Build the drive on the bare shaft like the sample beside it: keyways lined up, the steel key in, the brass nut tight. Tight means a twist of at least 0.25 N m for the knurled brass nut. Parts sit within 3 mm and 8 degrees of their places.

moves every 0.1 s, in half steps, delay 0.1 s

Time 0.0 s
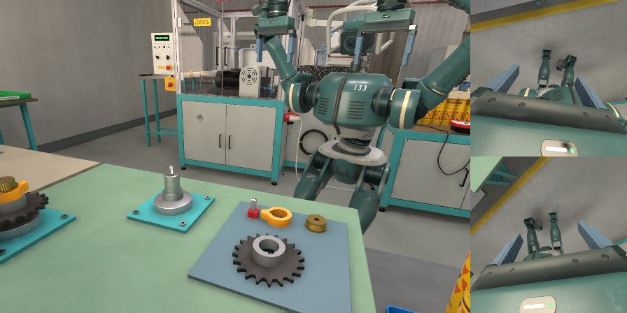C520 R531500475500600501426499567110e531466547 L601499438499600499426500567110e671469431

hold
E510509
E534530
E564557
E585575
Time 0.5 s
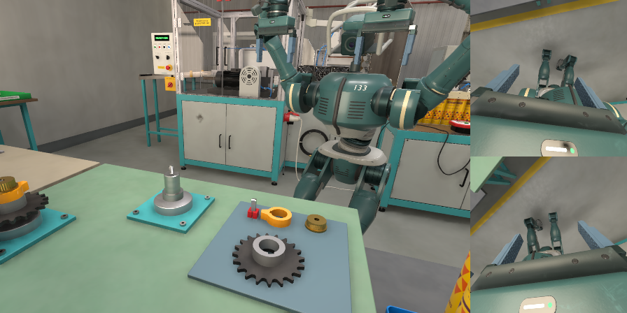C520 R531500475500600501426499567110e531466547 L601499438499600499426500567110e671469431

E584575
E562554
hold
hold
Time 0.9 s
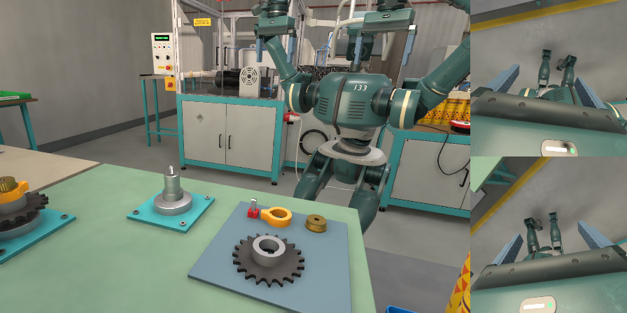C520 R531500475500600501426499567110e531466547 L601499438499600499426500567110e671469431

hold
hold
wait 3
B504498500
B512494500
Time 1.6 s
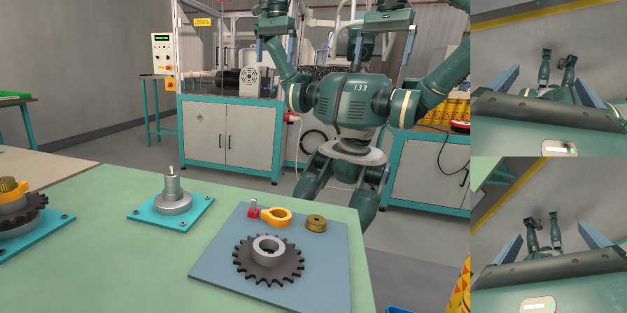C520 R531500475500600501426499567110e531466547 L601499438499600499426500567110e671469431

B523489500
B534485500
B543481500
B550477500
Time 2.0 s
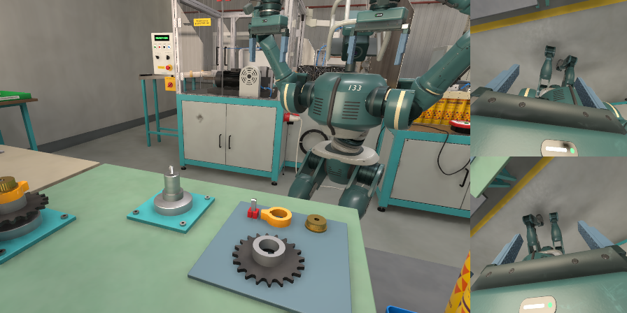C520 R523500472500600501426499567110e523466544 L593499435499600499426500567110e663469428

B556473500
B561472500
B563471500
B563471500
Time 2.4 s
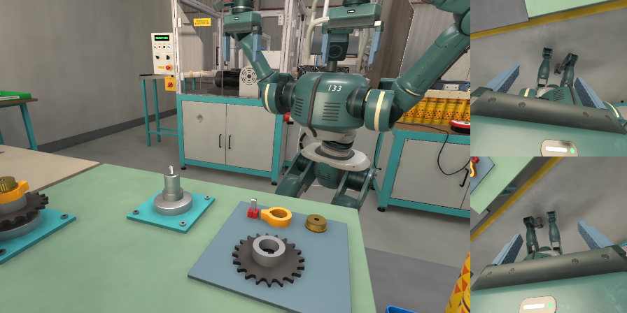C520 R497500460500600501426499567110e494466531 L566499424499600499426500567110e634469415

B562471500
B558473500
B553475500
B546479500
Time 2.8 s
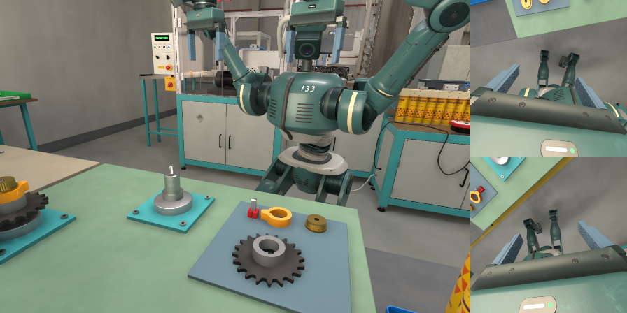C520 R474500451500600501426499567110e474466523 L543499414499600499426500567110e614469407

B538483500
B529487500
B518491500
hold
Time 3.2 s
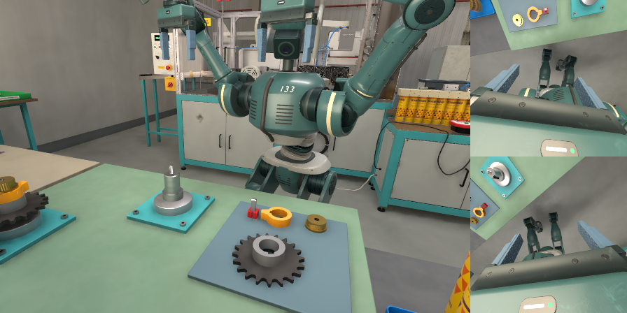C520 R456500443500600501426499567110e456466515 L525499406500600500426500567110e596468399

hold
hold
hold
hold
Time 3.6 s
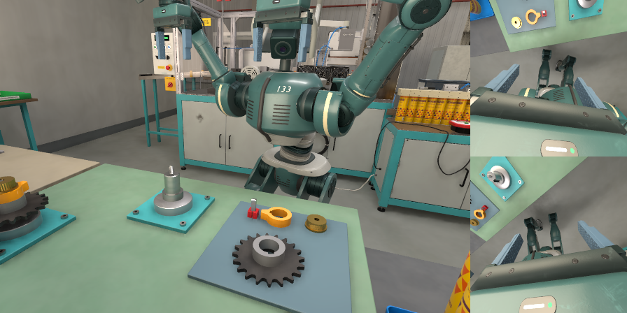C520 R456500443500600501426499567110e456466515 L525499406499600499426500567110e596468399

hold
hold
L499508490
L498520480500502500496
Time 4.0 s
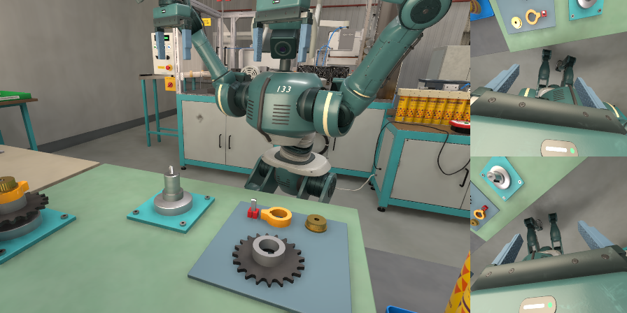C520 R455500443500600501426499567110e455466515 L525499406499600499426500567110e596469399

L496540459
L493556444500504500497
L490568430500504500500e503530463
L490574423500506500496e501532464
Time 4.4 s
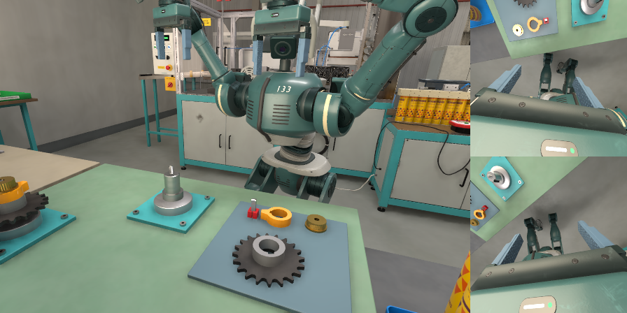C520 R455500443500600501426499567110e455466515 L523510395499600500428500569103e596474392

L491580419500506500500e499536463
L491580417500504500497e497538463
L489580418500504500500e494538466
L489580419500506500496e490538468
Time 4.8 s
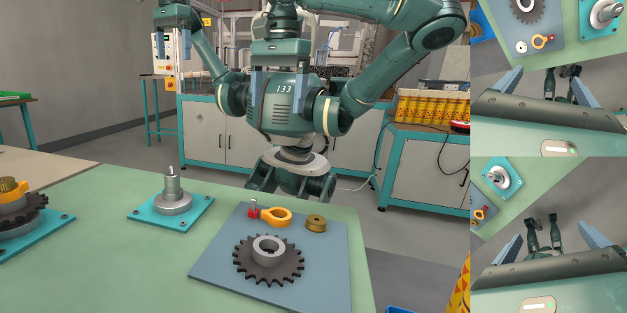C520 R455500443500600501426499567110e455466515 L521526378500600500430500572096e595482385

L491580417500506500500e488548462
L491578417498504501497e487554460
L489580418498504501500e482552464
L489580418498506501496e480556464
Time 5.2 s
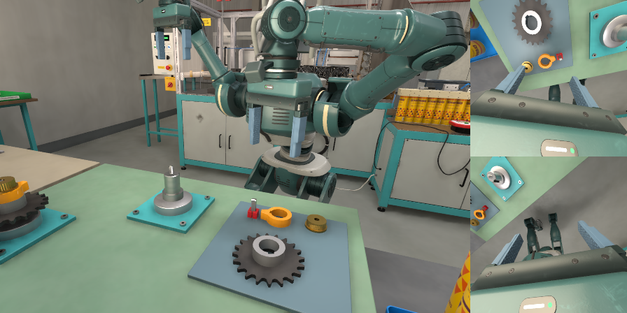C520 R455500443500600501426499567110e455466515 L519543361500600500433500574089e592492377

L489580418500506500500e478554469
L490578421500504500500
L490574430498504501500
L490566442498504501500
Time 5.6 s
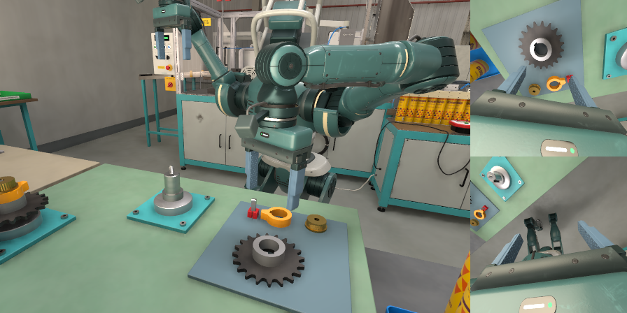C520 R455500443500600501426499567110e455466515 L517559344500600500436500577085e586502372

L494552462
L496542480500502500497
L498528492
L499520498
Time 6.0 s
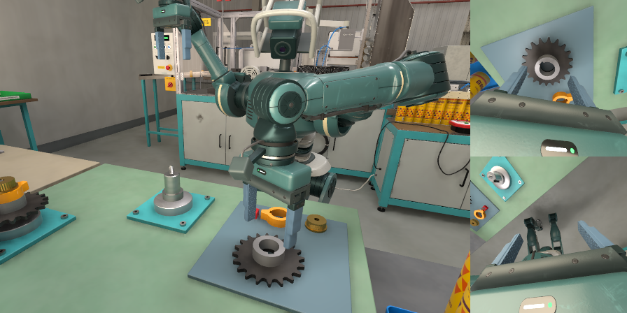C520 R455500443500600501426499567110e455466515 L516568339501600500437500578082e583507370

L500512500
hold
L500502500
L500502500
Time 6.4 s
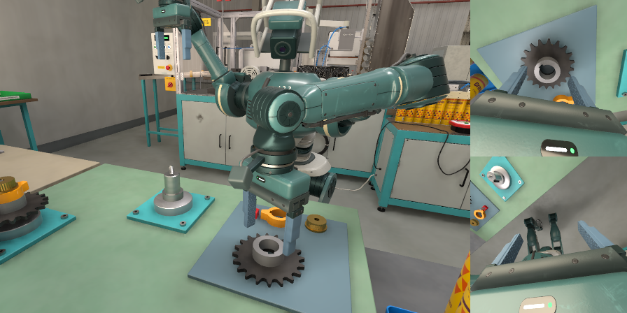C520 R455500443500600501426499567110e455466515 L516570339500600500437500578082e583507370

hold
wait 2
L500504500
L502512499499500503495
L504522501
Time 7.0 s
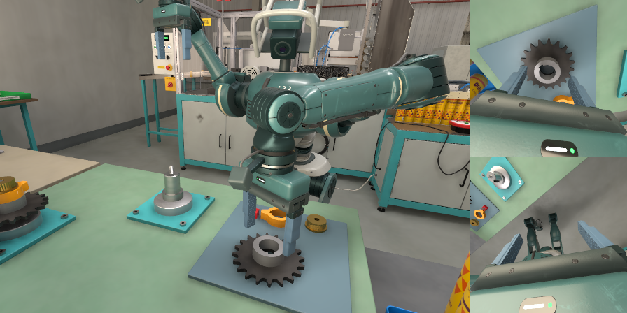C520 R455500443500600501426499567110e455466515 L516570339500600500437500578082e583507369

L506530500500500500488
L504532499
L500528500
L500518500
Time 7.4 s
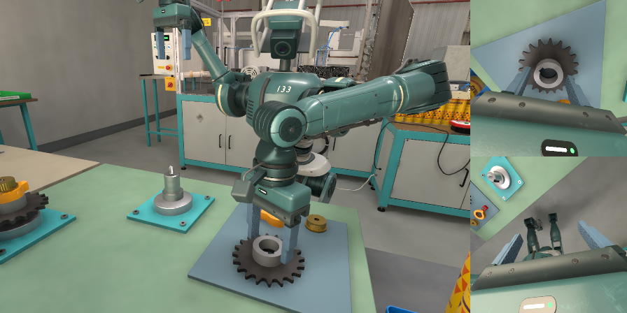C520 R455500443500600501426499567110e455466515 L516577339500600500437500578069e584510369

L500510500
L500504500
hold
L500500500501500502460
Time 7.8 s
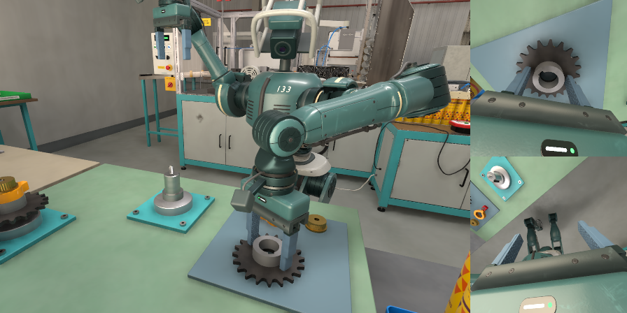C520 R455500443500600501426499567110e455466515 L516579339500600500437500578069e584511368

L500500500501500502460
L500500500500500500460
L500500500500500500460
L500500500500500500490
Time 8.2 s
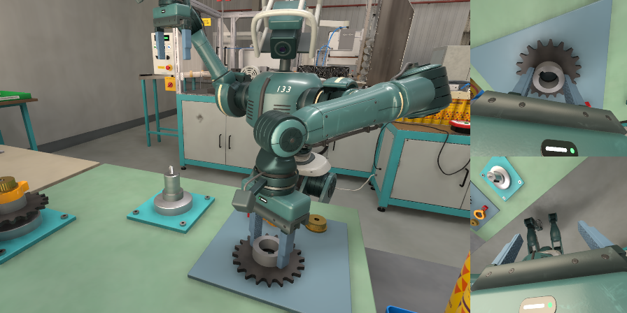C520 R455500443500600501426499567110e455466515 L516579339499600500437500578055e584511368

L500500500500500500490
L500500500500500500490
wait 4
L500488500
L498476501500498500500
L494452502500494500500
L490436507498488501500
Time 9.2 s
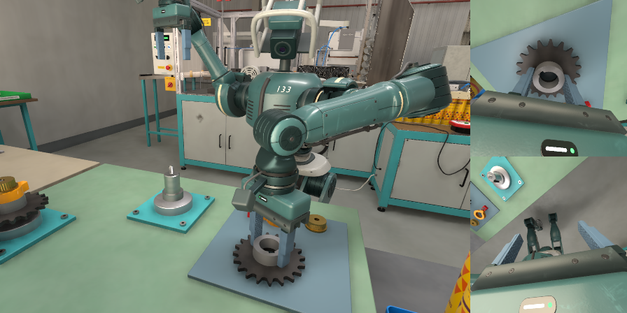C520 R455500443500600501426499567110e455466515 L516577339500600500436500577055e584510369

L478426517498472501500
L465432528500452500500
L451446538500434500500
L443456545500422500500e457464516
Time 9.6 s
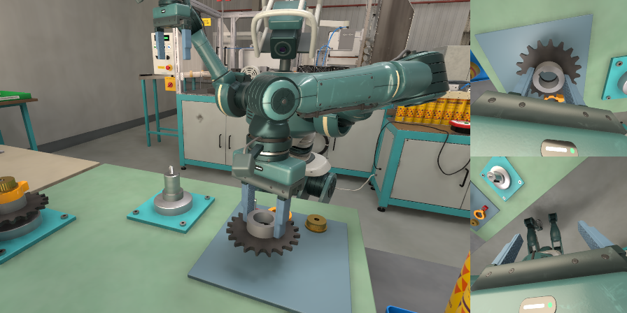C520 R455500443500600501426499567110e455466515 L511563343500600500419500558055e580504371

L440460548500416500500e452462519
L438460549498414501500e448464521
L438460551498412501500e446466523
L438460551500412500500e446466528
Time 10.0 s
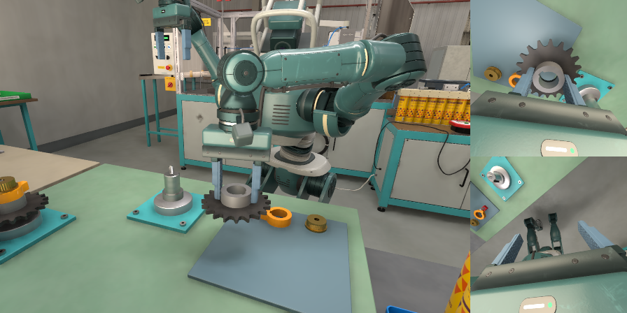C520 R455500443500600501426499567110e455466515 L499556353500600499400500502055e569496375

L440460550500412500500e443468531
L440464548499412498500e441474533
L440468548498412501500e444476535
L442474548498412501500e444478536
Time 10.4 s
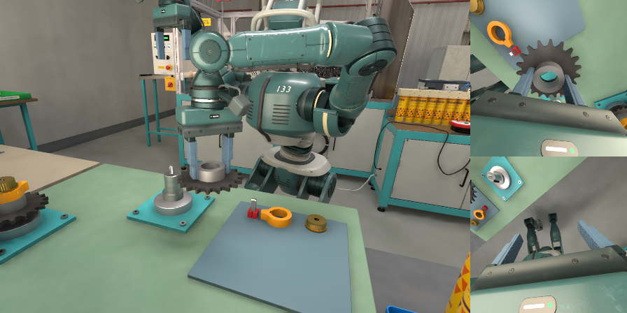C520 R455500443500600501426499567110e455466515 L486549363501600500418500442055e557491382

L447484544498412501500e448484535
L449490543500412500500e452498526
L448494542500412500500
L450496541500414500500
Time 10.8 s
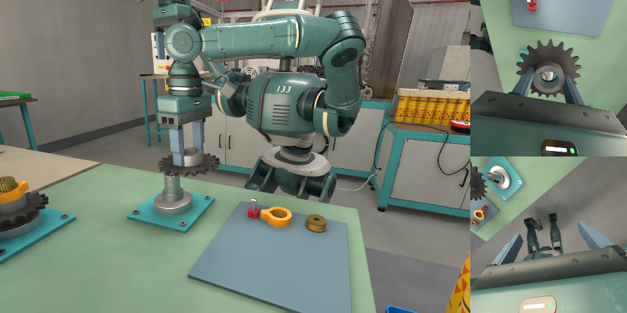C520 R455500443500600501426499567110e455466515 L475547373501600500469500405055e547490388

L457502537498424501500
L464506532498436501500
L475514520500458500500e477518505
L485522513500476500500
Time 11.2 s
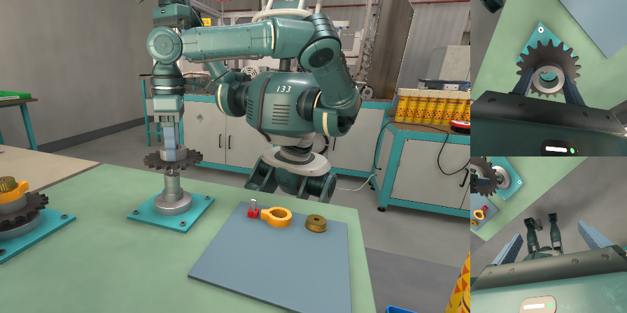C520 R455500443500600501426499567110e455466515 L466548380501600500519500402055e539491393

L495522504500488500500
L501516502
L502512499
L500508500
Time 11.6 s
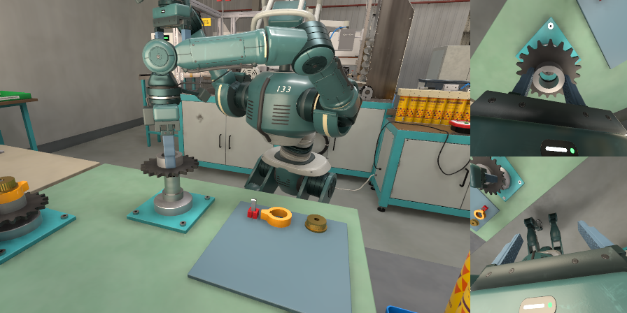C520 R455500443500600501426499567110e455466515 L465553381501600500527500404055e539493392

L500502500
hold
hold
hold
hold
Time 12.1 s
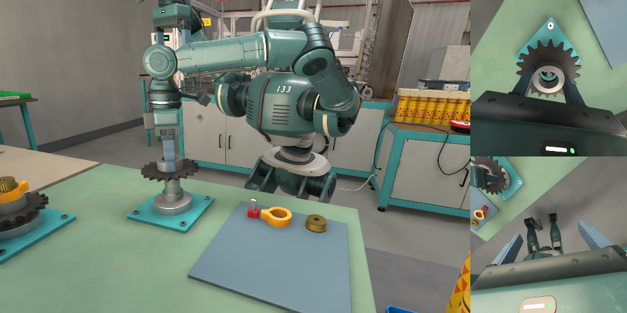C520 R455500443500600501426499567110e455466515 L465555381501600500527500404055e538494392

hold
hold
L503494501
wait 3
L501498502
L503502501
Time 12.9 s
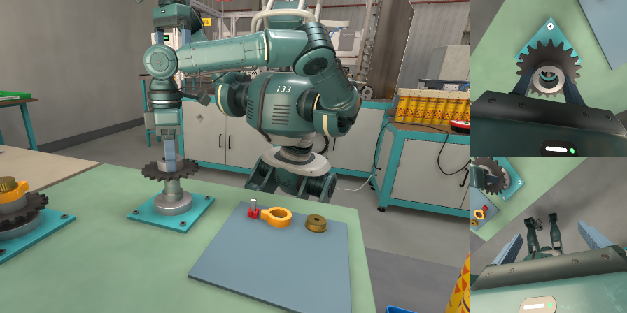C520 R455500443500600501426499567110e455466515 L465555381501600500527500404055e539493391

L503506501
L503506501
L501506502
L501506502
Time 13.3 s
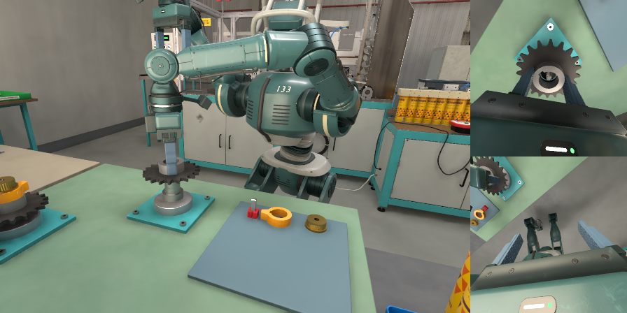C520 R455500443500600501426499567110e455466515 L465557381501600500527500404055e539494391

L500506500
L503506501
L503508501
L503506501
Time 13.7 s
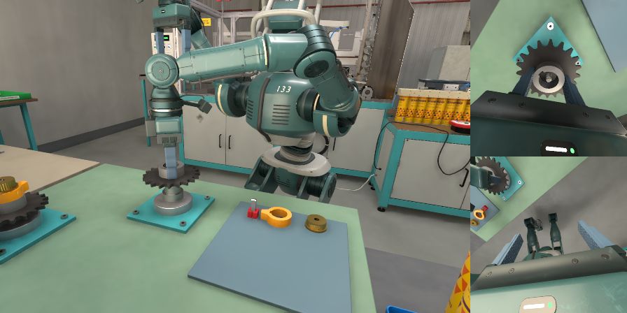C520 R455500443500600501426499567110e455466515 L465559381500600500527500404055e539495390

L503506501
L503506501
L503508501
L503508501
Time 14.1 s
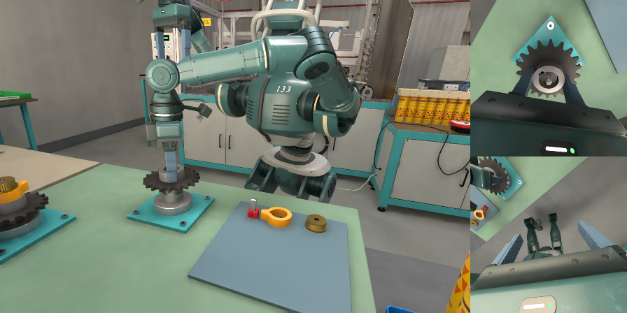C520 R455500443500600501426499567110e455466515 L465562381500600500527500404055e539496390

L503506501
L503506501
L503508501
L503508501
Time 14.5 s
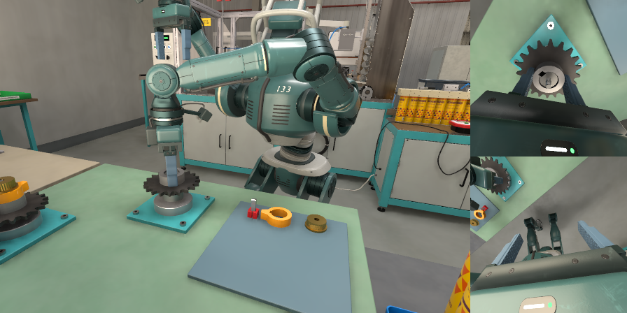C520 R455500443500600501426499567110e455466515 L465564381500600500527500404055e539496389

L503506501
L503506501
L503506501
L503508501
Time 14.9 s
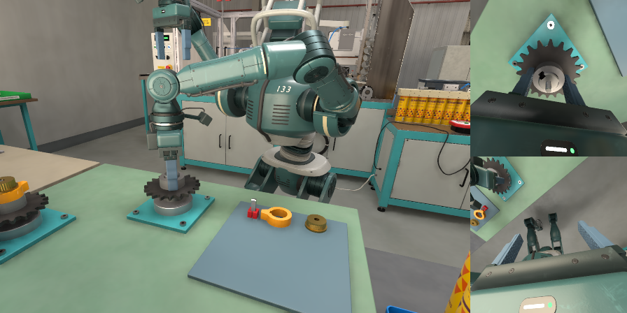C520 R455500443500600501426499567110e455466515 L465566381500600500527500404055e538497389

L503508501
L503508501
L503504501
hold
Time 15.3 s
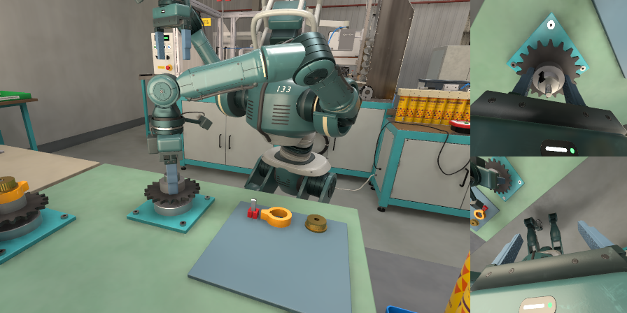C520 R455500443500600501426499567110e455466515 L465568381500600499527500404055e538498389

hold
L500496500500500500500
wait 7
L500496500500500500513
L500500500
hold
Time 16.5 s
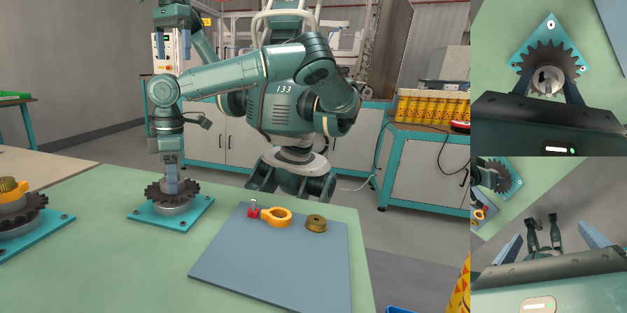C520 R455500443500600501426499567110e455466515 L465567381500600499527499404064e538498389

hold
hold
hold
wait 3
L500502500501500497500
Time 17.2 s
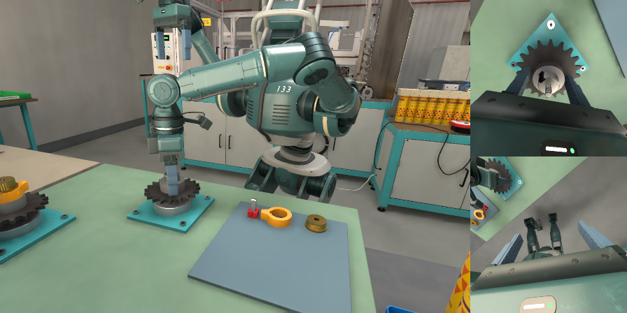C520 R455500443500600501426499567110e455466515 L465568381500600499527499404068e538498389

hold
hold
hold
L500490500
L501480502
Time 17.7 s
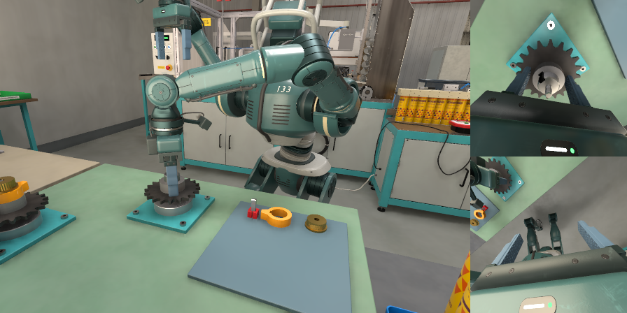C520 R455500443500600501426499567110e455466515 L465568381501600500527500404068e538498389

L501458502
L502440499501502502500
L508432498501512502500
L520440496500524500495
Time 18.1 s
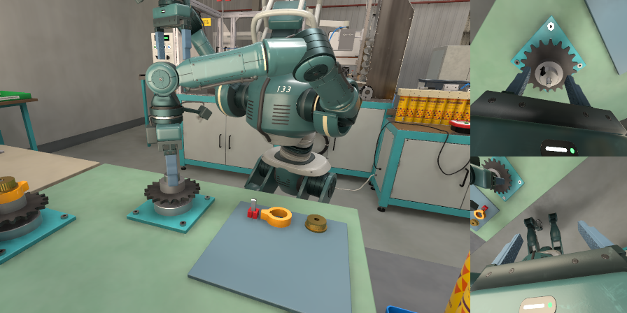C520 R455500443500600501426499567110e455466515 L466559381500600500525500403068e540494390

L534456494500544500500
L548476491500562500494
L557490488500576500500
L563498488500584500496e564494469
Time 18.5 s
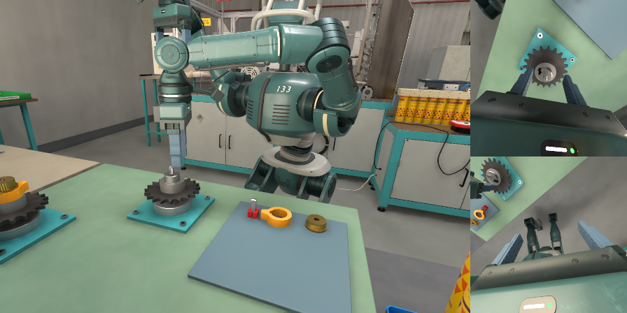C520 R455500443500600501426499567110e455466515 L472551380500600500497500400059e546492387

L564506490502586499500e566502469
L563510488502588499496e564508469
L563514488500586500500e562514470
L563516488500588500495e564518471
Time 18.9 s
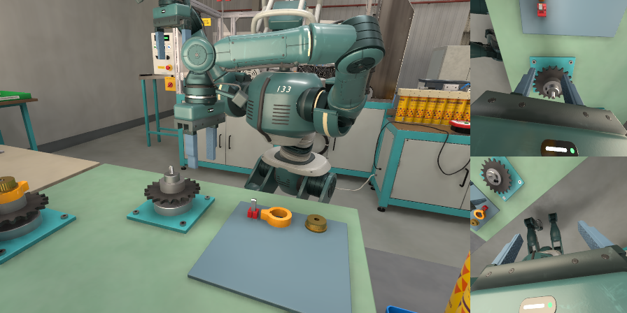C520 R455500443500600501426499567110e455466515 L485552378500600500440500420051e560492380

L563520488500588500500e563522474
L562520489502586499496e558524478
L562520489502586499500e561524481
L562520489502586499497
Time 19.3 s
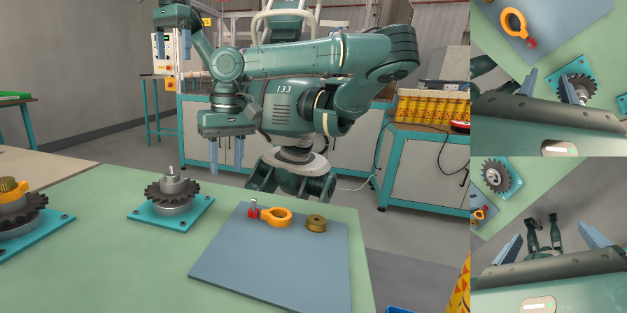C520 R455500443500600501426499567110e455466515 L499556375499600500403499477042e576497374

L556524491500578500500
L546526492500564500500
L530528495500544500500
L518528498499526498500
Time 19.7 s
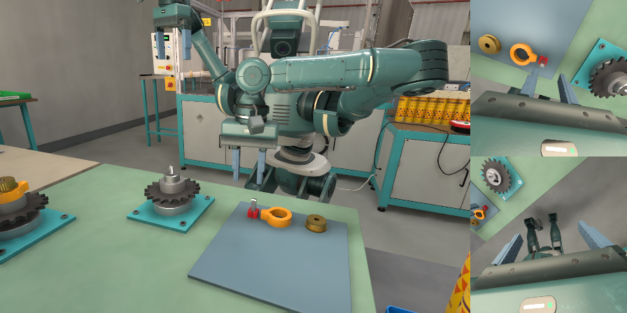C520 R455500443500600501426499567110e455466515 L509560373499600500403499524039e584502371

L508524500499512498500
L503520501
L500514500
L500508500
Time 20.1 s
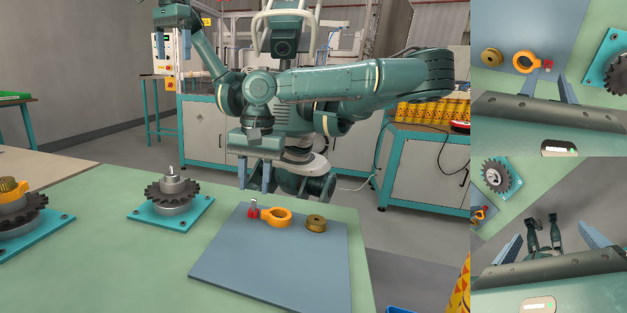C520 R455500443500600501426499567110e455466515 L512566373500600500407500536039e586505370

hold
L500502500
hold
hold
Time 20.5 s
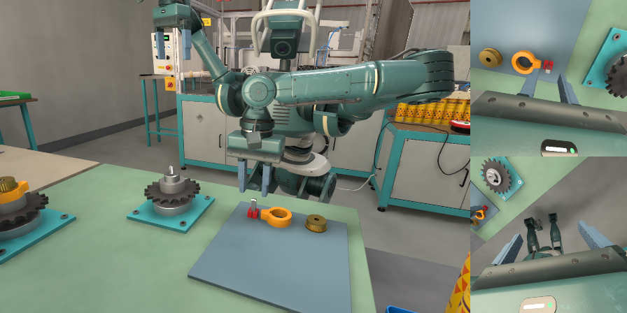C520 R455500443500600501426499567110e455466515 L512567373500600500407500536039e586505370

hold
L499506498500500500493
L501514497500500500484
L502524499e500502500
L503526501500500500494
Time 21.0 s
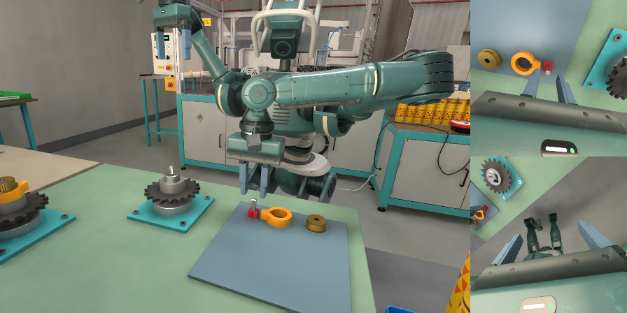C520 R455500443500600501426499567110e455466515 L512569372500600500407500536023e586506370

L500518500
L502510499
hold
hold
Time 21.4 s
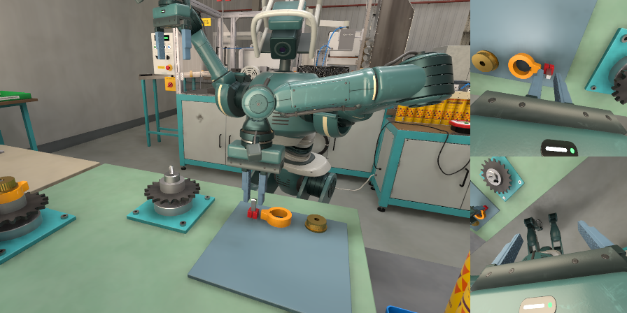C520 R455500443500600501426499567110e455466515 L512572372500600500407500536022e586506370

hold
L498500501500500500478
hold
hold
hold
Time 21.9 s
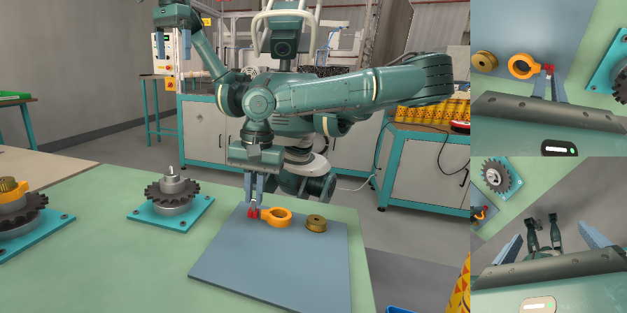C520 R455500443500600501426499567110e455466515 L512572372500600500407500536009e586506370

hold
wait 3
L500494500
L500486500
L499472498
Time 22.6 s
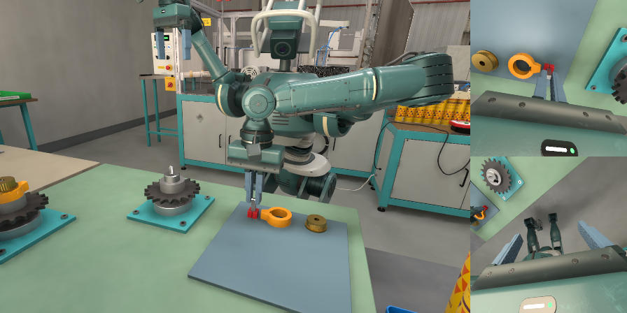C520 R455500443500600501426499567110e455466515 L512571372500600500407500536009e586506370

L497462499
L489452504
L473446508
L450442514
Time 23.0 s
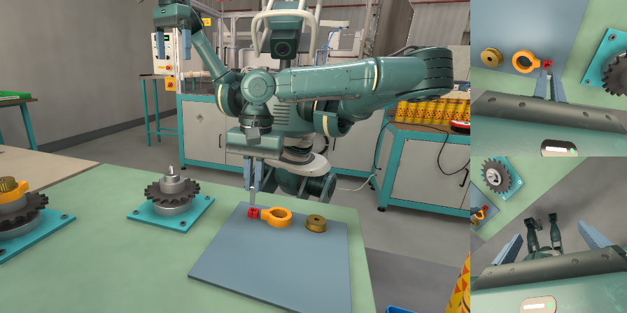C520 R455500443500600501426499567110e455466515 L509562373500600500407500536009e584503371

L430442518500498500500e433466515
L417444522e419466521
L409446524e414470527
L407448525
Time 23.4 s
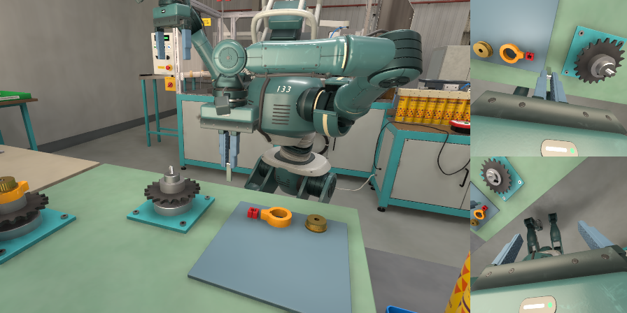C520 R455500443500600501426499567110e455466515 L493550378500600500406500535009e568496376

L407452525501498502500
L410462526
L415476525500498500500
L429494520
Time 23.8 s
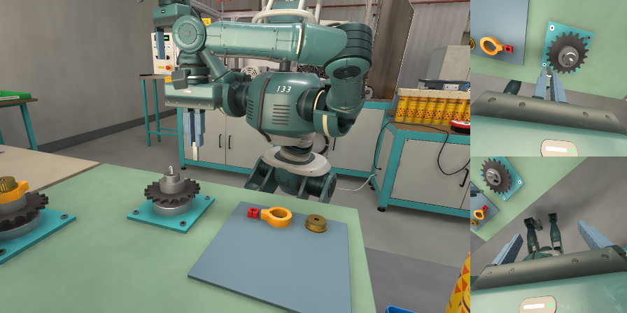C520 R455500443500600501426499567110e455466515 L475542383500600501406500534009e549494383

L448510514
L470522505
L486526502
L496526501
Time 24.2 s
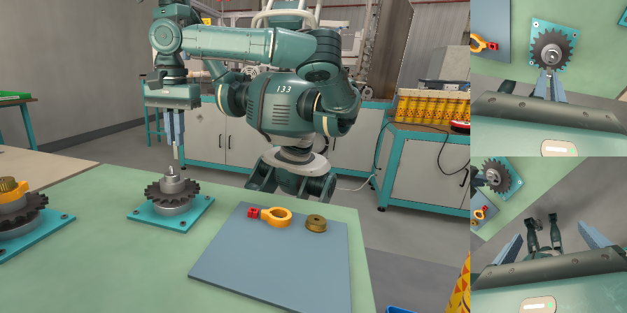C520 R455500443500600501426499567110e455466515 L467545385500600500406500534009e542497387

L498522501
L500514500
L500508500
L500504500
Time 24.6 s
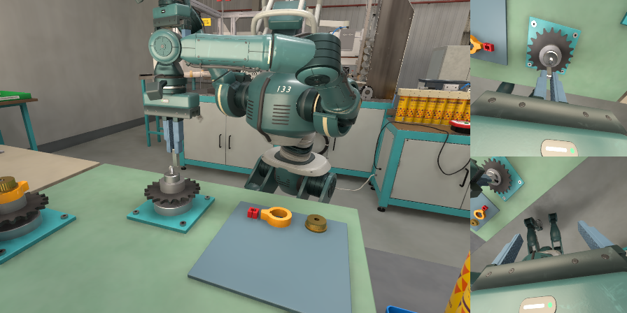C520 R455500443500600501426499567110e455466515 L467548385500600500406500534009e542498386

hold
L500502500
hold
hold
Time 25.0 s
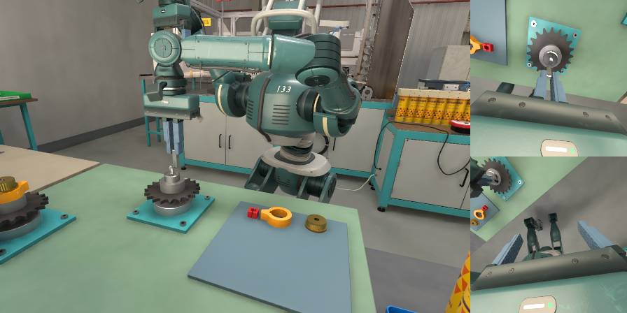C520 R455500443500600501426499567110e455466515 L467549385500600500406500534009e542499386

hold
L499500498
L497502499500498500500
L497504499
L498506501
L500508500
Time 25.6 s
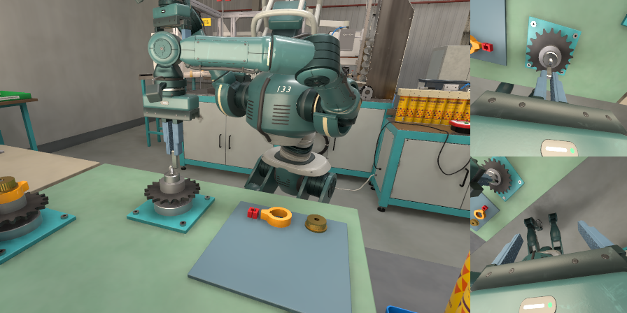C520 R455500443500600501426499567110e455466515 L467549385500600500406500533009e541499386

L500510500
L500510500
L500510500e503496501
L500510500
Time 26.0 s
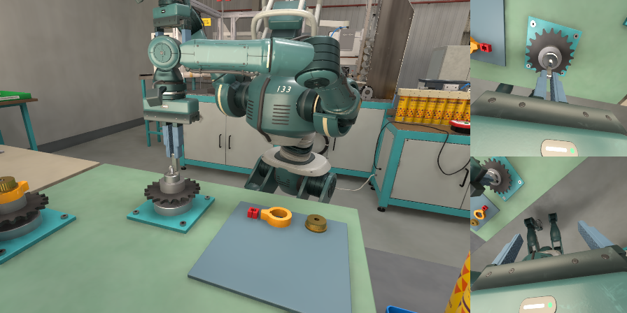C520 R455500443500600501426499567110e455466515 L466551385500600500406500533009e541499386

L500510500
L500512500
L500512500
L500510500
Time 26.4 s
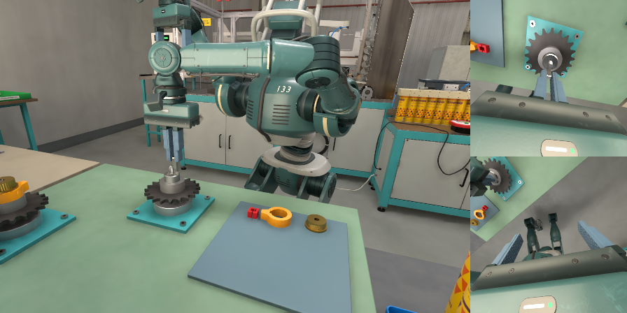C520 R455500443500600501426499567110e455466515 L466553385500600500406500533009e541500385

L500510500
L500510500
L500510500
L500510500
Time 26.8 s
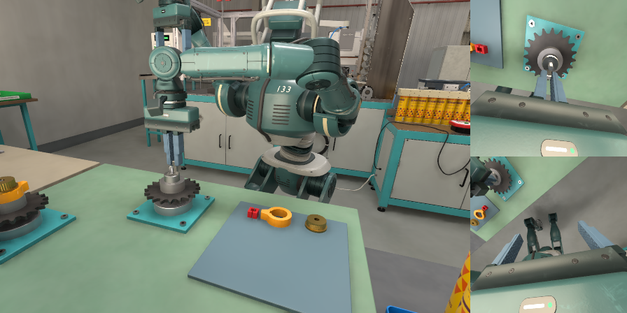C520 R455500443500600501426499567110e455466515 L466556385500600500406500533009e541501385

L500512500
L500512500
L500512500
L500508500
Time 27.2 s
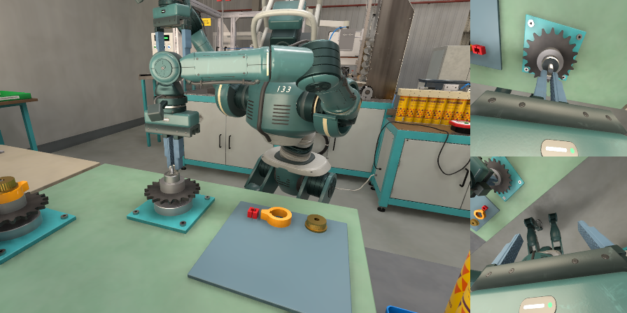C520 R455500443500600501426499567110e455466515 L466558385500600500406500533009e541502384

hold
hold
hold
L500500500500500500510
hold
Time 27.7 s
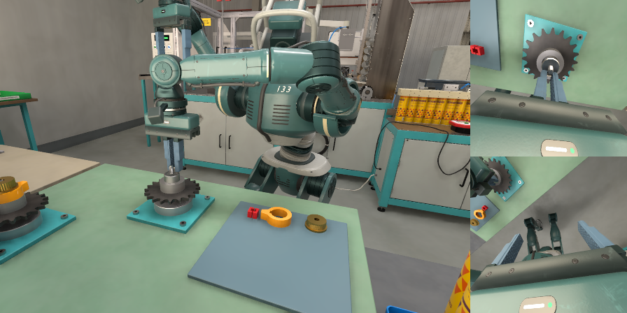C520 R455500443500600501426499567110e455466515 L466559385500600500406500533011e541502384

hold
hold
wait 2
L500490500
L502480499500500500503
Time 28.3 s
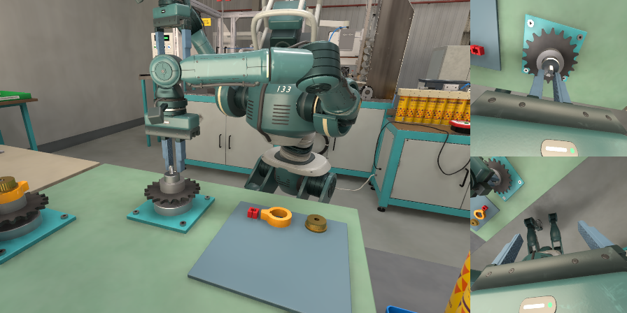C520 R455500443500600501426499567110e455466515 L467559385500600500406500533019e541502384

L508466500500494500500
L519458494500486500506
L540460487500468500500
L564470482500452500511
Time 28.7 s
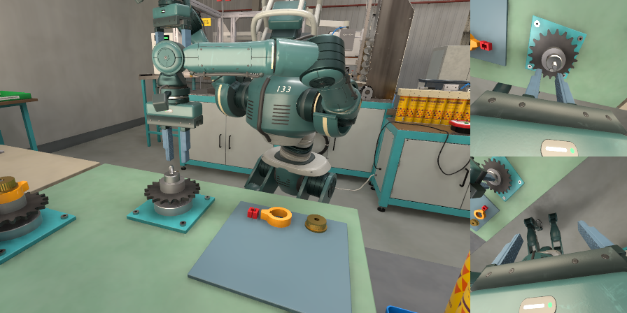C520 R455500443500600501426499567110e455466515 L469552384500600500403500526028e543499384

L585492477500436500500
L598510473500424500513e597476474
L602526472499418498500
L602534472499418498513
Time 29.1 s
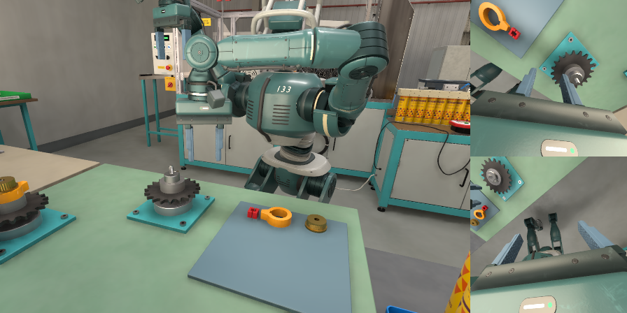C520 R455500443500600501426499567110e455466515 L487551379499600500402499479050e560494379

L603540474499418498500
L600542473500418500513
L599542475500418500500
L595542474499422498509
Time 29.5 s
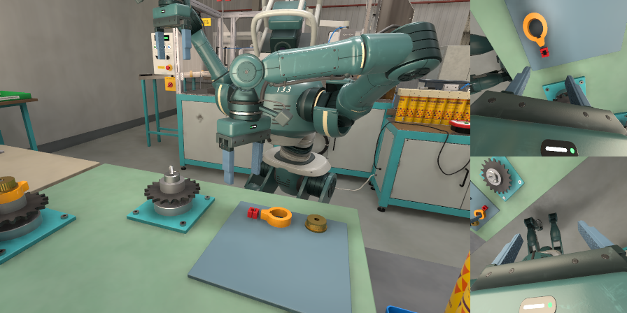C520 R455500443500600501426499567110e455466515 L511561373499600499436499423071e585495375

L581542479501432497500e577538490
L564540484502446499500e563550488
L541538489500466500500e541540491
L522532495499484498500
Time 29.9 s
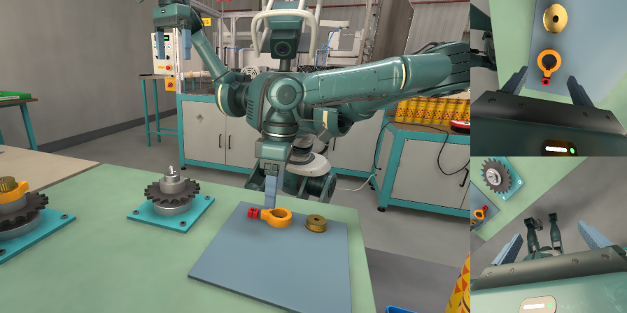C520 R455500443500600501426499567110e455466515 L524568369499600500469500405078e597502373

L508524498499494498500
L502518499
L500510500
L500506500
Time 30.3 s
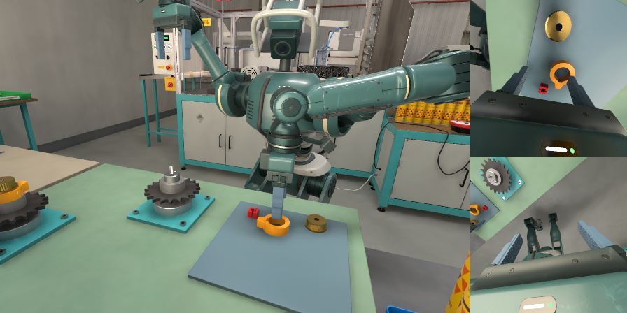C520 R455500443500600501426499567110e455466515 L525573369500600500473500404078e599505372

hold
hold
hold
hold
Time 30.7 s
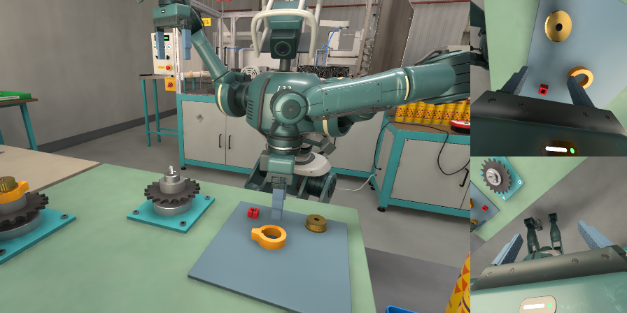C520 R455500443500600501426499567110e455466515 L525573369500600500473500404078e599505372

L499492496500494500500
L496482489500484500500
L492474473500472500500
L487474458500464500500
L483484447500460500500
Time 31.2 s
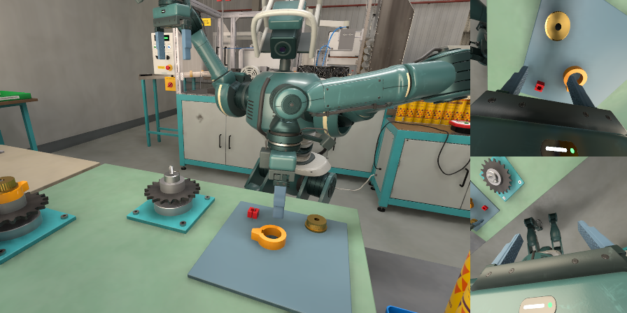C520 R455500443500600501426499567110e455466515 L524569365500600500487500401078e597504372

L485498446500464500500
L489512459500474500500
L494522475498486501500
L496522489e496516493
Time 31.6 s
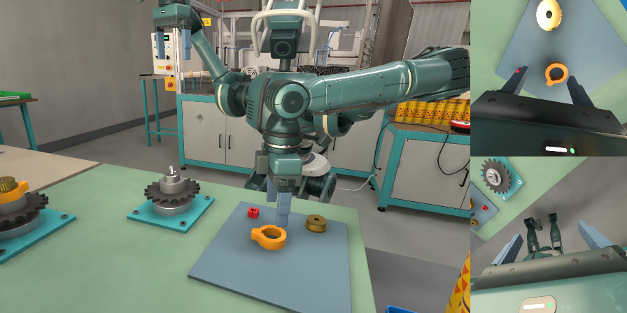C520 R455500443500600501426499567110e455466515 L521570355500600500510500400078e593504371

L499518496500498500500e500520494
L500512500
L500506500500500500500
hold
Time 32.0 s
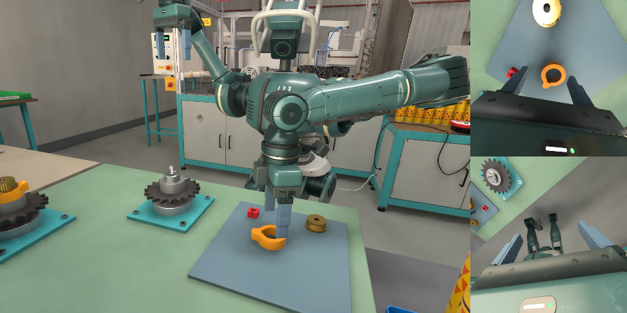C520 R455500443500600501426499567110e455466515 L521573354500600500511500401078e593507370

L500502500
hold
hold
hold
L498502494
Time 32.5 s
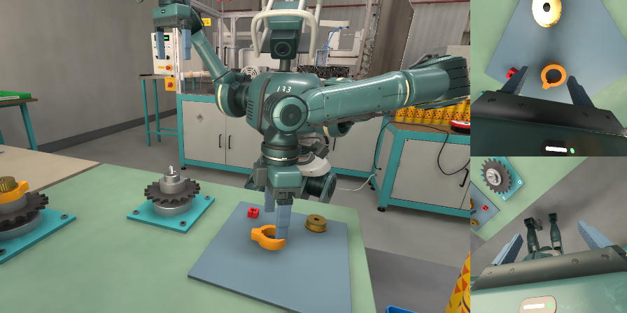C520 R455500443500600501426499567110e455466515 L521573354500600500511500401078e593507370

L496506489500498500497
L493514485
L493520485500498500489
L496526489
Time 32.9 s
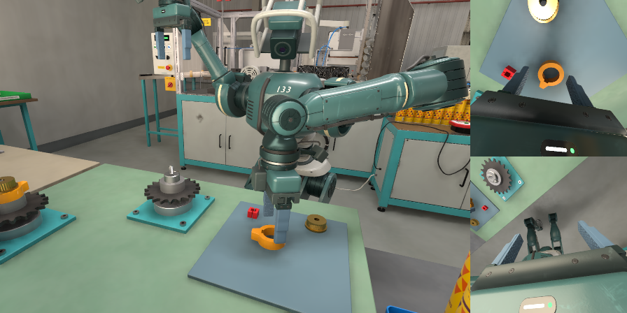C520 R455500443500600501426499567110e456466515 L520575352500600500512500401071e592508370

L500528494
L500522500
L500510500
hold
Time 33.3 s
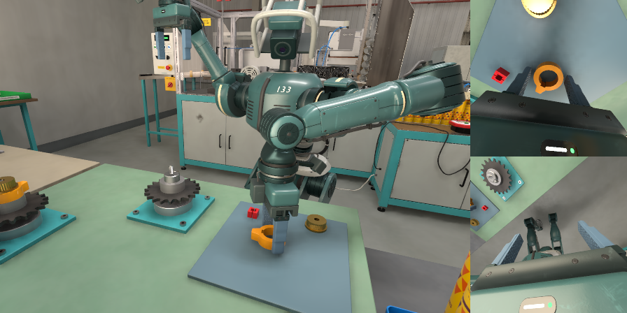C520 R455500443500600501426499567110e455466515 L520580351500600500512500401067e591510369

hold
L500500500500500500460
L500500500500500500460
L500500500500500500460
L500500500500500500460
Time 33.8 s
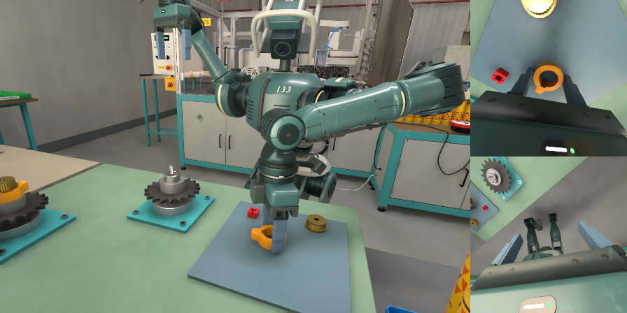C520 R455500443500600501426499567110e455466515 L520580351500600500512500401054e591510369

L500500500500500500490
L500500500500500500490
L500500500500500500490
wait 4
L500490500
L497478503500504500500
L484462509500514500500
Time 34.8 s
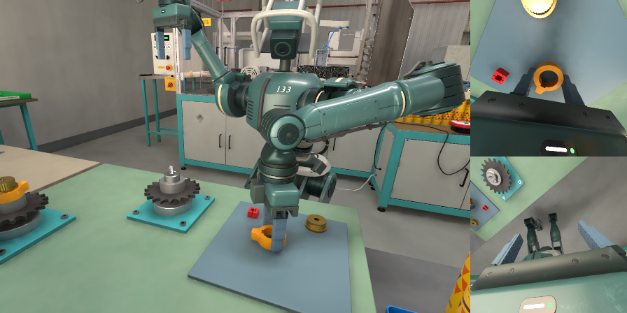C520 R455500443500600501426499567110e455466515 L520579351500600500512500401053e591509369

L467452517500526500500
L446442528500544500500
L428440537500560500500
L415442544500570500500e425472509
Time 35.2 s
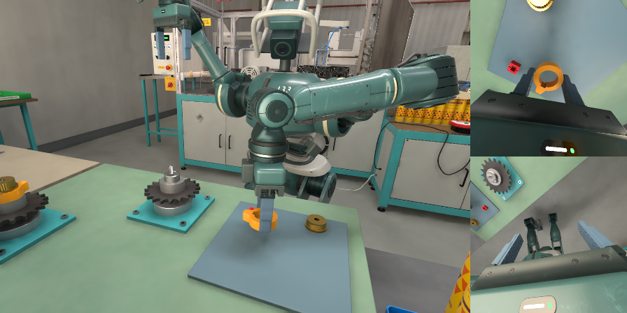C520 R455500443500600501426499567110e455466515 L514570355500600500494500400053e586506370

L410444547500576500500e418474513
L410444547501576502500e417478518
L410446547501576502500
L410452547501576502500
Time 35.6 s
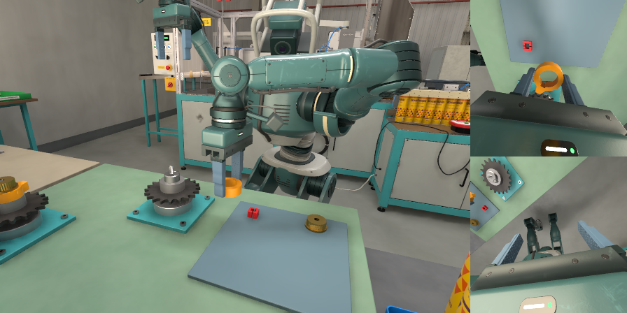C520 R455500443500600501426499567110e455466515 L494557365500600500439500421053e566501374

L412462547500576500500
L416472545500578500500
L420484544500576500500
L432500536501566502500
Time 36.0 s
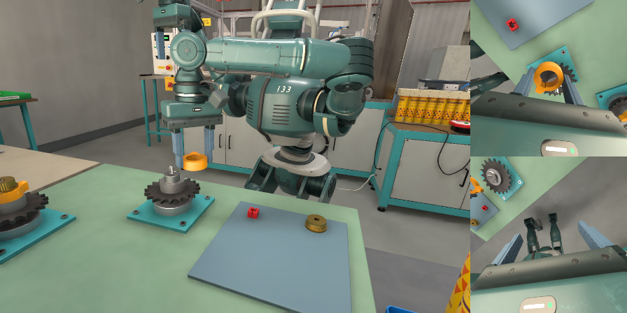C520 R455500443500600501426499567110e455466515 L476549375500600500407500465053e548501381

L446512528501552502500
L466522517501534502500
L480526510500518500500
L493526504500508500500
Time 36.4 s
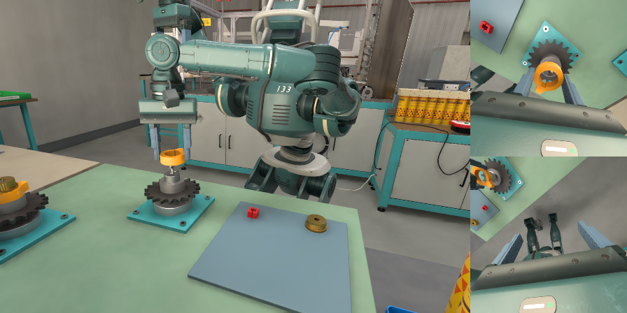C520 R455500443500600501426499567110e455466515 L466552381500600500400500497053e540505384

L498522501
L500516500
L500510500
L502506499
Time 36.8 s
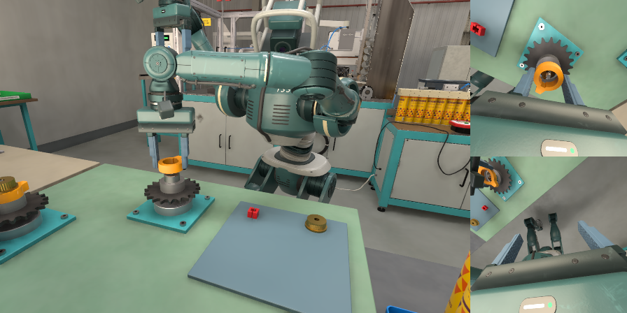C520 R455500443500600501426499567110e455466515 L465556381500600500400500499053e540506383

hold
hold
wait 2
L500502500
L500506500
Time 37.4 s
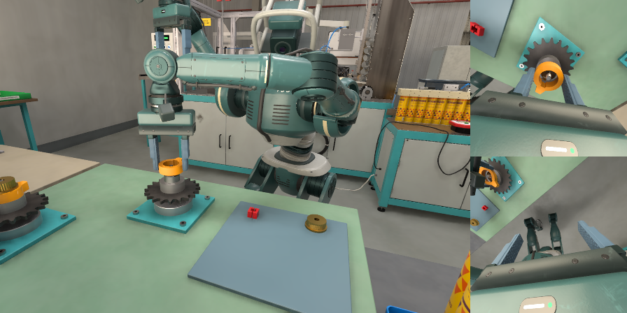C520 R455500443500600501426499567110e455466515 L465557381500600500400500499053e540506383

L502510499
L502510499
L500510500
L500510500e498498501
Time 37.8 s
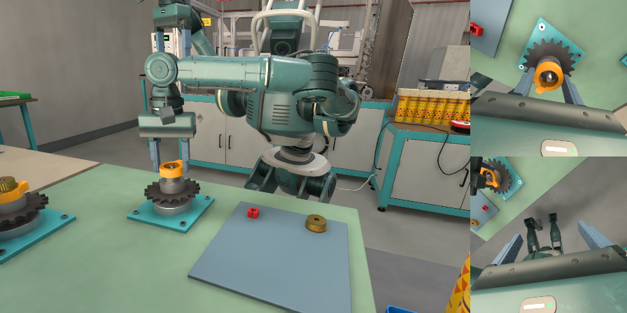C520 R455500443500600501426499567110e455466515 L466559381500600500400500499053e540507383

L500514500
L500518500
L500520500
L500500500
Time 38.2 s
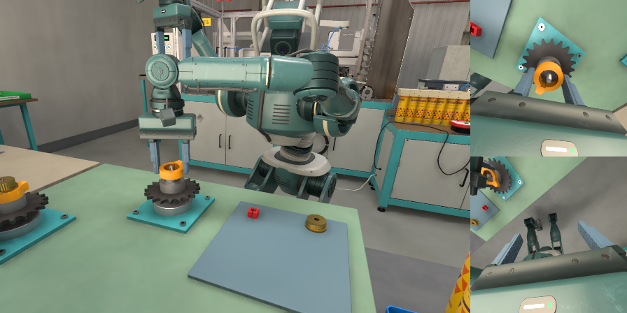C520 R455500443500600501426499567110e455466515 L466559381499600500400499499053e541507383

hold
hold
hold
hold
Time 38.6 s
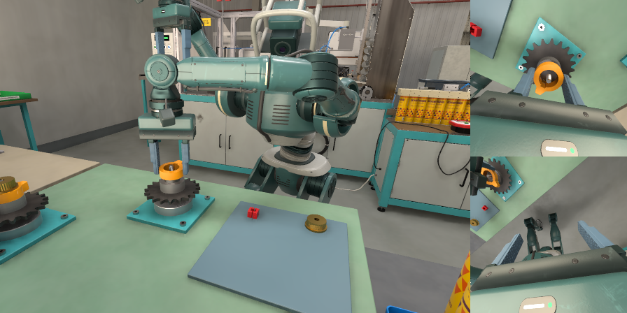C520 R455500443500600501426499567110e455466515 L465559381500600500400500499053e540507383

hold
L501502502
L501504502
L500506500
L500508500500500500500
hold
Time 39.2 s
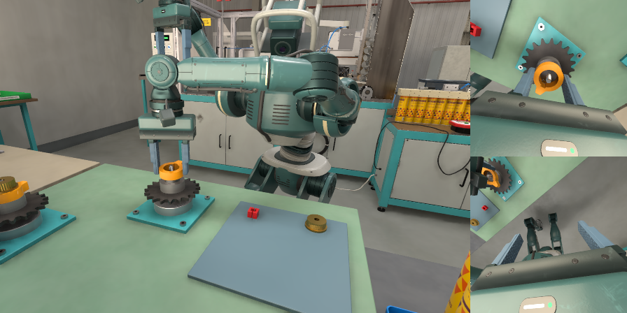C520 R455500443500600501426499567110e455466515 L465560381500600500400500499053e540507383

L502504499
L502506499
L502508499
L502508499
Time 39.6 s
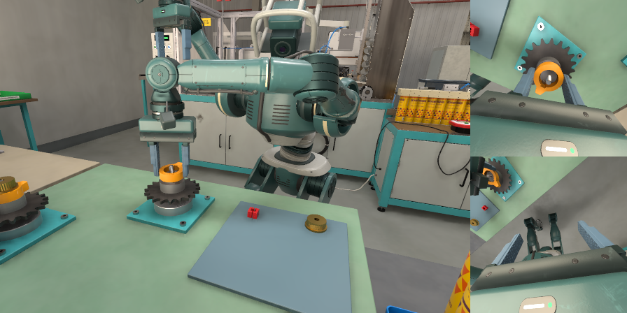C520 R455500443500600501426499567110e455466515 L465561381499600500400499499053e541507382

L502508499
L502508499
hold
L502506499
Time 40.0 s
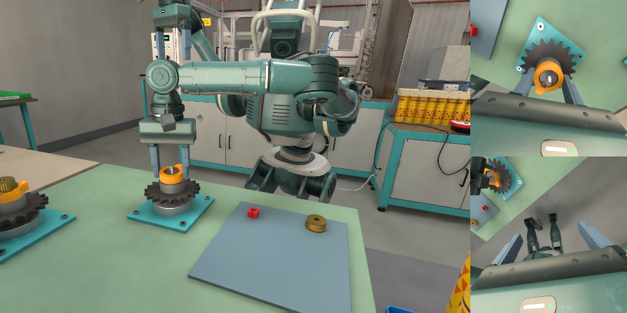C520 R455500443500600501426499567110e455466515 L465561381499600500400499499053e541508382

L502506499
L502508499
hold
L502508499
hold
L501508497
L501510497
hold
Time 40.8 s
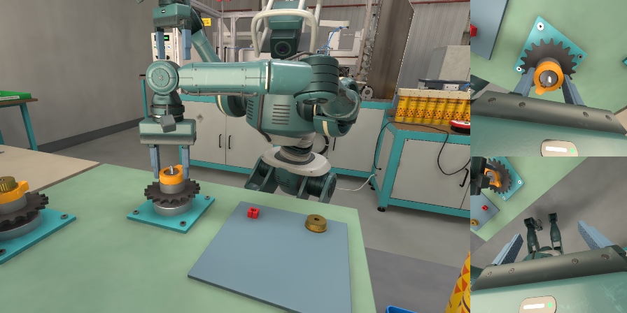C520 R455500443500600501426499567110e455466515 L465562381499600500400499499053e541508382

hold
L500510500
hold
hold
hold
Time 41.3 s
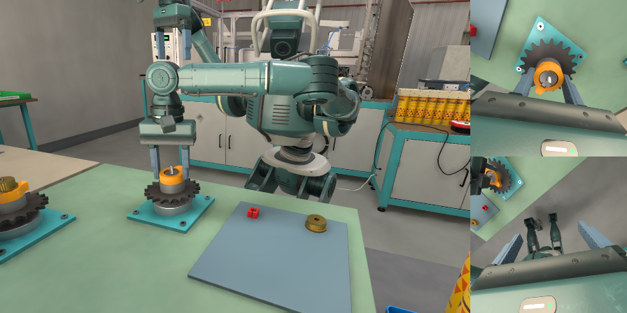C520 R455500443500600501426499567110e455466515 L465562381499600500400499499053e540508382

L501508497
hold
L501510497499500498500
hold
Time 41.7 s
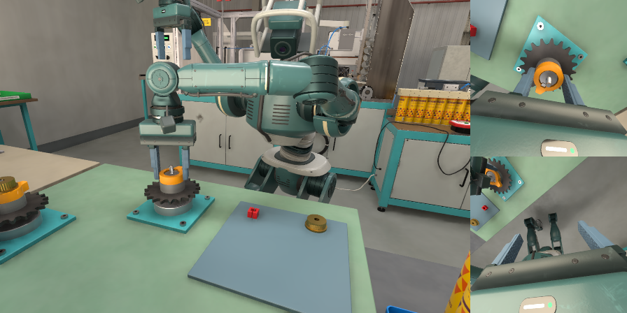C520 R455500443500600501426499567110e455466515 L465562381499600500400499499053e540508382

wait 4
L499508498
L500510500
L502508499
L503508497499500498500
hold
L501510497
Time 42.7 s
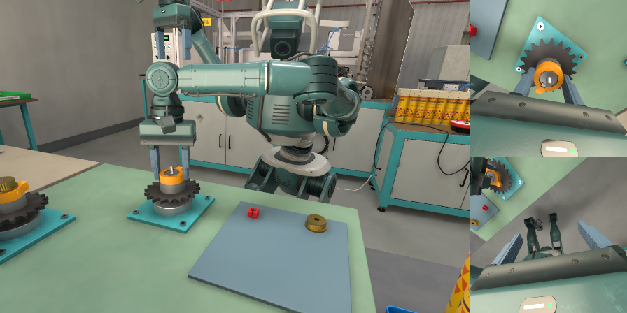C520 R455500443500600501426499567110e455466515 L465563381500600499400500499053e540508382

L501510496
hold
L499508496
L497508497
hold
L497510499
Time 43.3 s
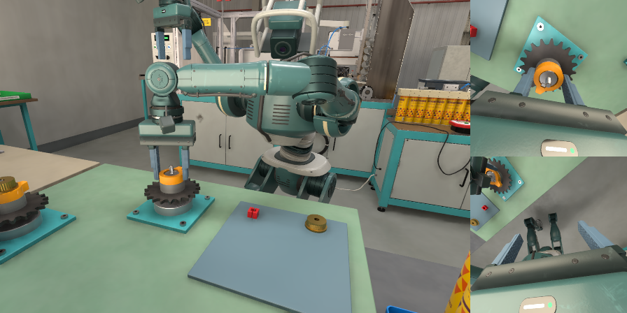C520 R456500443500600501426499567110e455466515 L465563381500600499400500499053e540508383

L498510501
L499510503
L499508503
L499508504
L502508506
hold
L503508503
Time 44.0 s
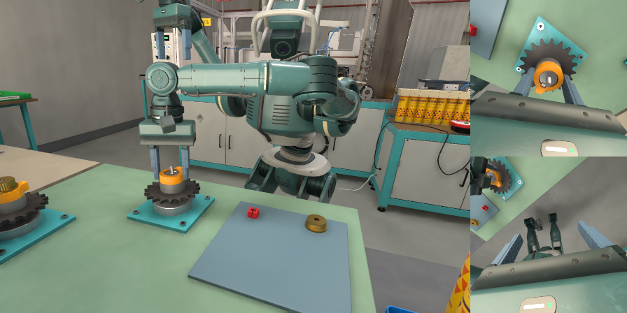C520 R455500443500600501426499567110e455466515 L465563381500600499400500498053e540508382

L505508503
hold
L507508502
L506508500
L508508498
L507510496
hold
L505508494
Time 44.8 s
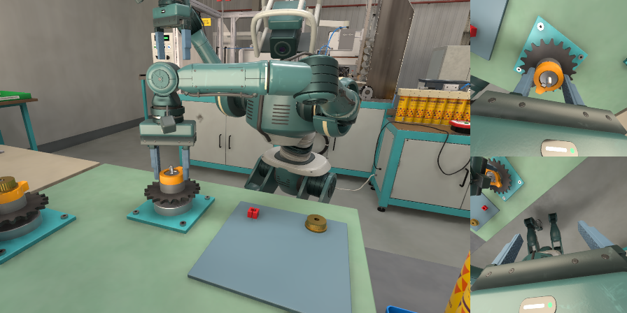C520 R455500443500600501426499567110e455466515 L465563381500600499400500499053e541508382

L504510492
hold
L501508491
L499510490
hold
L498508492
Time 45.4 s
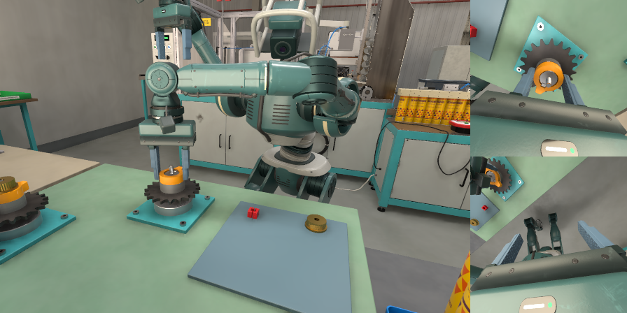C520 R456500443500600501426499567110e455466515 L465563381500600500400500499053e540508382

L496510493
hold
L494508495
L492508496
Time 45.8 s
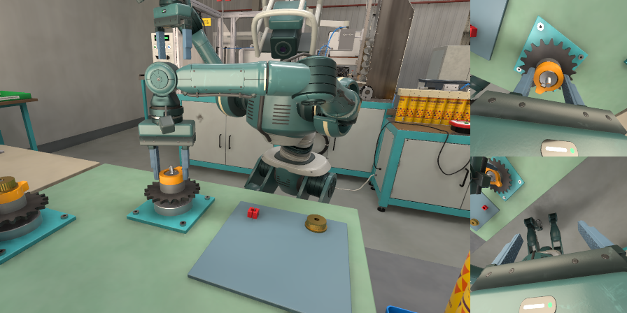C520 R456500443500600501426499567110e455466515 L465563381500600499400500499053e540508383

L493508498
L494508500
L496508501
L499508503
L501508504500502500500
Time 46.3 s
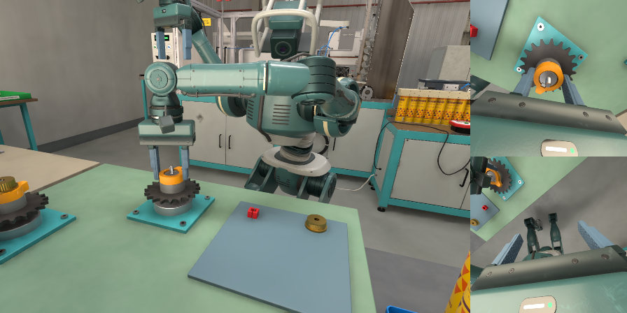C520 R456500443500600501426499567110e455466515 L465563381501600499400501499053e539508383

L503508503
L505508503
L504508501
hold
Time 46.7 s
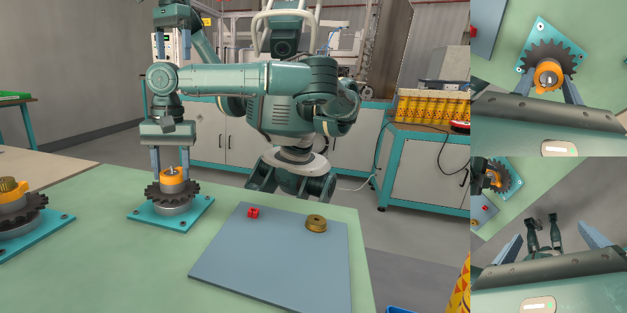C520 R455500443500600501426499567110e455466515 L465563381500600499400500500053e540508382

hold
L505508503
L508508504
L509508503
hold
L500500500500500500500
hold
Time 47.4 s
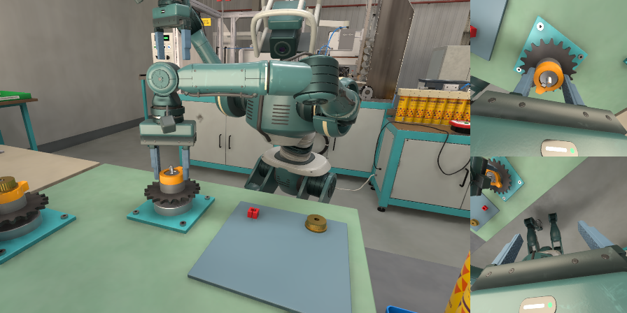C520 R455500443500600501426499567110e455466515 L465563381499600499400499499053e541508382

hold
hold
hold
L503500501500500500513
hold
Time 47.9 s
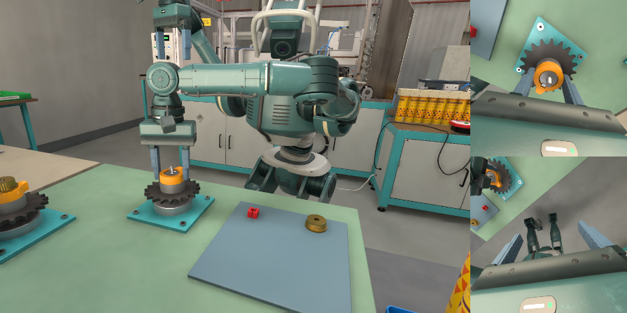C520 R455500443500600501426499567110e455466515 L465563381499600499400499499053e541508382

hold
hold
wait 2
L500490500
L500478500502500499500
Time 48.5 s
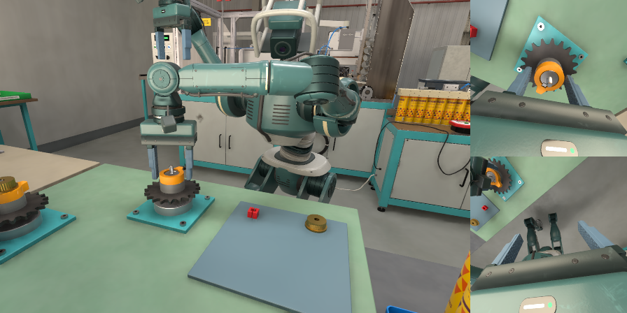C520 R455500443500600501426499567110e455466515 L466563381499600499400499499066e541508382

L508460498502494499500
L520452496502486499500
L545456490502468499500
L569470485502450499500
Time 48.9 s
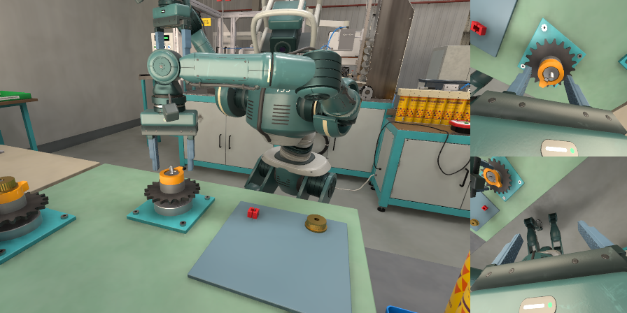C520 R455500443500600501426499567110e455466515 L468554381500600500400500493066e545504381

L592488479499434498500
L606504477499424498500
L614516477499416498500e614488470
L614524477500416500500e615492478
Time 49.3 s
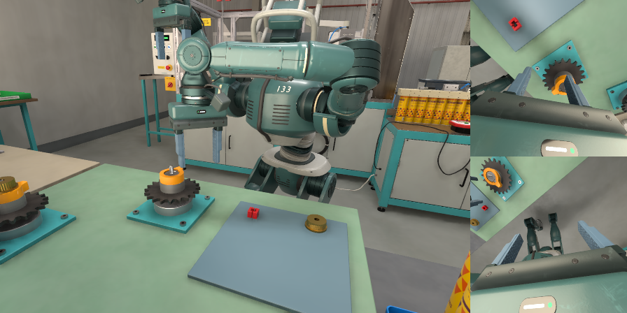C520 R455500443500600501426499567110e455466515 L488553376500600500416500447066e566500374

L612526477502416499500e613500485
L614528477502416499500
L614528477501416497500
L614528477499416498500
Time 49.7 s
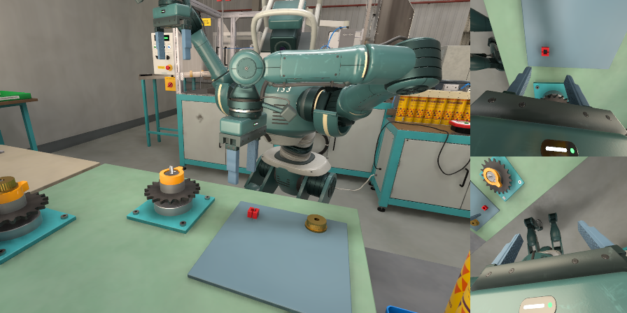C520 R455500443500600501426499567110e455466515 L508557372499600500454500411066e583501372

L612526477499418498500
L612528475499418498500
L600530479501426497500e591536522
L583530482499438498500e574534523
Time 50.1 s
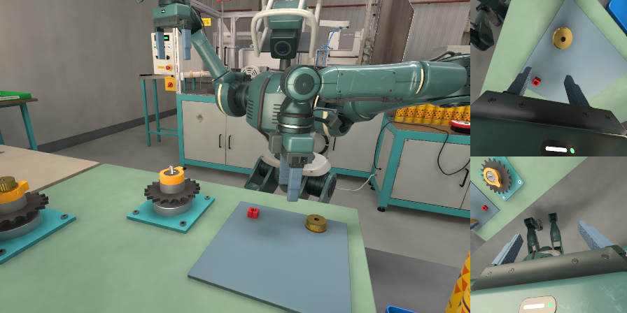C520 R455500443500600501426499567110e455466515 L534564366499600500519500402066e611509375

L557530488499458498500
L536530493499474498500
L514526498
L504522499500496500500
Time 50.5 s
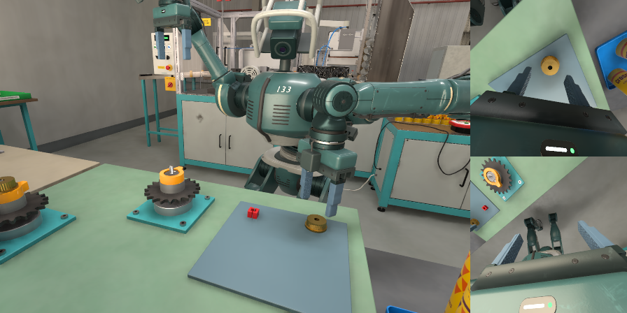C520 R455500443500600501426499567110e455466515 L545570364500600500545500411066e619515377

L500514500
L499508498
hold
L500502500e497510497
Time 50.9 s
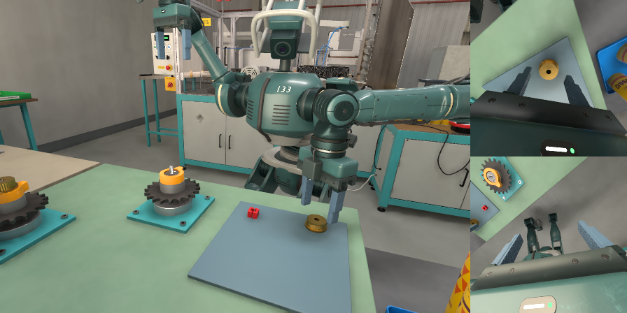C520 R455500443500600501426499567110e455466515 L545573364499600500545500411066e619515377

hold
hold
hold
L500508500500500500496
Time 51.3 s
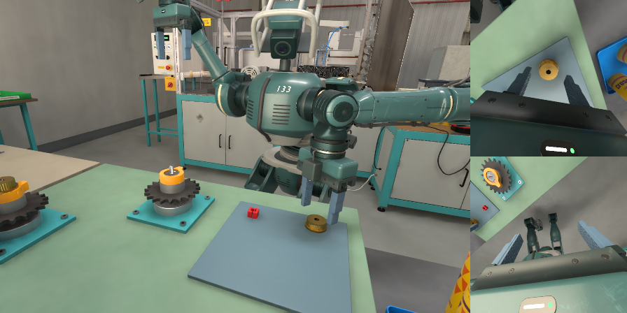C520 R455500443500600501426499567110e455466515 L545573364500600500545500411066e619517377

L500516500500500500490
L500526500
L500528500
L500520500
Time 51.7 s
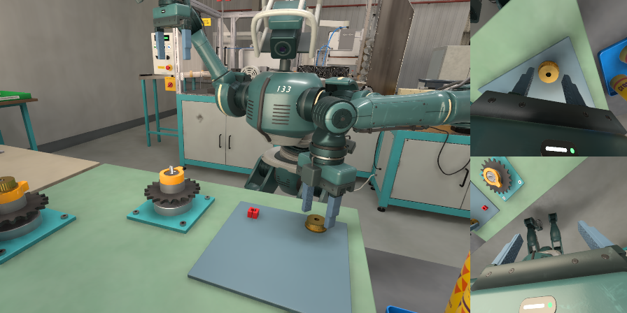C520 R455500443500600501426499567110e455466515 L545577364500600500545500411056e619517376

L500510500
hold
hold
L500500500500500500460
L500500500500500500460
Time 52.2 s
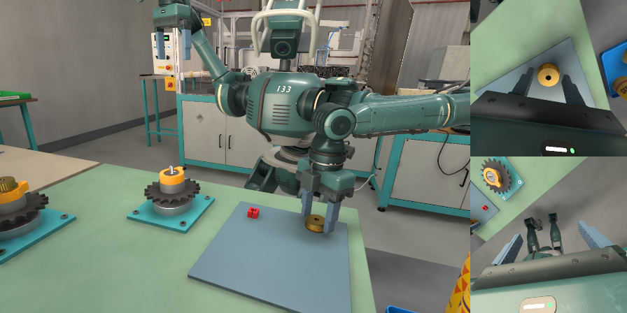C520 R455500443500600501426499567110e455466515 L545579364500600500545500411056e619518376

L500500500500500500460
L500500500500500500460
L500500500500500500461
hold
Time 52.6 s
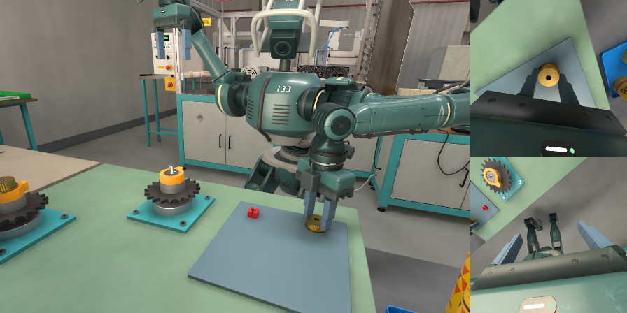C520 R455500443500600501426499567110e455466515 L545579364500600500545500411039e619518376

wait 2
L496490501500498500500
L490480503500494500500
L472466505500478500500
L451456509500460500500
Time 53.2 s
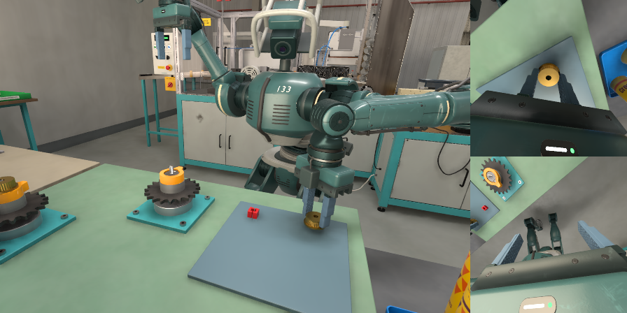C520 R455500443500600501426499567110e455466515 L544577364500600500548500413039e618517376

L426452513499442498500
L407452519499426498500e412444482
L398454522500418500500e400440488
L393454521498412501500e396444495
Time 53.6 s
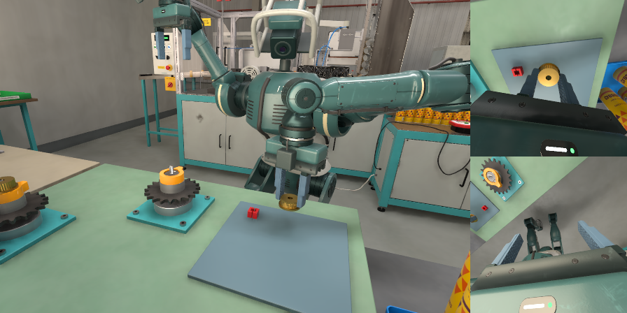C520 R455500443500600501426499567110e455466515 L525566368500600500586500448039e599506372

L391454522498412501500e394450504
L393456521500414500500e395456512
L391454522500412500500e395458520
L391456522498410501500e393462527
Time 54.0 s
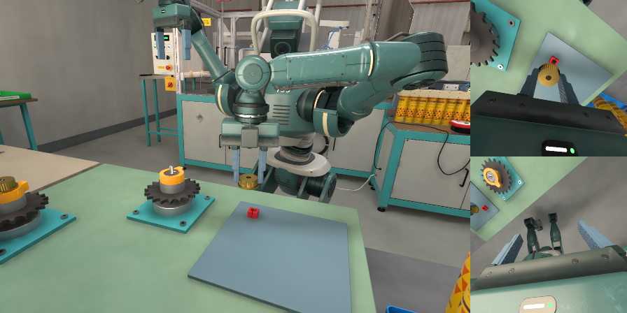C520 R455500443500600501426499567110e455466515 L503556373500600500600500509039e577496374

L394458523498412501500e398468534
L393460521498412501500e396474541
L397466520500412500500e399484545
L405478519500416500500e406494547
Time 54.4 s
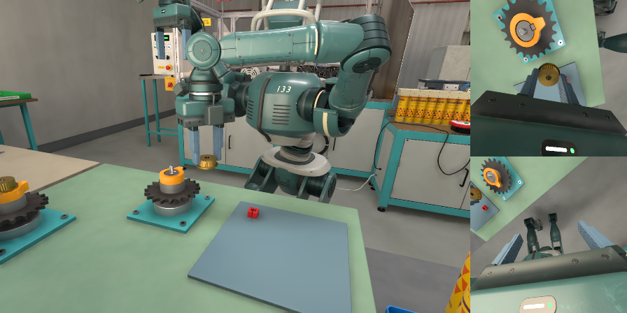C520 R455500443500600501426499567110e455466515 L481548377501600500575499566039e555491383

L419490515498424501500
L435500512498436501500
L456508508498456501500
L477514505501476502500
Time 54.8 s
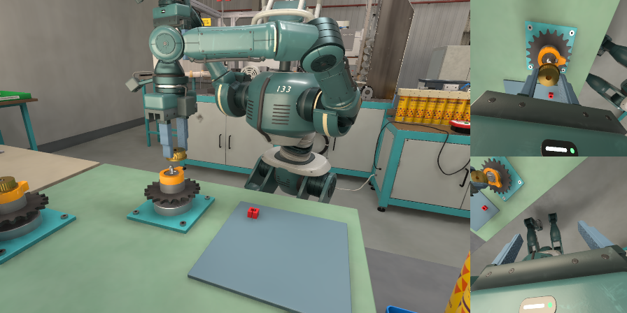C520 R455500443500600501426499567110e455466515 L467548380501600500538500593039e541492391

L492514501501490502500
L497512499
L500508500
L500506500
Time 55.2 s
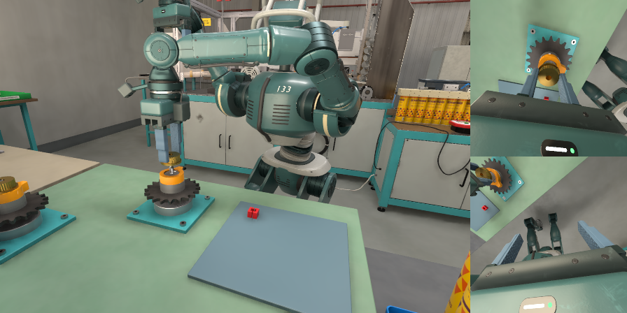C520 R455500443500600501426499567110e455466515 L465550381500600500534500594039e540493391

hold
hold
L500500500
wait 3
L501500502
L499500504
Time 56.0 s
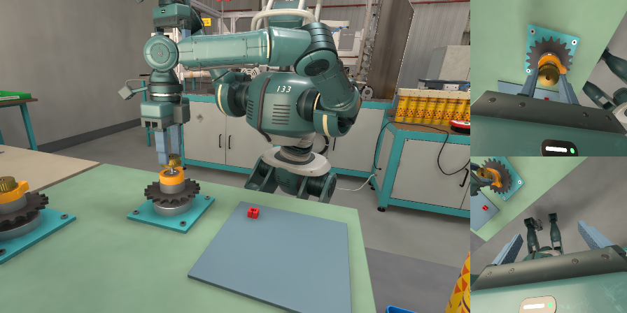C520 R455500443500600501426499567110e455466515 L465551380500600500534500594039e540494390

L499502504
L499504503
L500506500
L500508500
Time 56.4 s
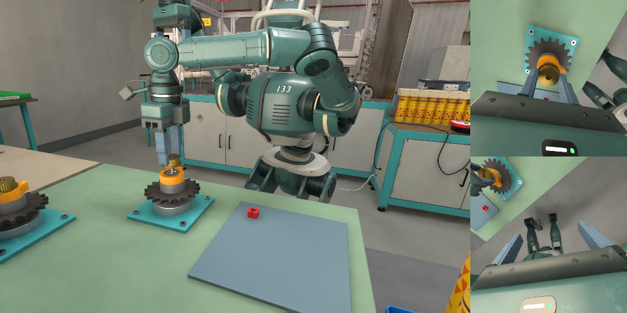C520 R455500443500600501426499567110e455466515 L465552381500600500534500594039e540494390

L500510500
L500510500
L500510500
L500510500
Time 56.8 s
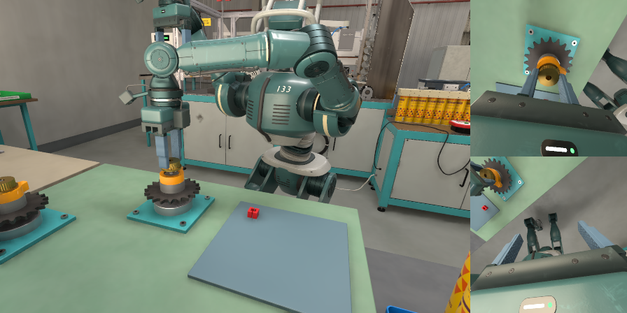C520 R455500443500600501426499567110e455466515 L465554381500600500534500594039e539494390

L500508500
L500498500
hold
hold
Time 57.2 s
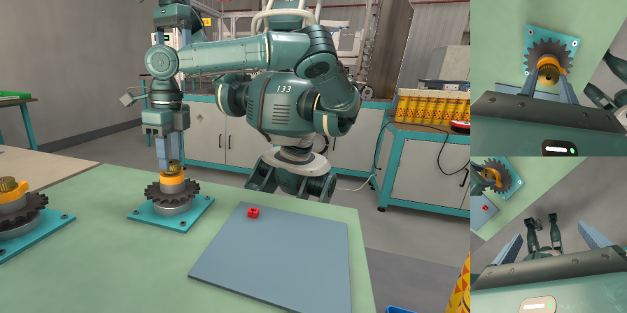C520 R455500443500600501426499567110e455466515 L465555381500600500534500594039e540495390

hold
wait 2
L500500500500524500500
L500500500500552500500
L500500500500584500500
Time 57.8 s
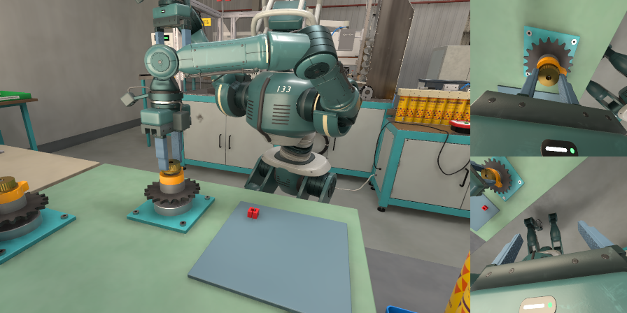C520 R455500443500600501426499567110e455466515 L465555381500600500544500590039e540495390

L500500500500606500500
L500500500500618500500
L500500500500620500500
L500500500503622501500
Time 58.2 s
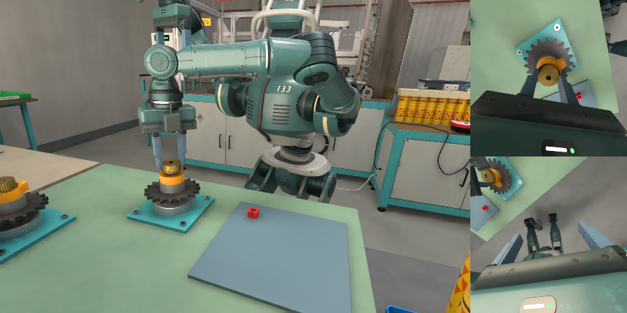C520 R455500443500600501426499567110e455466515 L465555381500600500593500536039e540498387

L500500500503622501500
L500500500501620502500
L498500501501622502500
L498500501501622502500e501510496
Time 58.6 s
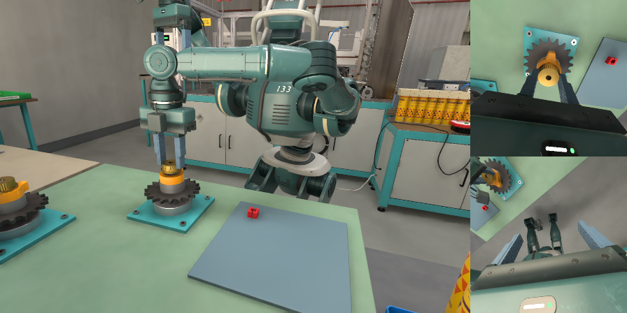C520 R455500443500600501426499567110e455466515 L465555381500600500582500442039e540503385

L498500501501620502500
L498500501503622501500
L498500501503622501500
L498500501503620501500
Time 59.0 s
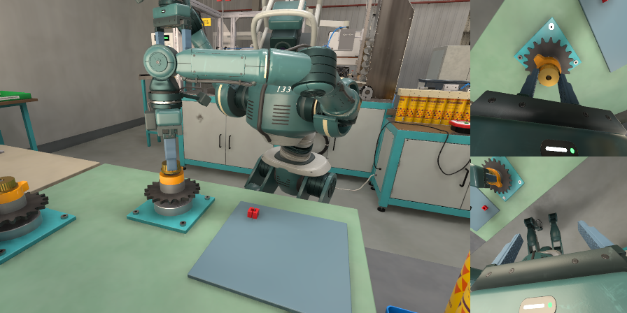C520 R455500443500600501426499567110e455466515 L465555381501600499509499400039e540505384

L498500501503620501500
L498500501503620501500
L498500501503624501500e501508496
L498500501503622501500
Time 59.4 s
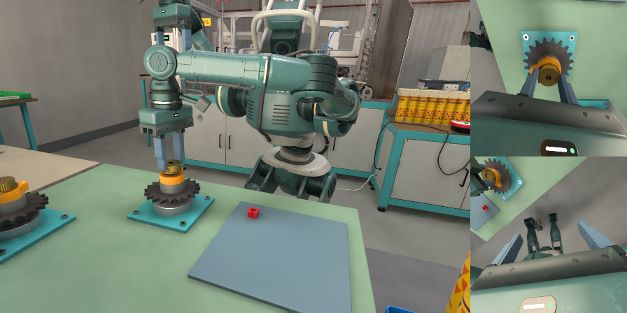C520 R455500443500600501426499567110e455466515 L465555381500600499438499421039e540507383

L498500501502620499500
L498500501502620499500
L498500501502622499500
L498500501502622499500
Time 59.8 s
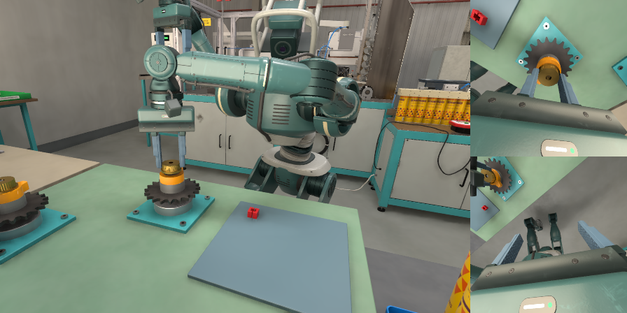C520 R455500443500600501426499567110e455466515 L465555381500600500400500496039e540509382

L498500501500622500500
L498500501501622502500
L498500501501616502500e502500499
L498500501501598502500
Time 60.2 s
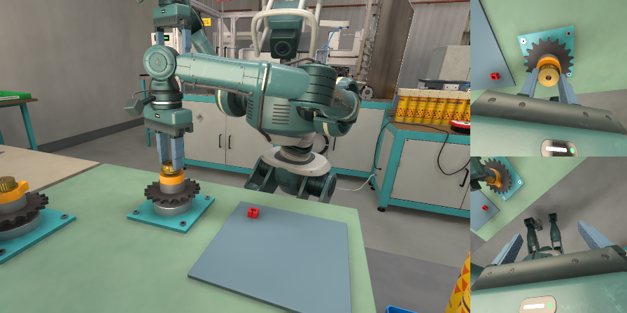C520 R455500443500600501426499567110e455466515 L465555381500600500432500574039e539511382

L498500501502572499500
L498500501502540499500
hold
L498500501501502502500
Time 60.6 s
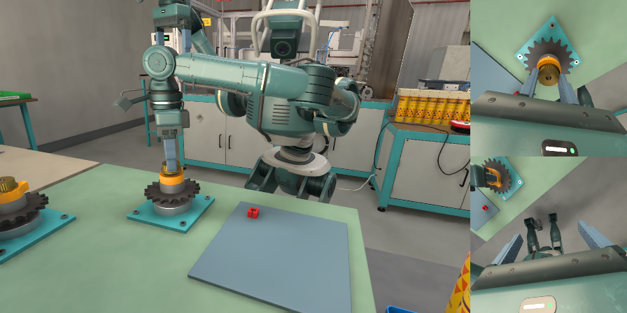C520 R455500443500600501426499567110e455466515 L465555381501600500470501595039e539511382

hold
hold
L498502501501474502510
L500502500501446502500
L500500500500414500500
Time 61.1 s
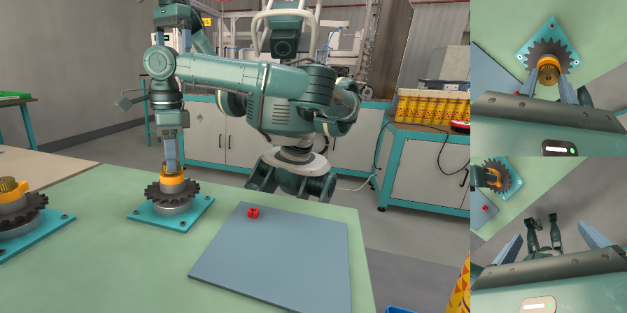C520 R455500443500600501426499567110e455466515 L465555381500600500465500594044e539511382

L501500502500394500500
L501500502500382500500
L502500499499378498500
L500500500499378498500
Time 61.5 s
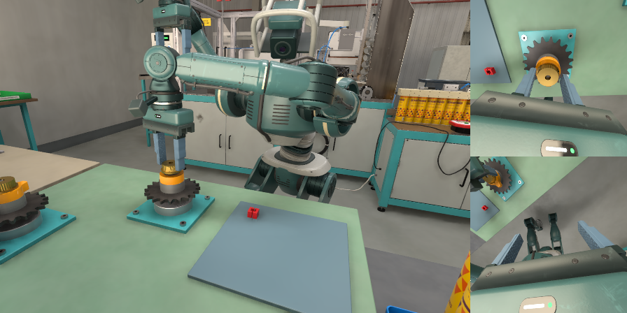C520 R455500443500600501426499567110e455466515 L465555381500600500407500538049e539510382

L498500501500378500500
L500500500500378500500e503486503
L502500499500380500500
L500500500500378500500
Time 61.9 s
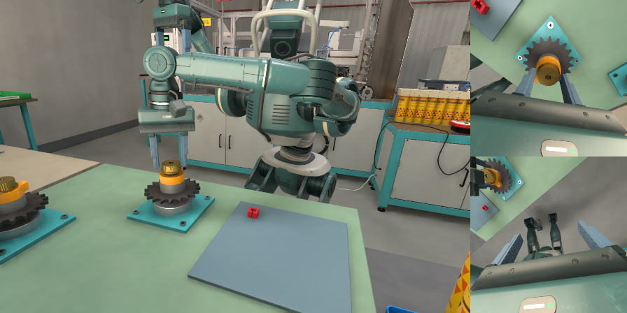C520 R455500443500600501426499567110e455466515 L465555381500600500412500453049e540508383

L500500500500378500500
L499500498499378498500
L500500500499378498500
L500500500497376499500
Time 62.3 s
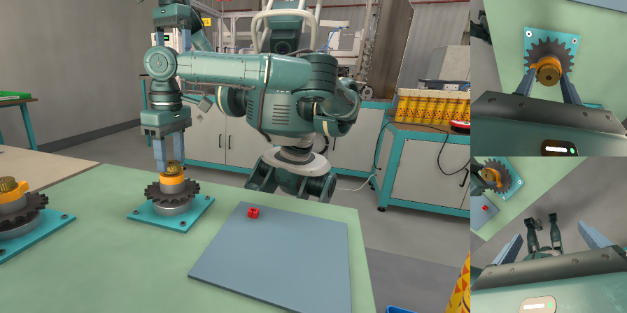C520 R455500443500600501426499567110e455466515 L465555381500600500479500402049e540506384

L500498500498378501500e502482506
L500500500500378500500
L500500500500378500500
L500500500499378498500
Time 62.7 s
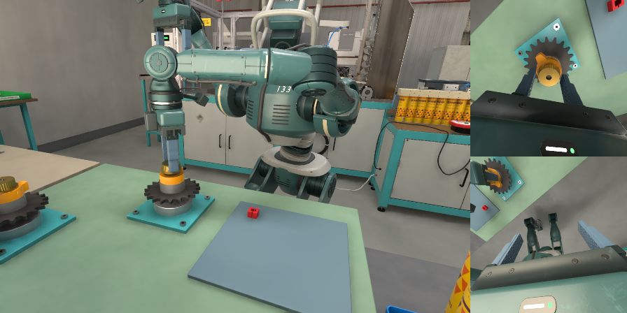C520 R455500443500600501426499567110e455466515 L465555381500600500552500415049e540504384

L501500502499378498500
L500500500500376500500
L500500500500378500500e499478511
L500500500499380498500
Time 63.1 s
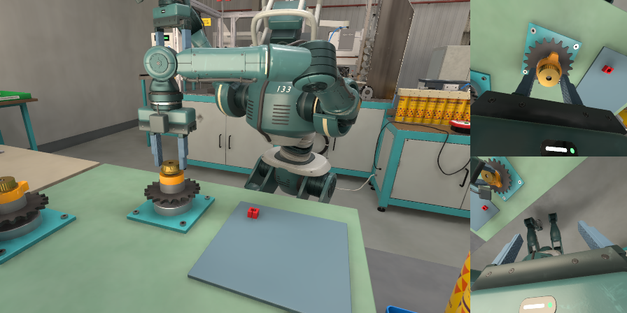C520 R455500443500600501426499567110e455466515 L465555381500600500600500497049e540500386

L500498500497378499500
L500500500499376498500
L500500500500380500500
L500500500500404500500
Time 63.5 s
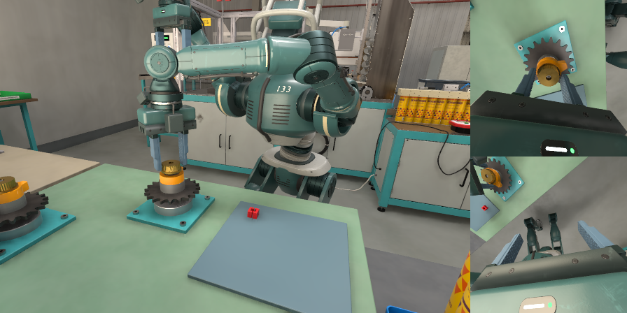C520 R455500443500600501426499567110e455466515 L465555381500600500567500574049e539496389

L500500500500430500500
L500500500500460500500
hold
hold
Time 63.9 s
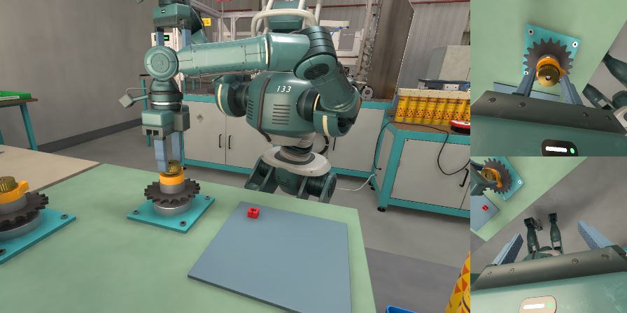C520 R455500443500600501426499567110e455466515 L465555381500600500529500596049e539495389

hold
L500500500500524500460
L500500500500552500460
L500500500500584500460
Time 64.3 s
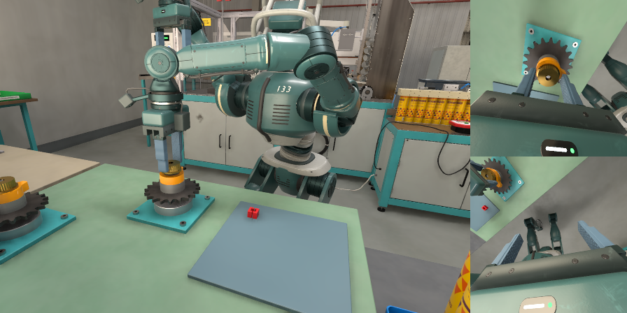C520 R455500443500600501426499567110e455466515 L465555381500600500539500592045e539496389

L500500500500608500460
L500500500500620500500
L500500500501622502500
L500500500503624501500
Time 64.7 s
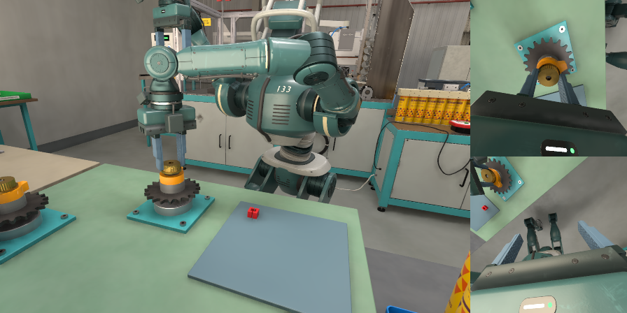C520 R455500443500600501426499567110e455466515 L465555381500600500592500539039e540499387

L500500500502622499500
L500500500500622500500e499510496
L498500501501624502500
L498500501501622502500
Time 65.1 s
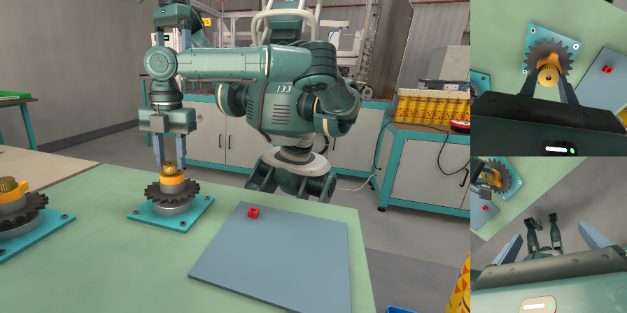C520 R455500443500600501426499567110e455466515 L465555381500600500594500465039e540502385

L498500501501622502500
L498500501503622501500
L498500501503622501500
L498500501503622501500
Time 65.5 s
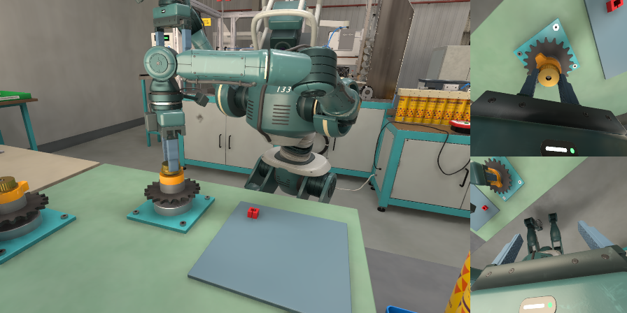C520 R455500443500600501426499567110e455466515 L465555381501600500532499405039e540505384

L498500501503624501500e501508496
L498500501503624501500
L498500501503622501500
L498500501503622501500
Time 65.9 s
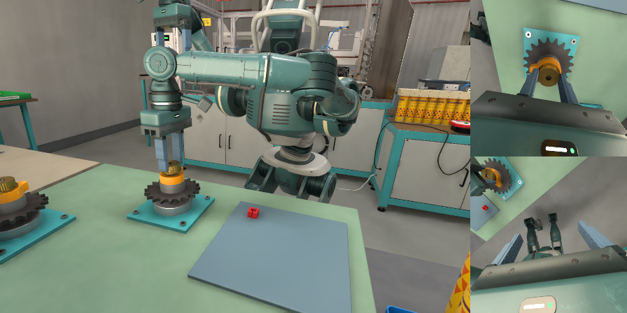C520 R455500443500600501426499567110e455466515 L465556381501600499448499414039e540507383

L498500501503624501500
L499500503502622499500
L499500503502622499500
L499500503502624499500
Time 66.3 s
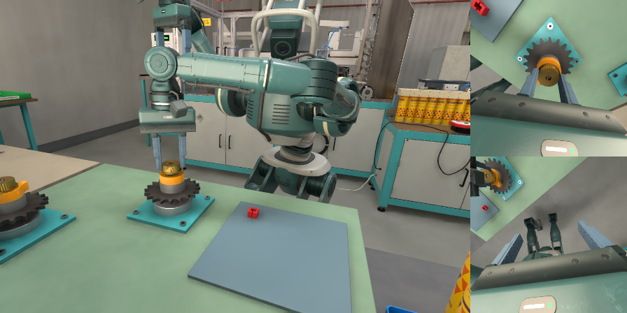C520 R455500443500600501426499567110e455466515 L465556381500600499400500496039e540510382

L499500503502622499500
L499500503502622499500e494504502
L499500503502620499500
L499500503500600500500
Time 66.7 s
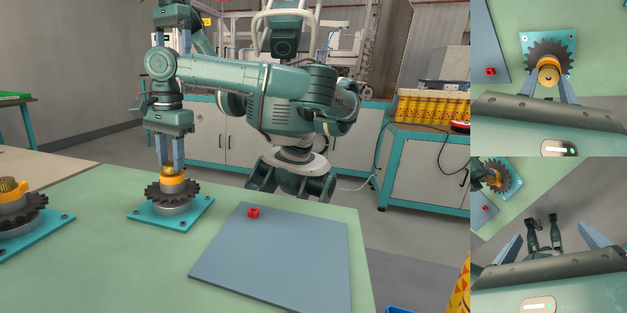C520 R455500443500600501426499567110e455466515 L465556381500600500425500566039e539511382

L499500503500572500500
L500500500500540500500
hold
hold
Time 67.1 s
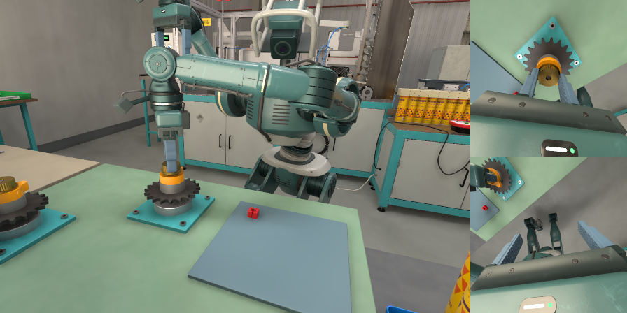C520 R455500443500600501426499567110e455466515 L465556381500600500470500595039e539512382

hold
L498500501500476500510
L498500501500448500509
L500500500500416500500
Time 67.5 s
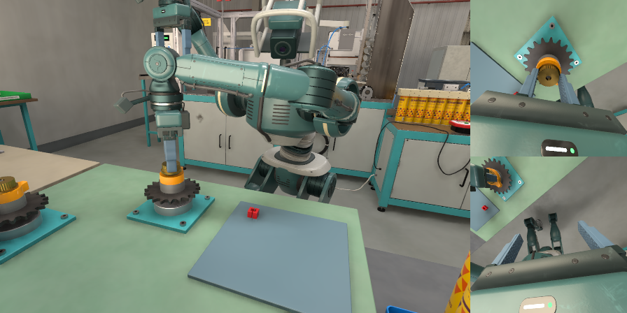C520 R455500443500600501426499567110e455466515 L465556381500600500460500592049e539512382

L502500499500392500500
L502500499500382500500
L501500502500378500500e501488502
L500500500500378500500
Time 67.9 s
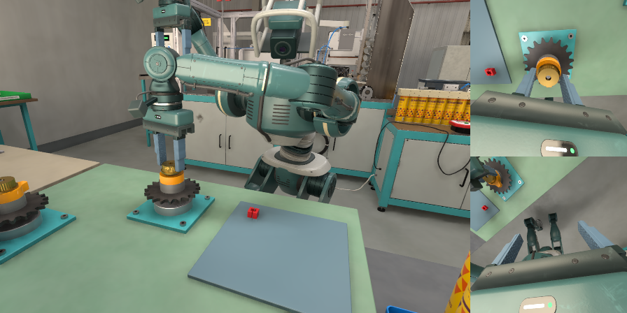C520 R455500443500600501426499567110e455466515 L465556381500600500413500549048e539511382

L500500500500376500500
L500500500499378498500
L500500500499378498500
L500500500500378500500e499484504
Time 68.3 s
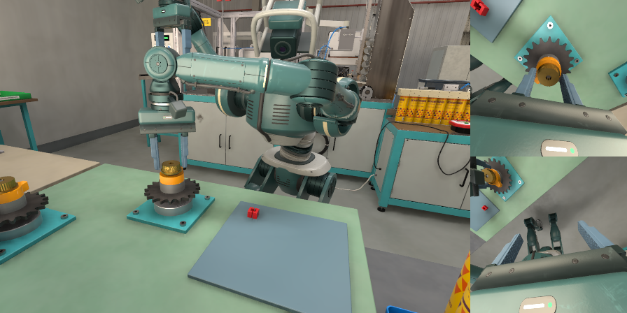C520 R455500443500600501426499567110e455466515 L465556381500600500411500455048e539509383

L500500500500376500500
L500498500500378500500
L500500500500378500500
L500500500497378499500
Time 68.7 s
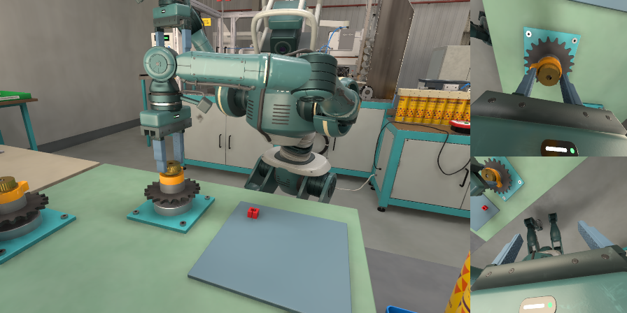C520 R455500443500600501426499567110e455466515 L465556381500600500478500402048e540506383

L500500500499378498500
L500500500500378500500
L500500500500378500500
L500500500499378498500e501480510
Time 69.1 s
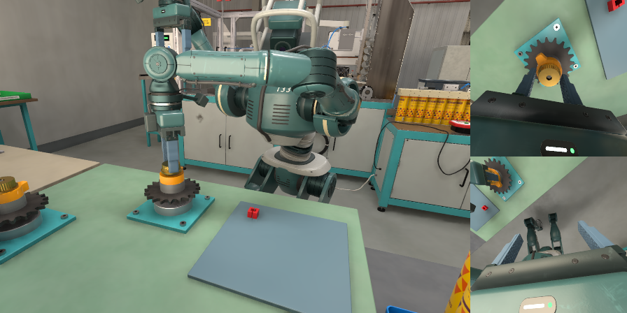C520 R455500443500600501426499567110e455466515 L465556381500600500561500420048e540504384

L500500500499378498500
L500500500497378499500
L500500500498378501500
L500500500500378500500
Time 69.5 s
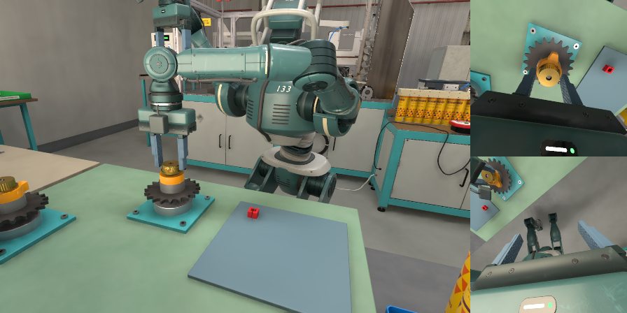C520 R455500443500600501426499567110e455466515 L465556381500600500599500485048e540501386

L500500500500378500500
L500500500499378498500
L500500500499382498500
L500498500500402500500
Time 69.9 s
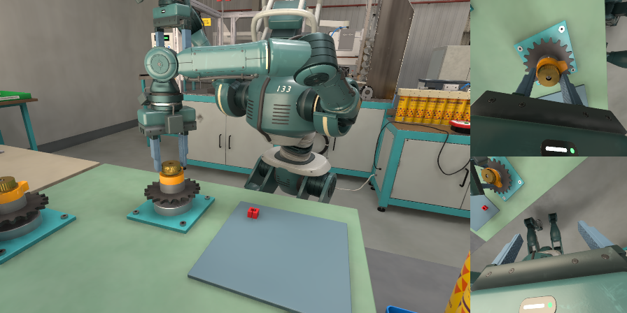C520 R455500443500600501426499567110e455466515 L465556381500600500568500574048e539497388

L500500500500428500500
L500500500500460500500
hold
hold
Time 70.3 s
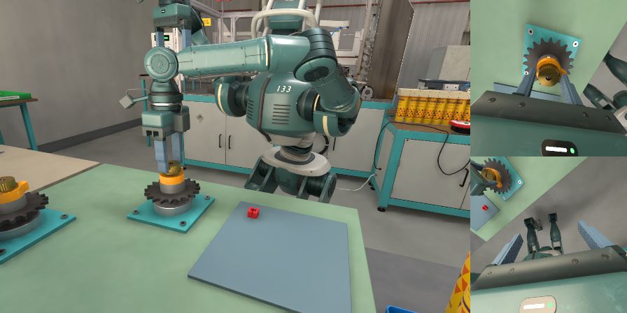C520 R455500443500600501426499567110e455466515 L465556381500600500530500595048e539496389

hold
L500500500500524500460
L500500500500552500460e500502500
L500502500500586500460
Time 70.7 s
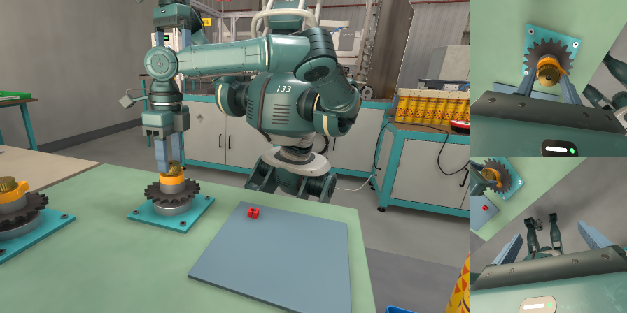C520 R455500443500600501426499567110e455466515 L465556381500600500535500594043e539496389

L500500500500610500490
L500500500500620500490
L500500500500622500490
L500500500502622499500
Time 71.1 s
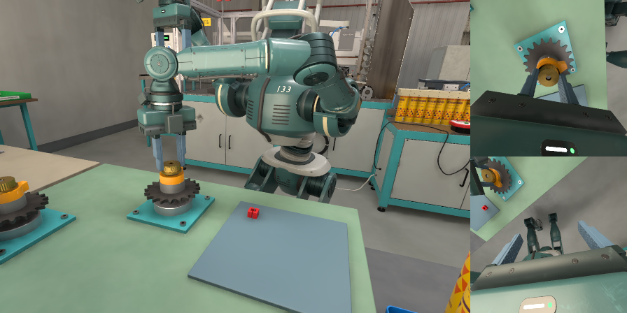C520 R455500443500600501426499567110e455466515 L465556381500600500588500548038e540499387

L499500498503622501500
L499500498503624501500
L499500498501622502500
L497500499501622502500
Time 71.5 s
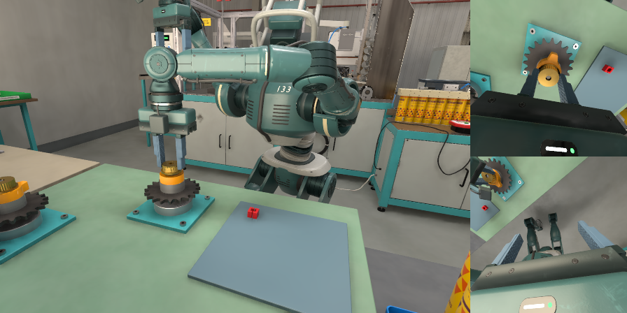C520 R455500443500600501426499567110e455466515 L465556381501600500593500463038e540503385

L497500499501622502500e501508496
L498500501501622502500
L498500501501624502500
L498500501503622501500
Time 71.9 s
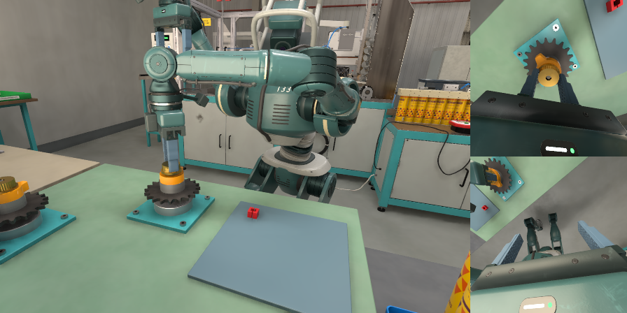C520 R455500443500600501426499567110e455466515 L465556381501600500532499405038e540505384

L498500501503622501500
L498500501503622501500
L498500501503624501500
L498500501503624501500
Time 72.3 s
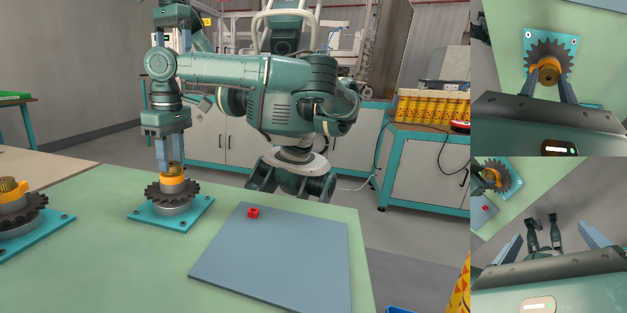C520 R455500443500600501426499567110e455466515 L465556381500600499439500421038e540508382

L499500503503624501500e497506499
L499500503502622499500
L499500503502622499500
L499500503502622499500
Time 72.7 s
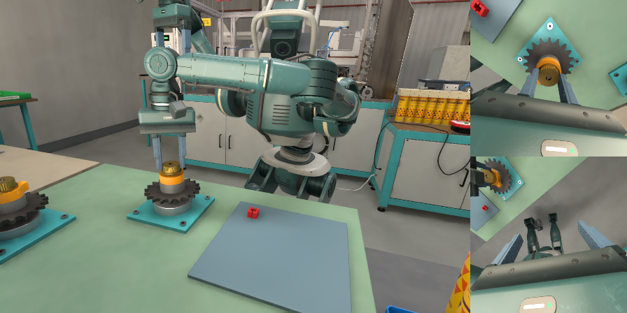C520 R455500443500600501426499567110e455466515 L465556381500600500400500496038e540510382

L499500503502624499500
L499500503503624501500
L499500503501618502500
L501500502501598502500
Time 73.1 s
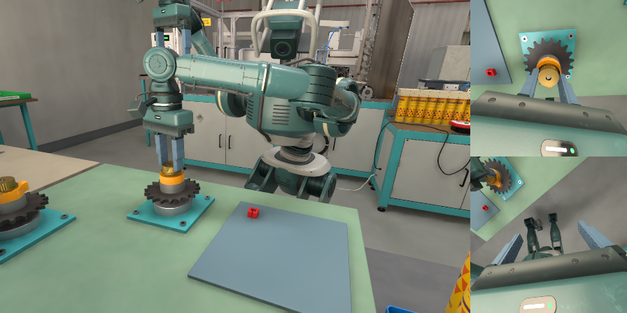C520 R455500443500600501426499567110e455466515 L465556381500600500426500567038e539512382

L501500502502572499500
L501500502502540499500
hold
hold
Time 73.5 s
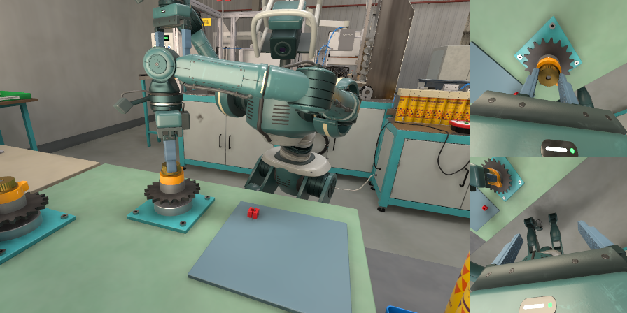C520 R455500443500600501426499567110e455466515 L465556381500600499471501596038e539513382

hold
L501500502502476499510
L501500502502448499500e503490501
L500500500500416500500
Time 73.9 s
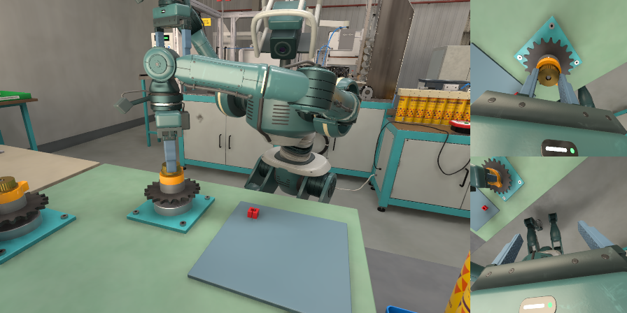C520 R455500443500600501426499567110e455466515 L465556381500600500461500592048e539512382

L499500498498392501500
L500502500500380500500
L500500500500378500500
L499500498500378500500
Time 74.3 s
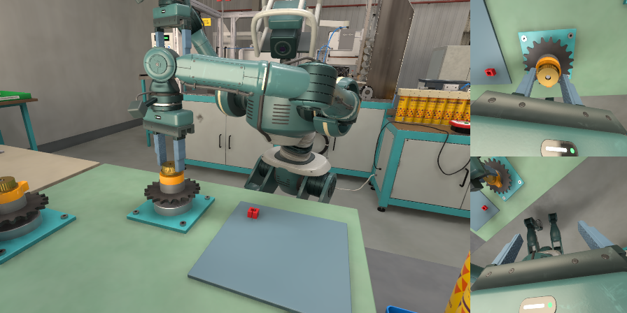C520 R455500443500600501426499567110e455466515 L465556381500600500408500540048e539511382

L500500500500376500500
L500500500500378500500
L500500500499378498500
L500500500499378498500e500484506
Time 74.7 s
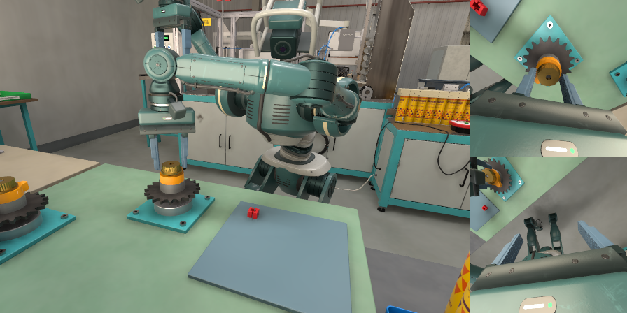C520 R455500443500600501426499567110e455466515 L465556381500600500406500465048e540510382

L500500500500380500500
L500498500498378501500
L502500499500376500500
L500500500500378500500
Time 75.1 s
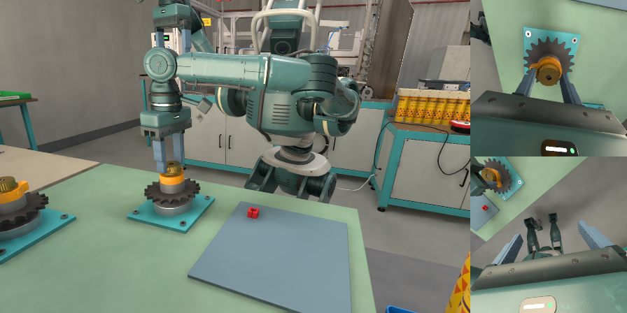C520 R455500443500600501426499567110e455466515 L465556381500600500477500403048e540506383

L499500498499378498500
L500500500499378498500
L500500500499378498500e499484509
L500500500498378501500
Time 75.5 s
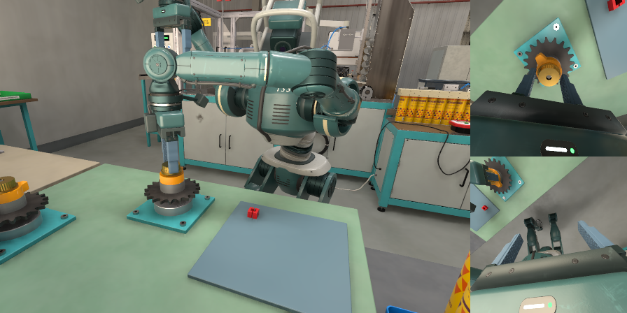C520 R455500443500600501426499567110e455466515 L465556381500600500560500420048e540504384

L500498500498378501500
L501500502500378500500
L500500500500376500500
L500500500499378498500
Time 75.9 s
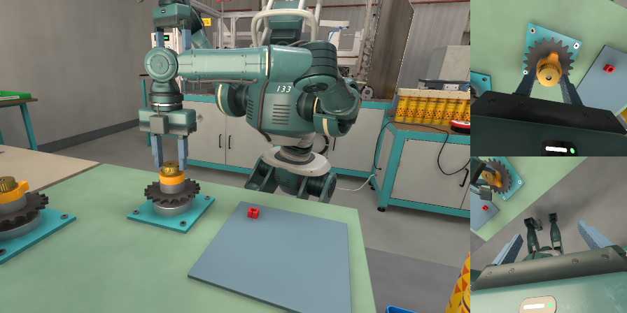C520 R455500443500600501426499567110e455466515 L465556381500600500599500484048e540502385

L500500500499378498500e496480514
L500500500500376500500
L500500500500382500500
L500500500500404500500
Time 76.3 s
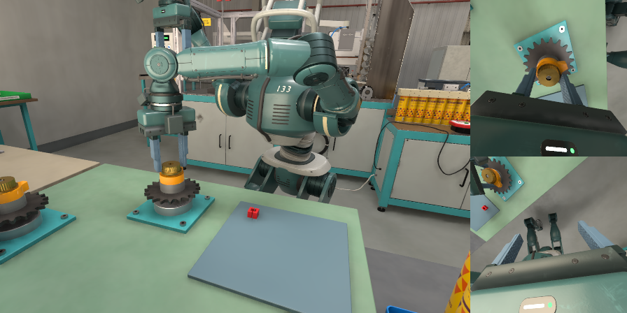C520 R455500443500600501426499567110e455466515 L465556381500600500568500574048e540497388

L500500500499430498500
L500500500500460500500
hold
hold
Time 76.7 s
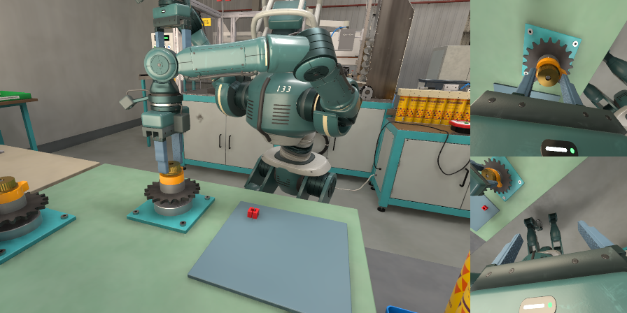C520 R455500443500600501426499567110e455466515 L465556381500600500530500595048e540496389

hold
L500500500500524500460
L500500500500552500460
L500500500500586500460
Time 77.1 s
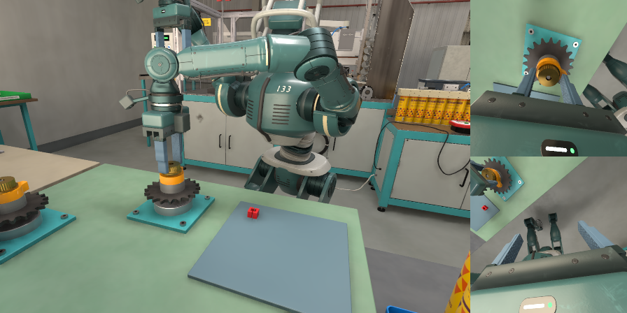C520 R455500443500600501426499567110e455466515 L465556381500600500535500594048e540496389

L500500500500608500460
L500500500500620500500
L500500500500622500500
L500500500502622499500
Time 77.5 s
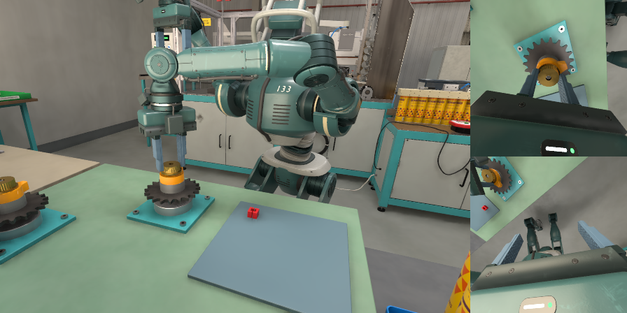C520 R455500443500600501426499567110e455466515 L465556381500600500588500548039e540499387

L500500500502622499500
L500500500503622501500e501508496
L500500500501622502500
L498500501501622502500
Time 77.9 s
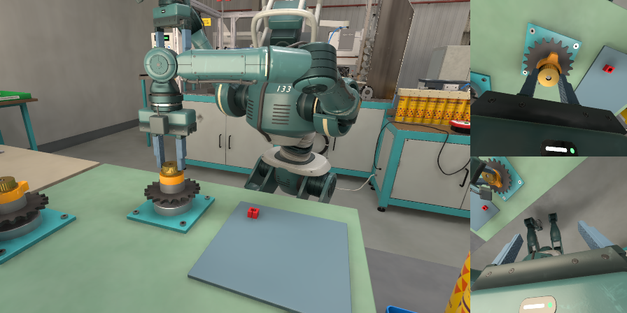C520 R455500443500600501426499567110e455466515 L465556381500600500593500463039e540502385

L498500501501624502500
L498500501501624502500
L498500501503622501500
L498500501503622501500
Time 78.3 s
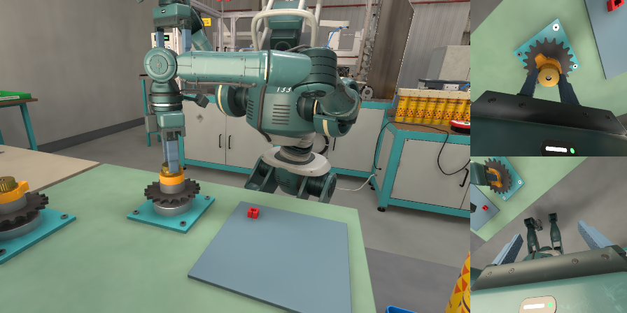C520 R455500443500600501426499567110e455466515 L465556381500600499521499402039e540506384

L498500501503622501500
L498500501503624501500
L498500501503624501500
L498500501503624501500
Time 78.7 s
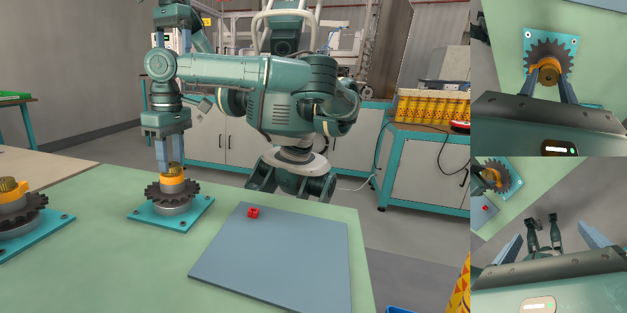C520 R455500443500600501426499567110e455466515 L465556381500600499438499421039e540509382

L499500503502622499500
L499500503502622499500e498504501
L499500503502624499500
L499500503502624499500
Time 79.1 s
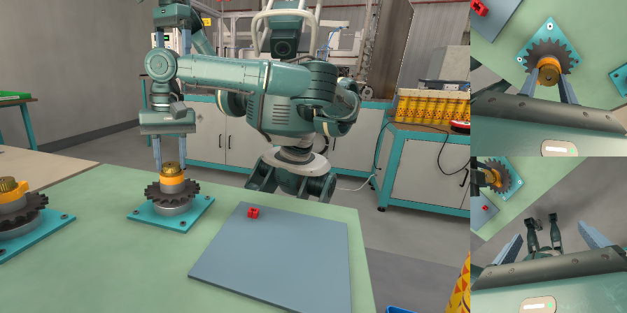C520 R455500443500600501426499567110e455466515 L465556381500600499400500496039e540510382

L499500503502622499500
L499500503502624499500
L499500503502618499500
L499500503500598500500
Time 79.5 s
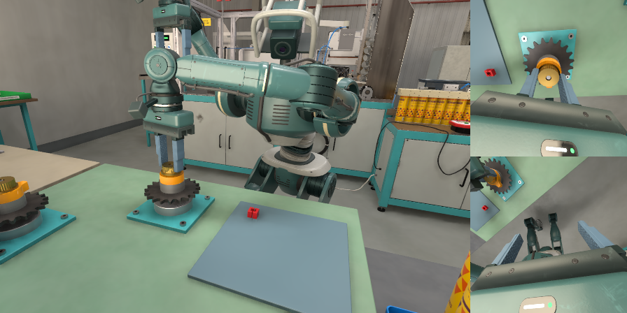C520 R455500443500600501426499567110e455466515 L465556381500600500433500574039e539512382

L501500502500572500500
L501500502500540500500
hold
hold
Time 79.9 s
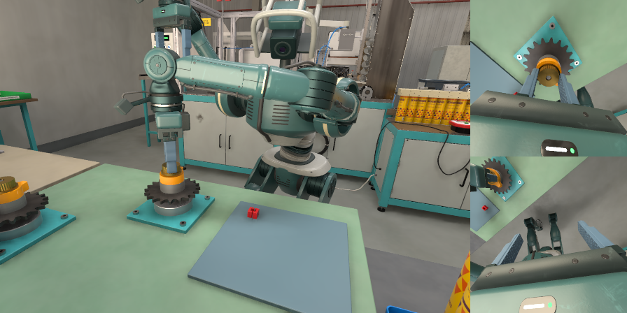C520 R455500443500600501426499567110e455466515 L465556381500600500470500595039e539513381

hold
L501500502500476500510
L501500502500448500509
L500500500500416500500
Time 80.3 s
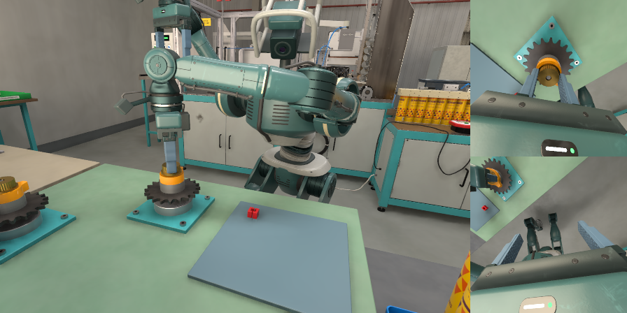C520 R455500443500600501426499567110e455466515 L465556381500600500461500592045e539513381

L499500498500392500500e501488502
L499500498500380500500
L500500500499376498500
L500500500499376498500
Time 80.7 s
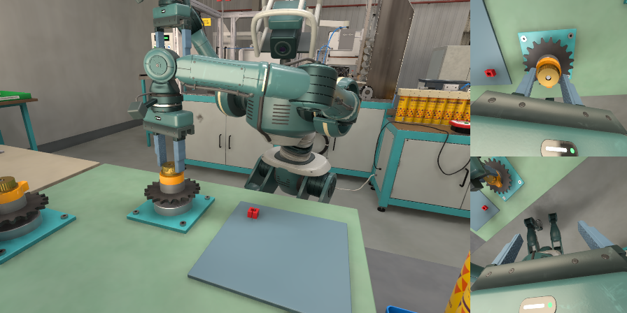C520 R455500443500600501426499567110e455466515 L465556381500600500408500540048e539511382

L500500500500378500500
L500500500500378500500
L502500499500378500500e505484503
L500500500497378499500
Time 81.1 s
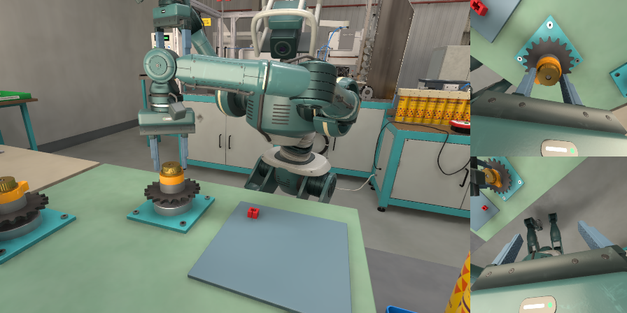C520 R455500443500600501426499567110e455466515 L465556381500600500411500455048e540509382

L500500500497376499500
L500500500500378500500
L500500500500378500500
L500500500500378500500
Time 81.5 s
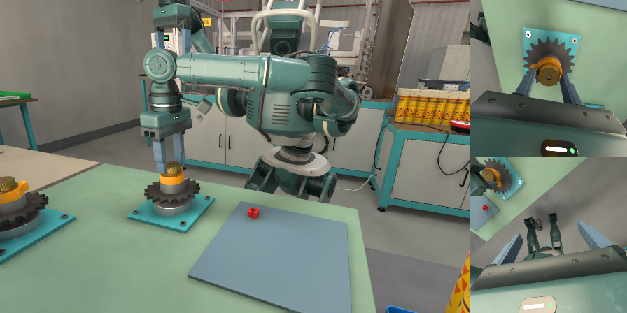C520 R455500443500600501426499567110e455466515 L465556381500600500467500406048e540507383

L498500501500378500500
L500498500500376500500
L502500499499378498500
L500500500499378498500e499482509
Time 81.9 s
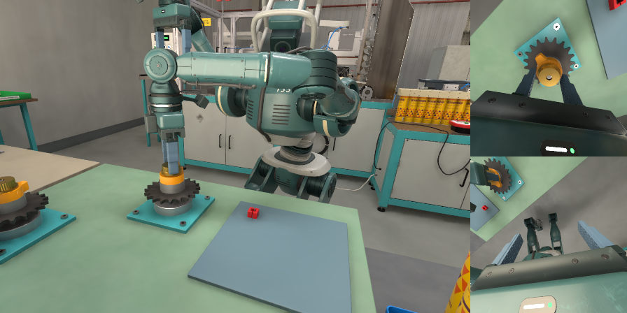C520 R455500443500600501426499567110e455466515 L465556381500600500560501420048e540505384

L500500500499378498500
L500498500497378499500
L500500500498378501500
L500500500500378500500
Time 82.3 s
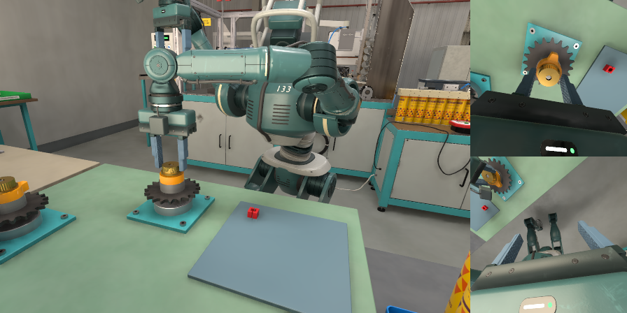C520 R455500443500600501426499567110e455466515 L465556381500600500600500495048e540501386

L500500500500378500500
L500500500499378498500
L500500500499380498500e496480514
L500500500500402500500
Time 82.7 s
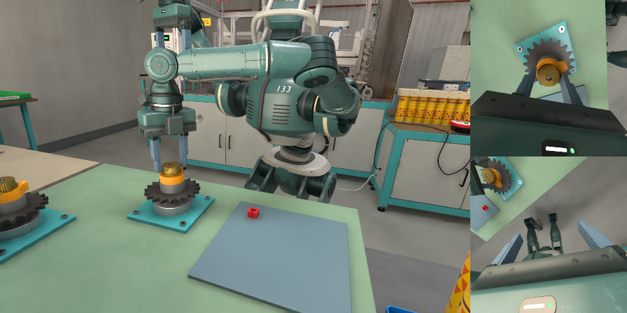C520 R455500443500600501426499567110e455466515 L465556381500600500568500573048e540498388

L500500500500430500500
L500500500500460500500
L500500500
hold
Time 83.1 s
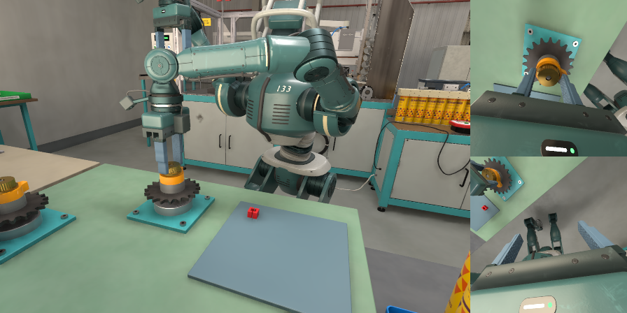C520 R455500443500600501426499567110e455466515 L465556381500600500530500595048e539496389

hold
L499500498500526500460
L500500500500554500460
L500500500500584500460
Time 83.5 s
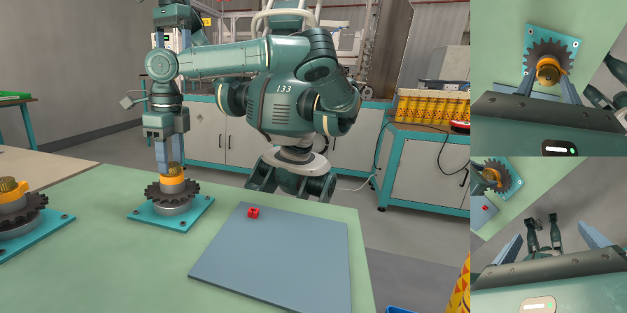C520 R455500443500600501426499567110e455466515 L465556381500600500541500591039e540497388

L500500500500606500490
L500500500500618500490
L500500500502624499490
L500500500503624501500
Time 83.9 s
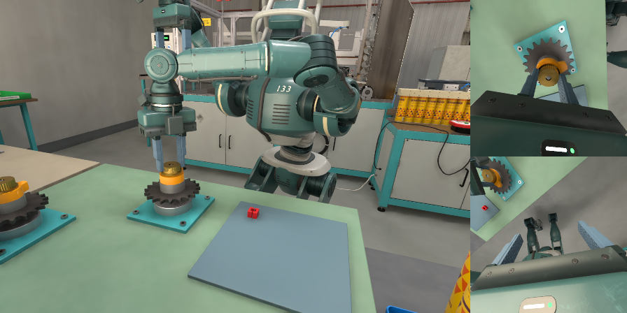C520 R455500443500600501426499567110e455466515 L465556381500600500588500548038e540500386

L500500500503622501500
L500500500500622500500
L498500501501624502500
L498500501501622502500e501510496
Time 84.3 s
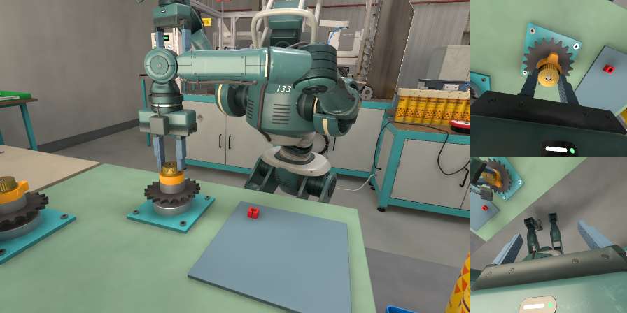C520 R455500443500600501426499567110e455466515 L465556381500600500588500453038e540504384

L498500501503624501500
L498500501503624501500
L498500501503622501500
L498500501503620501500
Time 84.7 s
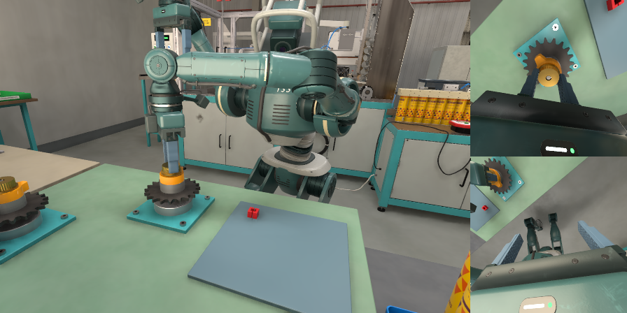C520 R455500443500600501426499567110e455466515 L465556381501600499521499402038e540506383

L498500501503624501500
L498500501503622501500
L498500501504622501500e499506498
L498500501504622501500
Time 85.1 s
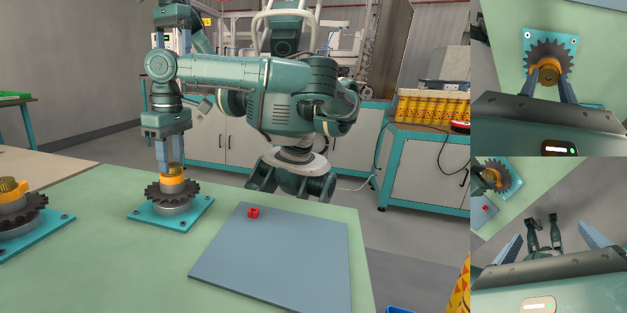C520 R455500443500600501426499567110e455466515 L465557381500600499438499422038e540509382

L499500503502622499500
L499500503502622499500
L499500503502622499500
L499500503502624499500
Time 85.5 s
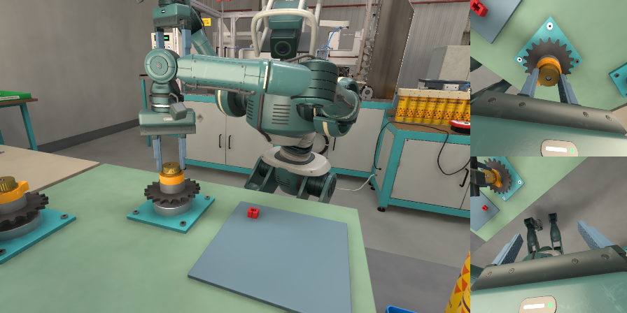C520 R455500443500600501426499567110e455466515 L465557381500600499400500497038e540511382

L499500503502622499500
L499500503502624499500
L499500503502618499500
L501500502502598499500
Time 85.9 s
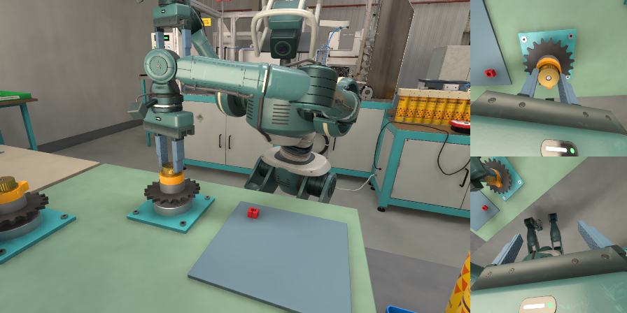C520 R455500443500600501426499567110e455466515 L465557381500600500426500567038e539512381

L501500502502572499500
L501500502502540499500
hold
hold
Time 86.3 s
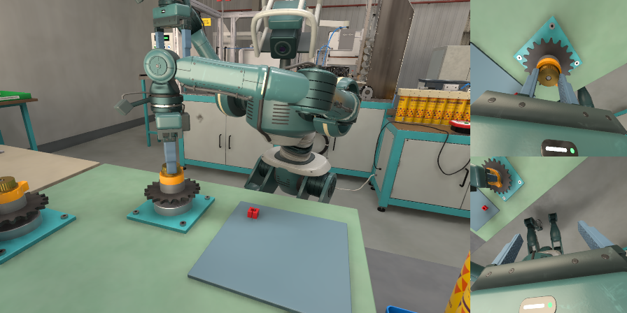C520 R455500443500600501426499567110e455466515 L465557381500600499471500596038e539513381

hold
L501500502500476500510
L501500502500448500500
L500500500500416500500e503486503
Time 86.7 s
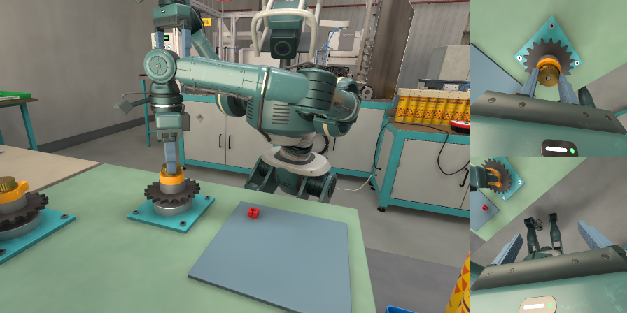C520 R455500443500600501426499567110e455466515 L465557381500600499462501592044e539513381

L499500498502392499500
L500500500500382500500
L500500500500378500500
L500500500500378500500
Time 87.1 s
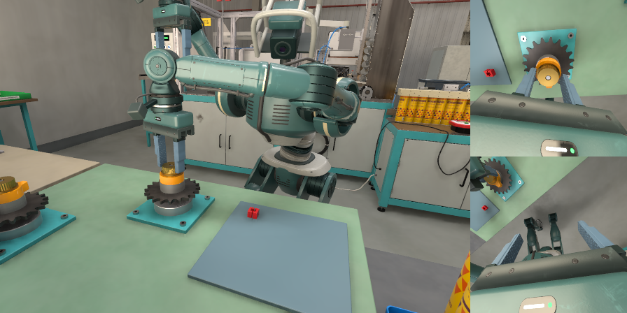C520 R455500443500600501426499567110e455466515 L465557381500600500409500540048e540511382

L500500500499378498500
L500500500499378498500
L500500500500376500500
L502500499500378500500
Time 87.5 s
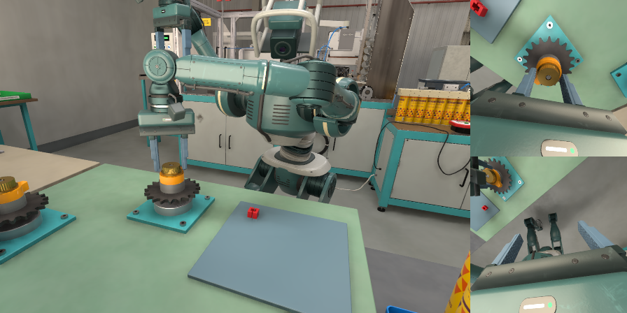C520 R455500443500600501426499567110e455466515 L465557381500600500406500465048e539510382

L502500499500380500500
L500500500499378498500
L498500501499378498500e500482508
L498500501497378499500
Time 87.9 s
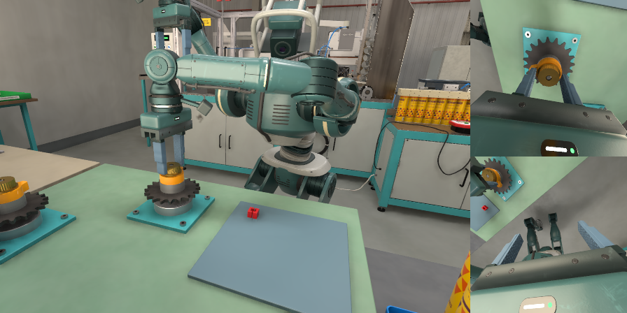C520 R455500443500600501426499567110e455466515 L465557381500600500466500406048e540508382

L500498500498376501500
L502500499500378500500
L501500497500378500500
L500500500499378498500
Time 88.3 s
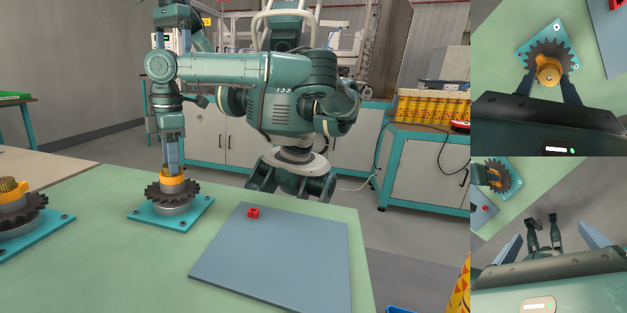C520 R455500443500600501426499567110e455466515 L465557381500600500560500420048e540505384

L498498501499378498500
L500500500500378500500
L500500500498378501500
L500500500499378498500e499480511
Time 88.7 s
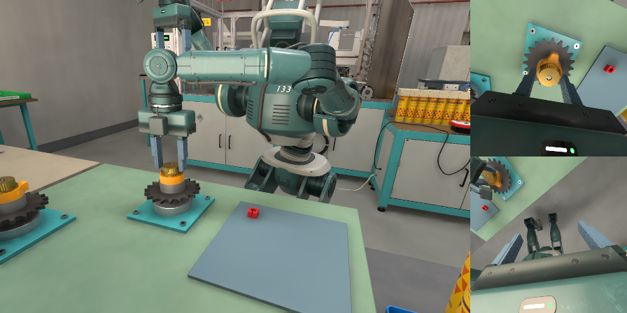C520 R455500443500600501426499567110e455466515 L465557381500600500600500494048e540502385

L500500500499378498500
L500500500500378500500
L500500500500382500500
L500500500500402500500
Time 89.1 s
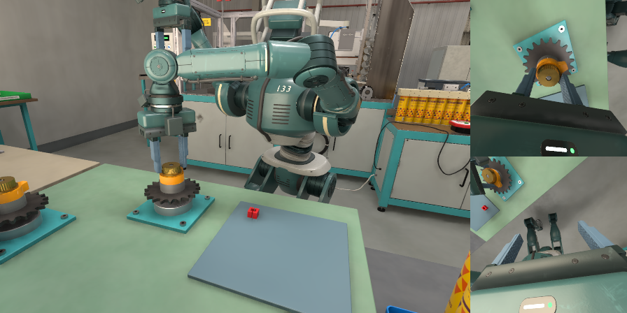C520 R455500443500600501426499567110e455466515 L465557381500600500568500573048e540498387

L500500500499428498500
L500500500499460498500
L500500500
hold
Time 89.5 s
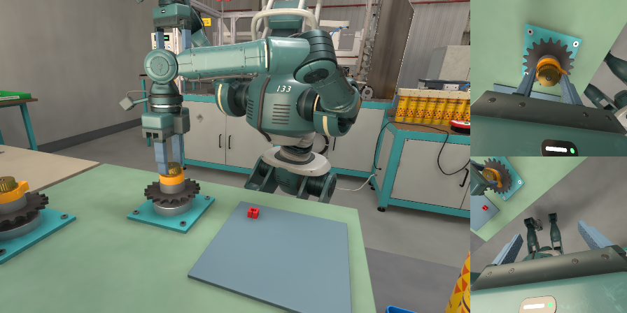C520 R455500443500600501426499567110e455466515 L465557381500600500530500595048e539497388

hold
L500500500501544502460
L500500500501588502460
L500500500500610500460
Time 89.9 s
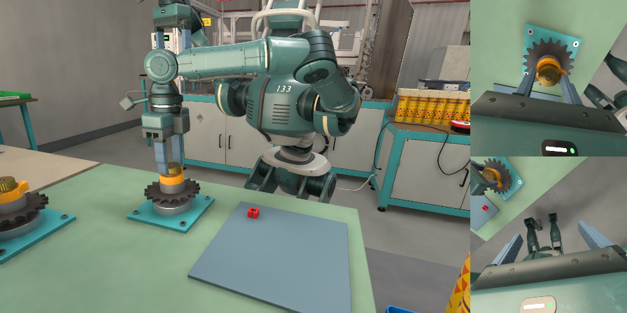C520 R455500443500600501426499567110e455466515 L465557381500600500549500587043e540498387

L500500500500610500461
L500500500500610500500
L500500500500610500500
L500500500503610501500
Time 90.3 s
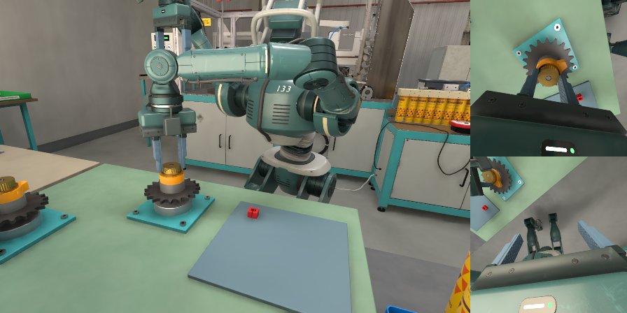C520 R455500443500600501426499567110e455466515 L465557381500600500593500536039e540501386

L500500500503610501500e501510496
L500500500500610500500
L498500501500610500500
L498500501501610502500
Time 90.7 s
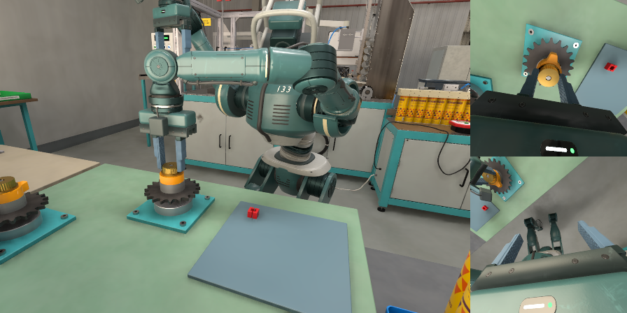C520 R455500443500600501426499567110e455466515 L465557381500600500587500451039e540504384

L498500501501610502500
L498500501501610502500
L498500501503610501500
L498500501503612501500
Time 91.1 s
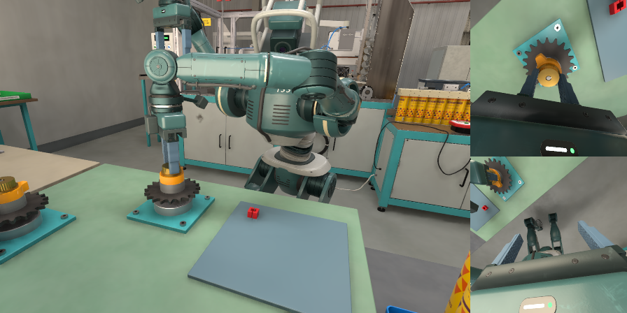C520 R455500443500600501426499567110e455466515 L465557381500600499528499404039e540507383

L498500501503608501500
L498500501503590501500
L498500501503570501500
L498500501503560501500e502500499
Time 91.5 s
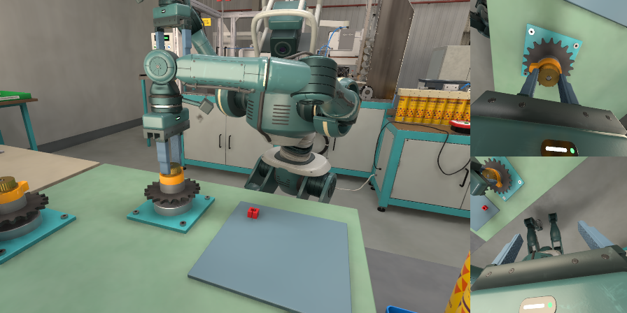C520 R455500443500600501426499567110e455466515 L465557381501600499464499407039e540508383

L498500501503558501500
L498500501503558501500
L498500501502558499500
L498500501502560499500
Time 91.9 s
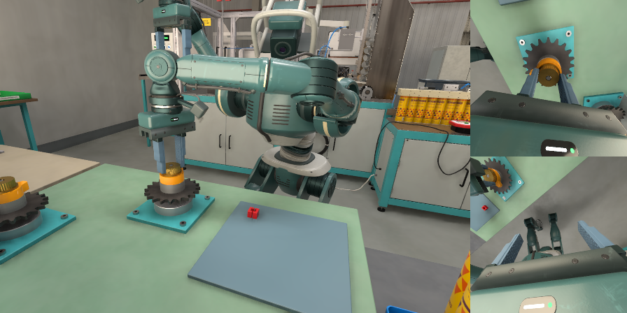C520 R455500443500600501426499567110e455466515 L465557381500600500429500429039e540509382

L499500503502558499500
L499500503503558501500
L499500503502558499500
L498500501500560500500
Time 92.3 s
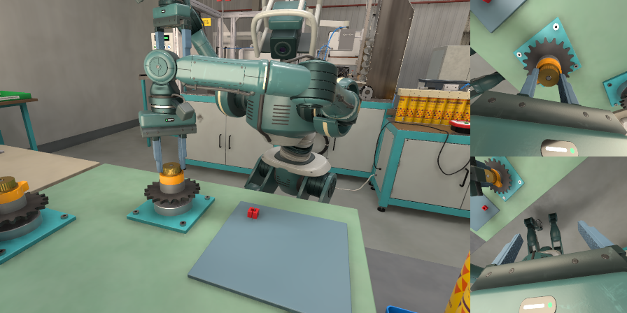C520 R455500443500600501426499567110e455466515 L465557381500600500405500469039e540510382

L500500500500556500500
L500500500500500500500
hold
hold
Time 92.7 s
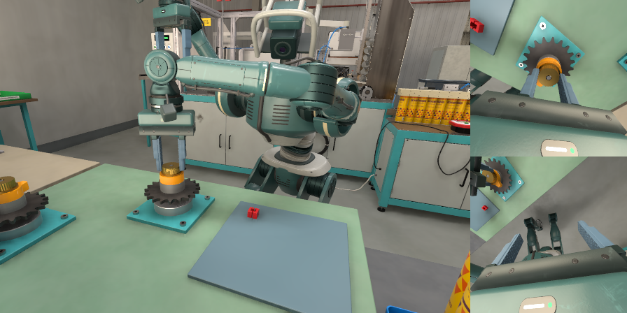C520 R455500443500600501426499567110e455466515 L465557381500600500401500486038e540511382

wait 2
L500500500500500500500
L500500500500510500500
L500500500500524500500
L500500500500534500500
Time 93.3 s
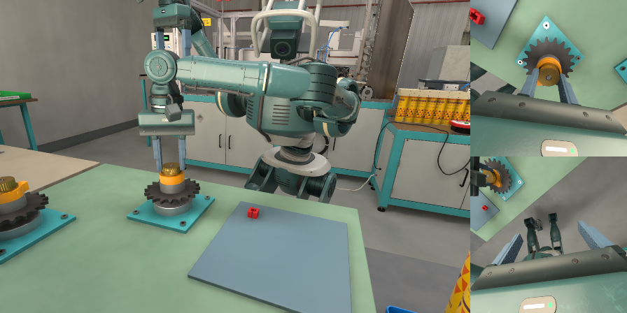C520 R455500443500600501426499567110e455466515 L465557381500600500401500489038e540511382

L500500500500532500500
L500500500500522500500
hold
hold
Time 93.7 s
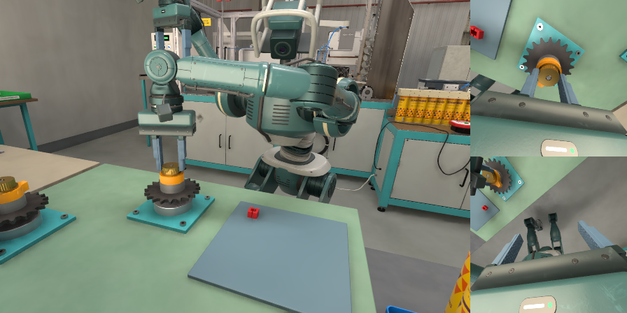C520 R455500443500600501426499567110e455466515 L465557381500600500400500505039e540511382

L500500500500504500522
hold
hold
hold
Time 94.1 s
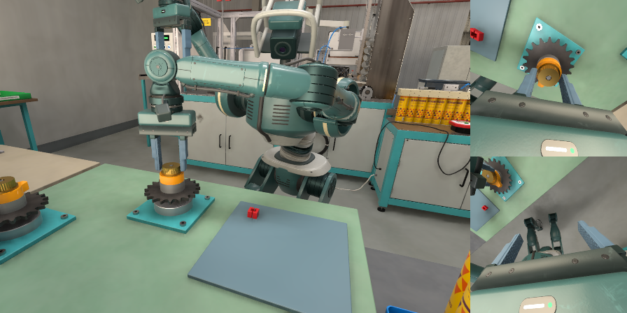C520 R455500443500600501426499567110e455466515 L465557381500600500400500506050e540511382

hold
hold
hold
L500492500
L501482502
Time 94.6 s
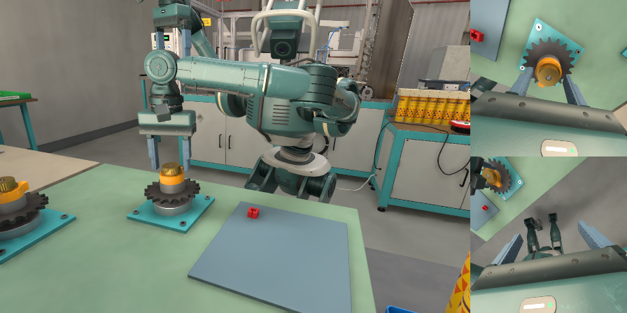C520 R455500443500600501426499567110e455466515 L465557381500600500400500507061e540511382

L506464505
L513450508
L528440514
L540436521
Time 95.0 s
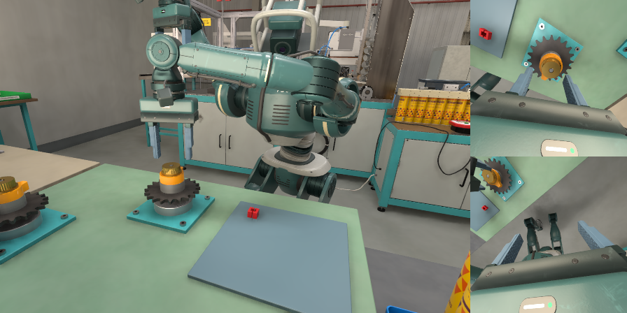C520 R455500443500600501426499567110e455466515 L467549382500600500400500507061e541508382

L547438523
L545444523
L535460518
L523476512
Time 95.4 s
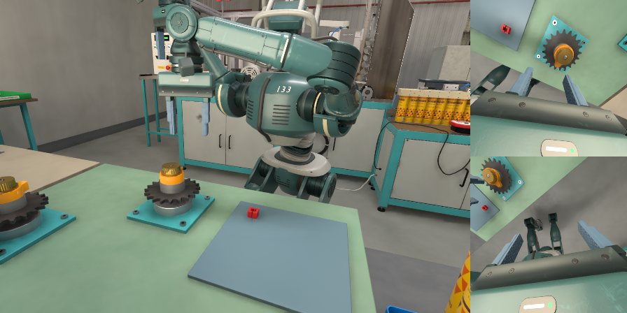C520 R455500443500600501426499567110e455466515 L476537387500600500400500507061e548502380

L510488505
L503496503
hold
hold
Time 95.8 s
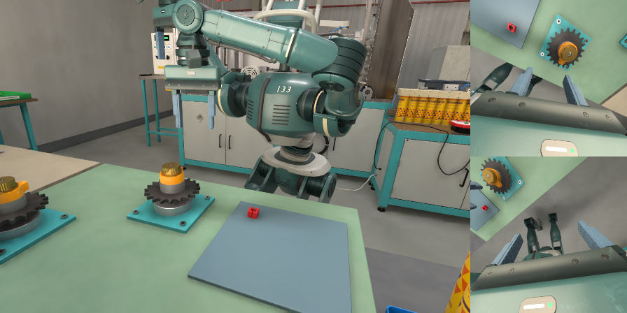C520 R455500443500600501426499567110e455466515 L478534388500600500400500507061e550500380

hold
hold
hold
hold
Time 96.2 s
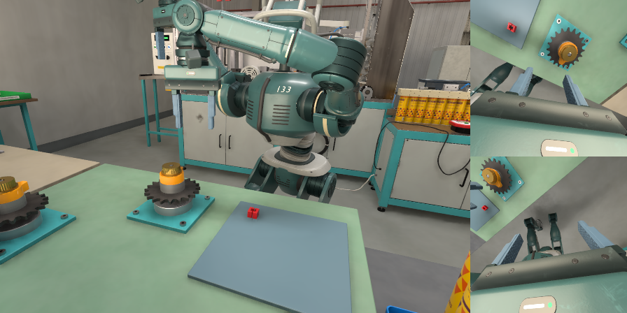C520 R455500443500600501426499567110e455466515 L478535388500600500400500507061e550500380

hold
hold
hold
hold
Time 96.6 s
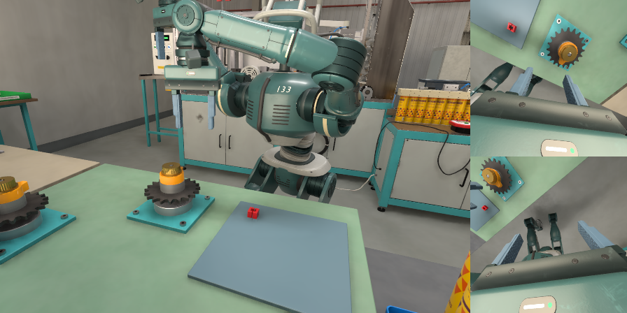C520 R455500443500600501426499567110e455466515 L478535388500600500400500507061e550500380

done
